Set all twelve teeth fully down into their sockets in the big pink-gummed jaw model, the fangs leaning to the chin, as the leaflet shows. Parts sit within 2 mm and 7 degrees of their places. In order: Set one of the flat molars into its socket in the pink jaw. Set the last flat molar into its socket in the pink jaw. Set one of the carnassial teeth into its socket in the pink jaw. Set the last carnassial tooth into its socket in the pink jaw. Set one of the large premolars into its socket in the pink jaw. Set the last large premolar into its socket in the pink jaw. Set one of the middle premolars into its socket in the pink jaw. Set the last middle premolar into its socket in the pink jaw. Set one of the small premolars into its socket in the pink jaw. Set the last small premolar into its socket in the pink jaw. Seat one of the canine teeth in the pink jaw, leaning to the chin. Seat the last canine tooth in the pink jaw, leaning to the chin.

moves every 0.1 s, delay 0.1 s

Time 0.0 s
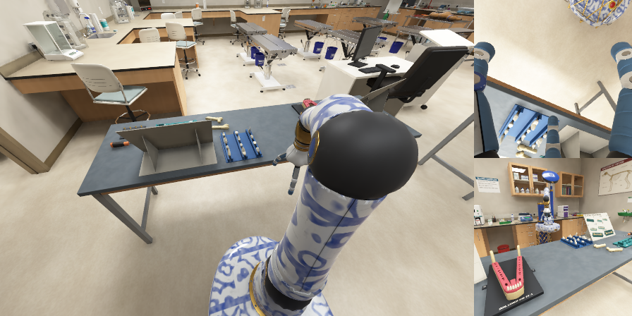C546 R553630354500600500403500474142t500418647i571541647m429541647e533533283

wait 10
R500499500t500506500i495497500m505497500
R500498500t500512500i490494500m510494500
Rt500511500i490494500m510494500
Rt500509499i491495499m509495499
Rt500506500i491495500m509495500
Rt500505500i490495500m510495500
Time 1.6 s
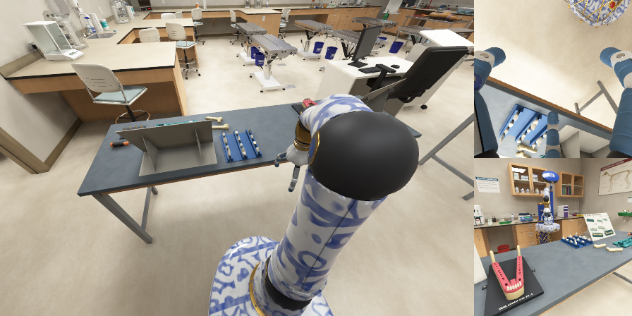C546 R553630354500600500403500474121t500431647i559534647m441534647e533533282

Rt500506500i490494500m510494500
R500496500t500507500i490494500m510494500e500497500
R500489500t500508500i490494500m510494500e500489500
R500482500t500508500i490494499m510494499e500482500
R500480500t500508500i490494495m510494495e500479500
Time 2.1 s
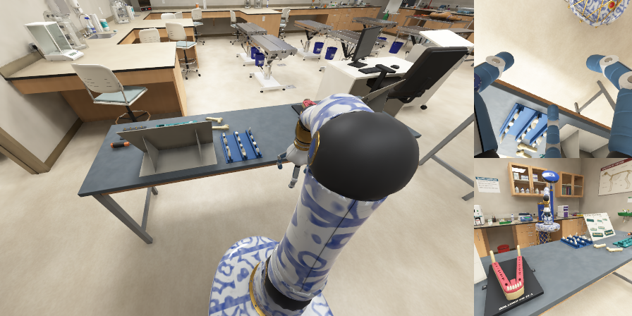C546 R553629354500600500403500474089t500442647i543525647m457525647e533532282

R500482500t500508500i490494491m510494491e500481501
R500488500t500509500i489494487m511494487e500487501
Rt500510496i490494490m510494490
Rt500512492i490494495m510494495
Rt500512488i497498498m503498498
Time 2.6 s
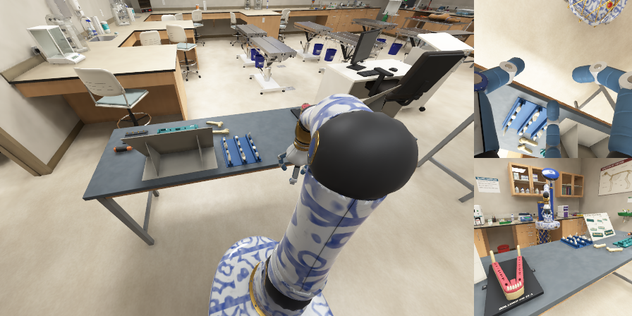C546 R553630354500600500403500474054t500457645i527515633m473515633e533533283

Rt500512490i495497500m505497500
Rt500510494
Rt500508497
Rt500506499 B503496500
Rt500496502i496498498m504498498 B507490500
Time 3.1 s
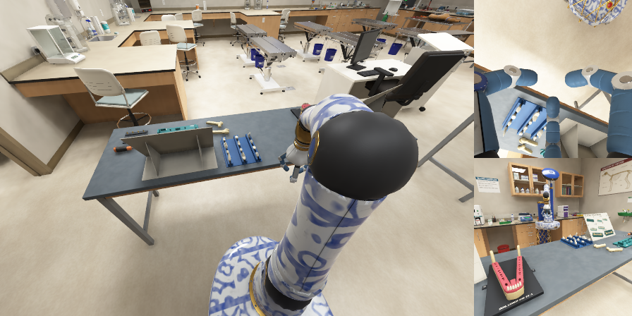C546 R553630354500600500403500474034t500474633i521512633m479512633e533533283

Rt500503498i487493492m513493492 B511483499
Rt500502499i501501500m499501500 B516477499
B520470499
B524464499
B527459499
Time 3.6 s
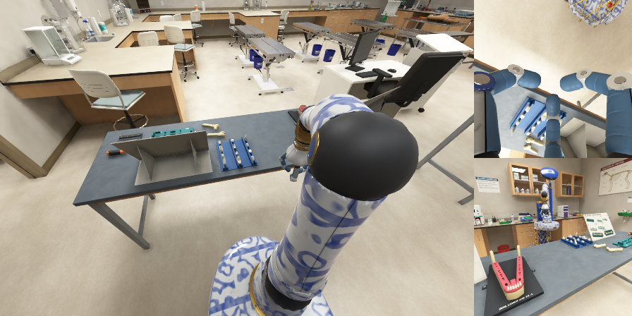C546 R553630354500600500403500474029t500476632i519511632m481511632e535533285

B530455499
B533451498
B536447498
B537446498
B538444498
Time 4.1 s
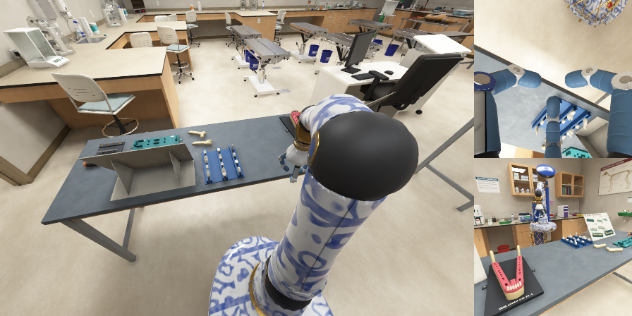C546 R553630354500600500403500474032t500476632i521512633m479512633e535533285

B539442498
B538442498
B539442498
B538443498
B537446498
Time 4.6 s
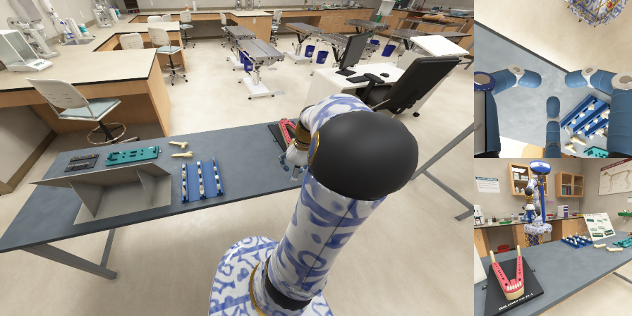C546 R553630354500600500403500474032t500476632i521512633m479512633e535533285

B535449499
B532452499
B529456498
B526462498
B523467499
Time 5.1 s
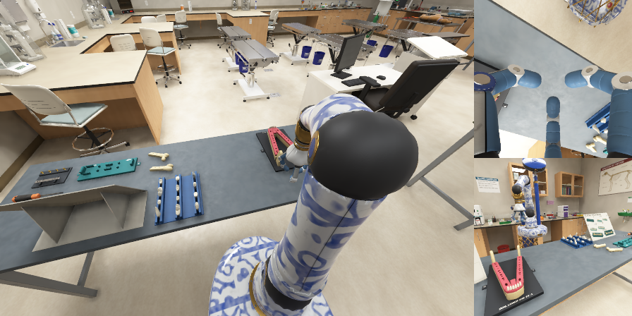C546 R553630354500600500403500474032t500476632i521512633m479512633e534533284

B518473500
B515478499
B510484499
B505492500
hold
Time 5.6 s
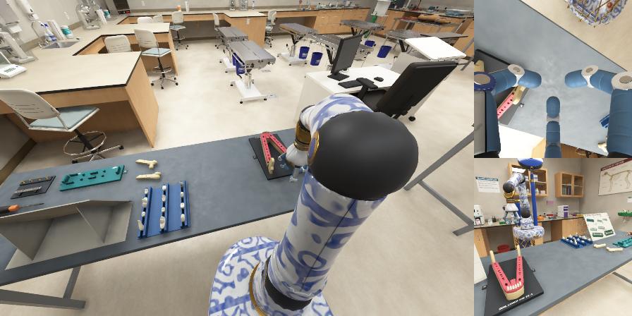C546 R553630354500600500403500474032t500476632i521512633m479512633e532533282

hold
hold
hold
hold
hold
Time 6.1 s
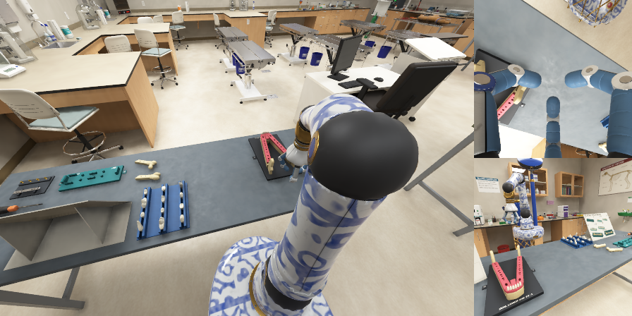C546 R553630354500600500403500474032t500476632i521512633m479512633e533533283

B502499500
B507497500
B515494500
B524490500
B531487501
B536485501
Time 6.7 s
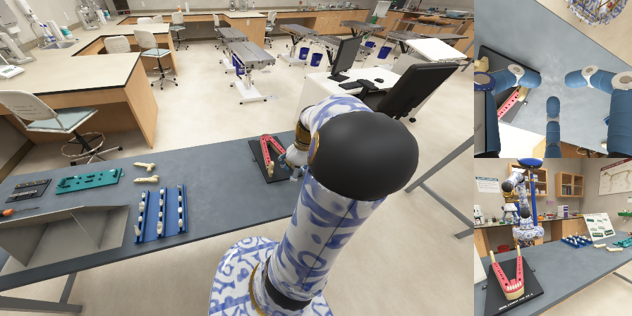C546 R553630354500600500403500474032t500476632i521512633m479512633e533533285

B540483501
B542482500
B541483500
B539484501
B534486501
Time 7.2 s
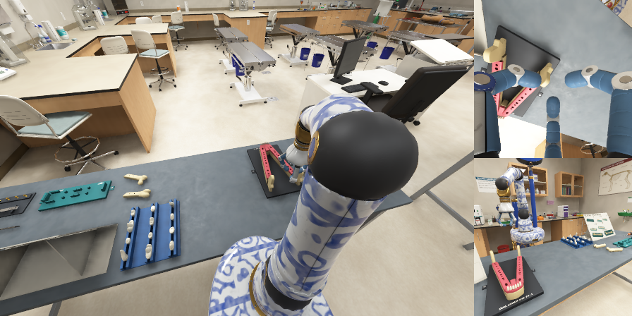C546 R553630354500600500403500474032t500476632i521512633m479512633e533533284

B529488500
B522491500
B513494500
hold
hold
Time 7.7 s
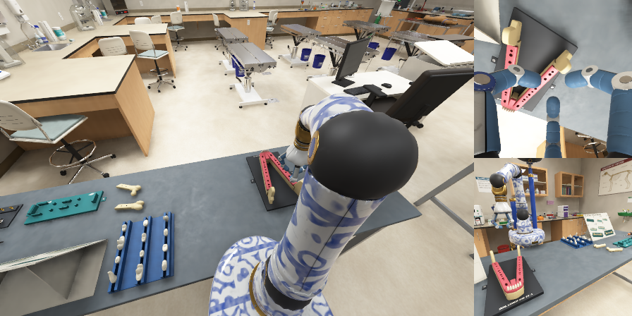C546 R553630354500600500403500474032t500476632i521512633m479512633e533533282

hold
hold
hold
hold
R499500500
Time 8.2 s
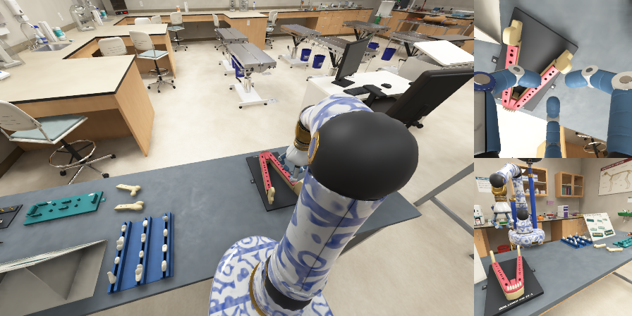C546 R553630354500600500403500474032t500476632i521512633m479512633e533533283

R493500499500503500500
R484500497500507500500
R468499494500512500500
R454499492500517500500
R445500490500521500500
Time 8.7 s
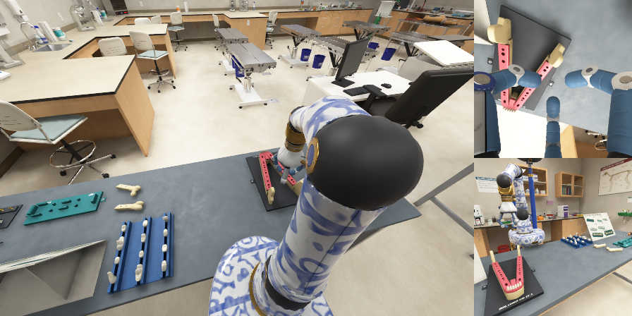C546 R543630352500600500401500488032t500476632i521512633m479512633e531533280

R441500490500523501500
R441500490500523501500
R440500489500524501500
R440500489500524501500
R440500490500524501500
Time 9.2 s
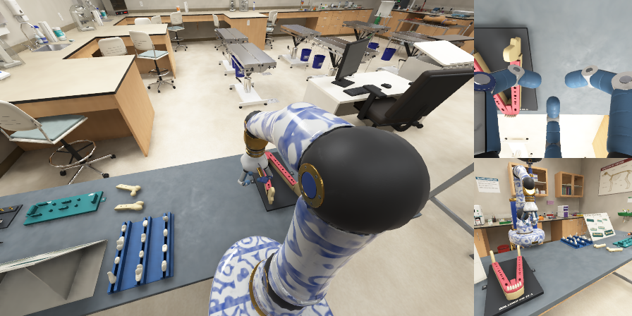C546 R507630345501600501407501536032t500476632i521512633m479512633e527532274

R439500490500524501500
R440500490500523501500
R439499490500523501500
R439500490500524502500
R439501490500524502500
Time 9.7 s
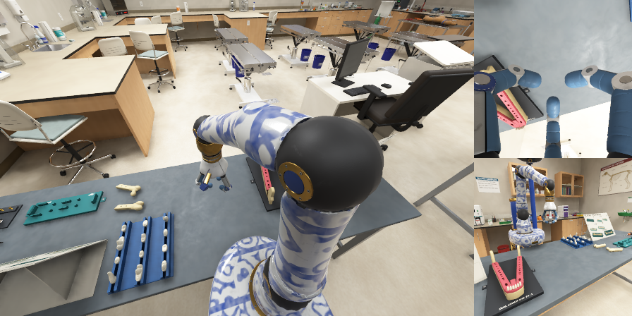C546 R474630339501600501432500573032t500476632i521512633m479512633e521533282

R439501490500524501500
R439506490500524501500
R438513489500524501500
R439523490500523501500
R439531490500523502500
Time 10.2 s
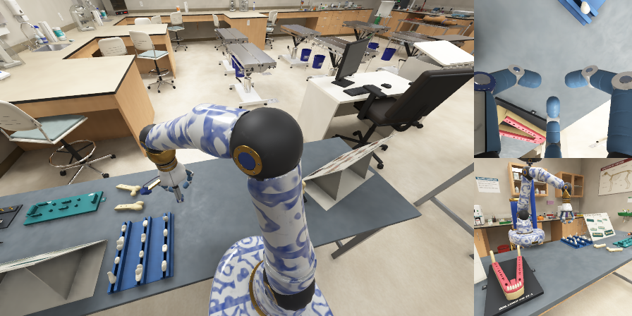C546 R441635333501600500470501596032t500476632i521512633m479512633e505540296

R439535490501524502500
R439536490501524501500
R439537490501523501500
R444536491501521501500
R455534492501518502500
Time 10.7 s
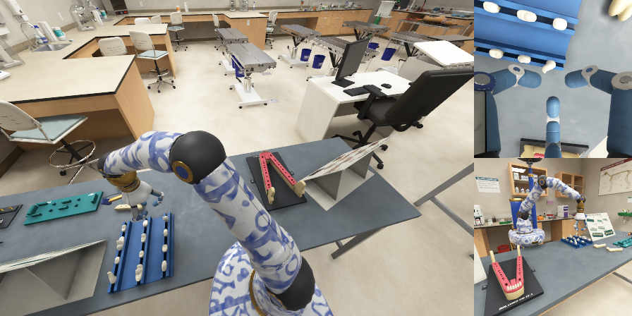C546 R412653328502600500510500600032t500476632i521512633m479512633e483554302

R467531495501513502500
R482523498501507501500
R493514500500503501500
R498506501
R500502501
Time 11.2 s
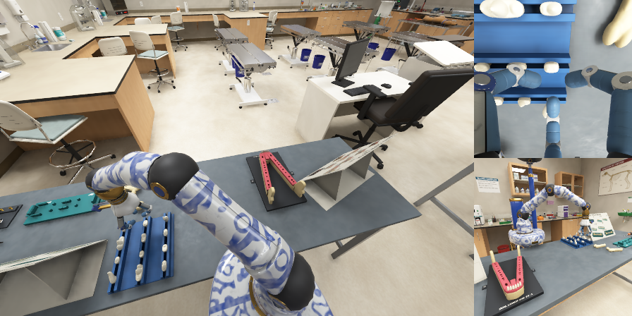C546 R399665325500600500527500596032t500476632i521512633m479512633e469568303

hold
hold
R503506500
R506512498501499500500
R505518499
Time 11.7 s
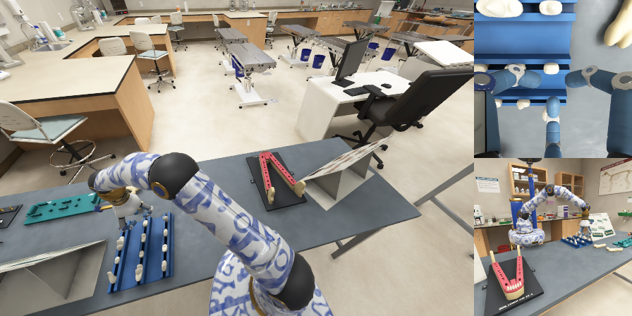C546 R400668325500600500526500596032t500476632i521512633m479512633e469568303

R502522500
R500524500
R500523500t500502500i499499500m501499500
R500517500500500501500i497498499m503498499
R500510500i499499500m501499500
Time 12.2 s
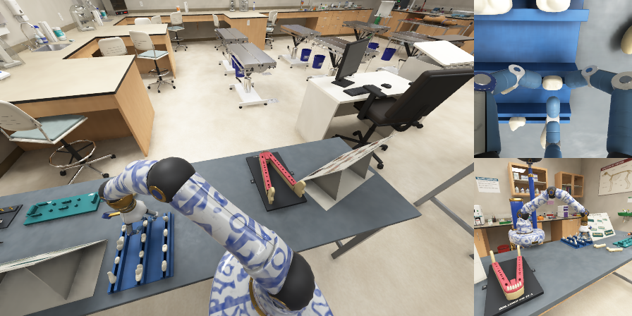C546 R401680325500600501526499597030t500477632i520512632m480512632e466573304

Ri497498499m503498499
R500501499i500500501m500500501
R500500500
Rt500504500i496498500m504498500
hold
Rt500504501i495497500m505497500
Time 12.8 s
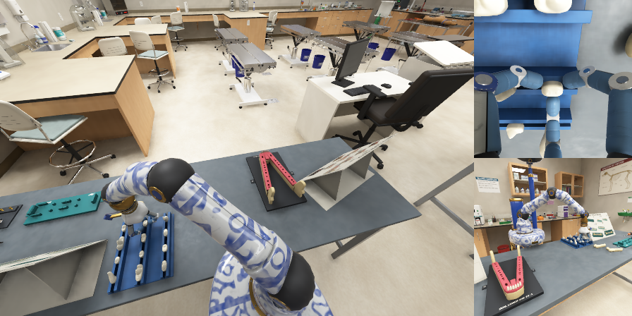C546 R401681325500600501526500597026t500479632i518511633m482510633e466573304

Rt500504500i496497500m502499500
Rt500500499i498499498m502499498
Rt500502497i496498496m505497496
hold
Rt500502499i497499498m503498498
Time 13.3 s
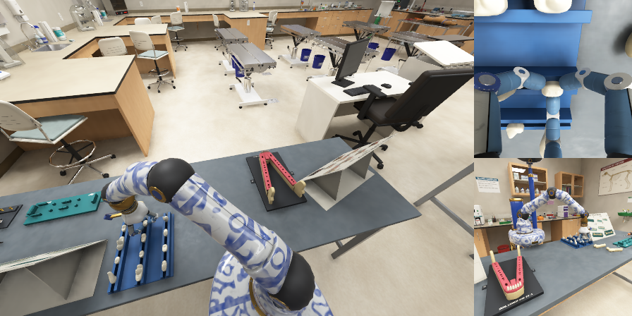C546 R401681325500600501526500597019t500481632i515508632m485509632e466573304

hold
hold
R500494500
R501487500i497498499
R505476501500498500500
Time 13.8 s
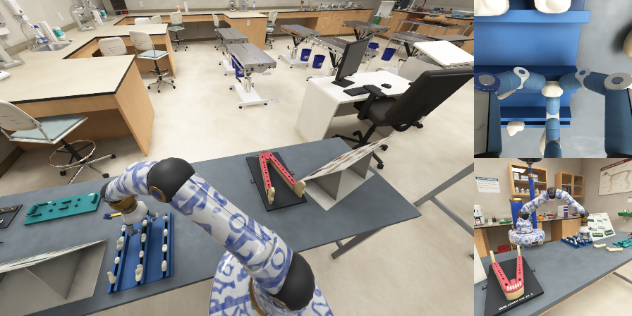C546 R401679325500600501526500597019t500481632i515509632m485508632e467572304

R510466503500494500500m504498498
R523459508499486500500
R537458512499477499500i496498498
R549463516500470499500t500503498i496498497
R555473518500467499500e547470508
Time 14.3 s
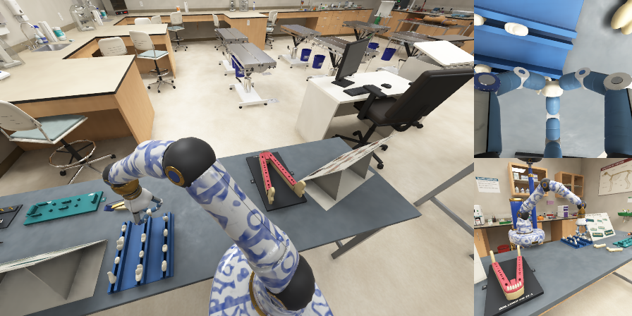C546 R413660329499600500499500600019t500481632i515508632m485508632e478559304

R558485519499465499500
R560494520499464499500i496498498
R559498519499464499500
R558499519499464499500
R559500520500464499500
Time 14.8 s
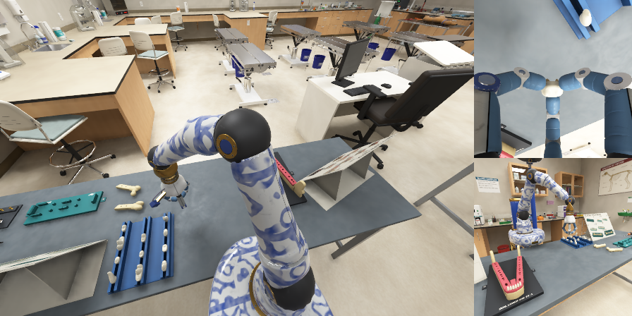C546 R448654341499600500432499573019t500482632i515508632m485509632e507545307

R559501519500464499500
R559500519500464498500
R558500519500465498500
R559500519499464499500
R559500519499464499500
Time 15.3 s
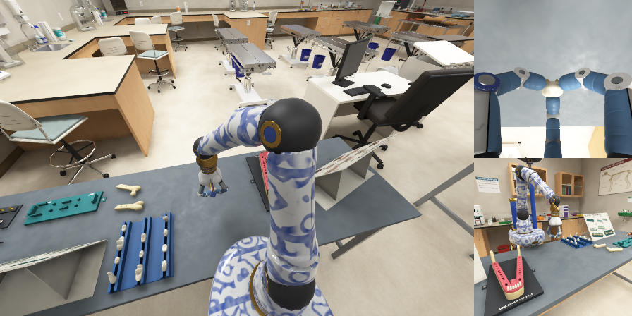C546 R480654351499600500401499515019t500482632i515508632m485509632e524541305

R559499519500464499500e531499499
R557500518500464499500
R558500519500464499500
R558500520500464500500m504497497
R558501519500464500500
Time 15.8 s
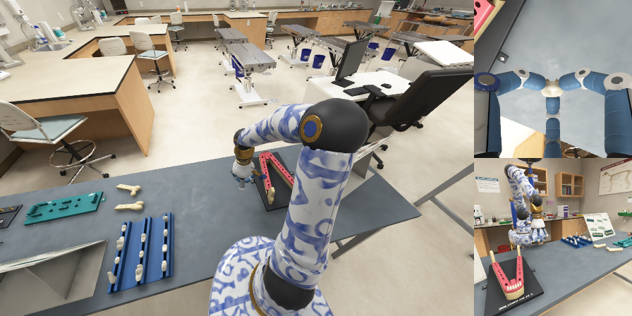C546 R512654362499600500414499449019t500482632i515508632m485508632e542541305

R557503518500465499500
R552509517500468499500
R543515514500473499500
R529521509500481499500
R515524505501490499500
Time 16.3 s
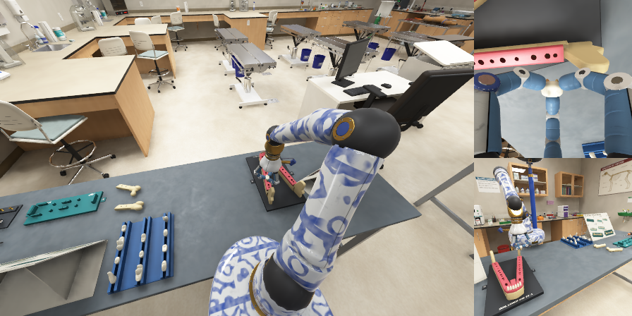C546 R536659370500600499450499413019t500482632i515508632m485508632e555546308

R505520502501496500500
R501512500
R500505500
hold
hold
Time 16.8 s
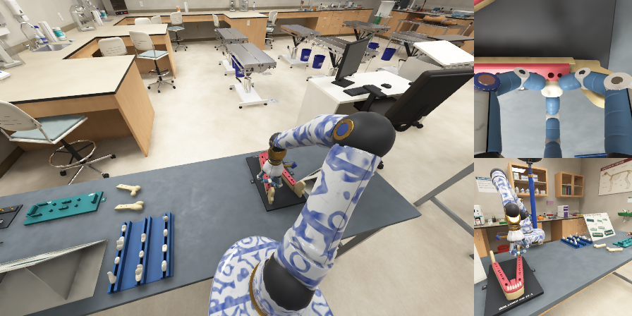C546 R539667371500600500455500411019t500482632i515508632m485508632e559551312

hold
R500501499500500499500
R500503498
R500504497499499499500
R500504497499499499500
R500505499499500499500
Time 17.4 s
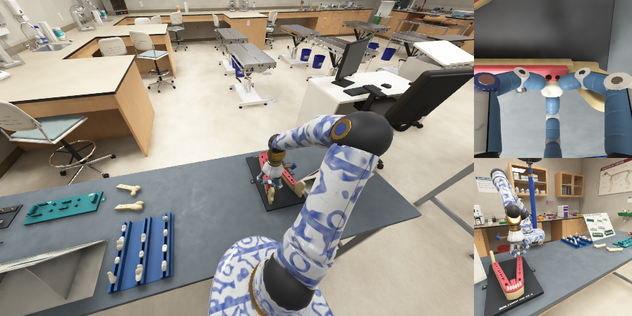C546 R539668370502600499456500410019t500482632i515508632m485508632e558551313

R500505499
R500505500
R500505500
R500505500
R500505500
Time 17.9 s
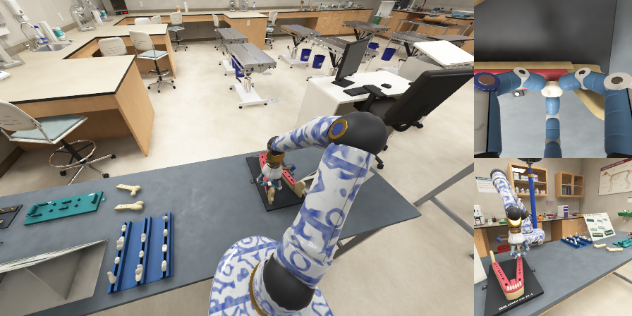C546 R539671370502600498456499410019t500482632i515508632m485508632e558553315

R500505500
R500505500t500502499i497499499m503498499
Rt500501500i499499500m501499500
R500501500t500499500i501500500m499500500
Ri501500500
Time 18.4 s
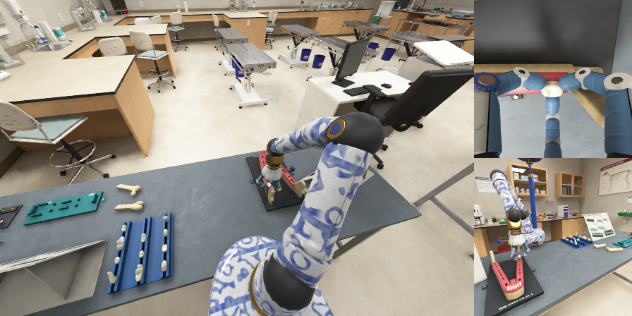C546 R539673370502600498456499410020t500481632i515508632m485508632e558554316

Rt500498499i502501499m499501499
Rt500497500m498501500
Rt500497500i502502500m497502500
Ri503502500
hold
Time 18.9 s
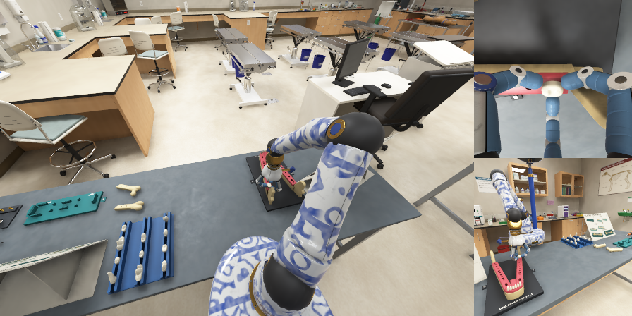C546 R539673370502600498456499410027t500477632i518510632m481510632e558554316

Rt500500501i502501501
Rt500500501m499501501
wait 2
R500494499
R500487499
R500476500
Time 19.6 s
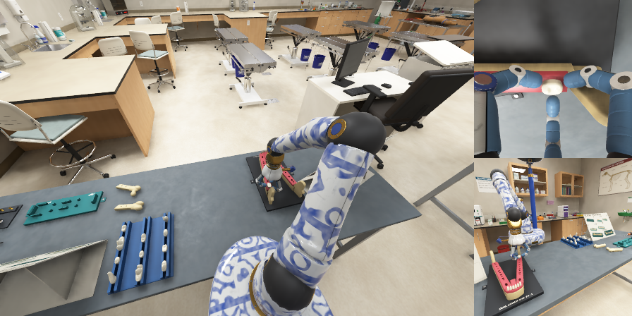C546 R539671370502600499456500410030t500477633i520511633m480511633e558552314

R498467499
R490466493500499500500
R480470487t500498500i501501500m499501500
R467480480500498500500
R456489473m499501500
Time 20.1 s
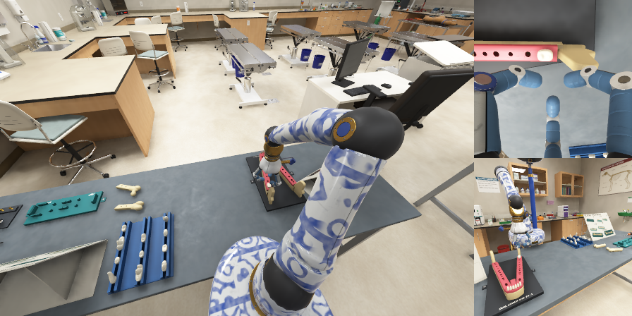C546 R530655364502600499457500410032t500476633i520512633m480512633e551543303

R450496469499498501500
R448499468499497501500
R448500467500497501500e481494492
R448501467500498501500e482495494
R448501468500498501500
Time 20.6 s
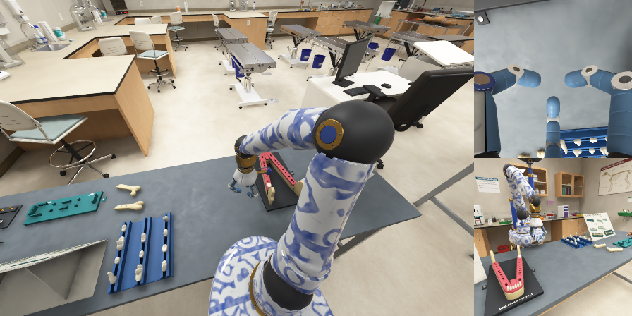C546 R505654348502600500461501408033t500475633i521512633m479512633e541538298

R447500468500497501500
R447500467499497501500
R448500468499497501500
R447500468500498502500
R447500468500498502500
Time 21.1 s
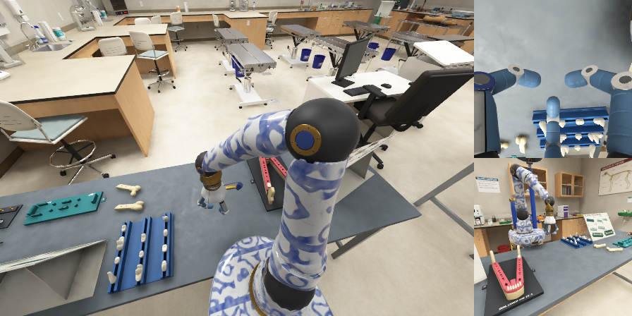C546 R474654328502600500466501406033t500475633i521512633m479512633e527538299

R447501467500497501500
R447501468500497501500
R448502468499498501500
R448506468499498501500
R450514470500497502500
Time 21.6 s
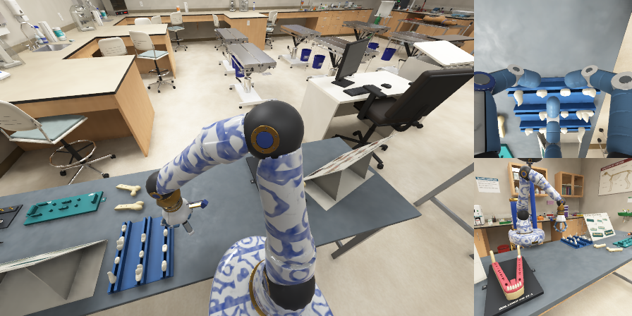C546 R445655310502600500470500404033t500475633i521512633m479512633e509543306

R456521472
R468525479500498501500
R480526487
R490521494
R497512499
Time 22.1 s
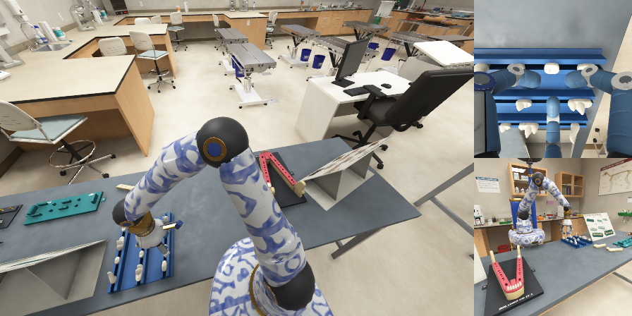C546 R430668300501600500473500404033t500475633i521512633m479512633e492553310

R500505500
hold
hold
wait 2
R500510501
R500520502
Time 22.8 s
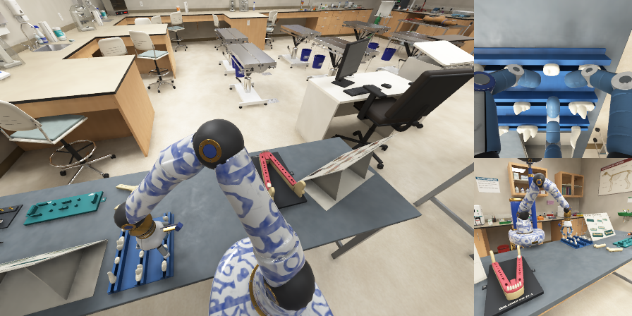C546 R430669300500600500473500404033t500475633i521512633m479512633e490554311

R499523502
R500522501t500501500m500499500
R500516500501501501500t500503499i497498498m503498498
R500510499t500502500i499499500m501499500
R500504500500500500500t500502499i497498499m503499499
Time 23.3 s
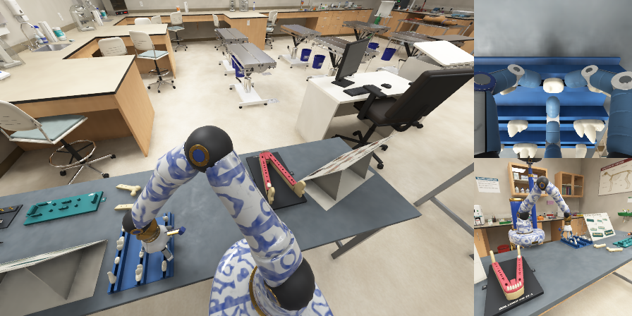C546 R429680301500600500472500404030t500477632i520511632m480511632e485559312

R501501500t500503499i495497498m505497498
Rt500500501i500500501m500500501
Rt500501501i499499501m501499501
Rt500504501i497498501m503498501
hold
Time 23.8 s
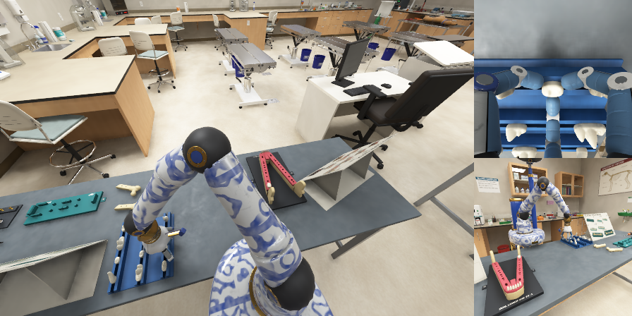C546 R430681301500600500473500404025t500479633i517510633m483510632e485559313

Rt500505500i496498500m504498500
Rt500500499i498499499m502499499
Rt500502498i496498497m504498497
R500499500t500503497i494497496m506497496
R500495500i495497496m505497496
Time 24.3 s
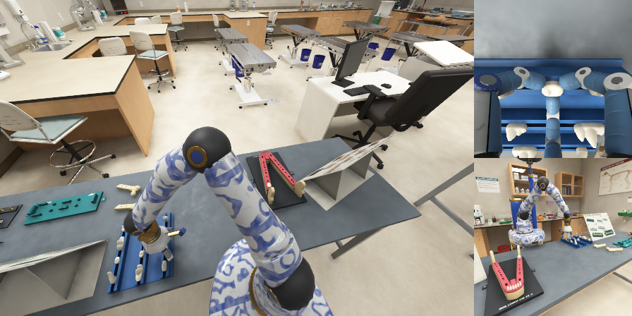C546 R430681301500600500473500404020t500481633i515509633m485509633e485559313

R500489500m505497497
R500483500
R500479500
R500481500i496498498
R500487500
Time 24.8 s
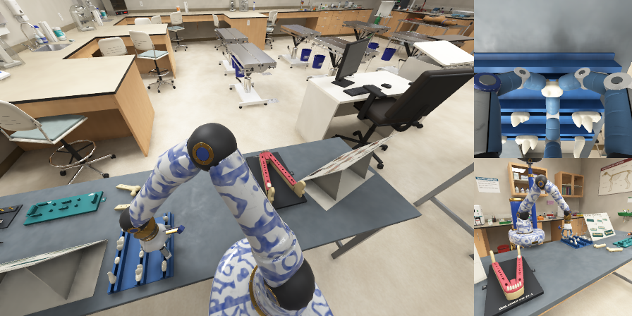C546 R430673301500600500473500404019t500482632i515508632m485508632e490555311

R500494500
R500498500
hold
hold
R507494504
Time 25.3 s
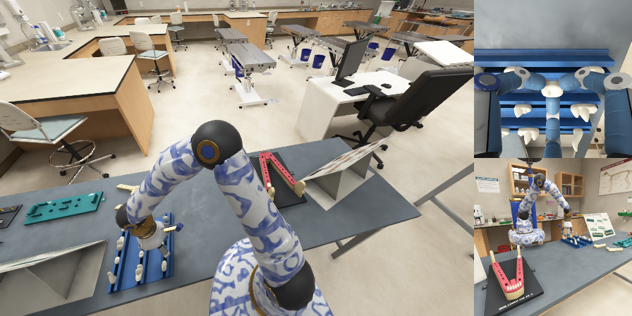C546 R430670301500600500473500404019t500482632i515508632m485508632e491554311

R515487508
R528476515500499500500
R541467522500498500500
R549465527500498500500
R553469529499498499500e553477480
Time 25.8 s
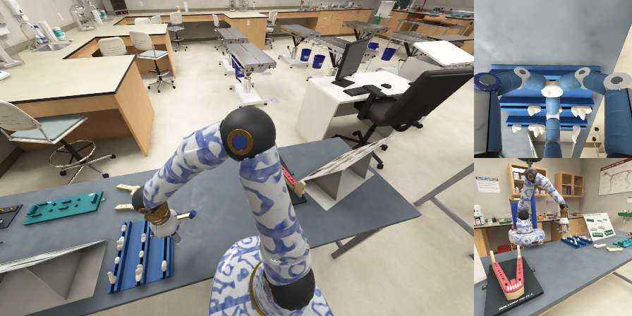C546 R446657310499600501475500403019t500482632i515508632m485508632e510543305

R555479529499498499500e546483479
R555489530499498499500e536487478
R554496529500497499500e528491480
R555499530e523493482
R554500529500498499500
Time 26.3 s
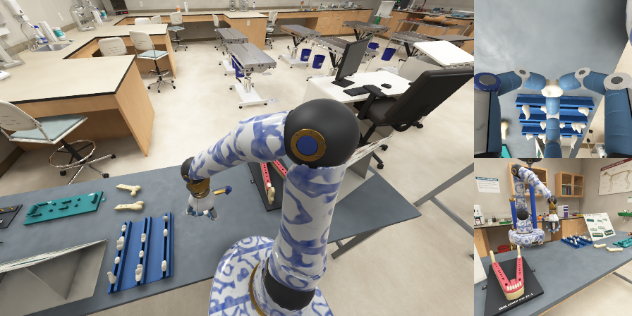C546 R476651327499600500479500402019t500482632i515508632m485508632e530536294

R555500529500498499500
R554500529500498499500
R554500529500498499500
R554500530500498499500
R554500530500497499500
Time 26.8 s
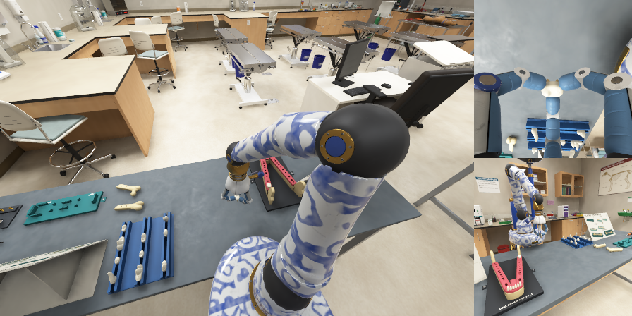C546 R506651343499600500483499401019t500482632i515508632m485508632e541536291

R554500530
R554500529501498499500
R554500530501498499500
R554500530500498499500
R554500530500498499500
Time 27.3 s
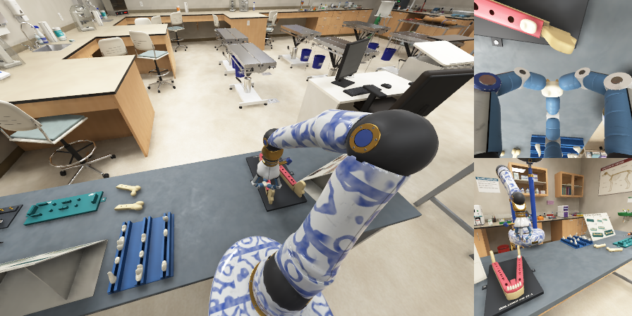C546 R535651359499600499487499401019t500482632i515508632m485508632e556541296

R554501530501498499500
R554504531501498499500
R552508529500498499500
R546517525500498499500
R537525521501498499500
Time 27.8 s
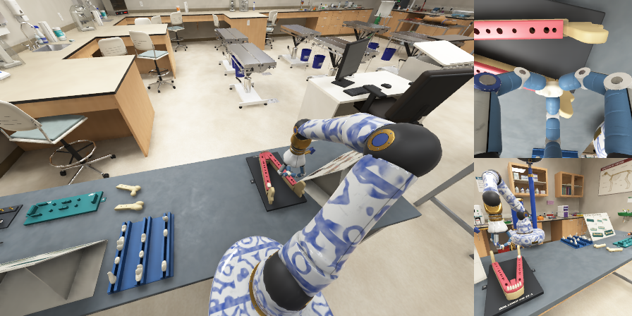C546 R563655374499600499491499400019t500482632i515508632m485508632e572553304

R522528514e517523515
R510528507
R503521503
R500513501
hold
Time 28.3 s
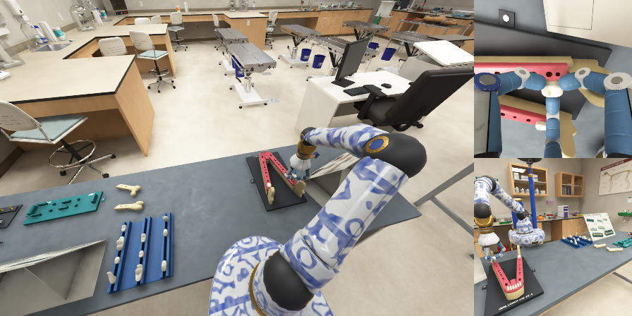C546 R570667378499600500492500400019t500482632i515508632m485508632e578561309

R500501500
hold
hold
R500501500500500499500
R500503499500500498500
R500504499500501498500
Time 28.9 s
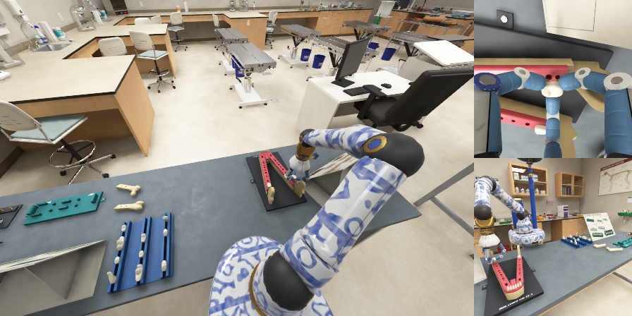C546 R570668378501600500492500400019t500482632i515508632m485508632e577561310

R501504500
R501505500500500499500
R500505500
R499505500
R500505500
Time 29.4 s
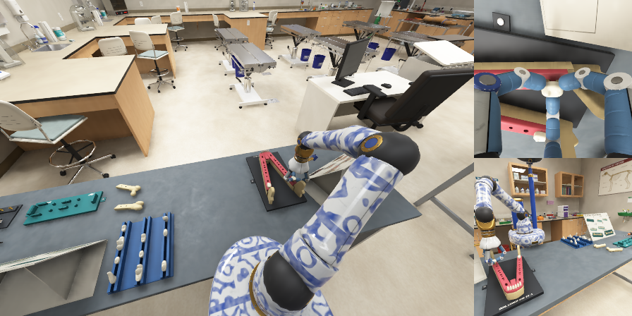C546 R570670378502600500492500400019t500482632i515508632m485508632e577562311

R500505500
R500506500
R500505500t500501500i497499499m502498499
Rt500500499i499500500m501500500
Rt500499500i501500500m499500500
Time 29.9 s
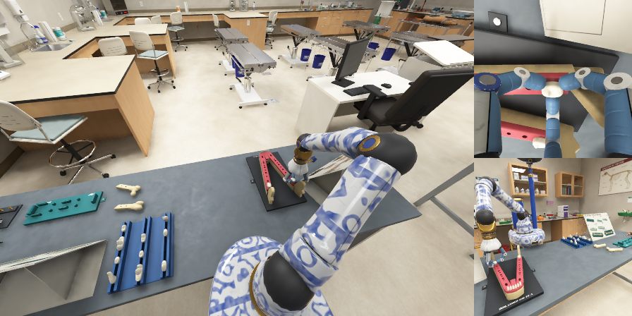C546 R570673378502600500492500400020t500482632i515508632m485509632e577563312

Rt500498500i502501500m499501500
Rt500498500m498501500
Rt500497500i502501500m497502500
Ri502501500m497502500
Ri503502500
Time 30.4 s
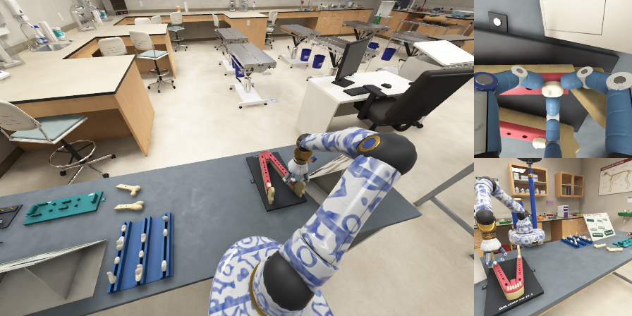C546 R570673378502600500492501400026t500478632i517510633m482511632e577563312

Rt500499500
hold
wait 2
R500494500
R500487500
R500476500
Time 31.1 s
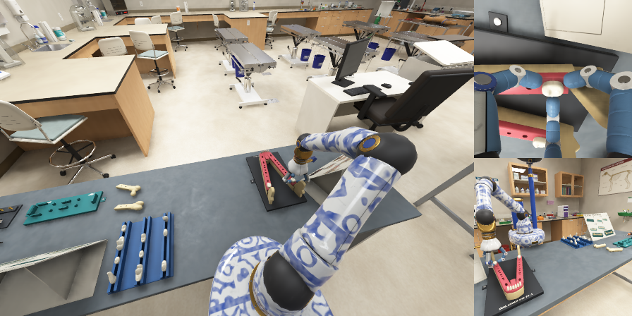C546 R570671378502600500492501400029t500477632i520511633m481511632e576562311

R500467500
R497466498500502500500
R491469495500505500500t500497500i502501500m497501500
R479479488499513501500t500495500i504503500m496502500
R467490480499520501500
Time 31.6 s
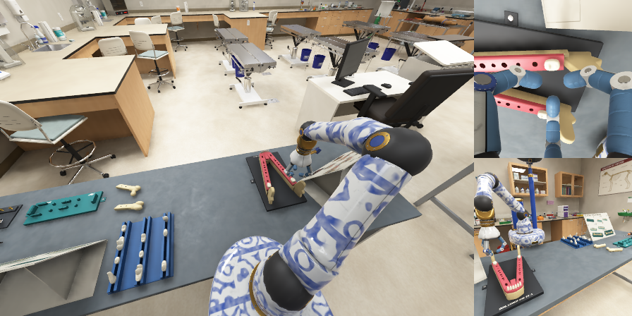C546 R567655377503600501485501401032t500476632i521512633m479512632e570552304

R457496474500526500500
R450498469500530500500
R448499468500531501500m499501500
R449500469500531501500
R448500469499531501500
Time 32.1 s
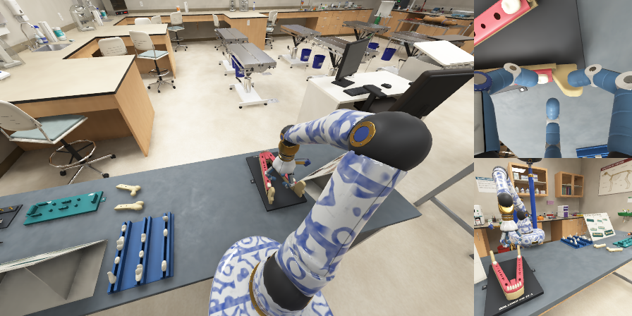C546 R542654361502600500438501422039t500472632i524514633m476513632e551540297

R447500468499531501500
R447500467500532501500
R448499468500532501500
R448499469500531501500
R447500469500531501500
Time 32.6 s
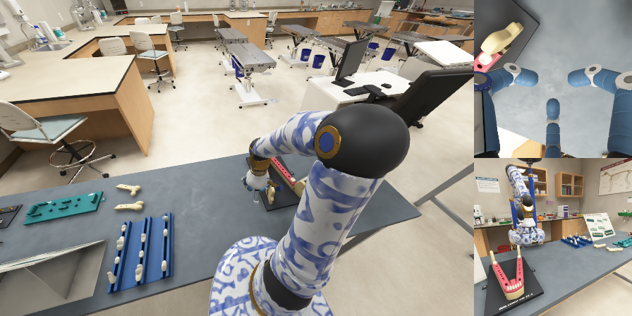C546 R514653343501600499404501471040t500472632i524514633m476514632e534534288

R446500468500532501500
R447500468500531502500
R446500468500532502500
R446500468499532501500
R446500468499531501500
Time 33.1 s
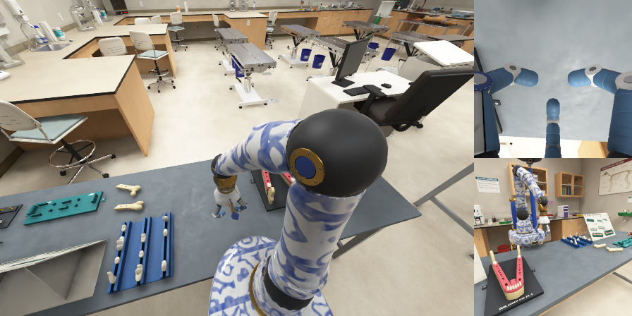C546 R485653325501600500405501530040t500472632i524514633m476514632e524533285

R447500469500531501500
R446500468500532501500
R445500468500532502500
R446500468500531502500
R446501468500531501500
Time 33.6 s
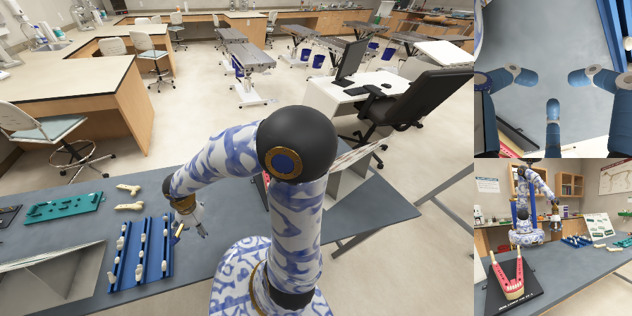C546 R456653308500600500438500579040t500472632i524514633m476514632e513537291

R445502467499532501500
R446505468500532501500
R447513468500531501500
R447520468500531501500
R451525471500528501500
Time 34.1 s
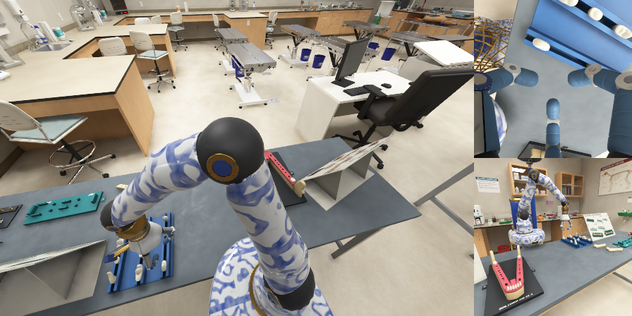C546 R427657290501600499494501600040t500472632i524514633m476514632e489546294

R458527475500524501500e458526494
R472521483501516501500e471519495
R484513491501509502500
R494506496500504502500
hold
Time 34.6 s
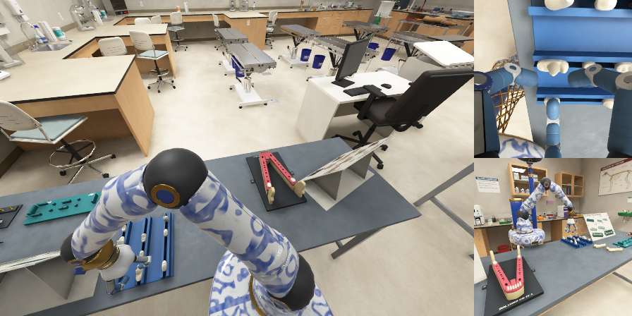C546 R412668280500600500527500596040t500472632i524514633m476514632e475555291

hold
hold
R499510501
R498521501500499500500
R499526501
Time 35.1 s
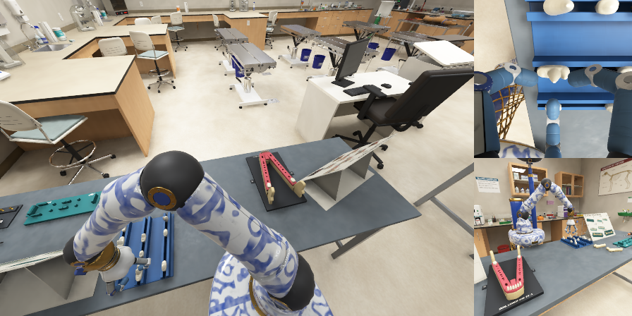C546 R411672280500600500527500596040t500472632i524514633m476514632e473557292

R500525500t500502500i498499500m502499500
R501518500501500500500i498498499m502499499
R500511500i499499500m501499500
R500504500500500500500i498499499m502499499
Rt500503499i496497498m504497498
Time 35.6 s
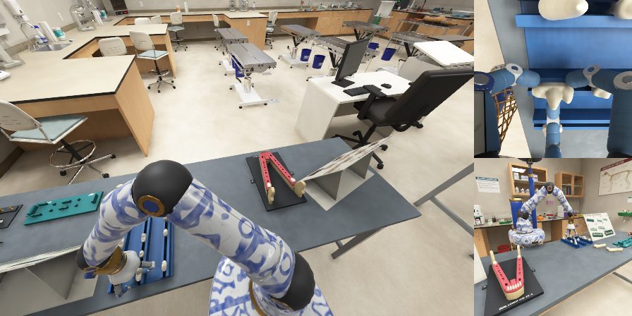C546 R411681280500600500526500596036t500474632i522513632m478513632e469562292

Rt500501500i499499500m501500500
Rt500502499i497498499m503498499
Rt500503501i498499502m502499502
Rt500504501i497498501m503498501
Rt500504501i497498501m503498501
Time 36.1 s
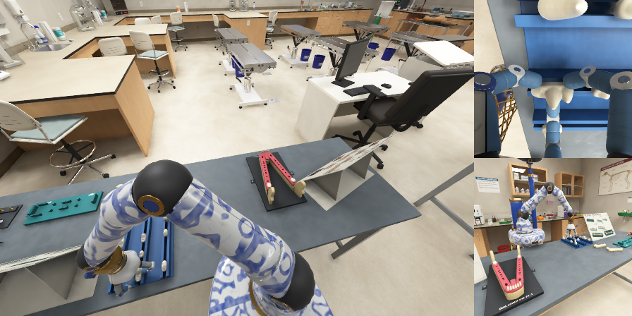C546 R411681280500600500526500596028t500477632i519511632m481511632e469562292

Rt500499500i499500500m500500501
Rt500501498i497499498m503498498
Rt500503497i494498496m506497496
hold
Ri495498497m505497497
Rt500502499i496498498
hold
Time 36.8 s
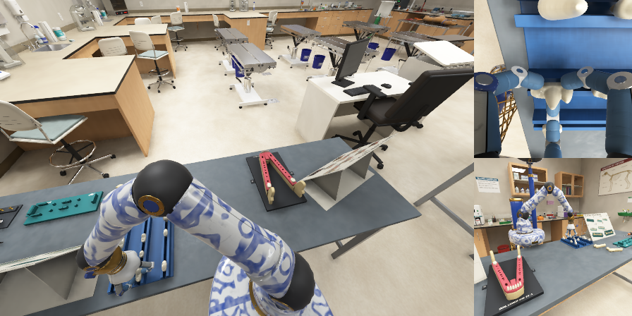C546 R411681280500600500526500596025t500479631i517509632m482510632e469562292

Ri496499498m505498498
hold
hold
R500495500
R501488500
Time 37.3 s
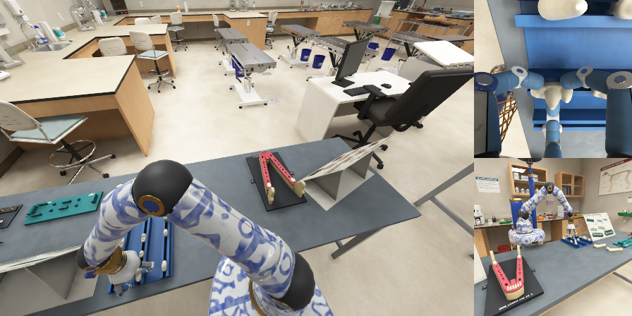C546 R411681280500600500526500596025t500479631i517508632m482510632e469561292

R504476502i495500498
R509465506
R520460514
R532459522500499500500
R542467529500498499500e546472506
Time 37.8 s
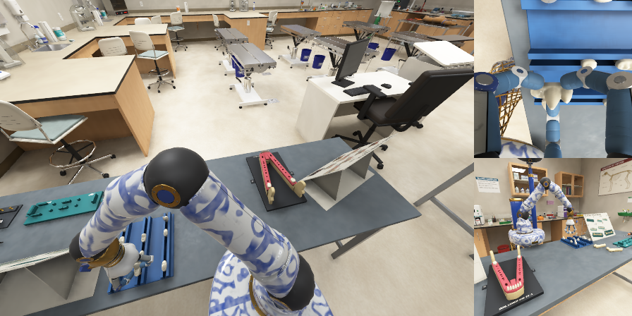C546 R417664285499600500526500597024t500480631i517509632m482510632e484549292

R549477534499498499500
R550488535499498499500
R551495535
R551499535500499499500
R551500535500498499500
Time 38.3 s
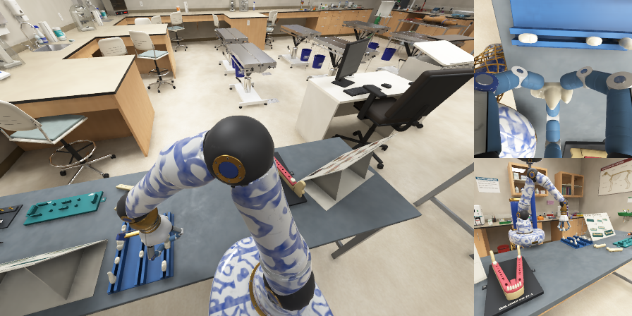C546 R444656303499600500523500597024t500480631i517509632m482510632e506538291

R551500535500498499500i495500498
R551500535500498499500
R551500535m505497497
R550500535500499499500
R550500535500498499500i495501498
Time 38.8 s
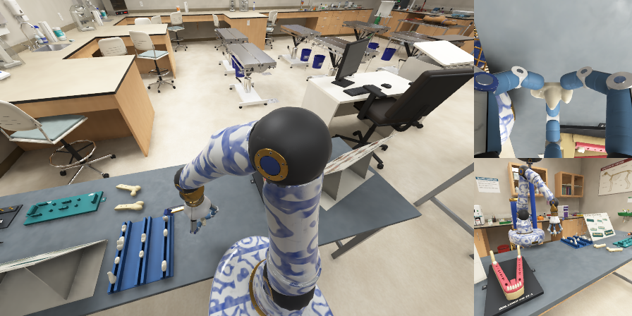C546 R469656321499600500520501598024t500480631i517509632m482510632e517535288

R550500535501498499500
R551500535501498499500m505498498
R550499535i496500498
R551499536500498499500
R550500535
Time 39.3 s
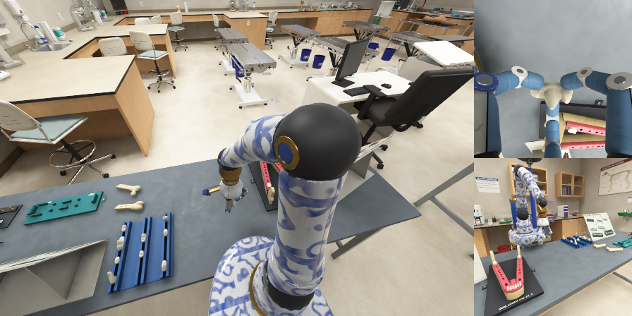C546 R499656342499600500516500599024t500480631i516509632m481510632e526535292

R550500535501499499500e518506518
R550500535501498499500
R551500536500498499500m506498497
R551500536500498499500
R551500536
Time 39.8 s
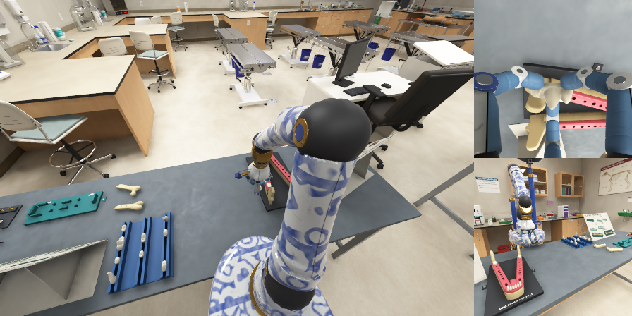C546 R526656361499600499513501599024t500480631i516509632m481510632e536539302

R551501536501498499500
R550505536501498499500
R549509535501498499500
R545516532
R538520527501499499500
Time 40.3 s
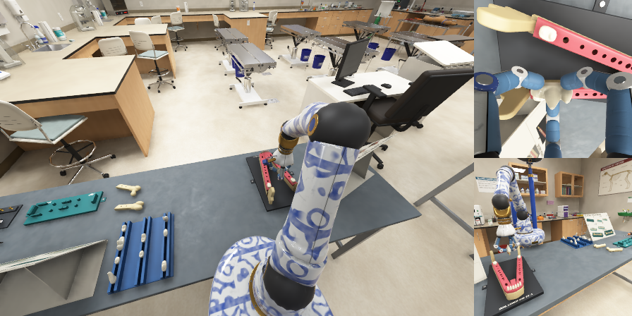C546 R551658379499600500509501600024t500480631i516509632m482510632e546547313

R525517519
R513511511
R505505505
hold
hold
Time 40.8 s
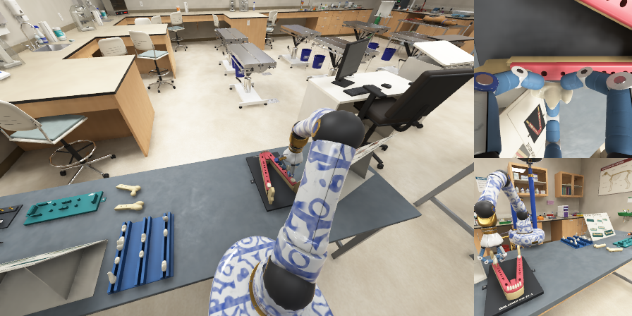C546 R564665388500600500509500600024t500480631i516509632m482510632e553556321

hold
hold
hold
R499502500498500501500
R498504500497500503500
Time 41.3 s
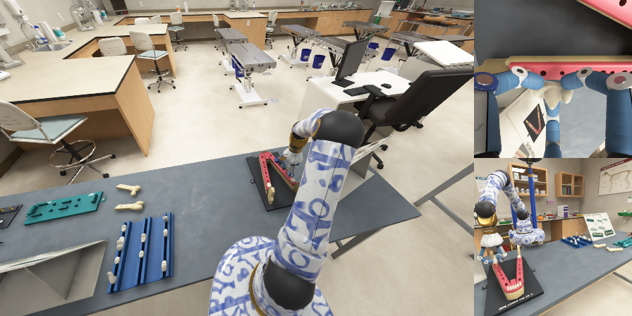C546 R563665388500600500509500600024t500480631i516509632m482510632e553555321

R497505501497500503500
R499505500
R500505500
R500505499
R500505500
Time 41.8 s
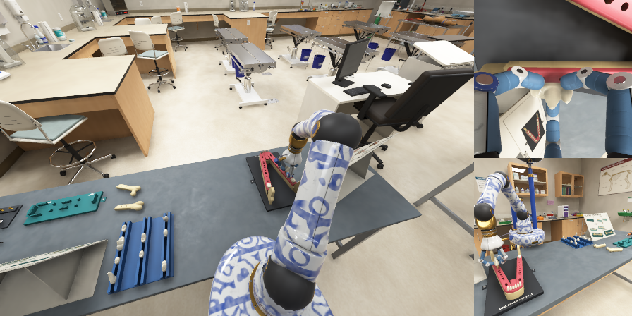C546 R563668388497600497508504600024t500480631i516509632m482510632e554558324

R500505500
R500505500
R500504500
R500504500
R500505500
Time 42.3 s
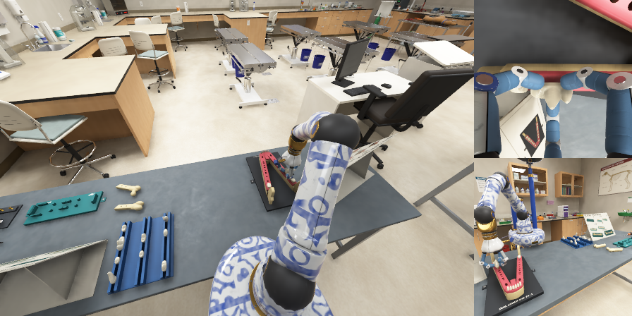C546 R563671388497600497509504600024t500480631i516509632m482510632e555560325

R500505500
R500505500m505498498
R499504500t500501500i497500499m503499499
Rt500501500i499500500m501500500
Rt500499500i501500500m499500500
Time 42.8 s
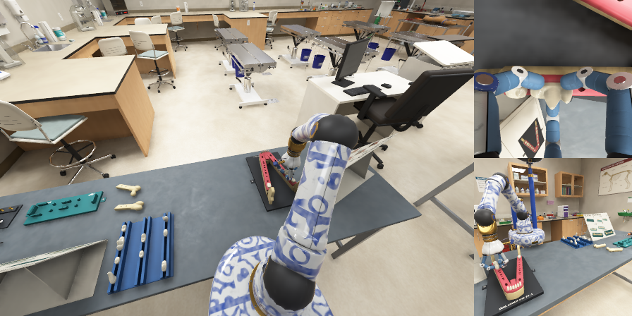C546 R563673388497600497509504600025t500480632i516509632m481510632e555561326

R500500500t500498500i502501500m499501500
Rt500497500i502502500m499501500
Rt500496500i503502500m498502500
hold
Ri503502500
hold
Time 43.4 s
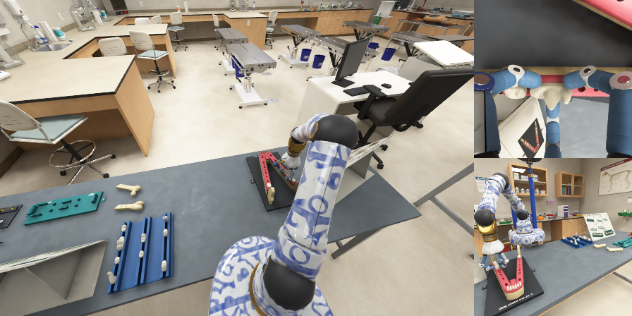C546 R563673388497600497509504600033t500475631i521512632m478513632e555561326

Rt500499501i502502501
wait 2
R500494500i501500500
R499488499
R496479498
R491472496
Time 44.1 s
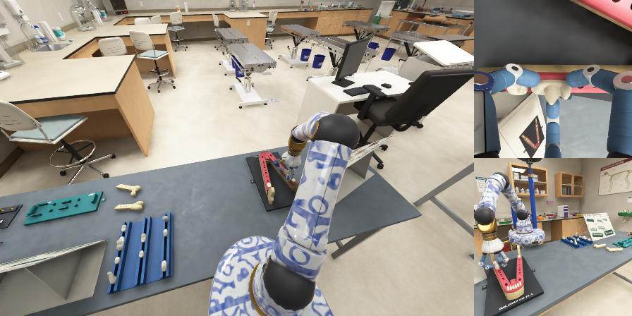C546 R562671387497600497509504600036t500474632i522513633m478513632e554559325

R478475490
R465484484500501500500t500498500i501501500m498501500e485482484
R454492479500502500500e481482484
R447497476500502500500i501501500e477483486
R445499475e476486487
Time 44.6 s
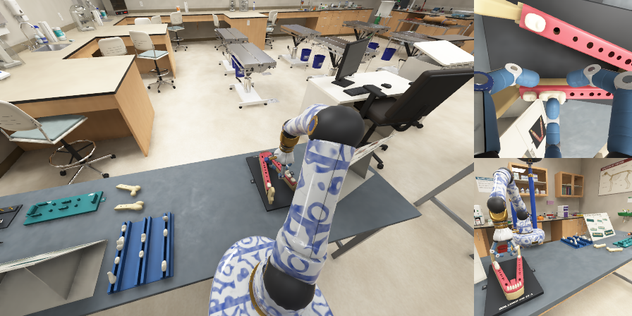C546 R545660379497600498510503599038t500473632i523513633m476513632e544548315

R445500475499502500500e476488487
R445500475500502500500e477490488
R445499475500502500500
R445499475
R444500475500501501500
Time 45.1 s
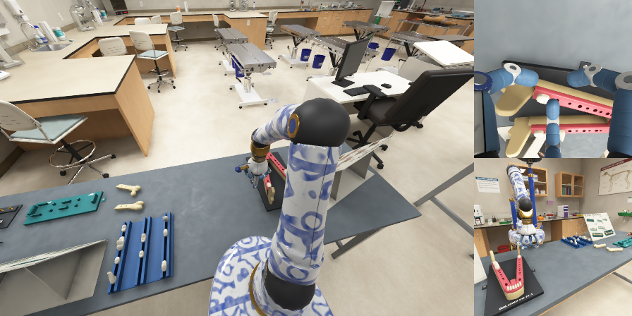C546 R517660367498600498513502599039t500472632i524514633m476514632e533543309

R444500475500502501500
R445500474500502500500
R445500475
R445500475500501500500
R445500475500502500500
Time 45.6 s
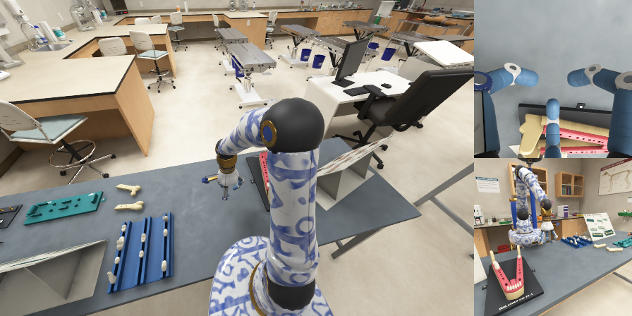C546 R484660351499600498516502599039t500472632i524514633m476514632e518541304

R444500475
R444500475500501501500
R445500474500502501500
R445499475
R445500475500501500500
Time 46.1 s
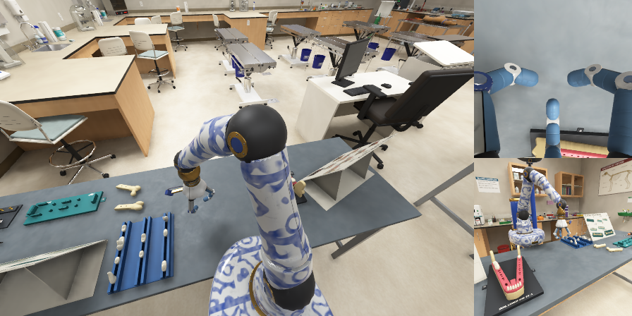C546 R453660337499600499520501598039t500472632i524514633m476514632e503544304

R445500475500502500500e471513502
R444500475
R445500475501501501500
R445500475501502501500
R445499475
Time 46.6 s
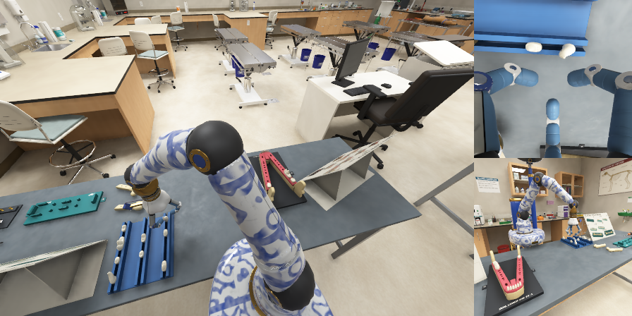C546 R422660322500600499523501597039t500472632i524514633m476514632e485553303

R445500475500501501500
R445503475500502501500
R445508475
R452514478501501500500
R461518482
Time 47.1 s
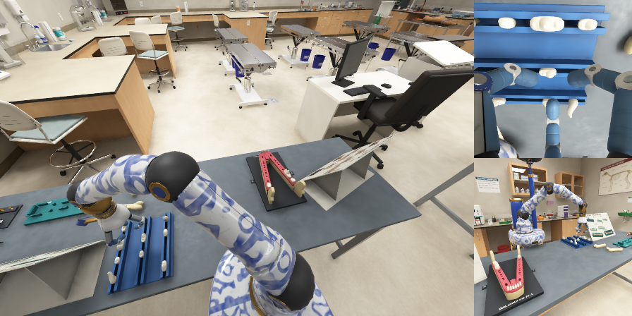C546 R392663308501600499526501597039t500472632i524514633m476514632e464570297

R475515489
R487511495
hold
R500501500500501501500
hold
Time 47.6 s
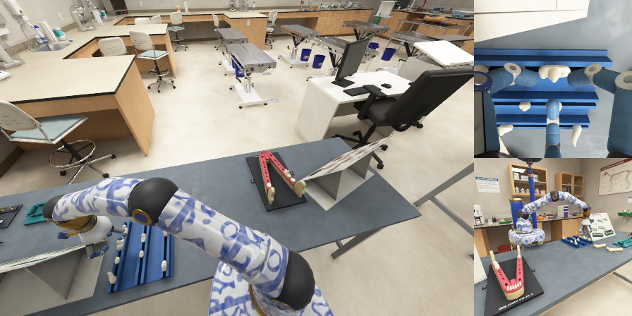C546 R383669304501600500526500596039t500472632i524514633m476514632e459578295

hold
hold
hold
R501510502
R501520503501499501500
R500524502
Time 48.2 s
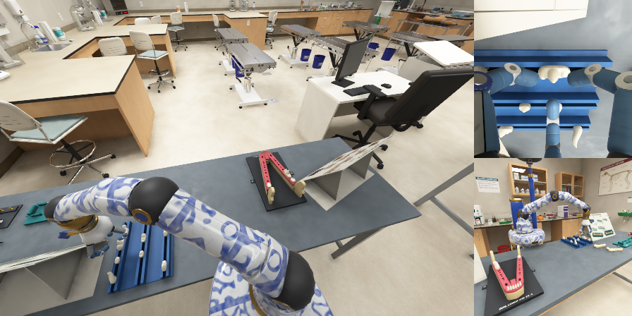C546 R383672304500600500527500596039t500472632i524514633m476514632e458579295

R500523500500500500500t500502500i498499500m502499500
R501518500t500503499i497498499m502499499e497510505
R500510500t500502500i499499500m501499500
Ri498499499m502499499
Rt500503499i496498498m504498498
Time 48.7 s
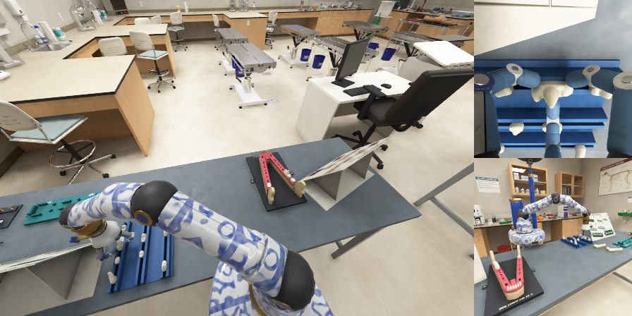C546 R383681305500600500527500596035t500475632i522513632m477513632e456583297

Rt500499500i499499500m501500500
Rt500502499i497498499m503499499
R500500500t500503501i498499502m502499502
Rt500504501i497498501
Rt500504501i497498501m503498502
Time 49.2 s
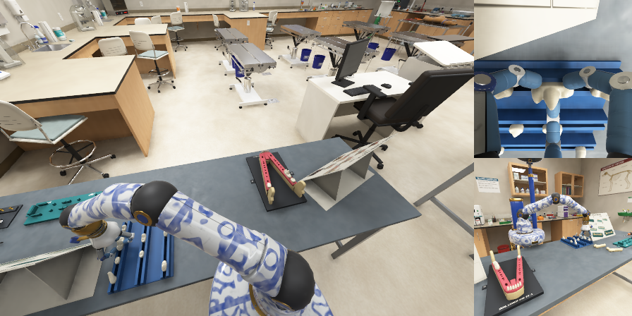C546 R383681305500600500527500596028t500478632i518510632m481511632e456583297

Rt500499500i499500500m500499500
Rt500501499i497499498m503498498
Rt500503497i495498496m505497496
Rt500502499i497499498m504498498
hold
hold
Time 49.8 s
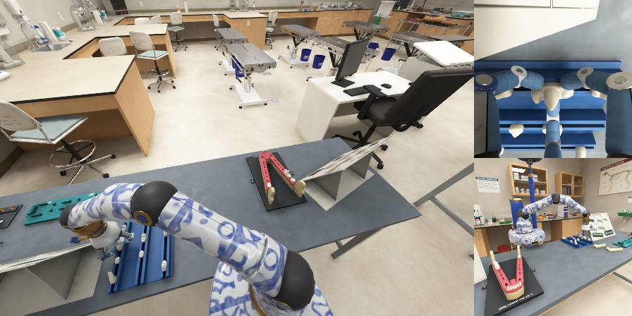C546 R383681305500600500527500596025t500479632i517509631m481511632e456583297

R500494500m503498498
R501487500
R505475502500498500500
R510466505500495500500
R522462511500488500500i498501500
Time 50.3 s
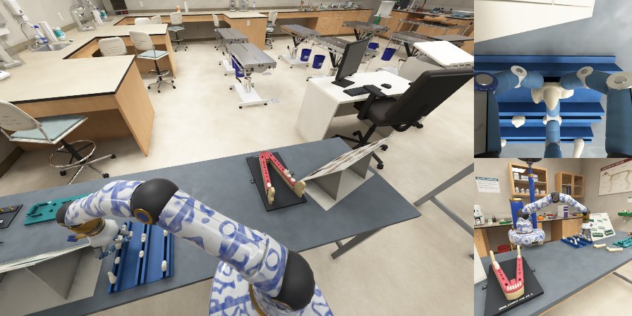C546 R384673305500600500524500597025t500479632i517509632m481511632e460576297

R535464517500481499500
R546474523500476499500t500502498i497500499m504498498
R553485526499472499500t500503498
R556493527499470499500i496499498m505497497
R557498527500470499500e542479519
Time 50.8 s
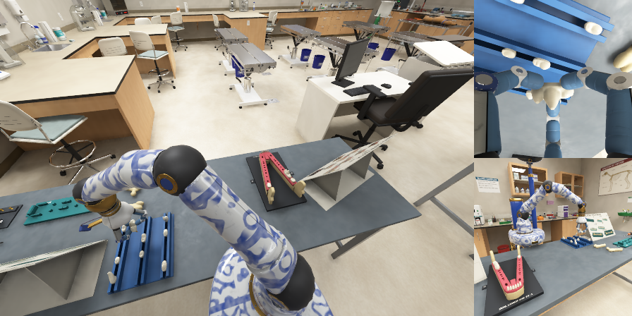C546 R407659316499600500482500598025t500479631i517509632m482511632e481557304

R556500527500470499500t500502499e541483517
R555500528499470499500m504497498
R556500527499470498500
R557500527500469498500
R556500527500469499500
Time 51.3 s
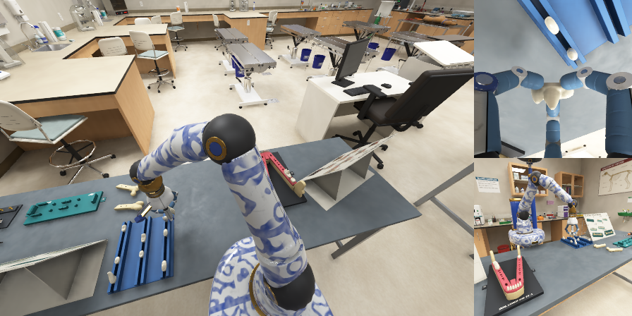C546 R437659331499600500432499573025t500479632i516509632m482511631e503548310

R556500527500470499500
R555500527499471499500
R555500527499470499500e538497506
R555500526500470499500e538498505
R555500527500470499500
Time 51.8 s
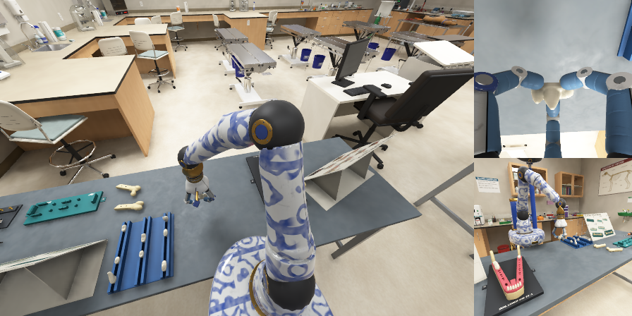C546 R467659346499600500403499524025t500479632i516509632m482511632e524545313

R556500527500470499500
R555501527500470499500
R555500526500469499500
R555500527500469499500
R555500527500470499500i496500498
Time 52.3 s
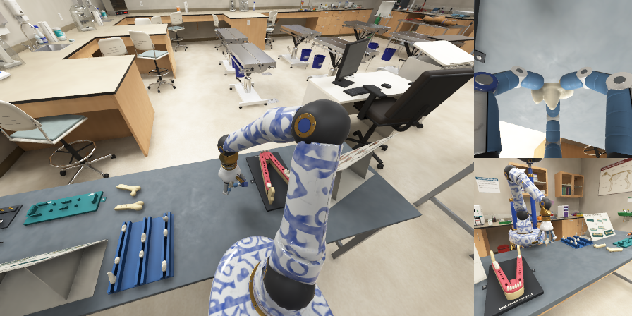C546 R498659361499600500405499467025t500479632i516509632m482511632e544547314

R554500526500470500500e538513503
R555502526500470500500e539516503
R555505526500470499500e536519504
R548509524501473499500m504497497
R541513521501477500500
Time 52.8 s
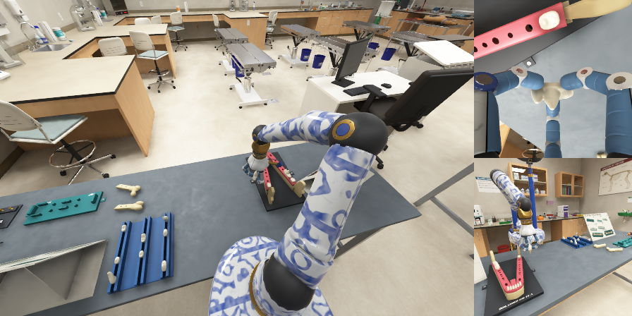C546 R528661376499600500438499422025t500479632i516509632m482511632e564556316

R528513513500485499500
R515510507500491499500
R505504503
Rt500501500i499500500m503498499
R500500500
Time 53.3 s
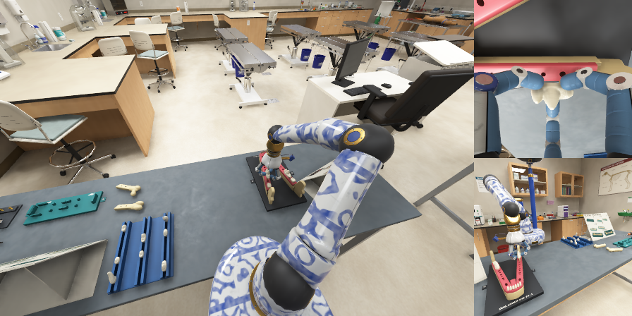C546 R538665381500600500455499411025t500479632i516509632m481510631e569561318

hold
hold
R500500500500498498500
R500501500499497497500t500501499
R500502499499497496500
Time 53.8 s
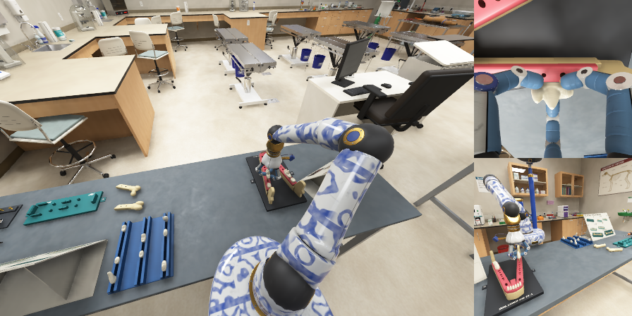C546 R539666381502600500457500410025t500479632i517509632m481510632e568561319

R501502499499497496500
R500503500
R500504500
R500505500i498501499
R500505500
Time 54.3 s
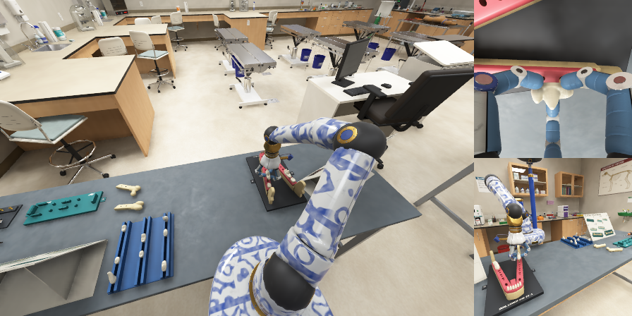C546 R539667381506600498459501409025t500479632i517509632m481510632e567562320

R500505500
R500504500
R500504500
R500505500
R500505500
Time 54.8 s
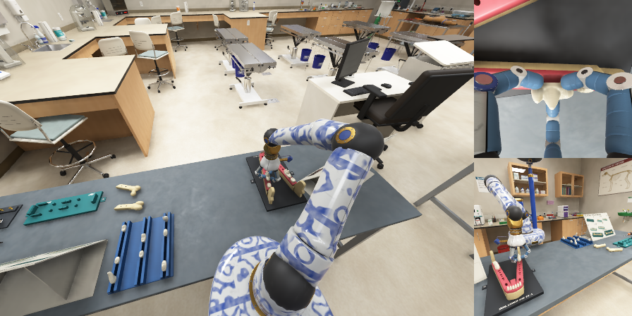C546 R539670381506600498459501409025t500479632i516510632m481511632e567563321

R500505500i498500499
R500505500
R500504500i499500500
R500502500t500501500m501499500
R500501500t500499500i501500500m499500500
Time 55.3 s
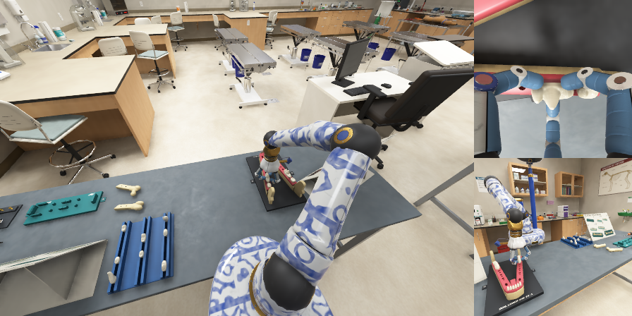C546 R539673381506600498459501409025t500479632i517510632m481511632e567564322

Rt500498500i501501500m499501500
Rt500497500i502502500m498501500
Rt500497500i503502500m498501500
Rt500497500i503502500m497501500
Ri503502500m499501500
Ri503502500
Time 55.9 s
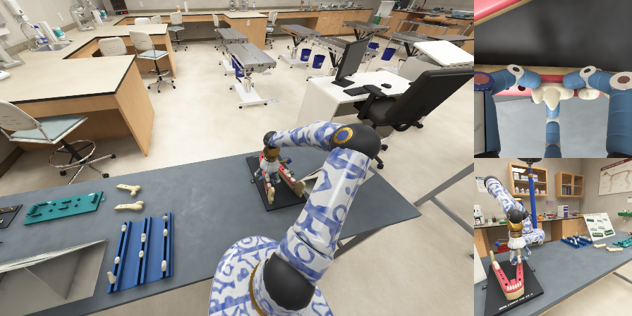C546 R539673381506600498459501409032t500475632i519511632m479512632e567564322

Rm500501501
Rt500500501
hold
hold
R500494500
R500487500
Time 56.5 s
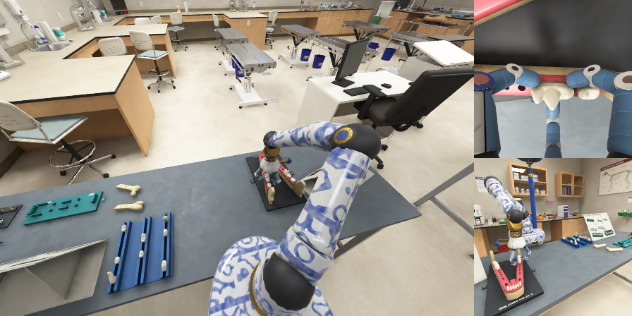C546 R539672381506600498459501409036t500474633i522513632m478513633e567564322

R499477500
R498469499
R491470492499499500500
R483477484t500501500i499499501m501499500e494485486
R471486474500499501500t500503499i498498499m503498498e491483486
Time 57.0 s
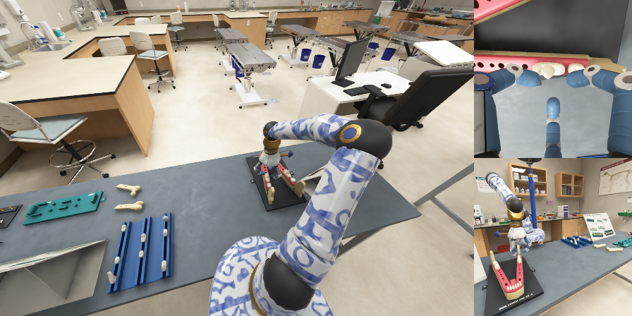C546 R535658378506600498460501408036t500474633i522513632m478513633e564556315

R462494465500499501500t500501500i499499500m501499500e486482487
R457498461500498501500
R454499460
R455500460499498501500
R455500459499498501500
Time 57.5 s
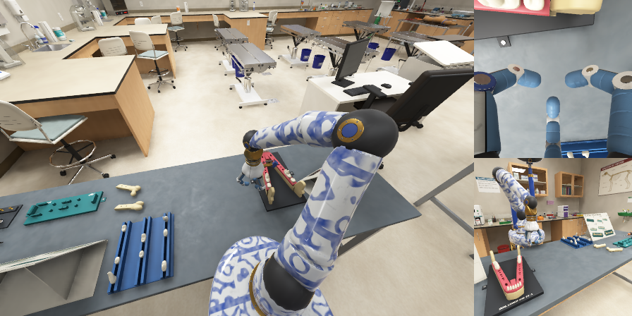C546 R512657357505600499463501407033t500475633i521512632m479512633e554546309

R454500459500498502500
R454500460
R454500459499498501500
R454500459499498501500
R454499459499498502500
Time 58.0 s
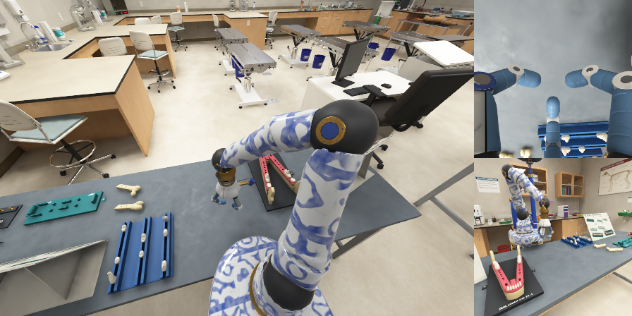C546 R487657334504600500466501406033t500475633i521512632m479512633e539541305

R453499459500498502500
R454500460500498502500
R454500460
R453500459499498502500
R453502459
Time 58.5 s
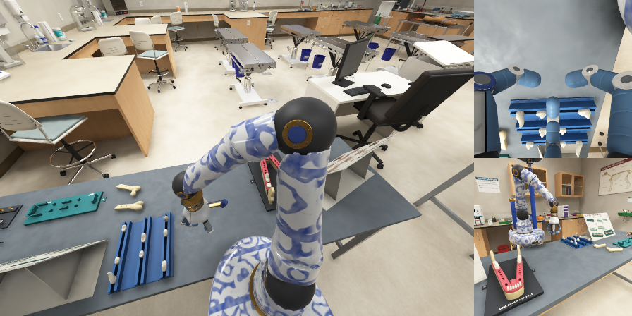C546 R462657311502600500470501405033t500475633i521512632m479512633e522541305

R453508459499498502500
R454514460
R456520462500498501500
R462522466500498501500
R472518475500499502500
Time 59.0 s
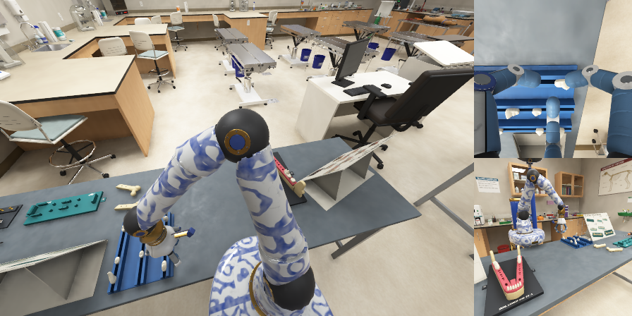C546 R441664292502600500472500404033t500475633i521512632m479512633e502547309

R483512485
R492506493
hold
hold
hold
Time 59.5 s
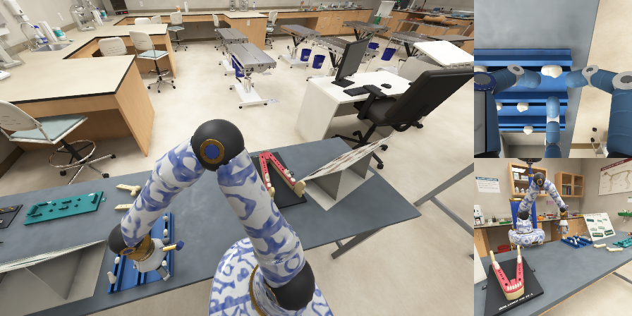C546 R434668286500600500473500404033t500475633i521512632m479512633e491552308

hold
R499510501
R499520501
R499524500500499500500
R500523500t500502500i498499501m502499500e487513505
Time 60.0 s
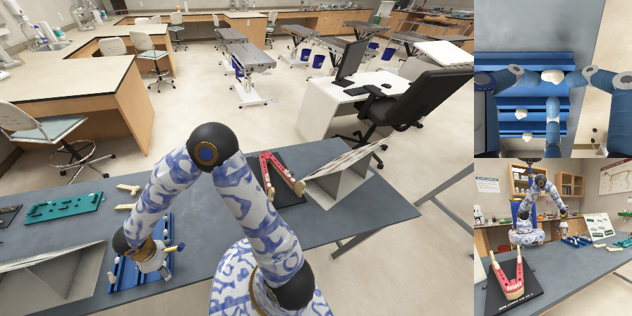C546 R434676286500600499473500404033t500475633i521512632m479512633e487556310

R500517500t500501499i498499499m503498499e490510503
R500510501t500501500i499499500m501499500e494505501
R500504500t500501499i498499499m502499499e497502500
Rt500503499i495498498m504498498e499500500
Rt500501500i499500500m501499500
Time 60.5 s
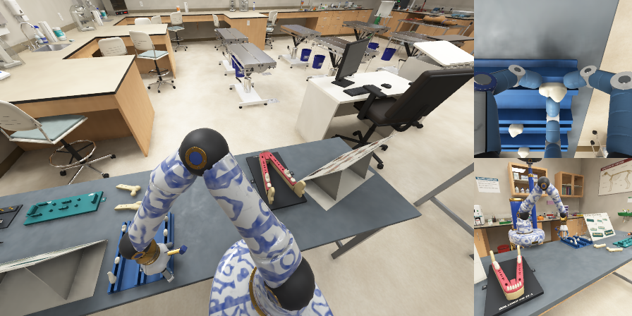C546 R434681286500600500473500404029t500477632i519511632m481511632e484559311

Rt500501501i499500501m501499501
Rt500504501i498498502m503498502
Ri497498501m504498501
Rt500505500i496497500m504498500
Rt500500499i499499499m501499499
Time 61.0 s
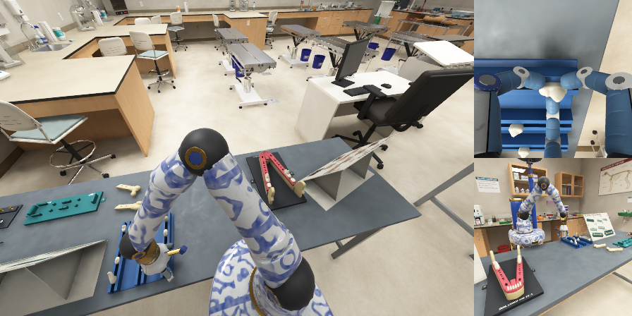C546 R434681286500600500473500404021t500481633i516509633m485509633e484559311

Rt500502498i496498497m504498497
Rt500503497i494498496m506496495
Ri495498497m506497496
hold
hold
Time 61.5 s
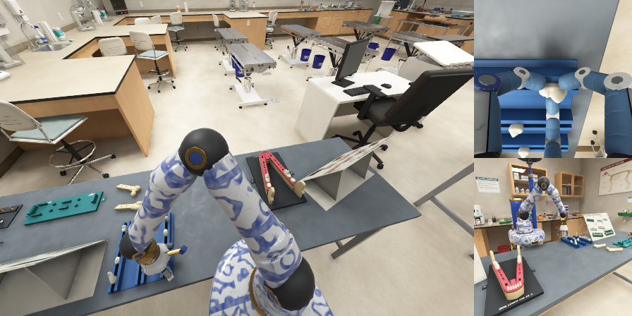C546 R434681286500600500473500404019t500482632i515508632m485508632e484559311

R500494500
R501487500i495499498
R503476502500502500500
R507466506500506500500
R518460516500513500500
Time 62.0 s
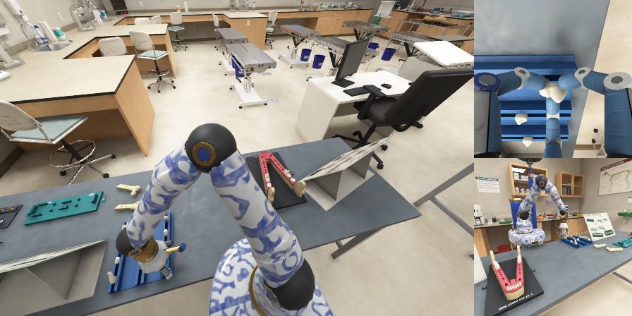C546 R435671287500600500469500405019t500482632i515507632m485509632e491553309

R529461525500519500500
R539470533500525500500
R544479538500529500500i495500498m505496498
R547488541500531500500e540484482
R547496541499532499500e531490485
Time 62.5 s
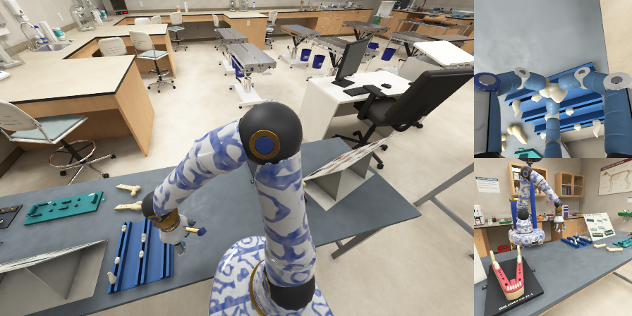C546 R456656306499600500429499429019t500482632i515508632m485508632e516539299

R546500542499532499500e523492485
R546500541500531500500e519494487
R546500540501530499500
R546500541501531499500
R546499541500531499500
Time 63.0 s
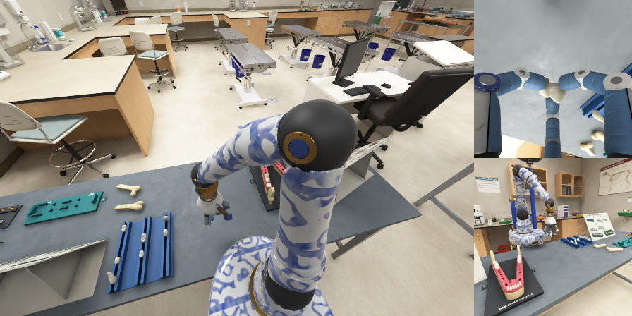C546 R481656328499600500402499481019t500482632i515508632m485508633e527536293

R547499541500532500500
R546500541501531500500
R546500540501531499500
R546499541500531499500
R546500541500531499500
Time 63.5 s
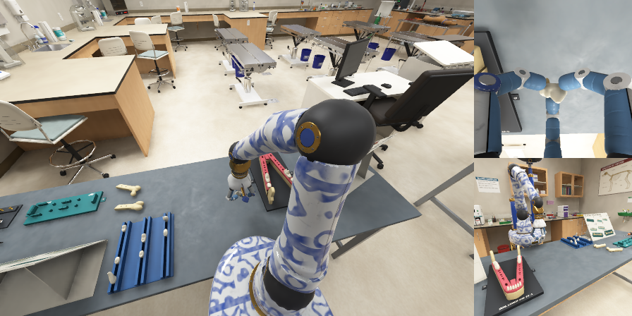C546 R504656348498600500406499534019t500482632i515508632m485508633e533537297

R545500541501531499500i495500497m505496496
R546500541501531499500
R546500541501531499500
R546500542500531499500
R546500542500531499500e516517524
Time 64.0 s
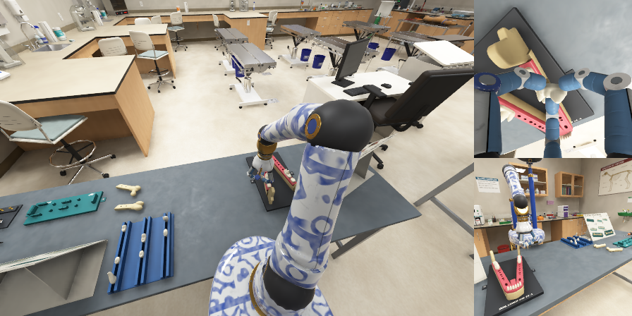C546 R529656371499600500441499581018t500482632i514508632m485508632e541542307

R546501542501531499500e516519524
R545505541501531499500e514522526
R543510539501529499500
R535516532501524499500
R526520524501518499500
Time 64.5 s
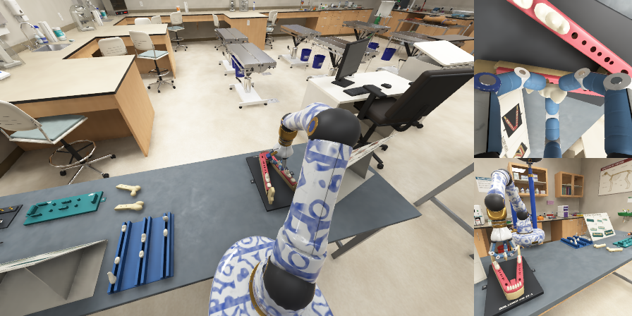C546 R554660394499600500498500600018t500482632i514508632m484508632e551557323

R515517515501511499500
R505511507501504499500i497500498
R500506502t500502499i498500499m505497498
Rt500501499i499501499m504497498
R500500500500500500500
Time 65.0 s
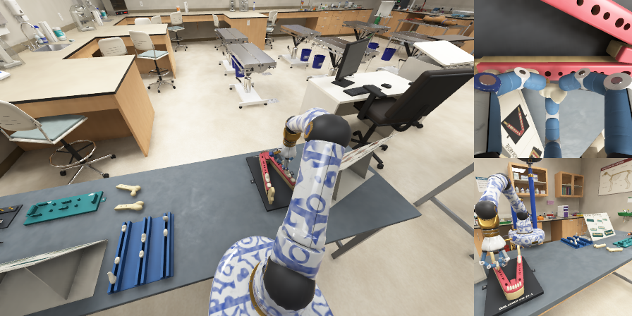C546 R559666398500600501508499600019t500482632i515508632m485508632e552561328

Ri498501499m505497497
hold
R499500500
R499502500499498500500
R499504501497497500500
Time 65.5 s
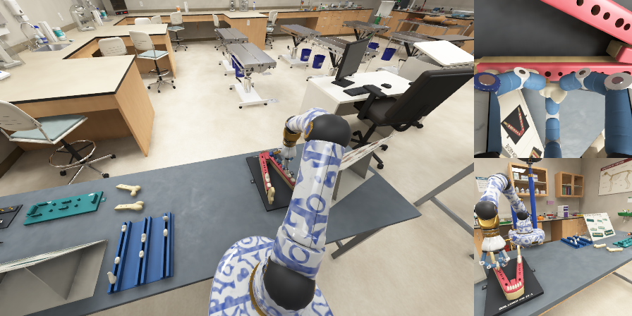C546 R559666398499600500508500600019t500482632i515508632m485508632e552561328

R499506501496496500500
R499506501
R500505500
R500505500
R500505500
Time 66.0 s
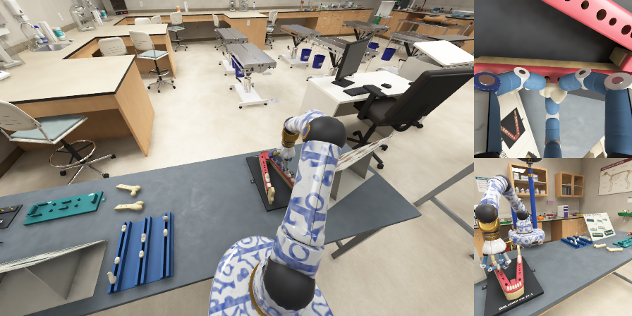C546 R558669398499600496504504600019t500482632i515508632m485508632e552565331

R500505500
R500505500
R500505500
R500505500
R500505500
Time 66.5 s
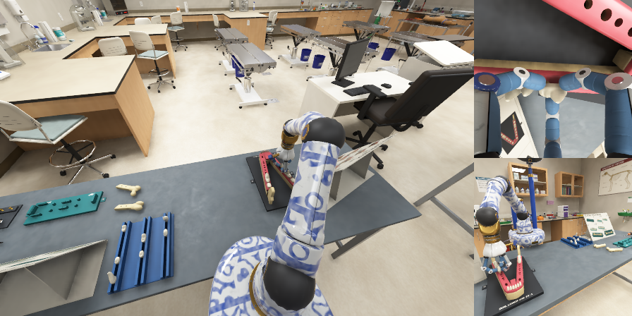C546 R558672398499600496504504600019t500482632i515508632m485508632e553566332

R500505500i498500500m504497498
R500503500t500501500i499500500m502499499
Rt500499500i501500500m499500500
Ri501501500m499501500
Rt500498500i502502500m498501500
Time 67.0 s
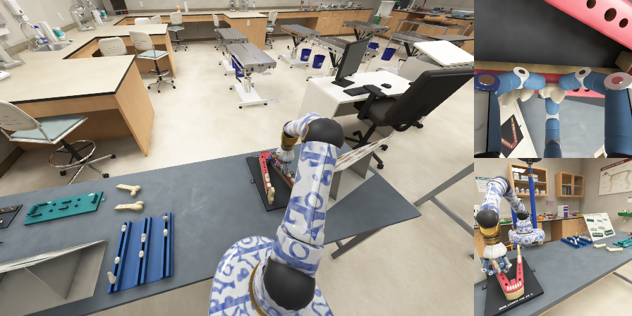C546 R558674398499600496504504600021t500481632i515508632m484508632e553567332

Rt500497500i503502500m498501500
Rt500497500m498502500
Ri502501500m498501500
hold
hold
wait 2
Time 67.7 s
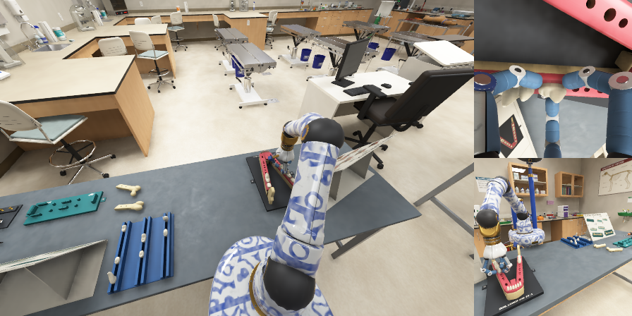C546 R558674398499600496504504600028t500477632i518510632m481510632e553567332

R500495500
R499488499
R496478497i501501500m500501500
R491472495m499501500
R479475488500501500500
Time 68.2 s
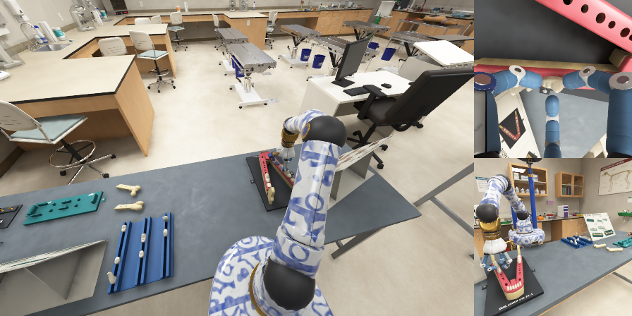C546 R557667397500600497504503600028t500477632i519511632m481510632e552564330

R467483481t500498501i502501501m498502501
R455491475500502500500
R449497471500503500500m499501500
R447500470e480483484
R448500470500502501500
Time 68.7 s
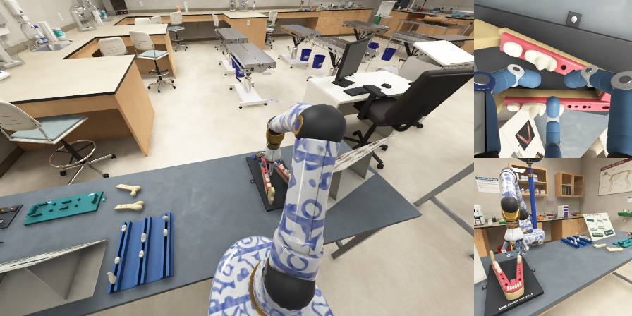C546 R532660383500600498507502600033t500475633i521512633m479512633e540550319

R448500470500503501500
R447499470
R447499470499502500500
R447500470500503500500
R447500470
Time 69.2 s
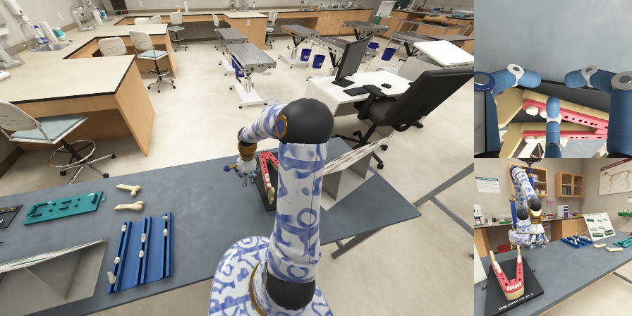C546 R503660367500600498512502599033t500475633i521512633m479512632e527544311

R446500470500502501500
R448500471499503501500
R448499471
R447499470500502500500
R447500470501502500500
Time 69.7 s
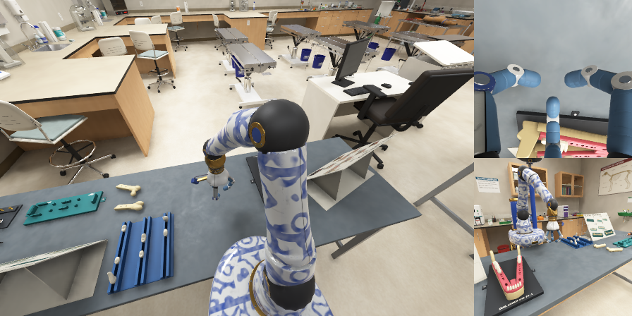C546 R474660350500600498516502599033t500475633i521512633m479512632e514542306

R446500470500502501500
R447500470500503501500
R447500470e476507499
R447500470500502501500
R448500471500502501500
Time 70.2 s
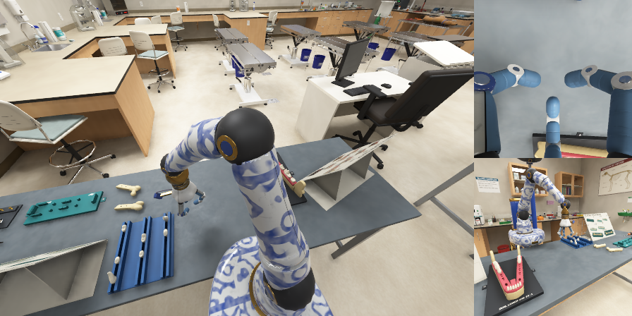C546 R445660333500600499521501598033t500475633i521512633m479512632e500546304

R447499470501502500500
R447499470501503501500
R447500470500503501500
R450503472
R453507473500501501500
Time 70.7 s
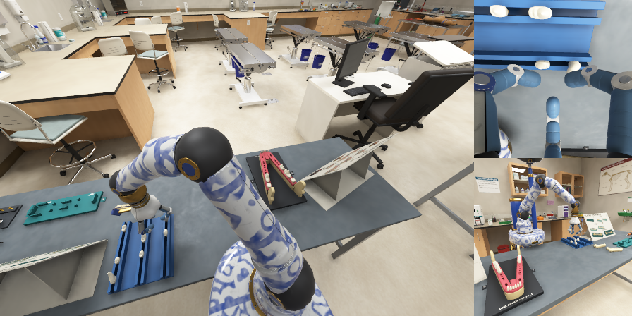C546 R418660318500600499525501597033t500475633i521512633m479512632e486552302

R464513479501502501500
R475517486
R488515494
R497509499
R500504500
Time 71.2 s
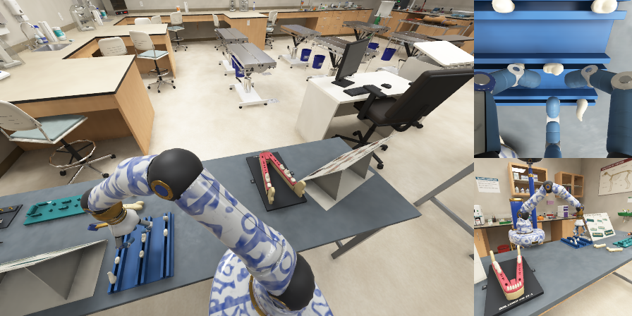C546 R404668310500600500527500596033t500475633i521512633m479512632e472562299

hold
hold
hold
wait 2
R501510501
R501520501500499500500
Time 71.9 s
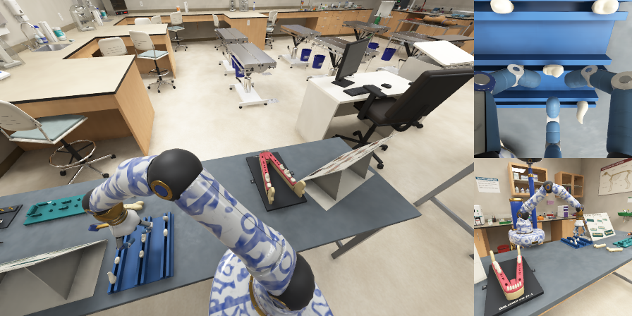C546 R404668310500600500527500596033t500475633i521512633m479512632e472562299

R500525500e492513507
R500524500t500502500i499499500m501499500
R501517500500500500500t500503499i497498498m503499499
R501510500t500502500i499499500m501499500
R500504500t500502499i497499499m502499499
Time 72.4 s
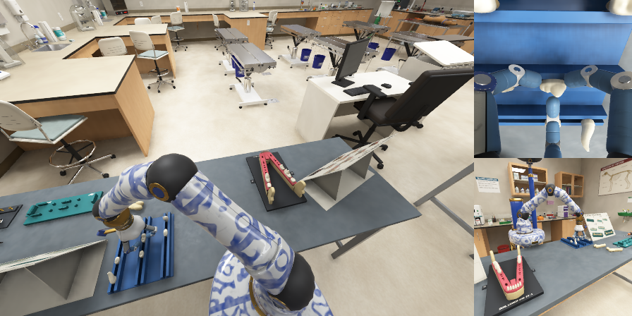C546 R404680310500600500526500597029t500477632i519511632m480511632e468568301

Rt500500501i500501501m500500501
Rt500499500
Rt500502500i498499500m501499500
Rt500505500i496497500m504498500
hold
Rt500504500i496497500m504498500
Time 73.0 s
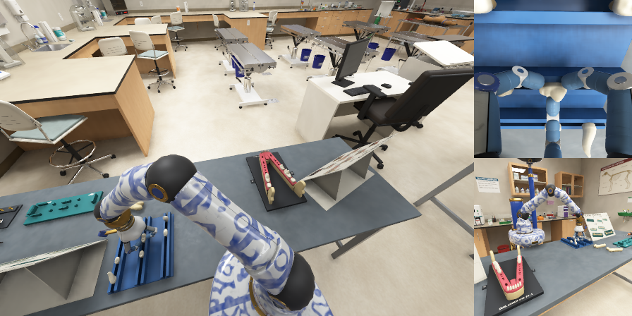C546 R404681310500600500526500597021t500482633i516509633m483510633e468568301

Rt500499500i496497500m504497500
Rt500500499i499500499m501499499
Rt500502498i497499497m503498497
Rt500505497i495498496m505498496
Rt500504498
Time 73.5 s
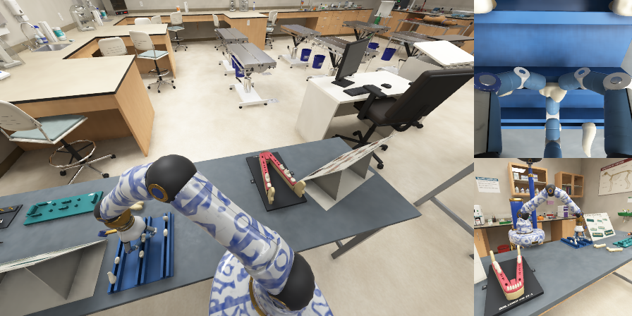C546 R404681310500600500526500597019t500482632i514507632m484509632e468568301

Rm505497497
Ri496500498
hold
hold
R501494500
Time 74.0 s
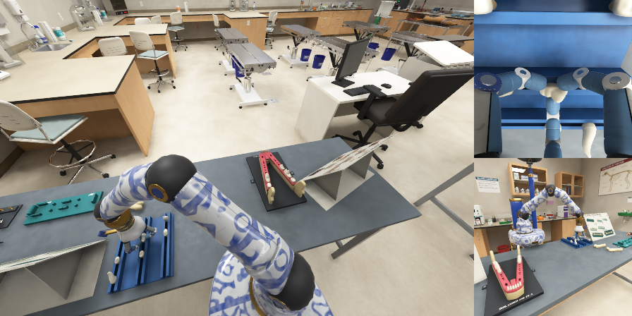C546 R404681310500600500526500597018t500483632i514506631m484509632e468568301

R501487501
R504476502
R509467506
R521463513500501500500
R533466520500502500500
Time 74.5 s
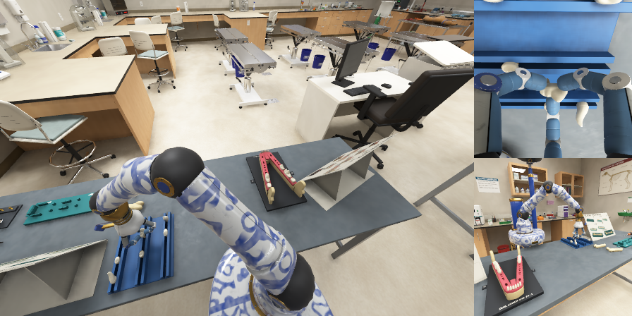C546 R409667313500600500527500596018t500483632i514506631m484509632e476559301

R544476527499502499500
R550486531499502499500
R551494533500502499500
R552498533500503499500
R552500532i496501498m504495497
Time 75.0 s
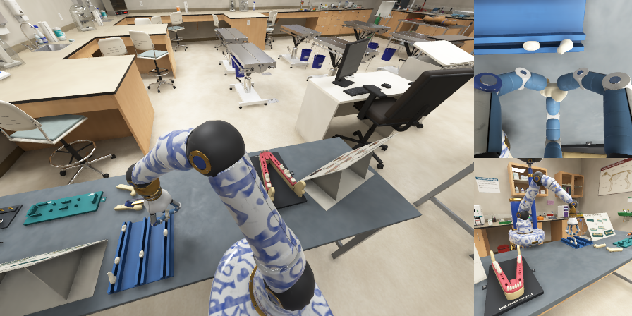C546 R435660329500600500531500595018t500483632i514506631m485509632e494547303

R553500532500502499500i497502499m504496497e529491508
R553500532500503500500i496501499
R552500532500503500500i497501499
R551500532500502499500t500502499i498501500m504496498
R552500533500502499500t500501499
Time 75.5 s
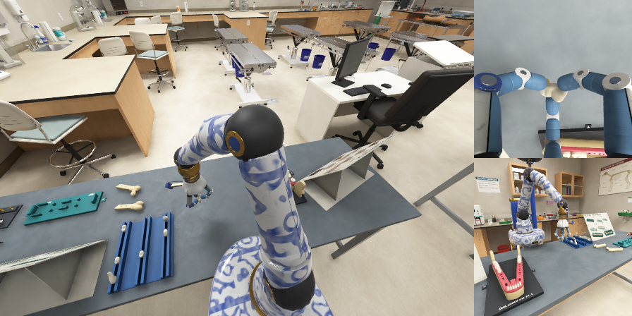C546 R464660347499600500535500594018t500483632i513507632m484509632e509543306

R552500533500502499500
R551500532500503499500
R551500532
R552500532500502500500
R552499532500503499500
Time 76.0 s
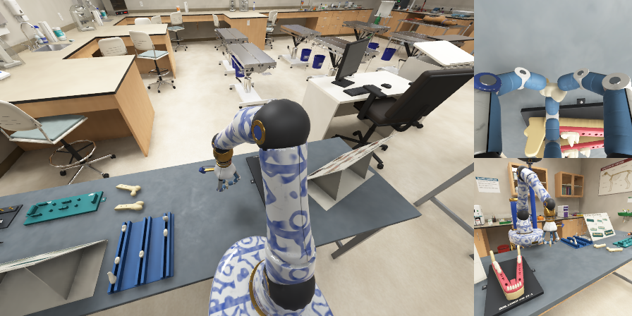C546 R492660366499600499539501592018t500482632i513507632m484508632e521544311

R551499532500503499500
R552500532
R551501531501502500500e523510515
R551502532501503500500e523513516
R550504531e521515518
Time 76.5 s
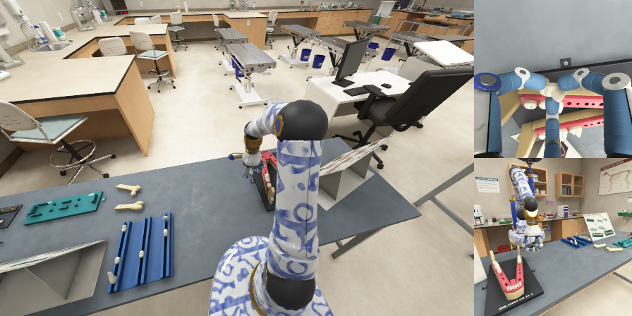C546 R520660383499600499543501590018t500482632i513507632m484508632e533549319

R543509527500502499500e518516518
R533513520t500502499i498501499m505497497
R520512512i497501499m505496497
R509509506i498501499m505497497
Rm504497497
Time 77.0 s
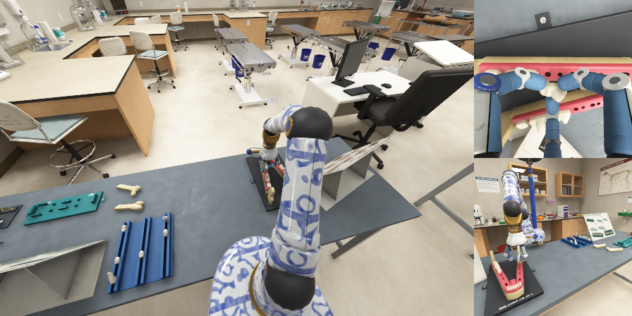C546 R536666393500600499545501589018t500482632i513507632m484508632e540557327

hold
hold
hold
R500500500
R500501500501500501500
R500502499501498503500
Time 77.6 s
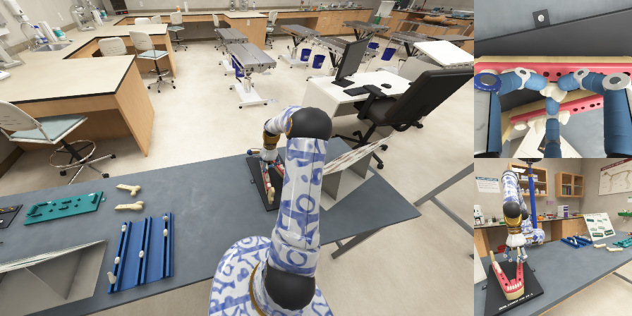C546 R536666393500600500545500589018t500482632i513507632m484508632e540557327

R500502498501497504500
R499502499500497505500
R499503499500498504500
R500505500
R500505500
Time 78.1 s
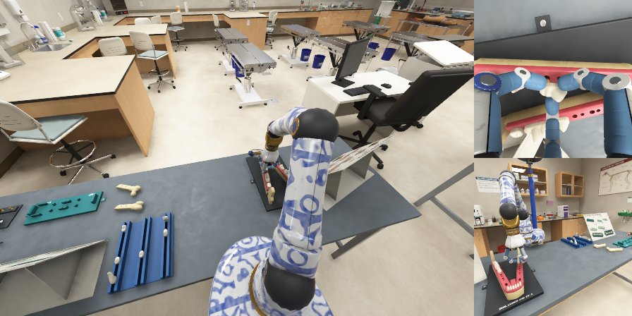C546 R536668393493600500541502591018t500482632i513507632m484508632e543557327

R500505500
R500505499
R500505500
R500505500
R500505500
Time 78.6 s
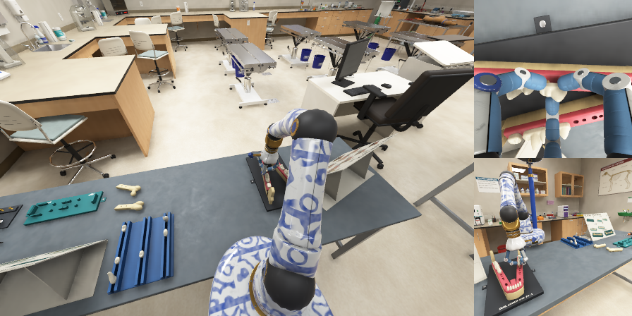C546 R535671393493600500541502591018t500482632i513507632m484508632e543559328

R501505500
R501505500
R500504500t500501500i499501500m502498499
R500502500t500501500i499500500m500500501
Rt500499500i501501500m499501500
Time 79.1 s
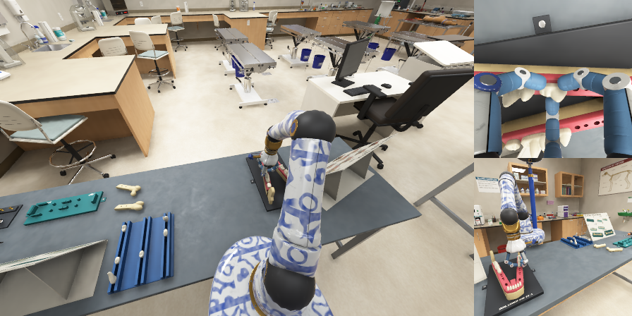C546 R536673393493600501541502591019t500482632i514507632m483509632e544560329

Rt500498500i502501500m498501500
Rt500497500i503502500
Rt500497500i503502500m497501500
Rt500497500i503502500m497502500
hold
Ri502502500m499501500
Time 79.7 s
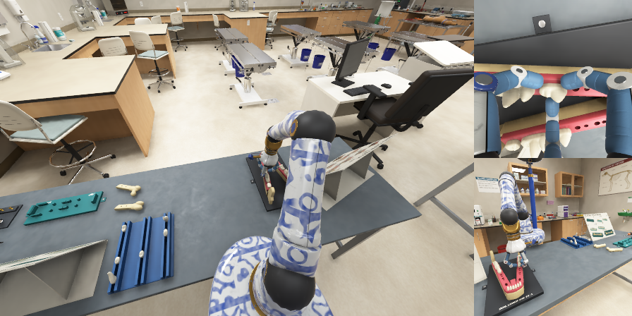C546 R536673393493600501541502591028t500478632i518510632m480511632e544560329

Ri502502500
hold
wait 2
R500494500
R498488498
R490479493500499500500
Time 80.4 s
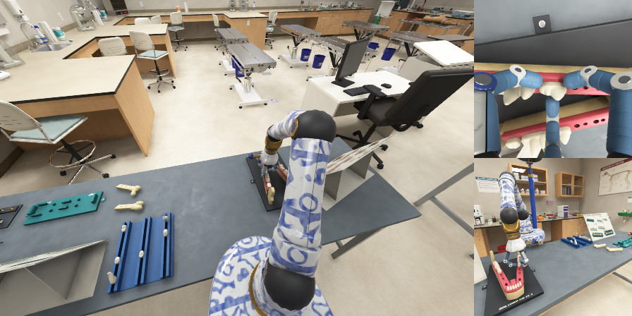C546 R535671392493600501541502591030t500477632i520511632m480511632e543558328

R480472487
R468475477500499499500
R457482470500498499500t500499500
R451491467
R450498466499498500500
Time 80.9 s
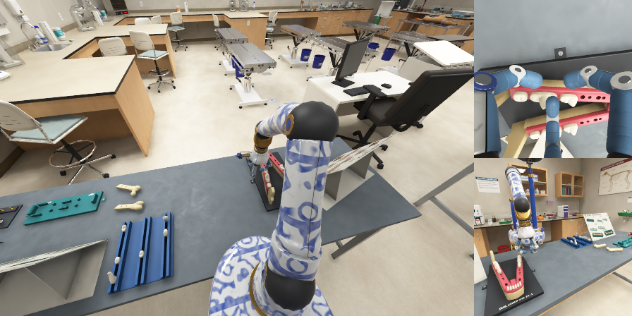C546 R517660380494600501539501592030t500477632i520511632m480511632e534547316

R450500465499498499500
R450500465499498499500
R450500465499498500500
R451499465499498500500
R450499466500498500500e483496489
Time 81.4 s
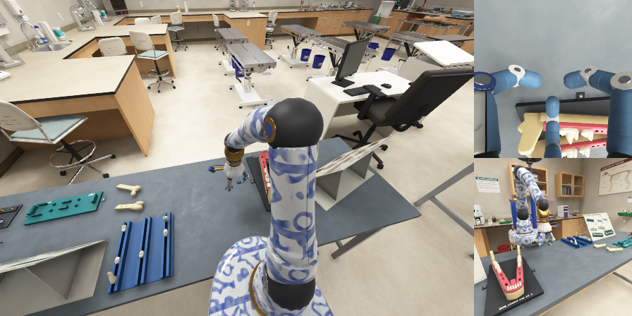C546 R489660360496600500535501594030t500477632i520511632m480511632e521542308

R449500465500498499500
R450500465499498499500
R451500465499498500500
R450500465500498500500
R450500466500498500500
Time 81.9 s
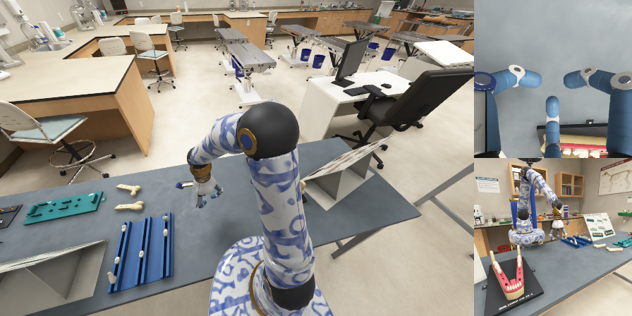C546 R462660340498600500531500595030t500477632i520511632m480511632e509542303

R450500466500498500500
R450500466500497500500
R450503465
R451507466500498500500
R459512472
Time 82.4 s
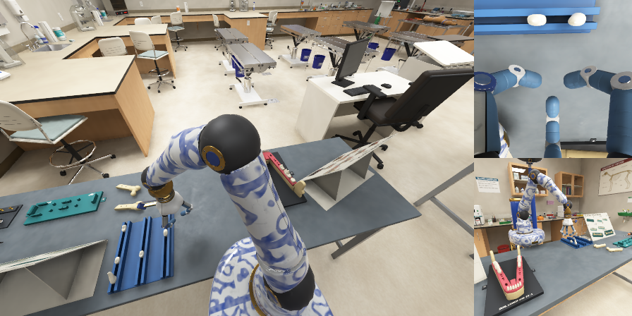C546 R437661323499600500528500596030t500477632i520511632m480511632e497545301

R468517478500499500500
R481515487500499500500
R492509494
R498504498e499503505
Re502501505
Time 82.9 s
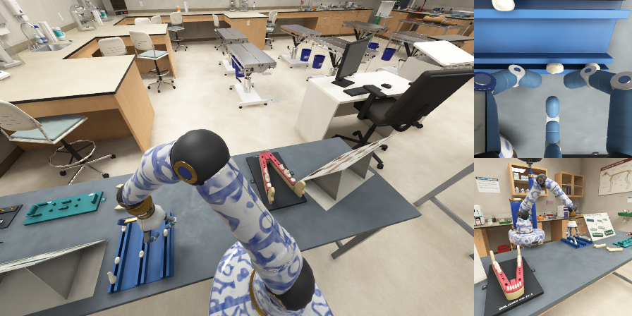C546 R425668314500600500526500596030t500477632i520511632m480511632e485552300

hold
hold
R500510502499499500500
R499521504499498500500
R499525503
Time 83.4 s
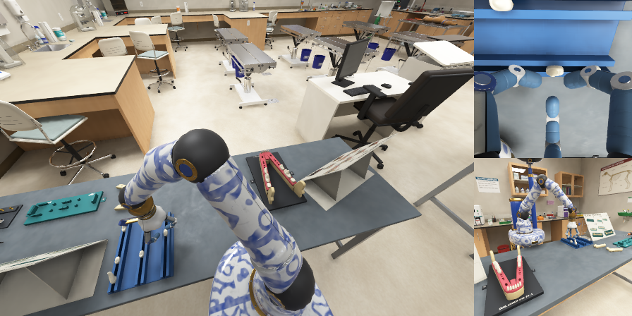C546 R425673315500600499525501597030t500477632i520511632m480511632e483555303

R500523500t500502500i499499500m502500500
R500518499t500502499i498499499m502499499
R500511500t500502501i499499501m501500501
Rt500501500i498499500m502499500
Ri500500501m500500501
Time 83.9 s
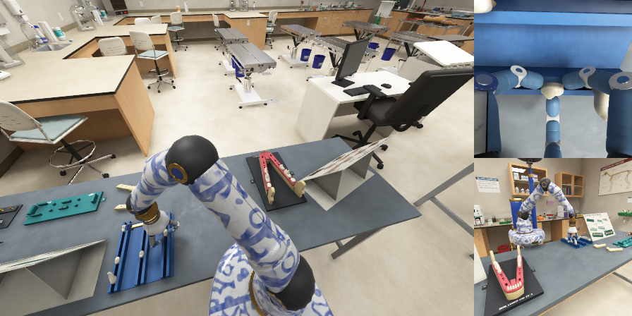C546 R425681315500600499525501597027t500479633i518510632m481511632e479559305

hold
R500500500t500504500i496498500m504498500
Ri496498500
Rt500504500i496498500m504498500
Rt500504500i496498500m504498500
Rt500499500i499500500m501499500
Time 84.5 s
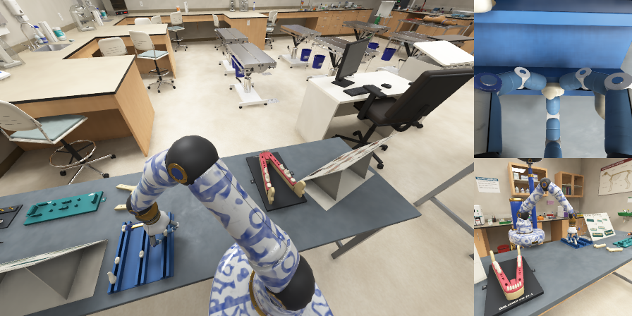C546 R424681315500600499525501597018t500483633i515508633m485509633e479559305

Rt500501499i497498498m503498498
Rt500502498i495497496m505497496
hold
R500497500t500504498i495497497m506497497
R500492500i495498497
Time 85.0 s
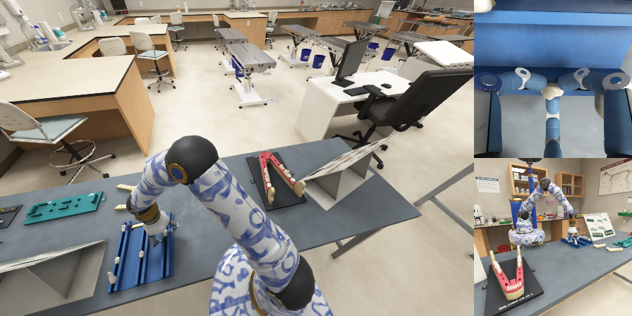C546 R424681315500600499525501597017t500483632i514507632m486508632e479558305

R500485500
R501480500
R501480500
R501484500
R500490500
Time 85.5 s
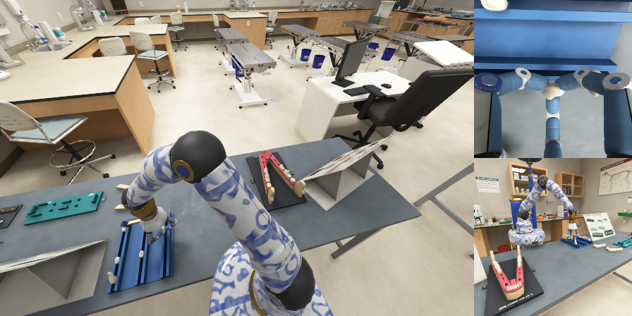C546 R425672315500600500525500597017t500483632i514507632m486508632e483554303

hold
hold
hold
R506495505500496500500
R514490511500490500500
R526485519500481500500
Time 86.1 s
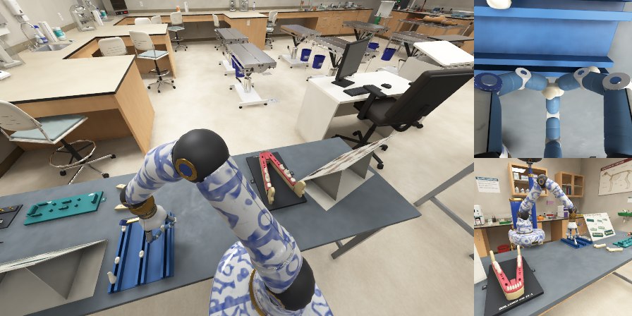C546 R427669317500600500520500598017t500483632i514507632m486508632e487552303

R537483527500473500500
R544488534500468500500
R548495537500464499500
R548499537500464499500
R548499537500464499500e536499516
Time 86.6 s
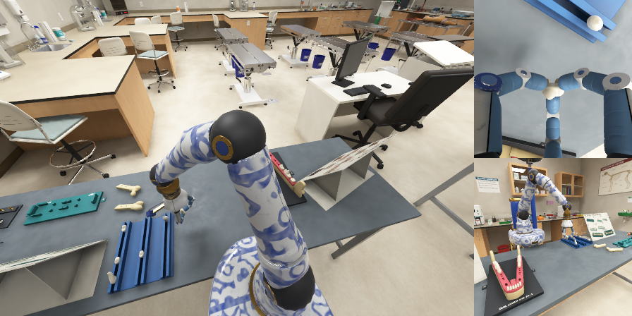C546 R448664333499600500465500594017t500483632i514507632m486508632e506546309

R549499537500463499500
R550500537500463499500
R548501537500464499500
R548501537500463499500
R549500537500463499500
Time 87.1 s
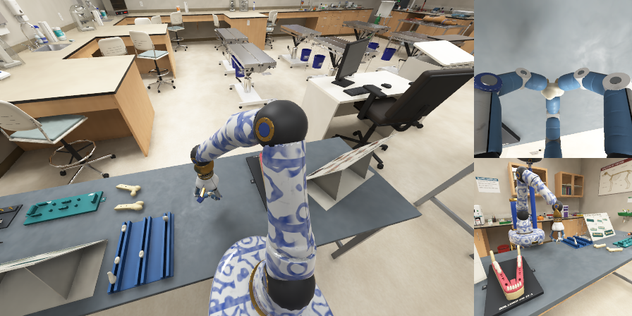C546 R472663352500600500417500555017t500483632i514507632m486508632e522547315

R549500537500464500500
R548500536500464500500e538513513
R548500536500464499500e538515513
R548500536500464499500e536518511
R548501537500463500500
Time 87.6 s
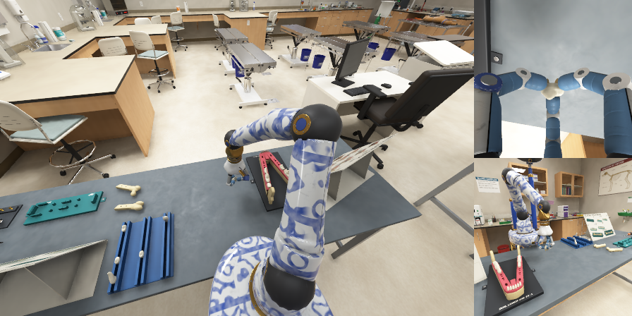C546 R499663373499600500401499489017t500483632i514507632m486508632e543553322

R548500537501463500500
R549500537501463499500
R546501535501465499500
R543502534500466500500
R535505527500473500500i494499498m505496497
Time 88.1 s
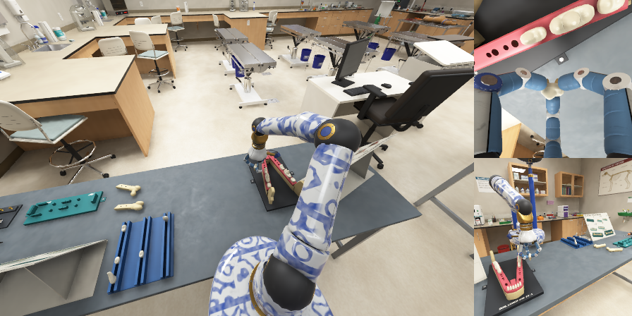C546 R525663393499600500430499429017t500483632i514507632m486508632e560566328

R523508519501481499500
R512508510501489499500
R504506503
hold
hold
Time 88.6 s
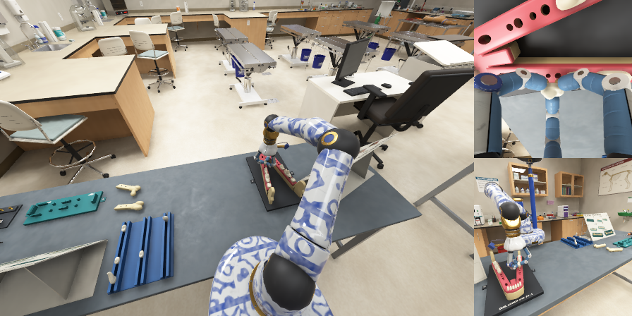C546 R537667402499600500455500411016t500483632i513508633m486508632e566574331

R499500500
hold
hold
R500501500500498497500
R500502499500496495500
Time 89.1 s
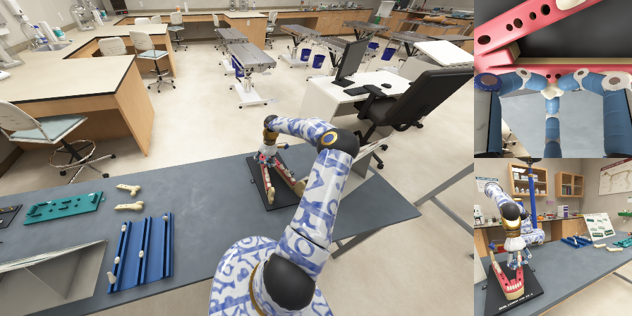C546 R537667402501600500456501410016t500483632i513508633m486508632e565574332

R499503499500497497500
R500504500
R500505500
R500505500
R500505500
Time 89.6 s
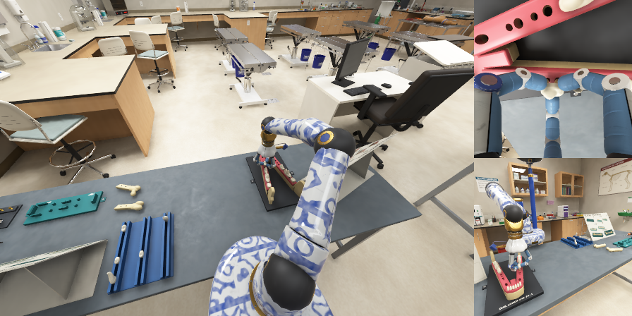C546 R537669402504600500459502409016t500483632i513508633m486508632e564575332

R500505500i495498497
R500504500
R500504500
R500505500
R500505500i496498498m504498498
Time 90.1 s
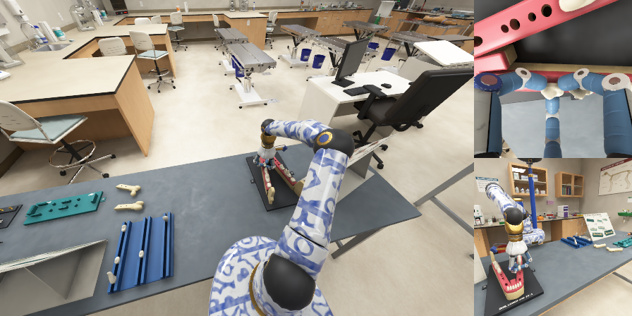C546 R537672402504600500459502409017t500483632i513508633m486508632e564576333

Rt500501499i499499499m501499499
Rt500499500i501500500m499500500
Rt500498500i501501500m499500500
Rt500498500i502501500m498501500
Rt500497500i502502500m498501500
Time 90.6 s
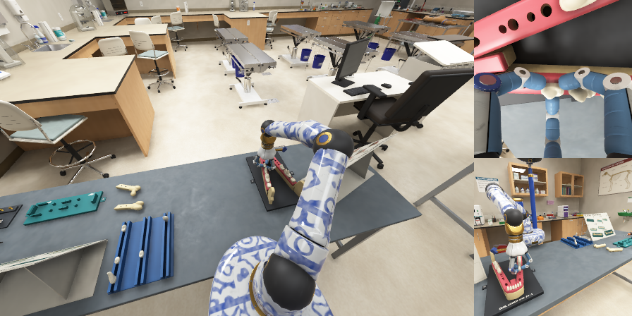C546 R537673402504600500459502409020t500481632i515508633m484508632e564576333

Rt500496500i503503500m496502500
Rt500498500i502502500m496502500
Rt500499500
Ri502501500m499501500
hold
hold
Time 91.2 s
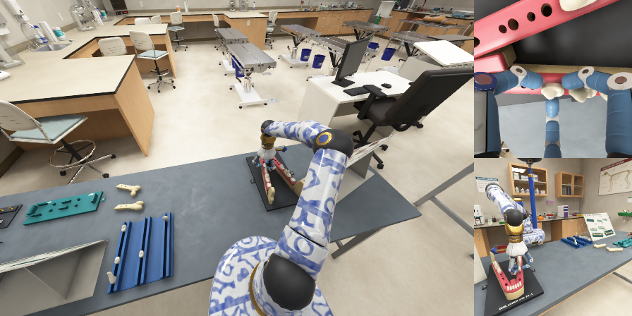C546 R537673402504600500459502409028t500478632i519511633m480511632e564576333

hold
R500495500
R499489500e502497497
R496481498
R491477495500499500500
R478482488
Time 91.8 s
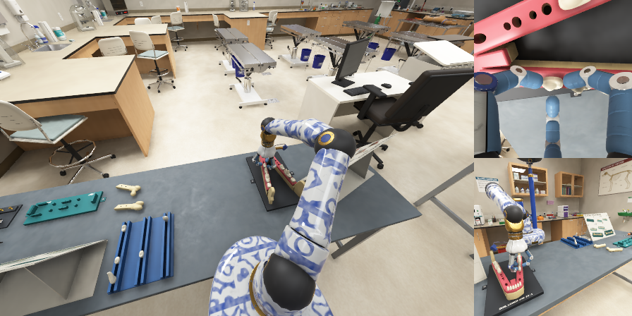C546 R536667401504600500459502409028t500478632i519511633m480511632e563573331

R465490482t500498500i501500500m499501500
R455496477499499500500
R449499473499498501500
R446500472500498501500e482490500
R445499471500498501500
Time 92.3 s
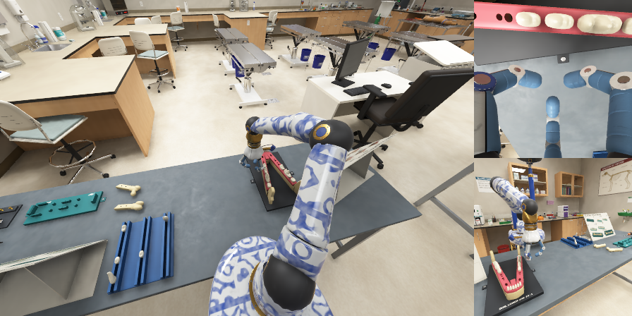C546 R514663389504600500461502408031t500476632i520511633m480512632e554565330

R446500471
R446500471499499501500
R446500472500498501500
R446499472500498501500
R446499472500498501500e471501505
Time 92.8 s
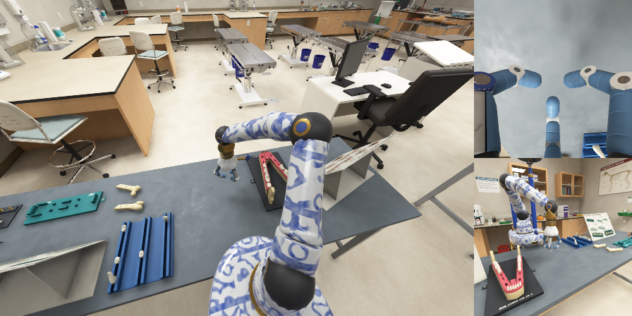C546 R484663374503600501464502407031t500476632i520511633m479512632e538561331

R446500472
R447500472499499501500
R447499472499498501500
R446500472500498501500
R446500472500498501500
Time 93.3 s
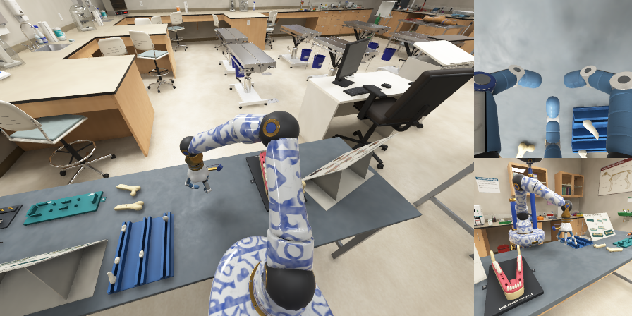C546 R454663358502600500467501406031t500476632i520511633m479512632e519564333

R446500472500498501500
R446500472e461512498
R447500472500499501500e461515497
R447499472500498501500
R446499471
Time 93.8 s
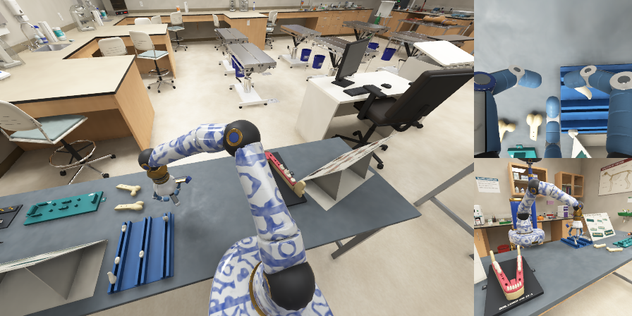C546 R424663342502600500469500405031t500476632i520511633m479512632e496571331

R445500471501498502500
R446500472
R446500471500498501500
R449501473500498501500
R455503476
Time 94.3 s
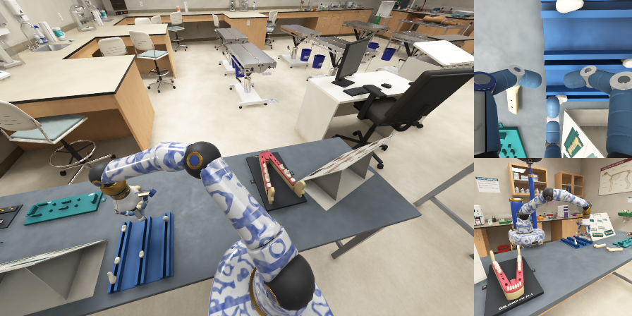C546 R395663326502600499473500404031t500476632i520511633m479512632e471583320

R466507482
R478511489501499501500
R490510496
R497507500
R500503501500500501500
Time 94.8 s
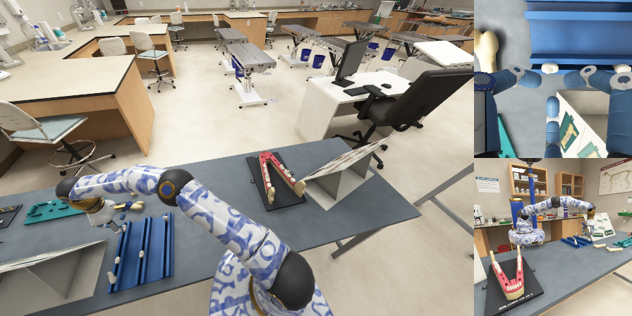C546 R382668319501600500474500403031t500476632i520511633m479512632e461592312

R500501500
hold
hold
R501509502500501501500
R501520503500502501500e501511507
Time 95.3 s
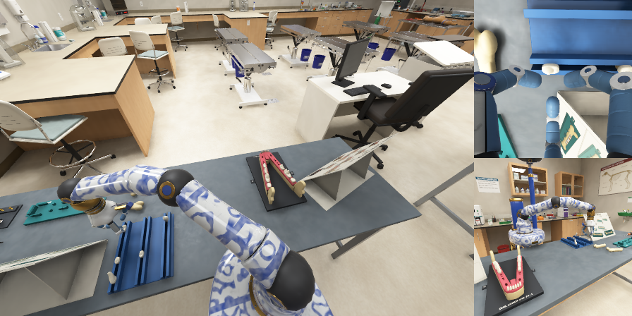C546 R381669319500600500474500403031t500476632i520511633m479512632e461592312

R501524503
R500523501t500502500i499499499m502499500
R501517500500500500500i497498498m502499499
R500509500i499499500m501499500
R500504500t500501499i498499499m502499499
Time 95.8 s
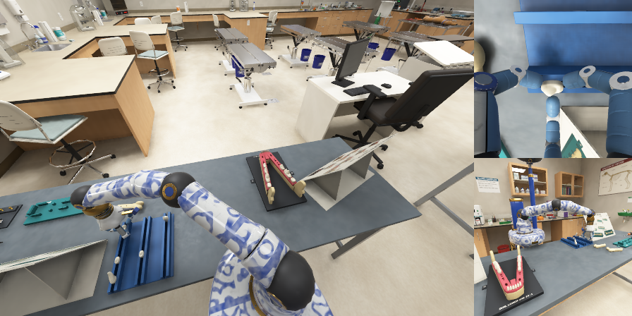C546 R381680320500600500472500404027t500478632i518510632m481511632e461598314

Rt500503498i496498498m504498498
Rt500500501i500501501m500500501
Rt500501501i499500501m501500501
Rt500503502i498499502m503499502
Rt500505500i496498500
Rt500505500i496497500m504497500
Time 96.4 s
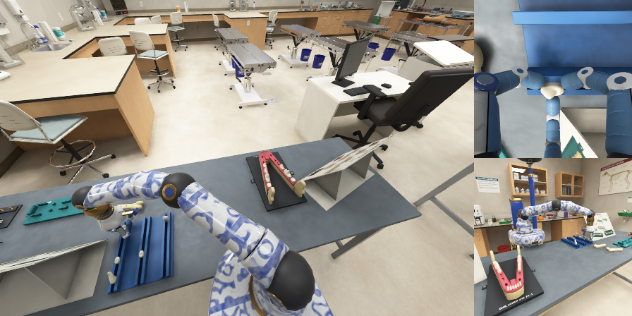C546 R381681320500600500472500404021t500481633i516509633m484510633e461598315

Rt500505500i496497500m505497500
Rt500501499i498499499m503498498
Rt500502497i495498496m505497496
Rt500503496i495497495m506496494
Ri495498496m505497496
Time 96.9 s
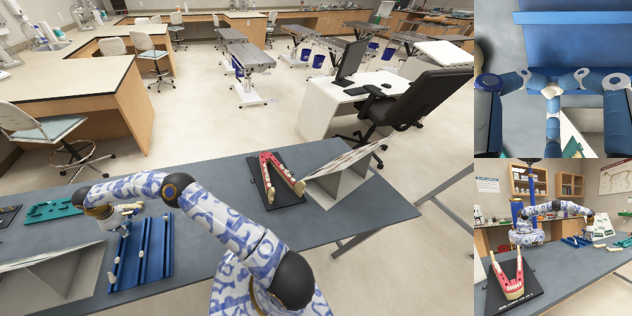C546 R381681320500600500472500404017t500483633i514508632m486508633e461598315

Ri495498497
Rt500503498
Ri495499498
hold
R500499500
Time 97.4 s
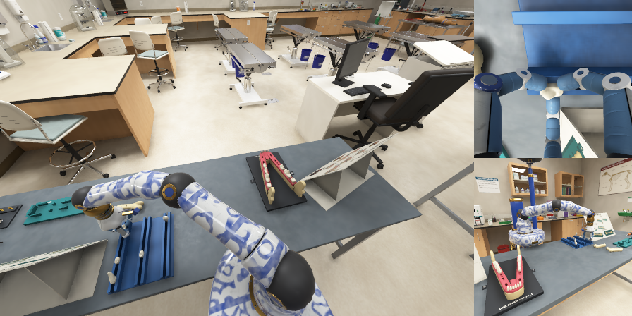C546 R381681320500600500472500404016t500484632i514507632m486508632e461598315

R500494500
R501487500
R501476500
R502467501
R511461505
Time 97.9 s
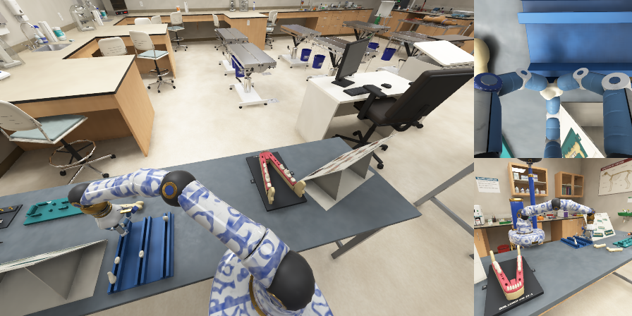C546 R382673320499600500472500404016t500484632i513507632m486508632e462593314

R522461511
R536469519500499499500
R546480523499498499500e542470526
R553490526499498500500
R556497528499498499500
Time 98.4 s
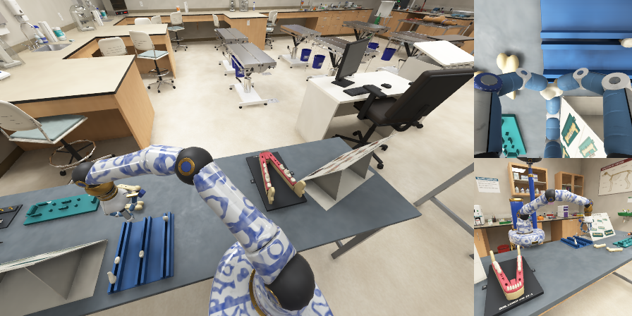C546 R396658327499600500474500404016t500484632i513507632m486508632e476578322

R555500527499498499500
R555500528500498499500i495500497
R557500528500498499500
R556500527499498499500e546488509
R555500527e545491508
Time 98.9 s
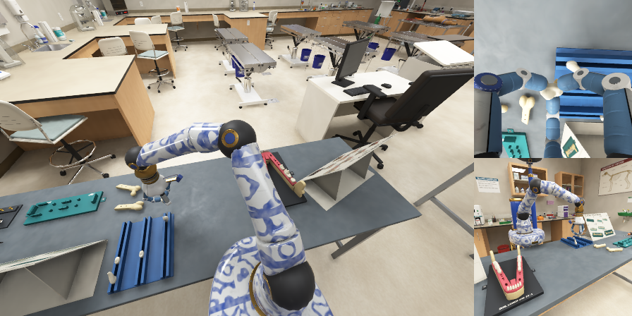C546 R426657342499600500477500403016t500484632i513507632m485508632e502566330

R554500527499498499500e542492504
R555500527e542492500
R555500527500498499500t500502499m504497498e540494498
R554500527i496500498e539495497
R554500527500498499500t500501499i497501498m504498498
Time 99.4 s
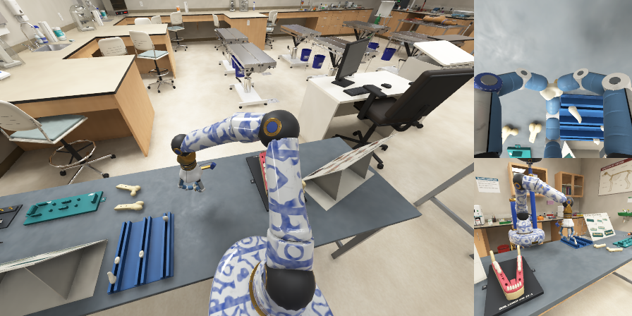C546 R459657359499600500481500402016t500483632i513507632m485508632e531560331

R555500527
R555500526500498499500
R555500527
R555500528500498500500
R554500527e531508496
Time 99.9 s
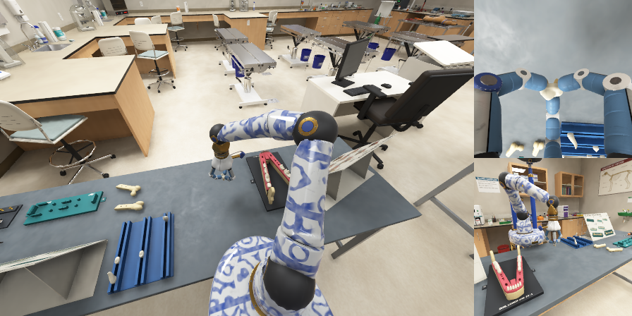C546 R489657374500600500484500401017t500483632i513508631m485508632e550561328

R555500527500499499500t500501500e530510497
R554499527500498499500i497500499
R554500527500498499500t500502499i496500498
R554500527500498499500i497500499
R555501527
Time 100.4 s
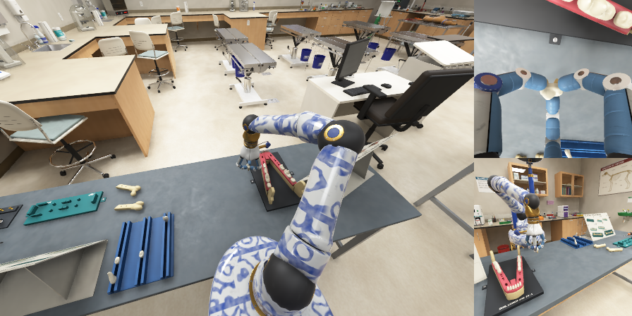C546 R519657389500600499488499401017t500483632i513508632m485508632e564567326

R555504527500498500500i496499498m505498497
R554509527501498500500m505497497e518522505
R551516525501498499500t500503499i495499498m506497497e516526507
R545520522
R532517517
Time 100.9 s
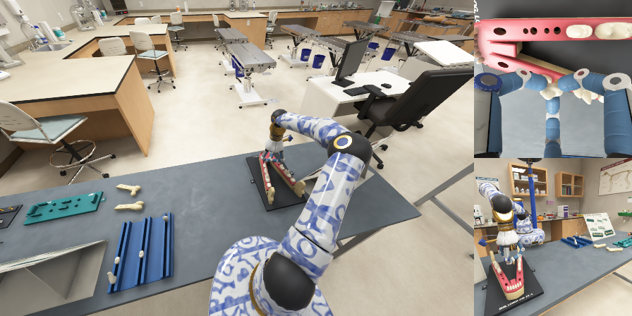C546 R549662404500600499491499400016t500484632i513508632m485508632e573579329

R518510510i495499497
R507505504
R502501501
hold
R499499500500499500500
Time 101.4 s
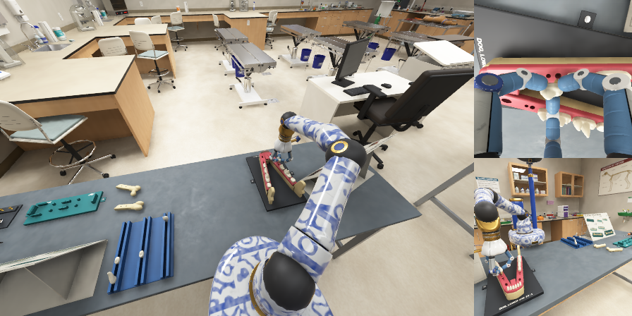C546 R556666407500600500491500400016t500484632i513508632m485508632e574582331

R499500500
hold
R500500500501501500500
R500502499502503498500
R501504498504504496500
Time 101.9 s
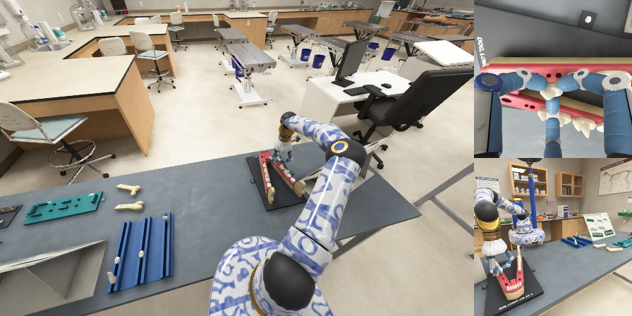C546 R556667407500600501491501400016t500484632i513508632m485508632e574582330

R500505498503503497500
R500504499
R500504500
R500505500
R500505500
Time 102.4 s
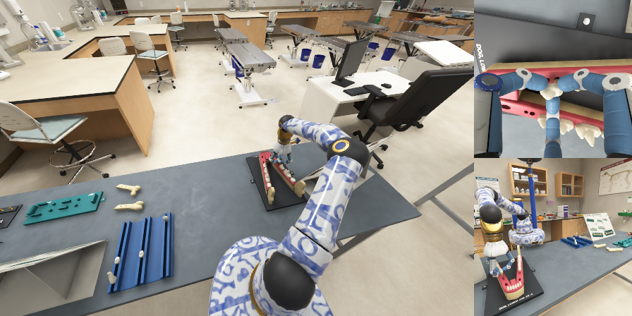C546 R557669407504600504488504401016t500484632i513508632m485508632e574581330

R500505500
R500505500
R500505500
R500505500
R500505500i496499498m505498498
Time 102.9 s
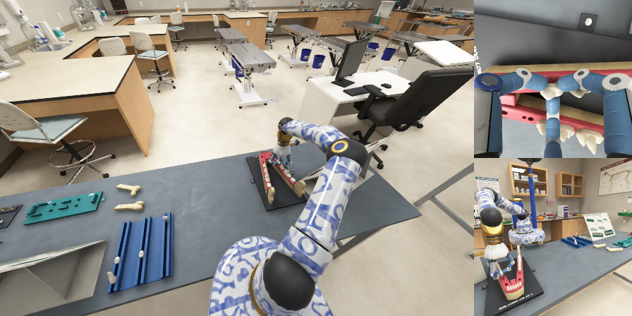C546 R557672407504600503488504401016t500484632i513508632m485508632e574582330

Rt500501499i498500499m502499499
Rt500499500i501500500m499500500
Ri501501500
Rt500498500i502501500m498501500
Rt500497500i502502500m498501500
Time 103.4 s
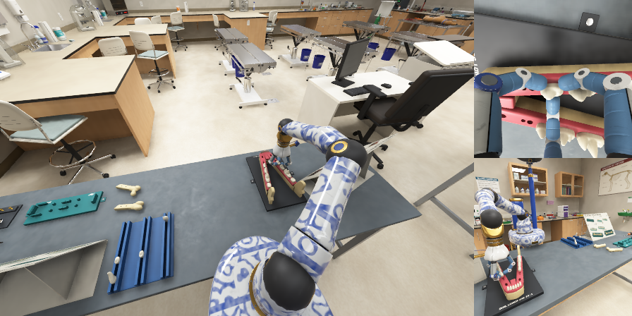C546 R557673407504600503488504401018t500483632i514508632m484509632e574583331

Rt500496500i503502500m496502500
hold
hold
Rm500501500
Rm501500500
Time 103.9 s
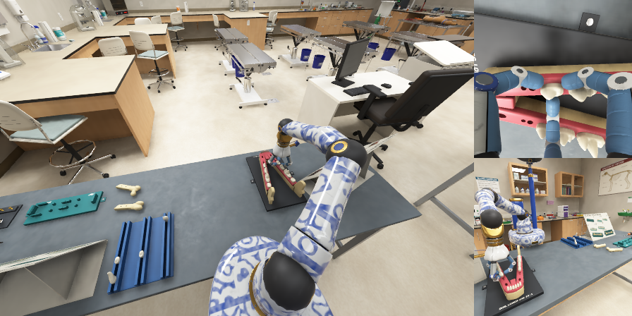C546 R557673407504600503488504401027t500479632i518511632m481511632e574583331

hold
Ri501501500
hold
Rt500499500
hold
R500496500
R499490500
R497483498
R493478495500501500500m499500500
R483481487
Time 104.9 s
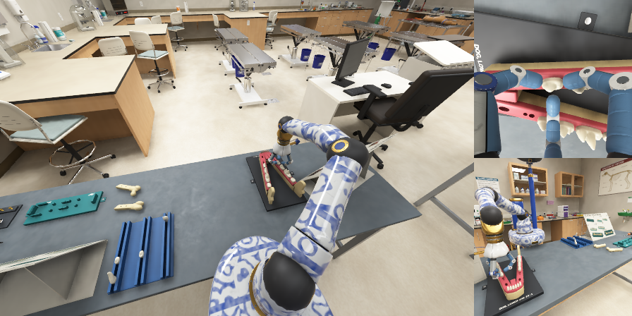C546 R556668406504600504488504401028t500478632i518511632m482511632e573578329

R470488479i501500500e497482490
R460495473500501500500
R454499469
R451500466499501501500
R449500464499502501500
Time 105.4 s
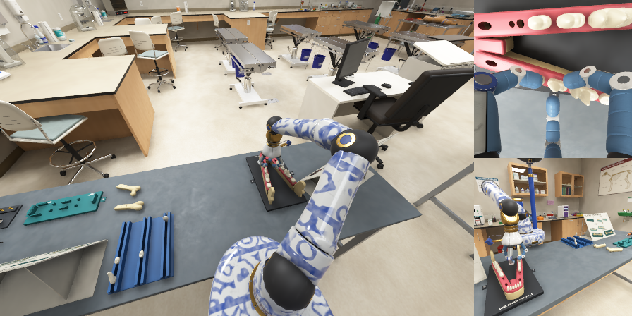C546 R539663395504600505486505401029t500478632i519511632m481511632e570569325

R450500465499502501500e483485498
R449500465
R449500466499501501500
R450500466499501501500
R449500466499501501500
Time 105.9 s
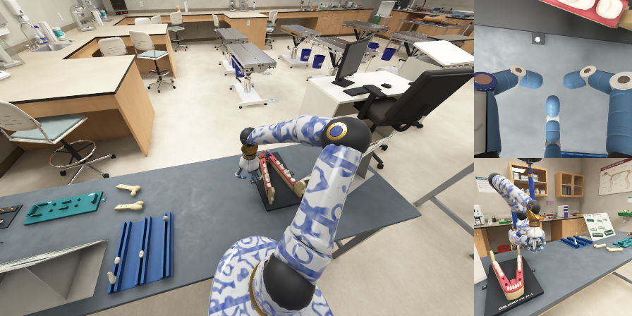C546 R508663374504600504483504402029t500478632i519511632m481511632e556558323

R449500466499502501500
R449500466e473496505
R450500466499501501500
R450500466499501501500
R449500466499501501500
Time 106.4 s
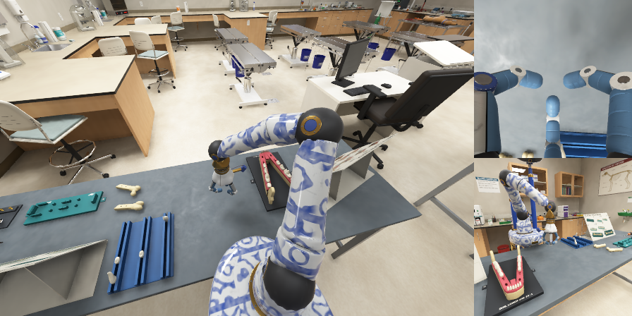C546 R483664356503600503481503402029t500478632i519511632m481511632e543556325

R450500466499501501500
R451500466500501501500
R450500466500502501500
R450500466e462508503
R449500466499501501500
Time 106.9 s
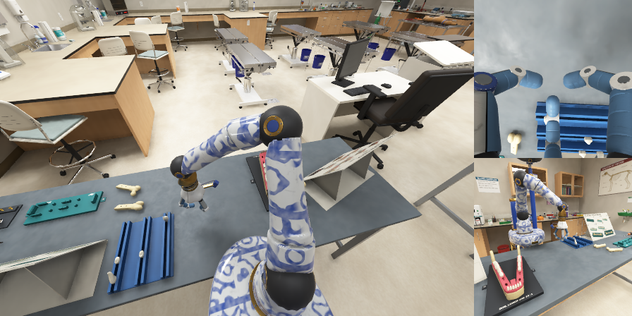C546 R453664335503600502478503403029t500478632i519511632m481511632e517557327

R449500466499501502500
R450500466
R450500465500501501500
R450500466500502501500
R449500466
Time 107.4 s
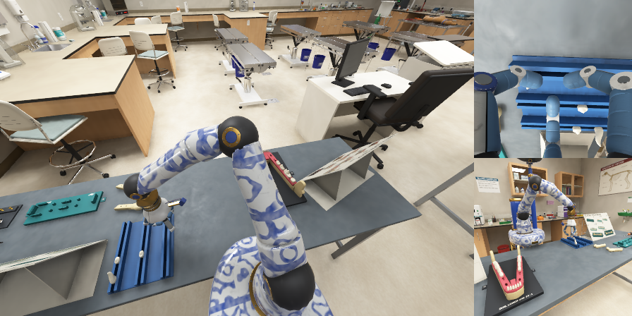C546 R425664316502600501476502403029t500478632i519511632m481511632e493564323

R449500465500501501500e458520486
R451500466500501502500e460521484
R452501467500501502500
R455502469
R463506475500501501500
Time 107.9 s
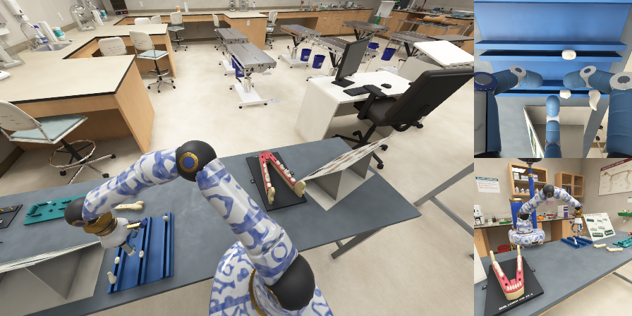C546 R398664297501600501473501404029t500478632i519511632m481511632e470576313

R474511483
R487511492
R496509498
hold
R500501501
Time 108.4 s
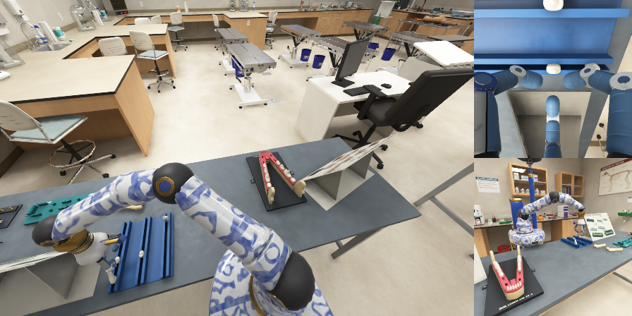C546 R388669290501600500473501404029t500478632i519511632m481511632e463581308

hold
hold
R502509499500500501500
R502518499499500501500
R502522499
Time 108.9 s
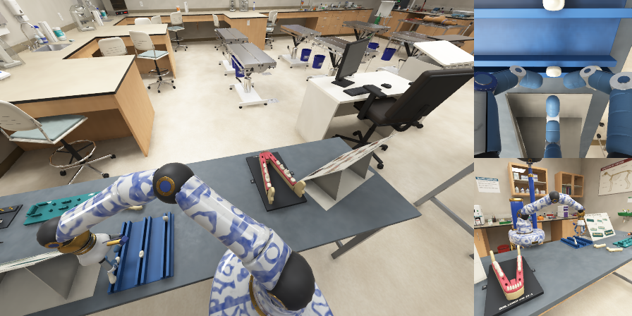C546 R388673290500600500473500404029t500478632i519511632m481511632e463583309

R501521500t500502500i498499500m502499500
R500516500t500502499i498499499m502499499
R500509500t500502500i499499500m502499500
Ri499499499m502499499
Rt500503499i496498498m504498498
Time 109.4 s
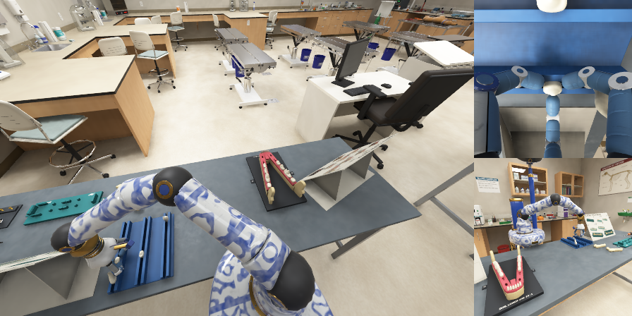C546 R389681290500600500473500404025t500480632i518510632m483510632e462586310

R500500500t500499500i499500500m501500500
Rt500502499i497498499m503498499
Rt500503501i498499502m502499502
hold
Rt500504501i497498501m503498501
Rt500499500i500499500m501500500
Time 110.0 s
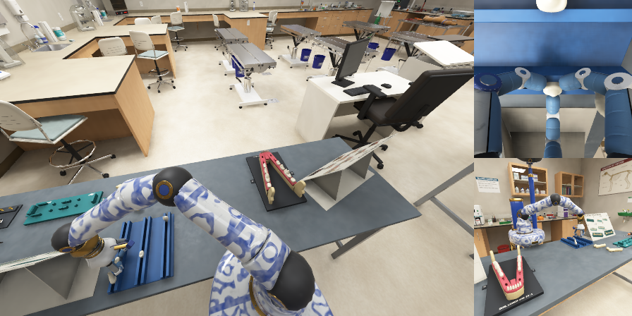C546 R389681290500600500473500404017t500483632i514509633m486508633e462586309

Rt500501499i497498498m503498498
Rt500503497i495497496m505497496
hold
Rt500504498i495498497m505497497
hold
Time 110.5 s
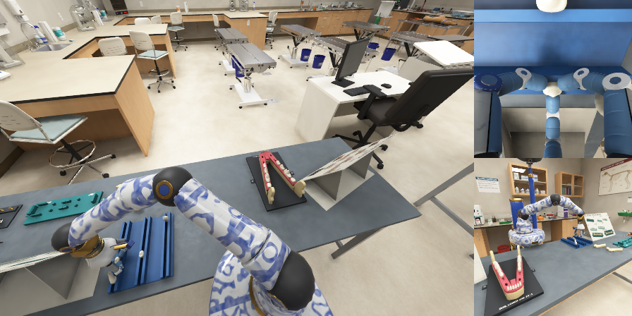C546 R389681290500600500473500404015t500484632i513507632m487507632e462586310

hold
R500494500
R501487500
R504476503500502500500e508488504
R508467506500505500500e514481506
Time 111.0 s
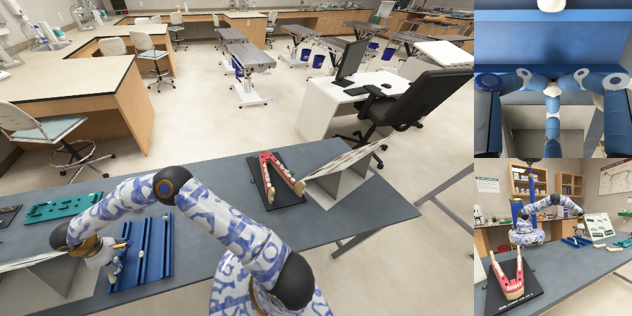C546 R389677290500600500472500404015t500484632i513508632m487508632e464583310

R520464515500510500500
R531467523500516500500
R541477531500521500500
R547488535500524500500
R550495537500526500500
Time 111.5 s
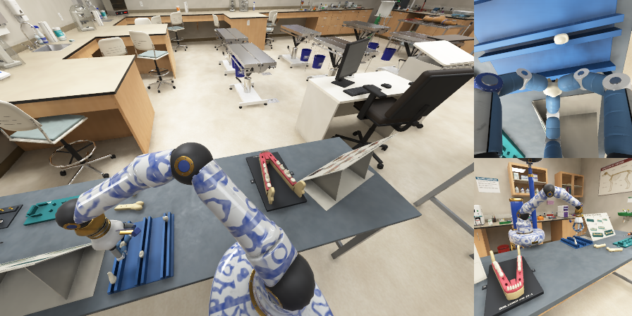C546 R404661302498600500447499415015t500484632i513508632m487508632e482565316

R551499537499526499500e542477510
R551500538499526499500e540481508
R549500537500526500500e538481503
R550500537500526500500
R549500536500525499500
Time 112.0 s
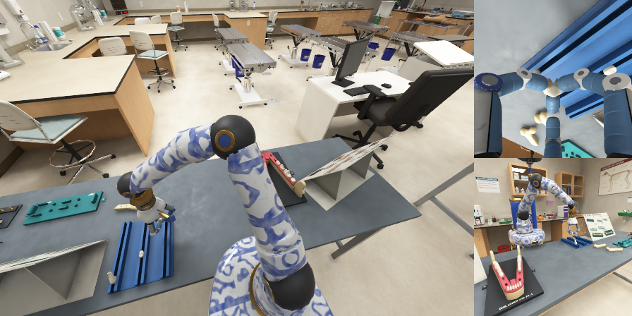C546 R431660322498600501413498451015t500484632i513508632m487508632e504553319

R549500536500525499500
R548499536500525500500
R549499536500526500500
R549500536500526499500
R548500536500525499500
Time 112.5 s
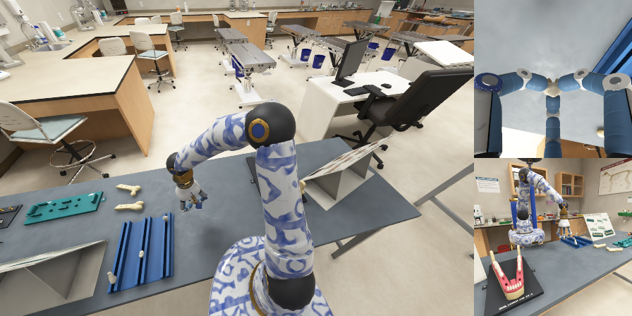C546 R458660343498600501400498498015t500484632i513508632m487508632e519547316

R549500537501525499500
R550499537501526500500e522499500
R549499537501526500500
R548500536500525500500
R548500536500525499500
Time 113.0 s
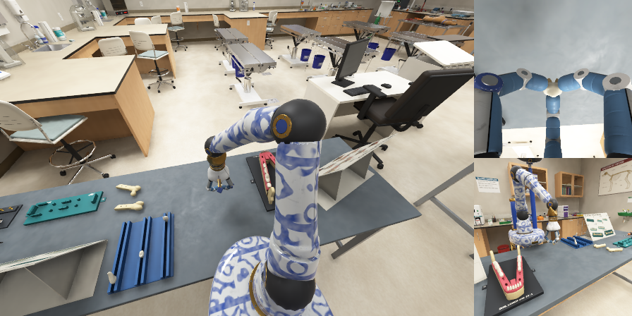C546 R482660361499600502409498541015t500484632i513508632m487508632e529546315

R549500536501525499500
R549500536501526499500
R549499536501526499500
R548499536501525499500
R549500537501525500500
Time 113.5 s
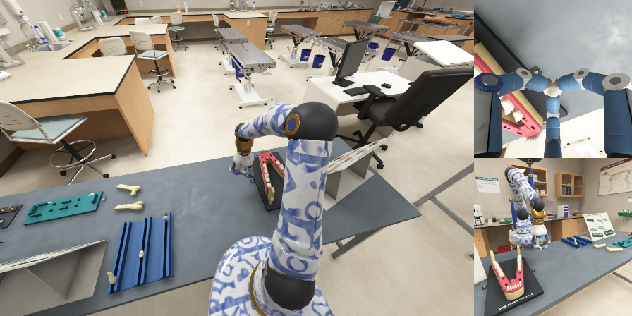C546 R512660383501600502443498582015t500484632i513508632m487508632e539551321

R548500536501525500500e516517516
R548500536501525499500e516519517
R547500536501525499500
R545501535501524499500
R542504532501522499500
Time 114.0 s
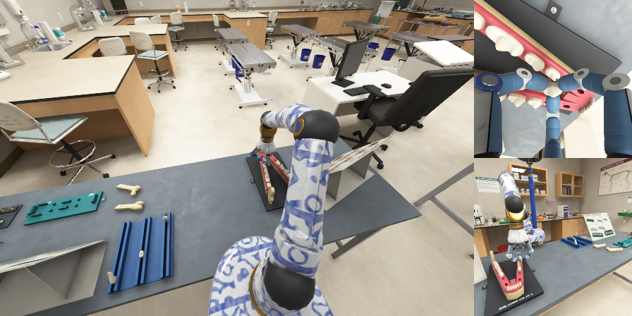C546 R536660402502600502483499599015t500484632i513508632m487508632e546560329

R532509524501517499500
R521513516501511499500
R510512508501505500500
R503509503501502500500
R500504501
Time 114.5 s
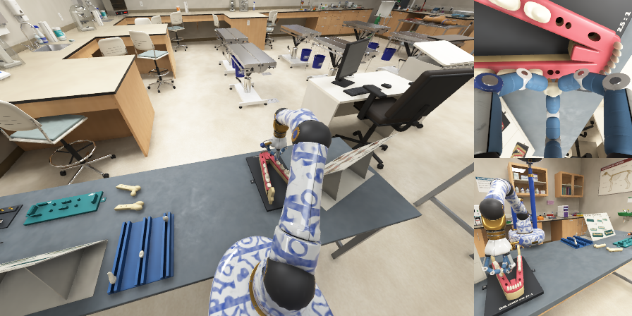C546 R552666413502600501511498599015t500484632i513508632m487508632e549572337

hold
hold
hold
R499501500500500499500
R499503500499501499500
R498505500499503499500
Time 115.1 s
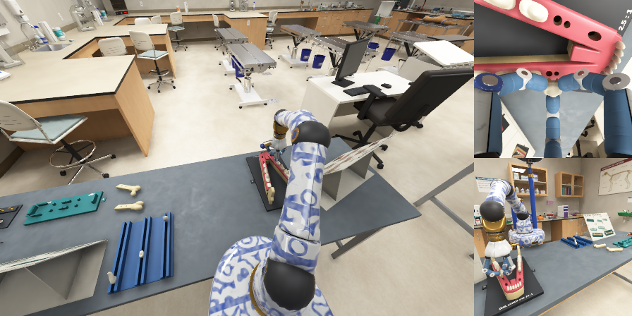C546 R552667414504600502512498599015t500484632i513508632m487508632e548573338

R499505500499503498500
R499505500
R500504500
R500504500
R500504500
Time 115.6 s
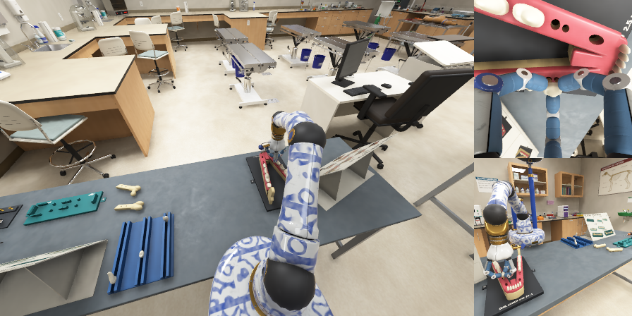C546 R551670414506600500515499599015t500484632i513508632m487508632e547574339

R500504500
R500504500
R500505500
R500505500t500503499i496498498m505496496
R500505500
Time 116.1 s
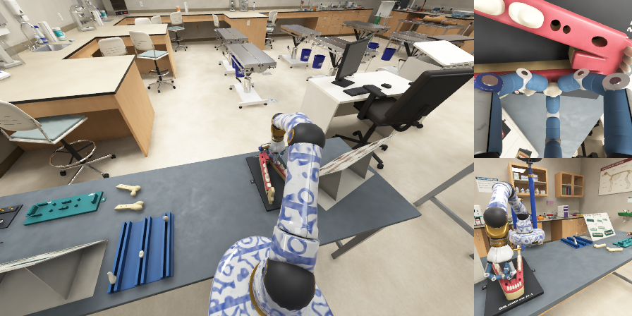C546 R551672414506600500515499599015t500484632i513508632m487508632e547576339

R499503500t500502499i497499499m503498498
R499502500t500501500i499500500m501500500
Rt500499500i501501500m499501501
R500500500t500498500m499501500
Rt500497500i502501500m499501500
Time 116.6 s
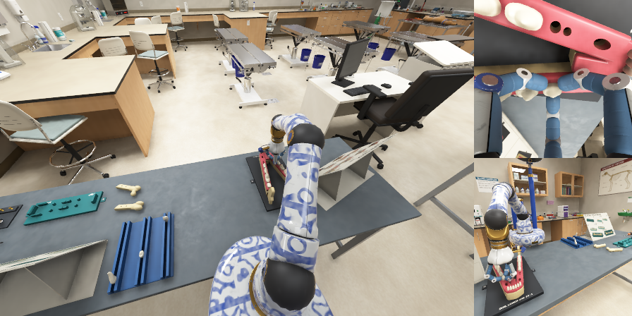C546 R551674414506600500515499599017t500483632i514508632m485508632e547576340

Rt500497500i503502500m498501500
Rm498501500
hold
hold
hold
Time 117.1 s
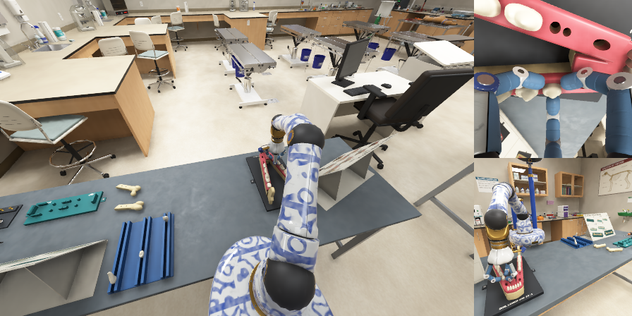C546 R551674414505600500515499599023t500480632i517510632m483510632e547576340

R500495500
R499488499
R497481497
R493478493m499500500
R482482485500501501500
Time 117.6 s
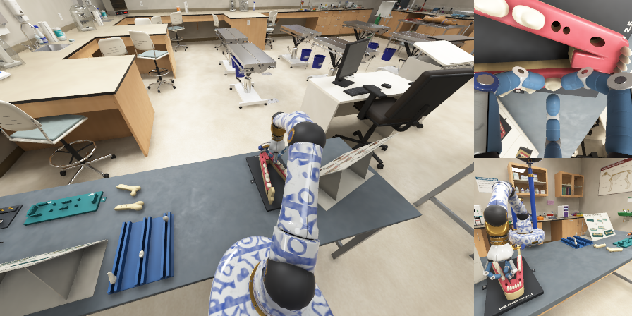C546 R550668413506600500515499599023t500480632i517510632m483510632e546571337

R470489476t500498500i502501500m498501500
R460495468i502501501
R455498463499501501500
R454499461e484477481
R453500461499501501500e484479481
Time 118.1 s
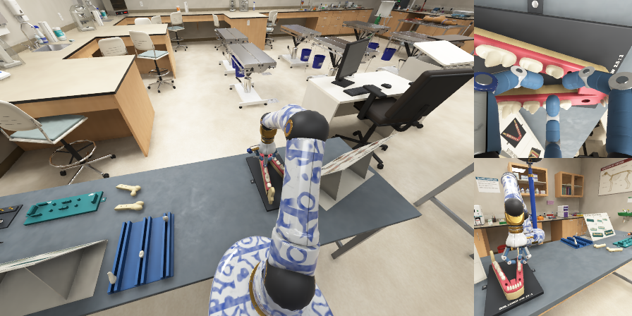C546 R531663397504600500516499599027t500478632i518511632m481511632e538556327

R453499461499502501500e481482482
R453499462e480484482
R452500461499501501500e480486483
R453500461500501501500e481487484
R453499462500501501500
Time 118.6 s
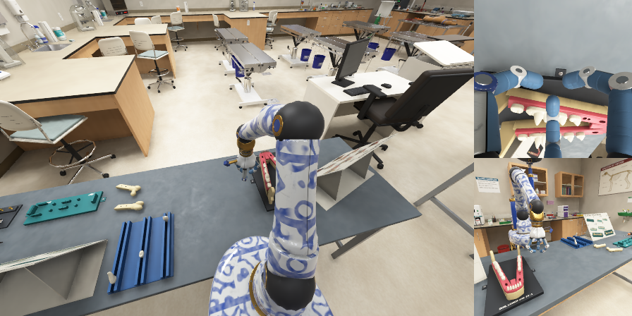C546 R505663375504600500519499598027t500478632i518511633m481511632e527547317

R453499462499501501500
R453500462499501501500
R454500462499501501500
R453499461499501501500
R452499461500501501500
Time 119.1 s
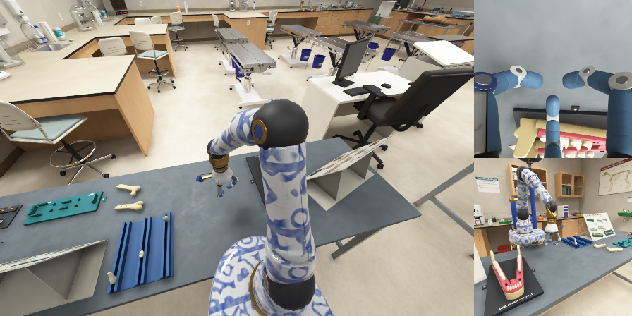C546 R479663354503600500521500598027t500478632i518511633m481511632e515544309

R453500462500501501500
R454500462499502501500
R453499462
R452499462500501501500
R453500462
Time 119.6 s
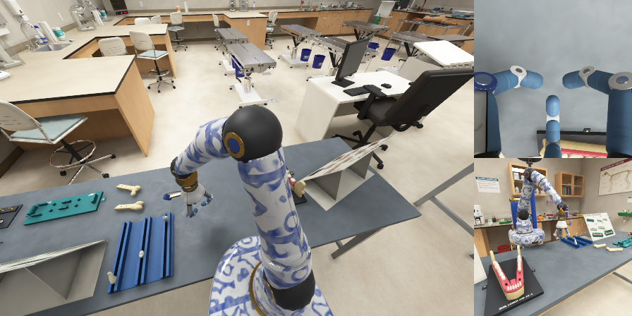C546 R453663332502600500523500597027t500478632i518511633m481511632e502544303

R453500462500501502500e477507494
R453499462e477509494
R453499461500501501500e473510492
R453500461500501501500
R454502462500501501500
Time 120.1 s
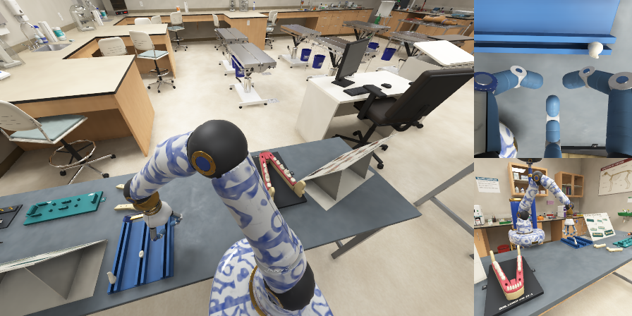C546 R427663311501600500525500597027t500478632i518511633m481511632e487549299

R458507466500501501500
R465510471500501502500
R478510481
R489507491
R496503497
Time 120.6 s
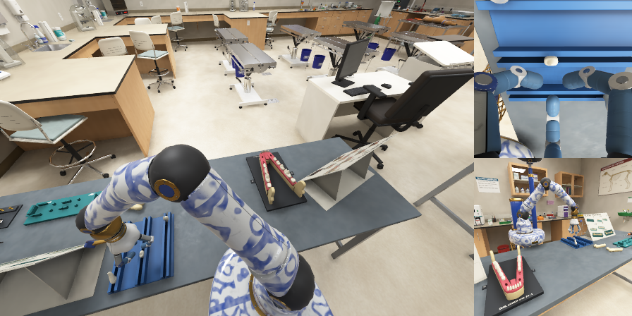C546 R410666296500600500527500596027t500478632i518511633m481511632e476556295

hold
R500500500
hold
R500502500
R500510500
R499520500500500499500
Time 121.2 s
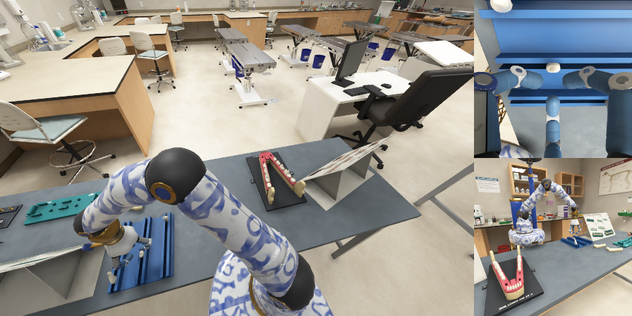C546 R408668295499600500527500596027t500478632i518511633m481511632e474558295

R499526500
R500526500t500502500i499499500m502499500
R501519500i497498499m503499499
R501511500i499499500m501499500
R500504500t500502500i498499499m502499499
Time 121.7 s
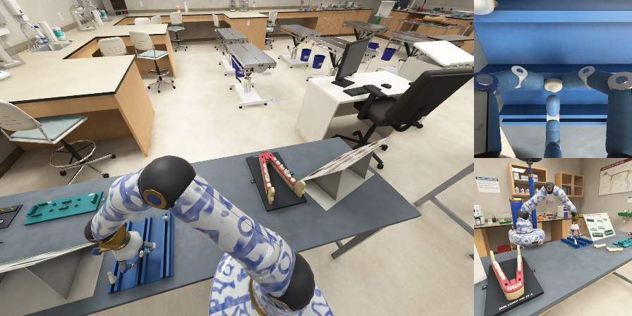C546 R408680295501600500527500596024t500480632i517510632m483510632e469563296

R500501500t500500501i501500500m500500501
hold
Rt500502501i498499501m502499501
Rt500505500i496498501m504498500
Ri496498500m505497499
Rt500505500i495498500m505497500
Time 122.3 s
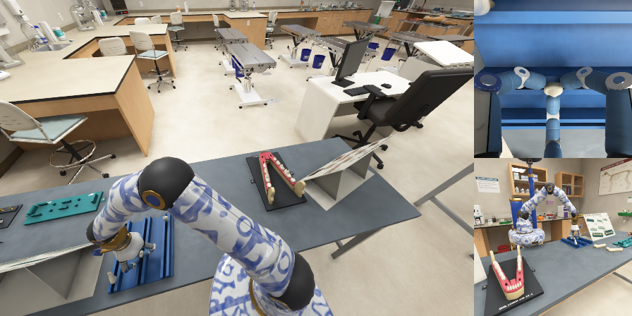C546 R408681295500600500527500596018t500484633i515508633m485509633e469564296

Rt500500499i498499499m501499499
Rt500502498i496498497m504498497
R500499500t500503496i494497495m506497495
R500495500t500504497
R500489500m505497497
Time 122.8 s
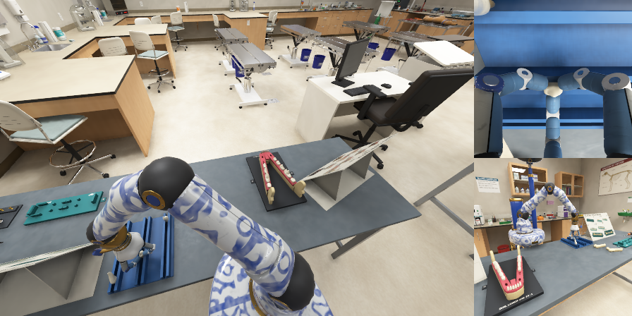C546 R408681295500600500527500596015t500485632i513507632m486508632e469564296

R501482500i495498497
R501478500
R500481500
R499487500e506496503
R500494500e504499504
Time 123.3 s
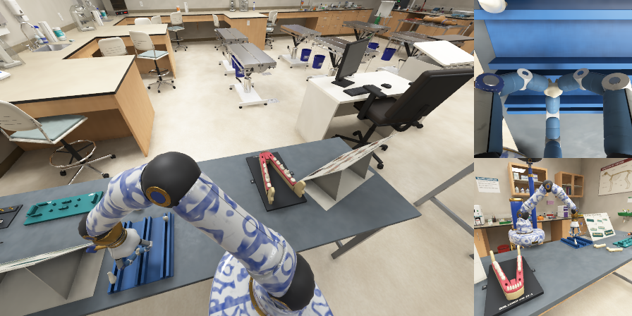C546 R408671295500600500527500596015t500485632i513507632m486507632e473559295

Re501499501
R500499500
hold
R501499502
R506497506
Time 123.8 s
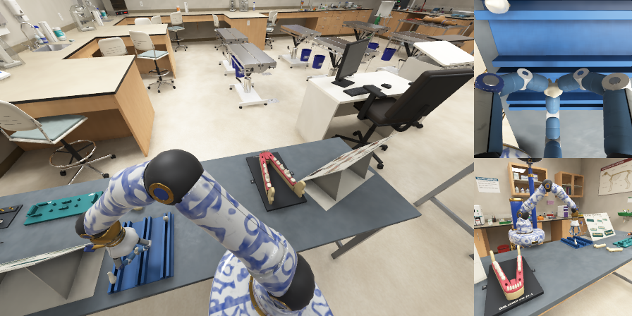C546 R408670295500600500527500596015t500485632i513507632m486507632e473559295

R513494511
R524491521500501500500
R534490530500502500500
R541494537500503499500
R544498540500503499500
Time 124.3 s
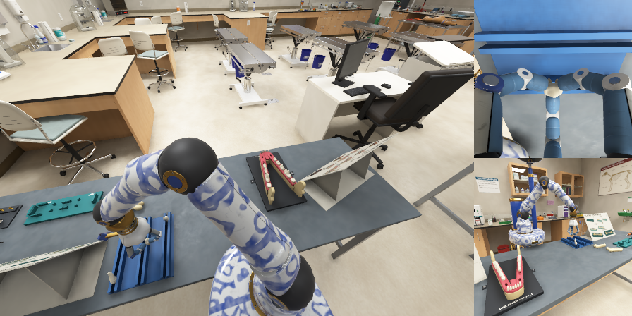C546 R420667306500600500529500596015t500485632i513507632m486507632e484551299

R545500540500502499500
R547500541500502499500
R546500540500503499500
R546500541500503499500
R546500541500502499500
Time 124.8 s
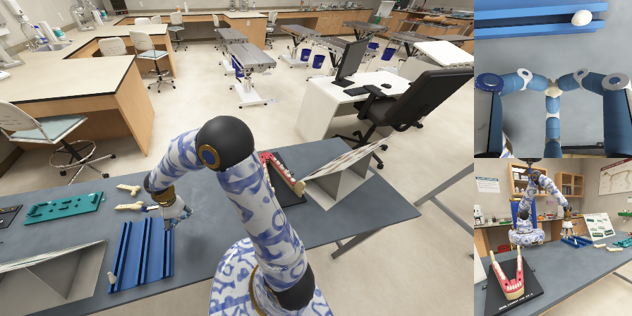C546 R445667329500600500534500594015t500485632i513507632m486507632e499546305

R546499541500502499500e526499514
R545500541500502499500
R546500541500503499500
R546500541500503499500
R546500541500503499500
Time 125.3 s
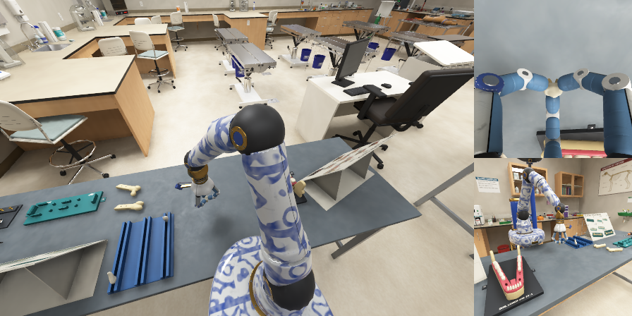C546 R470666352501600500538500593015t500485632i513507632m486507632e513546313

R544500540501502499500t500503499i496497498m506498497
R545500540501502499500
R546500541501502499500
R545500541501502499500
R545500540500503499500
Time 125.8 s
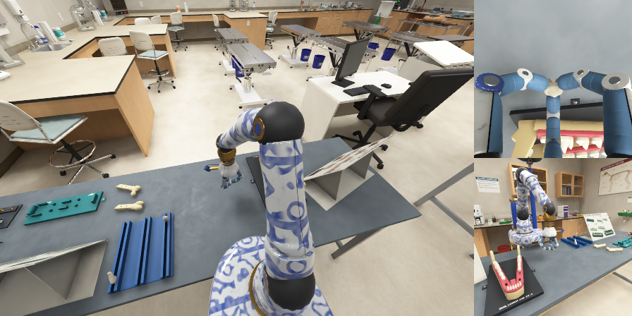C546 R495667374502600500542499591015t500485632i514507633m487508632e523551321

R545500540500503499500e523515518
R545500541501502499500
R545500541501502500500
R544500540501503500500i494498497m505496497
R543500538
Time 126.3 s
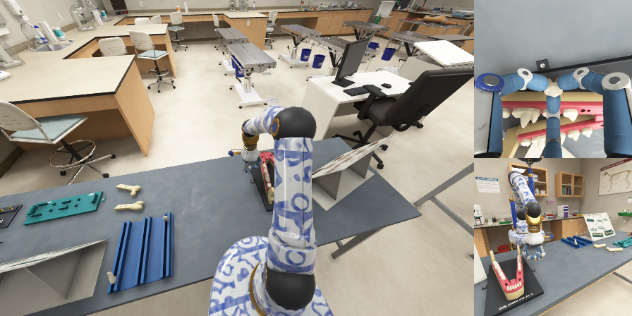C546 R520667397502600499546499589015t500485632i514507633m487508632e535561331

R535501532501502499500
R526502524
R514502513
R506502505
hold
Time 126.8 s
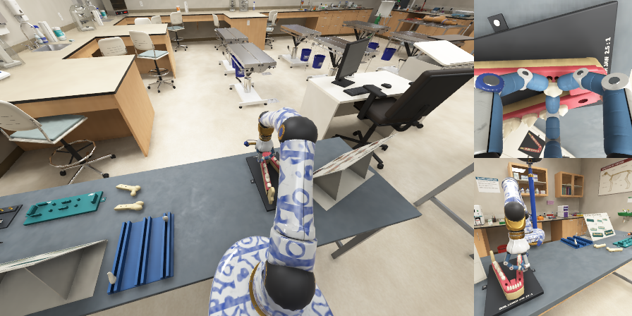C546 R534667410503600500548499588015t500485633i513507632m486507632e539569337

hold
hold
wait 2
R500500499
R501501498499501501500
R502503498
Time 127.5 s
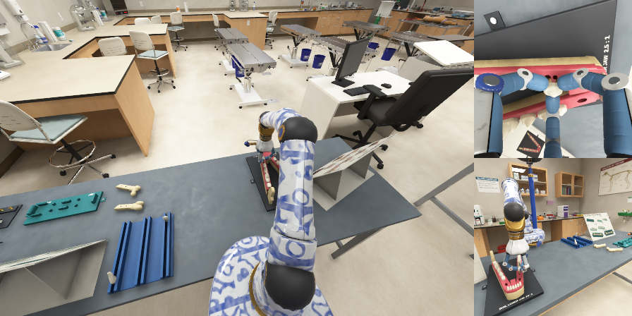C546 R535668410503600500548498588015t500485633i513507632m486507632e539569337

R501504499
R500504500
R500504500
R500504500
R500505499
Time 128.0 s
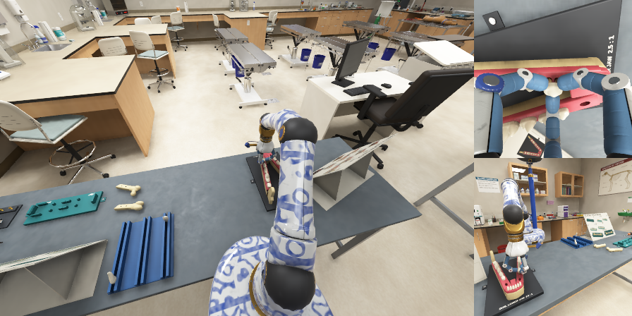C546 R535670410502600499549499587015t500485633i513507632m486507632e540570338

R500505499
R500504500
R500504500
R500504500
R500503500t500501499i498499498m503499498
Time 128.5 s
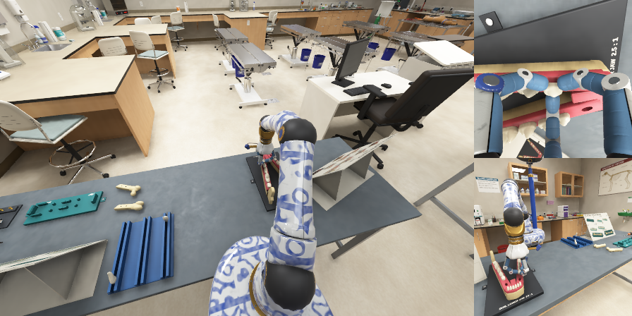C546 R535673409502600499549499587015t500485633i513507632m486507632e540571338

Rt500499500i499500500m501500500
Ri501501500m499500500
R500500500t500498500i501501500m499501500
Rt500498500i502501500m498501500
Rt500497500i503502500m498501500
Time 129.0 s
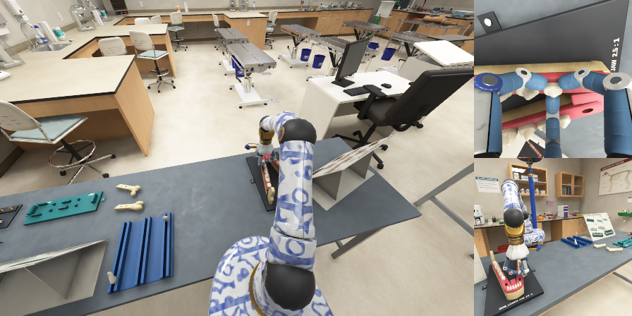C546 R535673409502600499549499587019t500482633i515508633m485508633e540571338

Rt500497500i504502500m497502500
Rm498501500
Ri501501500
hold
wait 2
R500495500
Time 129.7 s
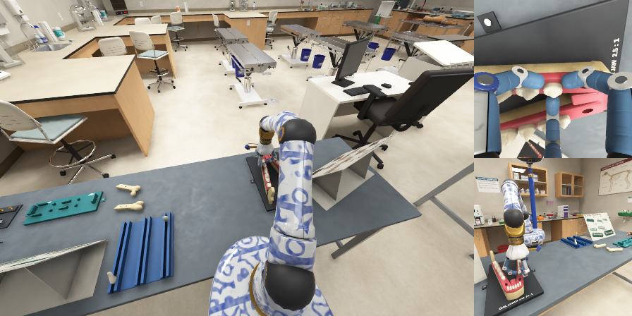C546 R535673409502600499549499587025t500480633i518510632m482510633e540571339

R498488498500499500500
R491481491500494500500
R483478484500488500500
R472482474500480500500
R462490465500474501500t500497500i502501500m498502500
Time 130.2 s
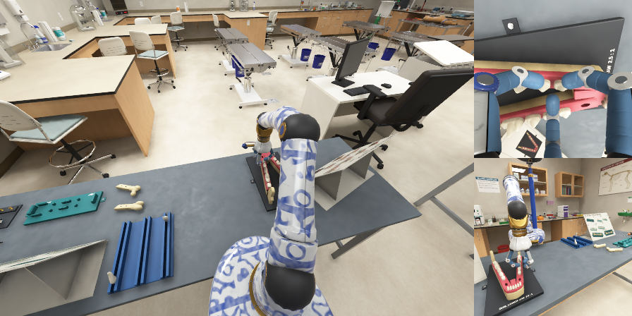C546 R528664403503600501532499595025t500480633i518510632m482510633e538562332

R457496460499470501500t500493500i506504500m494504500e494477480
R456499459499469500500t500494500e493481482
R455500459499469500500m496502500
R455500458499469500500
R455500458499469500500
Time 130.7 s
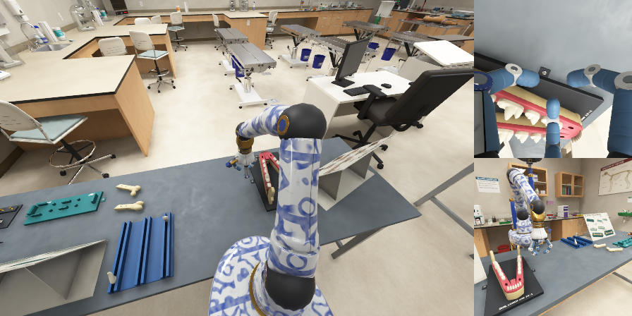C546 R503664380502600502474499597038t500473633i524514632m477513633e532551321

R456500459499469501500
R455500459499468501500
R455500459499468500500
R455500459499469500500
R455500459498470500500e488499498
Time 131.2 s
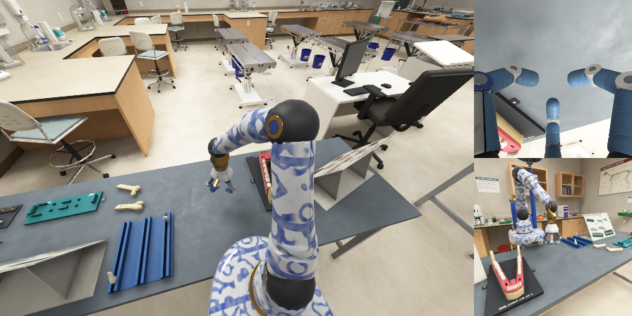C546 R479664357501600502424499565038t500473633i524514633m477513633e524546315

R455500459499469500500
R456500460499469500500
R456500459499469500500
R456500459499469501500
R455500459499469501500
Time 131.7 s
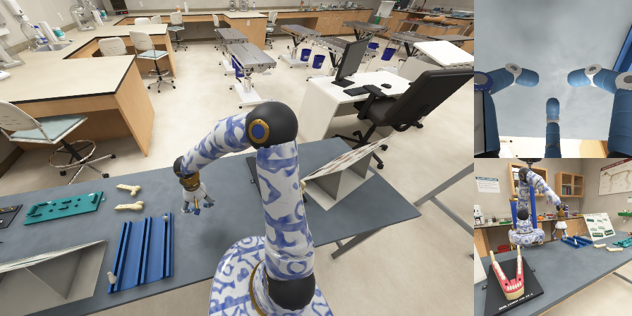C546 R454664334500600502401500510038t500473633i524514633m477513633e513548315

R455500459499469500500
R455500459499469500500
R455500459499469500500e470516506
R455500458499468500500e468519505
R454500458500468501500e465520501
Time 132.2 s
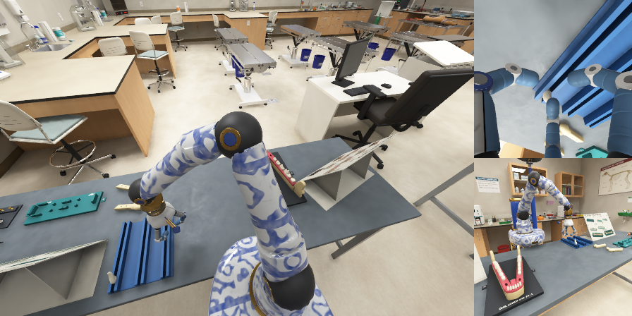C546 R430664311501600501412501452038t500473633i524514633m477513633e497555317

R454500458500469501500
R456500459500470500500
R456500459500469500500
R456500459500469500500
R458500461499471501500
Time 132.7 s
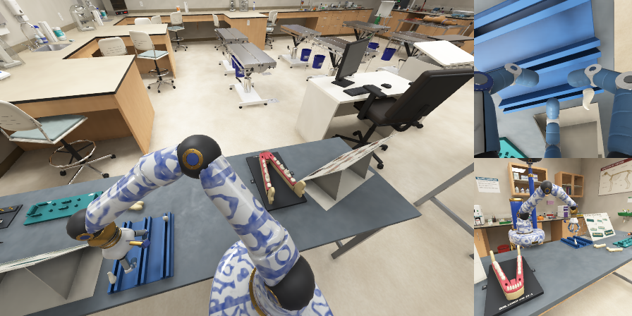C546 R405664288501600501455501411038t500473633i524514633m477513633e475569312

R462501465499474501500
R472504474500480501500
R482508484500488501500
R492507494500495501500
R498505499
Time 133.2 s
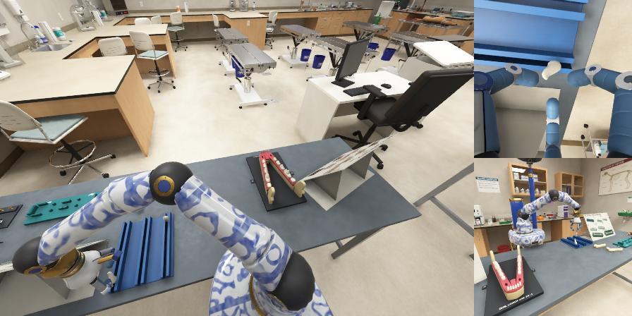C546 R392666275500600500485500401038t500473633i524514633m477513633e463578305

hold
R501501500500500500500
hold
hold
R502510500
R503521499e497510504
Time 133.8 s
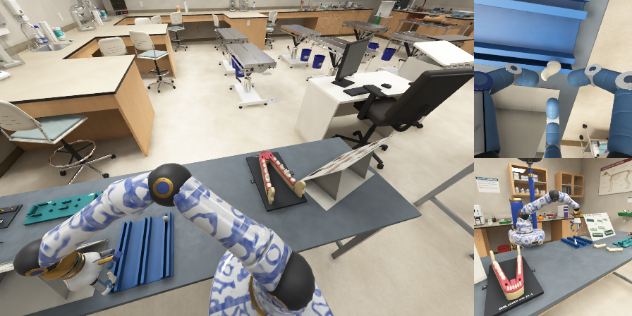C546 R392668275500600500485500401038t500473633i524514633m477513633e463579306

R502526499e495514504
R501525500t500504500i498499500m503499500
R500519500t500506500i496497500m505498500
R500511501
R500505500t500503500i496497500m504498500
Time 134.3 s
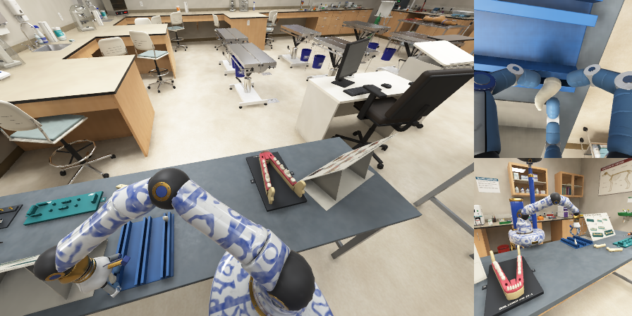C546 R392680275500600500485500401032t500477633i521512633m480512633e460585307

Rt500500499i498499499m502498499
Rt500502498i495498497m505497497
Rt500503500i496498500m503498500
Rm503498501
Rt500503501i498499501m503498501
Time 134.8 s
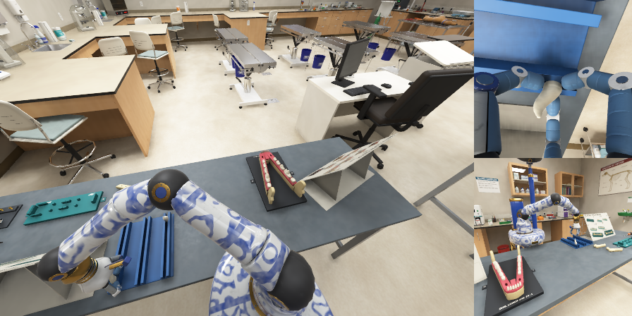C546 R392681275500600500485500401022t500480631i517510631m484509631e460585306

Rt500504501i496498501m504498501
Rt500504500m504497500
Rt500500499i500500499m501499499
Rt500501498i497498497m504497497
Rt500503497i495497496m506496495
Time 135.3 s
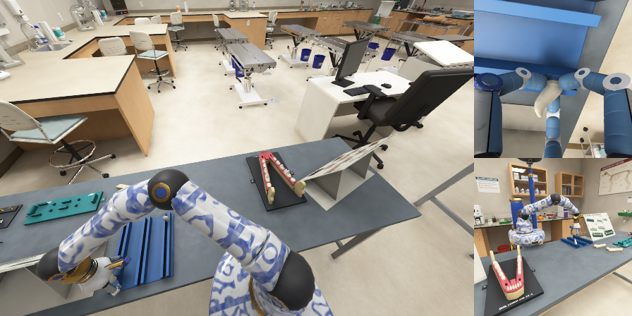C546 R392680275500600500485500401018t500483633i515508633m486508633e460585307

hold
hold
R500494500m505497497
R501487501
R504476503
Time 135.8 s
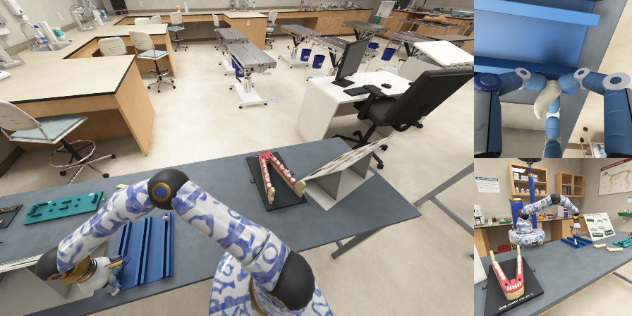C546 R392678275500600500485500401016t500483632i514507632m487507632e461584307

R508467507
R518463517
R529465526500499500500
R537475535e539474525
R543486540500498499500e543479527
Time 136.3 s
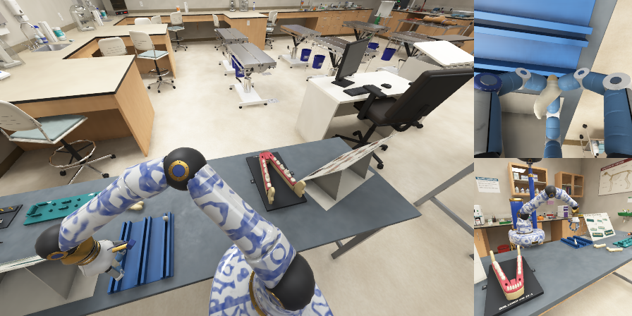C546 R404661287499600501486500401016t500483632i514507632m487507632e476569314

R545494542499498499500e544483525
R545498542499498499500e544485521
R545500542e543487518
R546501543500499499500e545489515
R545501542500498499500e544491512
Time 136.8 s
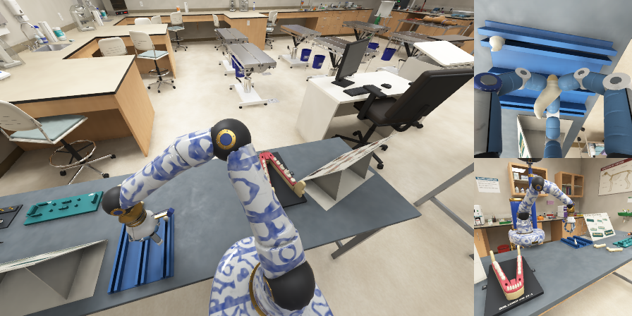C546 R429659310499600500489500401016t500483632i514507632m487507632e501561325

R545500542e544493510
R544500541500499499500e543495508
R545500541500498499500e543497506
R545500541500498499500
R545500542
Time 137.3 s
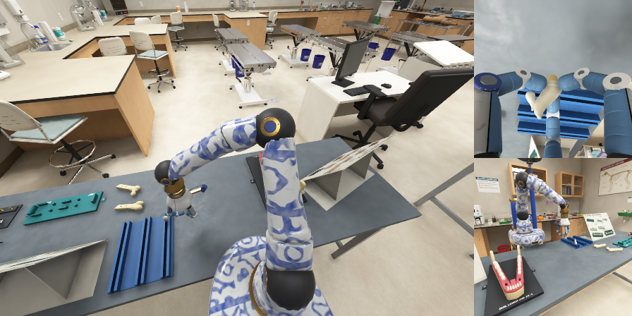C546 R453659333499600500492500400016t500483632i514507632m487507632e526558329

R544500541500498499500
R544500541
R545500542e537507500
R544500541501498500500
R544500541
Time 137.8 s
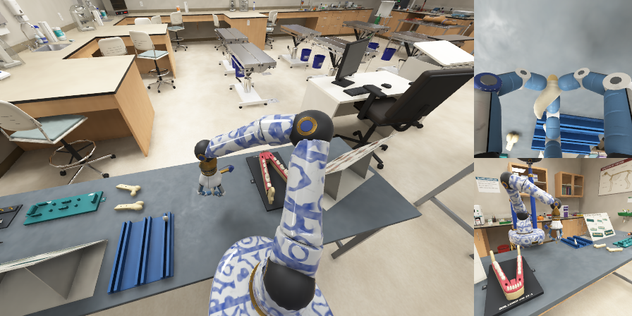C546 R478659356499600500495500400016t500483632i514507632m487507632e547561329

R545500541500498499500
R544500542
R544501542500499499500
R545501542501499500500e522516503
R544500541501498500500e520517504
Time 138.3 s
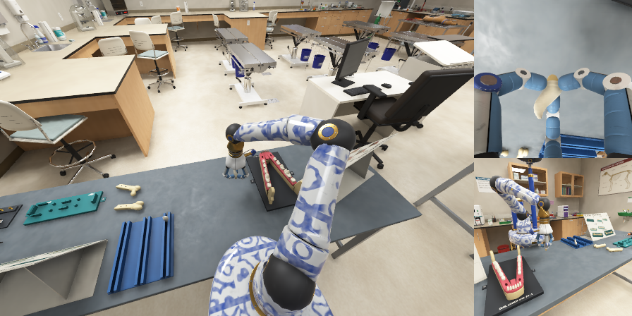C546 R503660379499600499498499400016t500483632i514507632m487507632e561568329

R544500541e515517505
R543500541501499499500e511518506
R544500542501498499500m504496497
R544500542
R544501542501498500500
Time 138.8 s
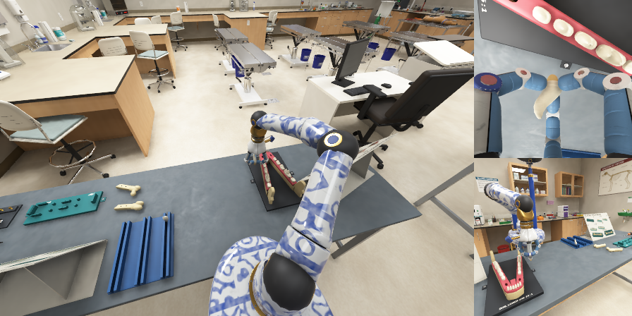C546 R527660402499600499501499400016t500483632i514507632m487507632e567578333

R541504541
R539509539501499499500
R533513534501499499500
R523512524501499499500
R514509515
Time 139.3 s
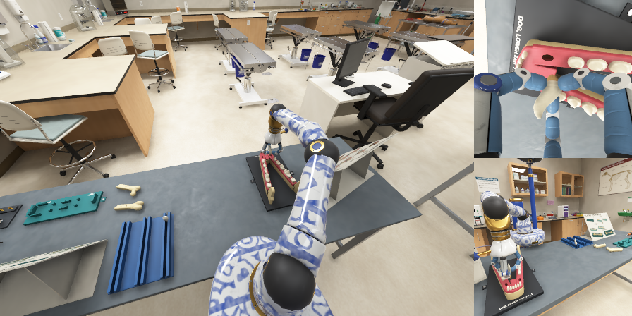C546 R547665421499600499504499400016t500483632i514507632m487507632e563593341

R505504507
hold
hold
R499500500
hold
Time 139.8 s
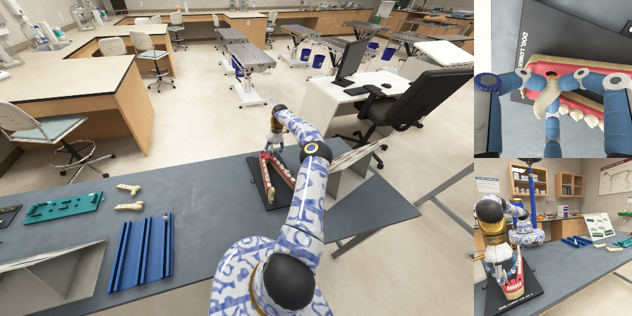C546 R549666423499600500504500400016t500483632i514507632m487507632e562595343

R498500500500503500500
R497501501500505500500
R498503501
R499505500
R500505500
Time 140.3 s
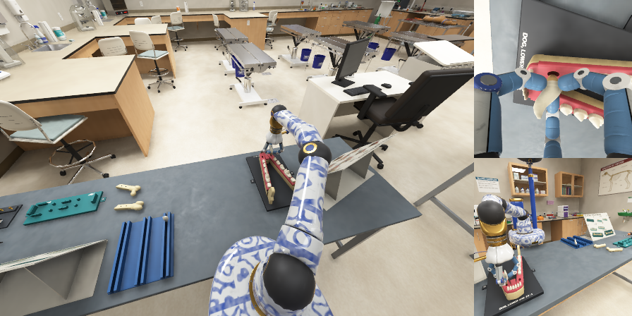C546 R548667423500600500499500400016t500483632i514507632m487507632e561595343

R500504500
R500505500
R500505500
R500505500
R500505500
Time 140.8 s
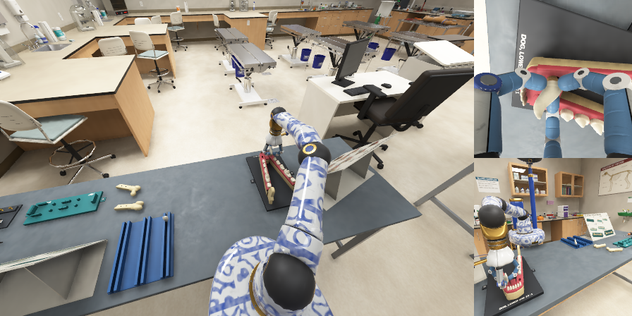C546 R548670423500600500499500400016t500483632i514507632m487507632e561596343

R500505499
R500505500t500502499i496499498m504497497
R500505500i497500499m503498498
R499504500
hold
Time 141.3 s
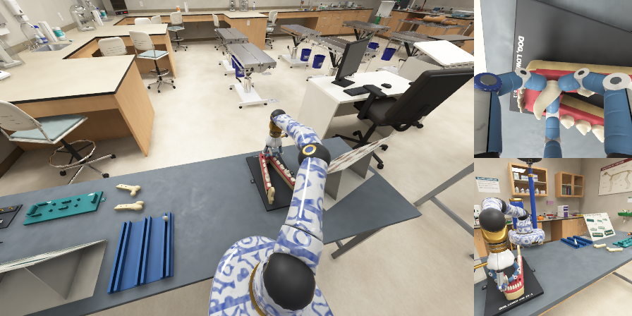C546 R548673423500600500499500400016t500483632i514508632m487507632e561598343

R499501500i497499498
Rm504497497
Ri496498498
Ri497499498
Rt500501500i499500500m501499500
Rt500499500i500501500m499500500
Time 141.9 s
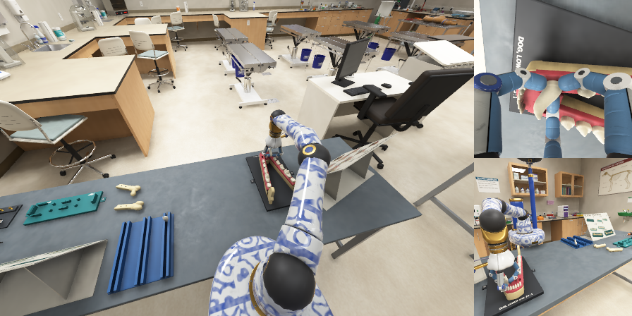C546 R548673423500600500499500400016t500483632i514508631m487507632e561598343

Rt500498500i501501500m498501500
Rt500498500i501501500
hold
Rt500498500i502501500m498501500
R501499501t500494500i505503500m494504500
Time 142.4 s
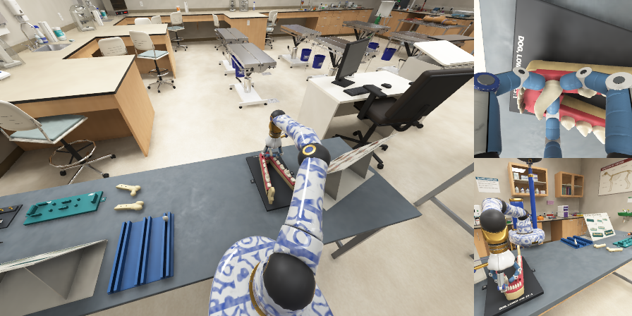C546 R548673423499600500499500400020t500481632i516509632m485508632e561598343

R502497501t500495500i503502500m496502500
R503493501t500495501i504503501m495503501
R503487501t500498501e501499500
R501477501
R499469499500501500500m499501500
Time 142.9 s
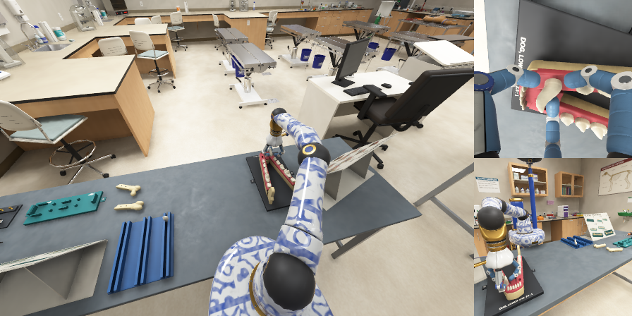C546 R549669423499600500499500400033t500474633i521512632m479512633e561596343

R490470493t500501500
R481476486500502500500t500499500i502501500m498502500
R469486477499503500500
R460494469499504500500m498501500
R453498465500504501500e505477487
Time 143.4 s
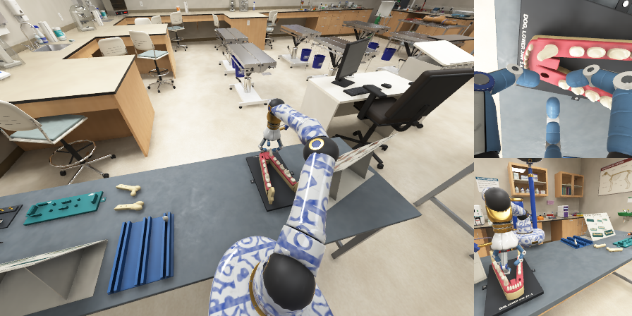C546 R538657416500600500496500400037t500474633i523513633m477513633e563583338

R452500464500504501500e501480490
R450500464499504501500e494481492
R450500464499505501500e489482494
R450499464499505500500e486484496
R449499463499504500500
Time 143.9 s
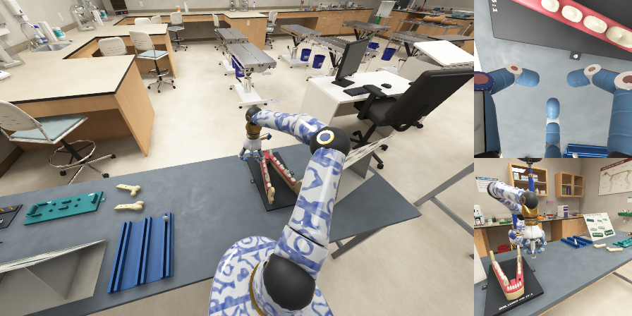C546 R512656396500600500487500401038t500473633i523513633m477513633e559572333

R450500464499504501500
R450500464500504501500
R450499464500504501500
R450499464499505501500e474492502
R450499464499505500500e473495503
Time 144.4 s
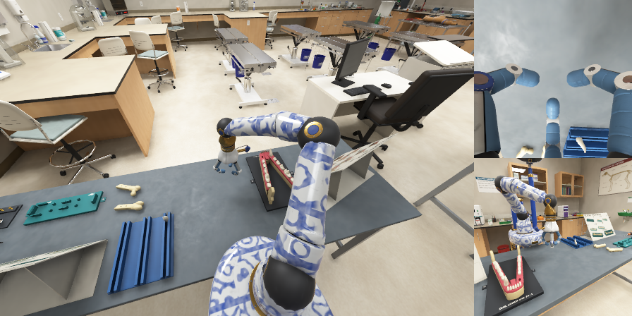C546 R484656376500600500479500402038t500473633i523513633m477513633e546565333

R451500465500504500500
R450500464500504501500
R451499464500504501500
R451499465500504501500
R450499465499504500500
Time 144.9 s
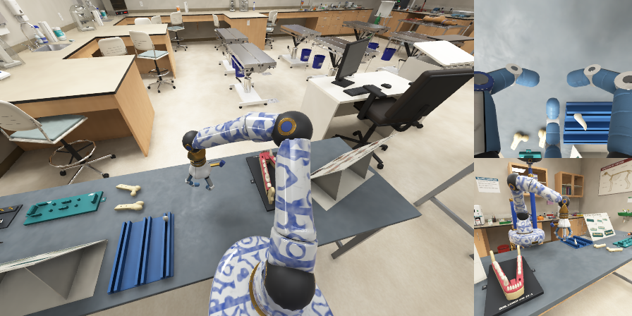C546 R457656356500600500471500404038t500473633i523513633m477513633e527562333

R451499465499504500500e461505500
R451501464500504501500e461506498
R453505466500504501500e460508496
R457510469500504501500e461511496
R466517475500503501500
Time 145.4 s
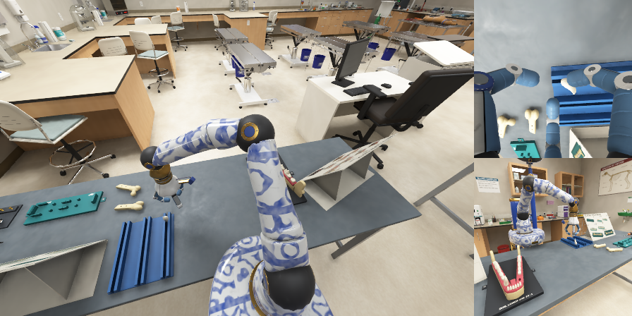C546 R430658337500600500464500407038t500473633i523513633m477513633e504566331

R478521484
R490517492500501501500
R497511498
R500505500
hold
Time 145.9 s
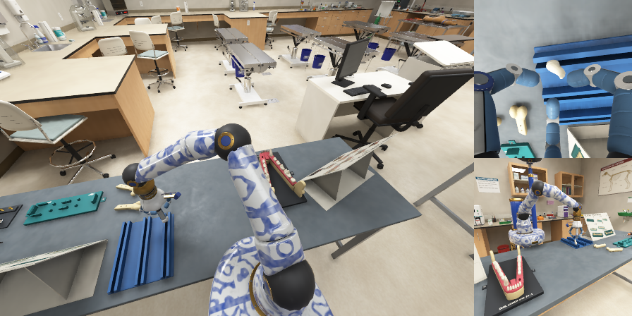C546 R422666330499600500461499408038t500473633i523513633m477513633e497570331

hold
hold
hold
R501511500500499499500
R501523500501498499500
R500528500
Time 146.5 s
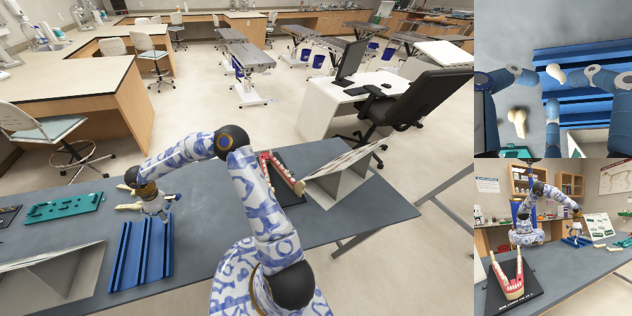C546 R422671331500600500462500407038t500473633i523513633m477513633e495573332

R500527499t500504500i498498500m503499500
R501519500500500500500t500506500i496497500m505497500
R500512500
Rt500500499i499500499m501499499
R500501500t500501499i496498498m504498498
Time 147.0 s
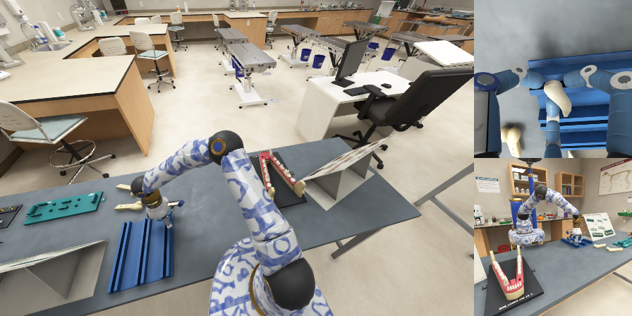C546 R422681330500600500463500407028t500479633i520511633m481511633e493577333

Rt500498500i499500500m501500500
Rt500501499i497498499m503498499
Rt500501500i499500501m501500501
Rt500504501i497498501m504498501
Rt500504501i497498501m503498501
Rt500504500i496498500m504497500
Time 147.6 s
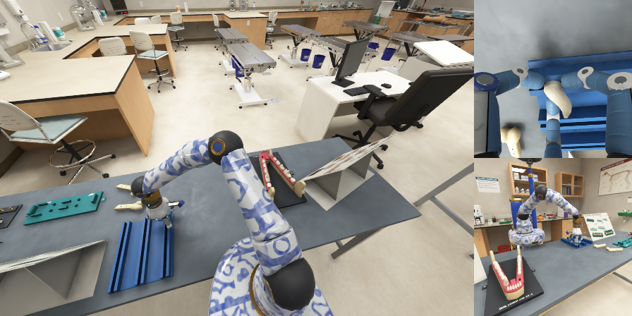C546 R422681330500600500463500407021t500481633i516509633m485509633e493577333

Rt500504500i496498500m505497500
Rt500504500i499500500m501500500
Rt500500499i498499498m502499498
Rt500502498i495497497m505497496
Rt500502497i494496496m507496495
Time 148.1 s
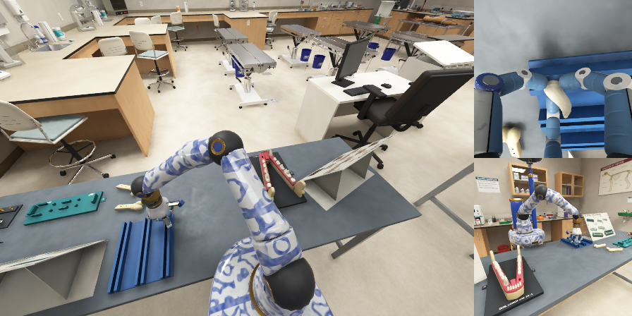C546 R422681330500600500463500407017t500483633i514508632m486508633e493577333

Rm506497496
Ri495498497
hold
hold
R501494500
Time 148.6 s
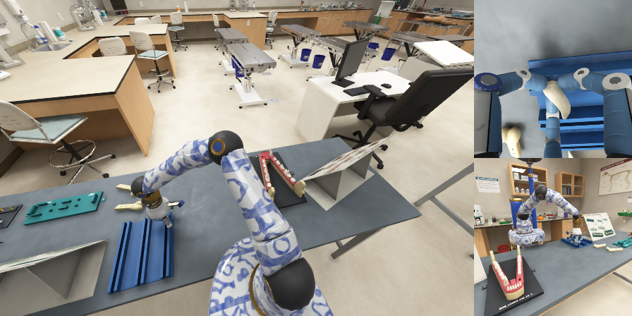C546 R422681330500600500463500407016t500483632i514507632m487507632e493577333

R501487500
R504476502500503500500e510490499
R508467506500507500500
R519466516500516500500
R530471524500526500500
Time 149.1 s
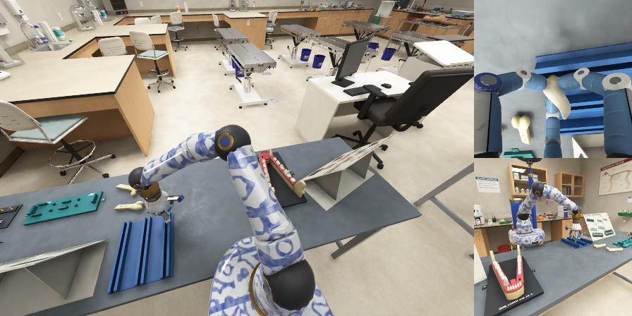C546 R425669333500600501455500411016t500483632i514507632m487507632e497572332

R540482531499534500500
R546492536499538500500
R549497538500541499500
R548499537500541499500e528489496
R549499538500541500500e527491497
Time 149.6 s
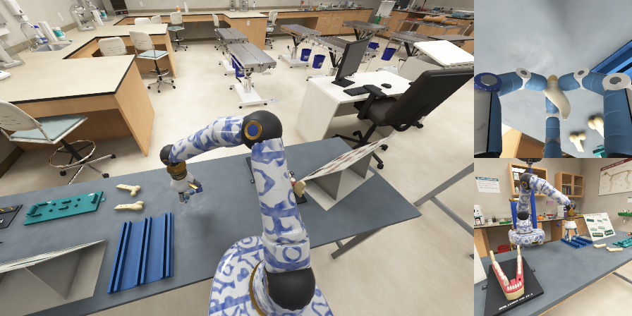C546 R451662353500600500406500467016t500483632i514507632m487507632e518559329

R548500538500540500500e524493497
R548500537500540499500e520495497
R548500537500541499500e518497498
R548499537501540499500e516498499
R548499537501540500500
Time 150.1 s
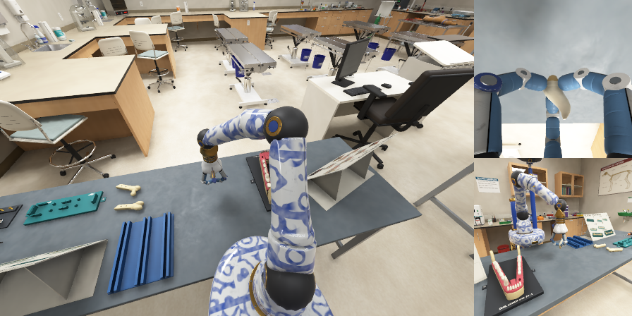C546 R477662374500600499410500543016t500483632i514507632m487507632e529557328

R548500538501541500500
R548500538500541499500
R547500537500540499500
R548499537501540500500
R549499537501541500500
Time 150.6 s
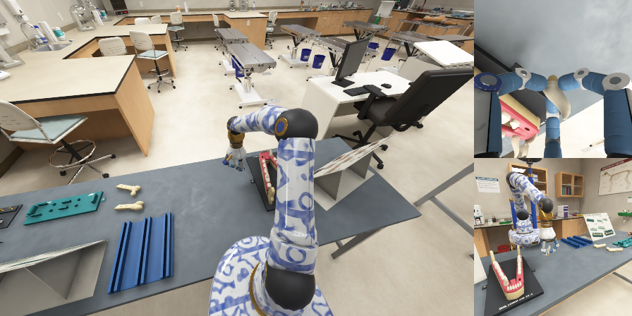C546 R501662393500600499460501591016t500483632i514507632m487507632e534559330

R547500537501540499500
R547501538501540499500e510521515
R546501537501539499500
R542504532501535499500
R533506526501528499500
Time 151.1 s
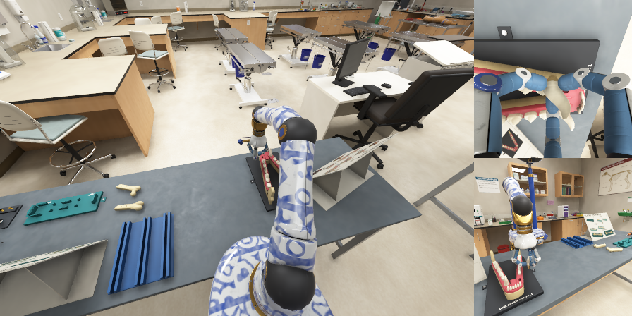C546 R529663415500600499539501592016t500483632i514507632m487507632e540573339

R521506516501518499500
R510505508501509500500
R503503503501503500500
hold
hold
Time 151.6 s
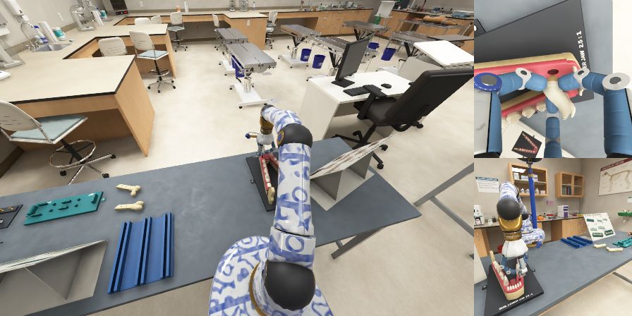C546 R535665420500600500556500583016t500483632i514507632m487507632e541578342

hold
hold
R500500500
R500502500499499499500
R499504500498498498500
R499505501
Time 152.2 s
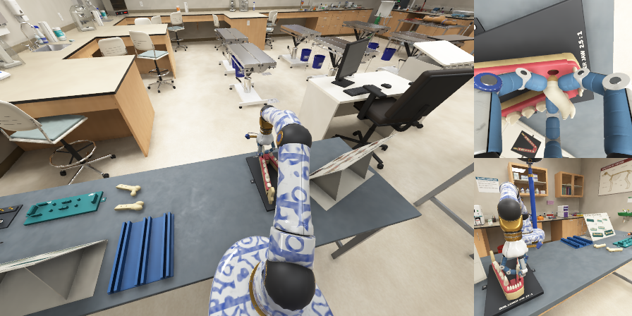C546 R535666420501600499555500584016t500483632i514507632m487507632e541579343

R500505501
R501505500500499500500
R500505499
R500505500500500500500
R500505500
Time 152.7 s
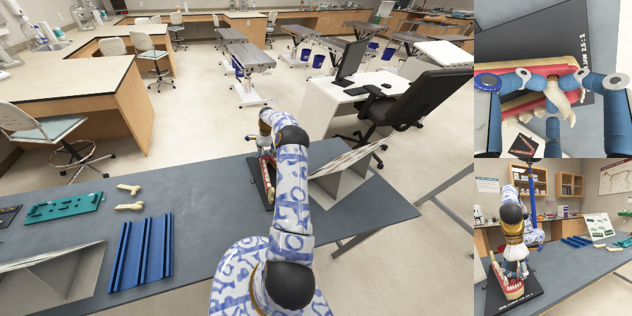C546 R535669420502600498553501585016t500483632i514507632m487507632e540581344

R500505500m505497497
R500504500
R500504500
R500505500
R500505500
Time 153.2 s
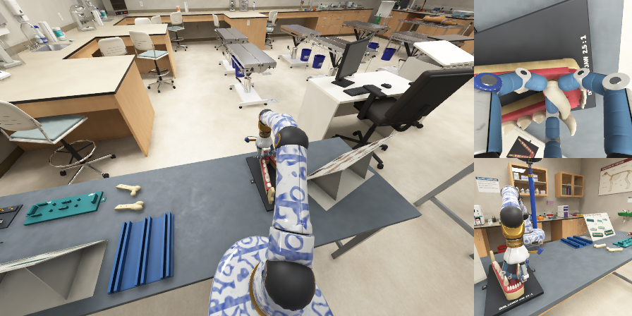C546 R535672420502600498553501585016t500483632i514507632m486507632e540582344

R500505500
hold
R500501500
hold
hold
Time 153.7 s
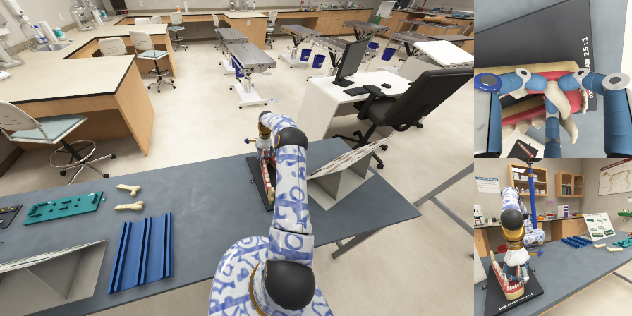C546 R535674420502600498553501585016t500483632i514507632m486507632e540583345

Rt500502499
Rt500501500i498499499m502499499
Rt500499500i501500500m499500500
Ri501501500m499501500
Rt500498500i502501500m499501500
hold
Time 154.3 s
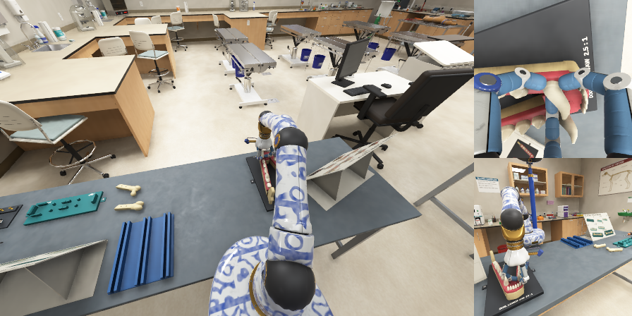C546 R535674420502600498553501585019t500482632i515508632m485508633e540583345

hold
R499499500t500495500i505503500m495503500
R498498500t500500501i501501500m499501500
R497494500t500495500i505503500m495504500
R497489500m496503500
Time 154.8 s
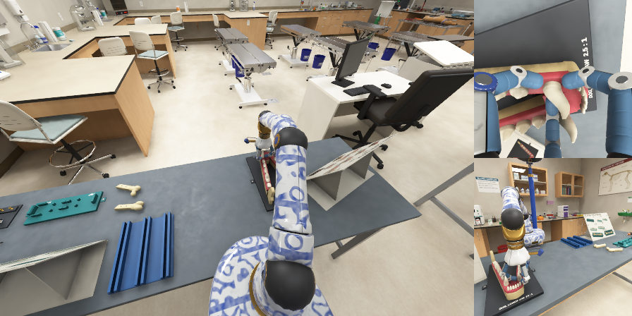C546 R534673420502600498553501585025t500479633i518510632m482510633e540583345

R498480497
R500469494
R503460485
R505456474i501501501
R506455465t500494501i505504501m495503500e509456467
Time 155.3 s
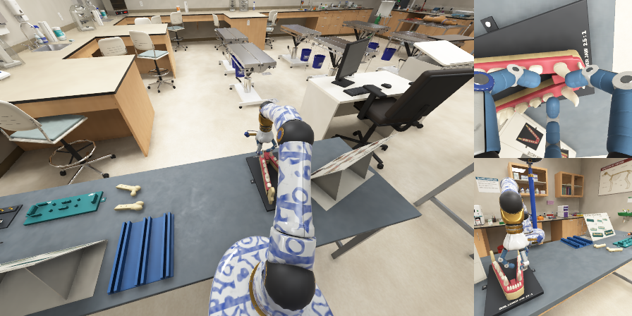C546 R535655414502600499553500585034t500475632i521512632m478512633e540568336

R506456459t500491503i508505503m492505502
R506461461i507504502m493504502
R505468467
R504480479
R502491489
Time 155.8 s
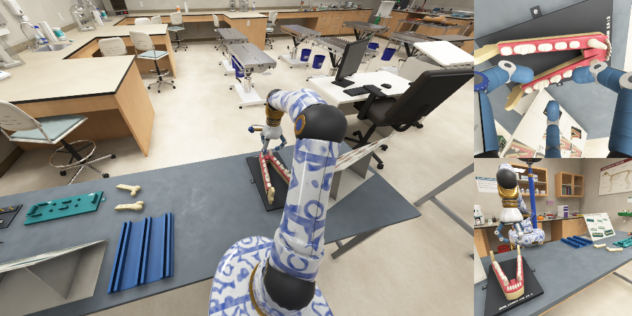C546 R538636396502600499553500585052t500466635i529517635m471517635e542550319

R501497496
R500499499
hold
hold
hold
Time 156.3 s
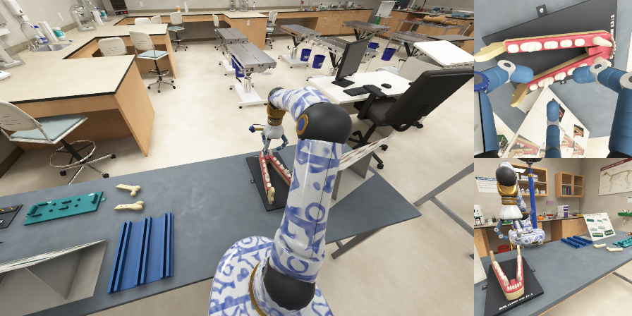C546 R538635395502600498553500585052t500466635i529517635m471517635e542549318

hold
hold
hold
hold
hold
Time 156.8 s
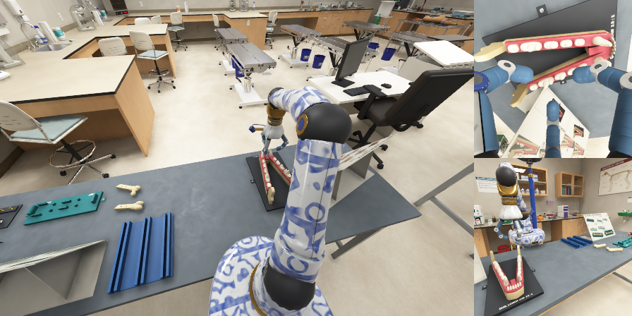C546 R538635395502600498553501585052t500466635i529517635m471517635e542549318

done
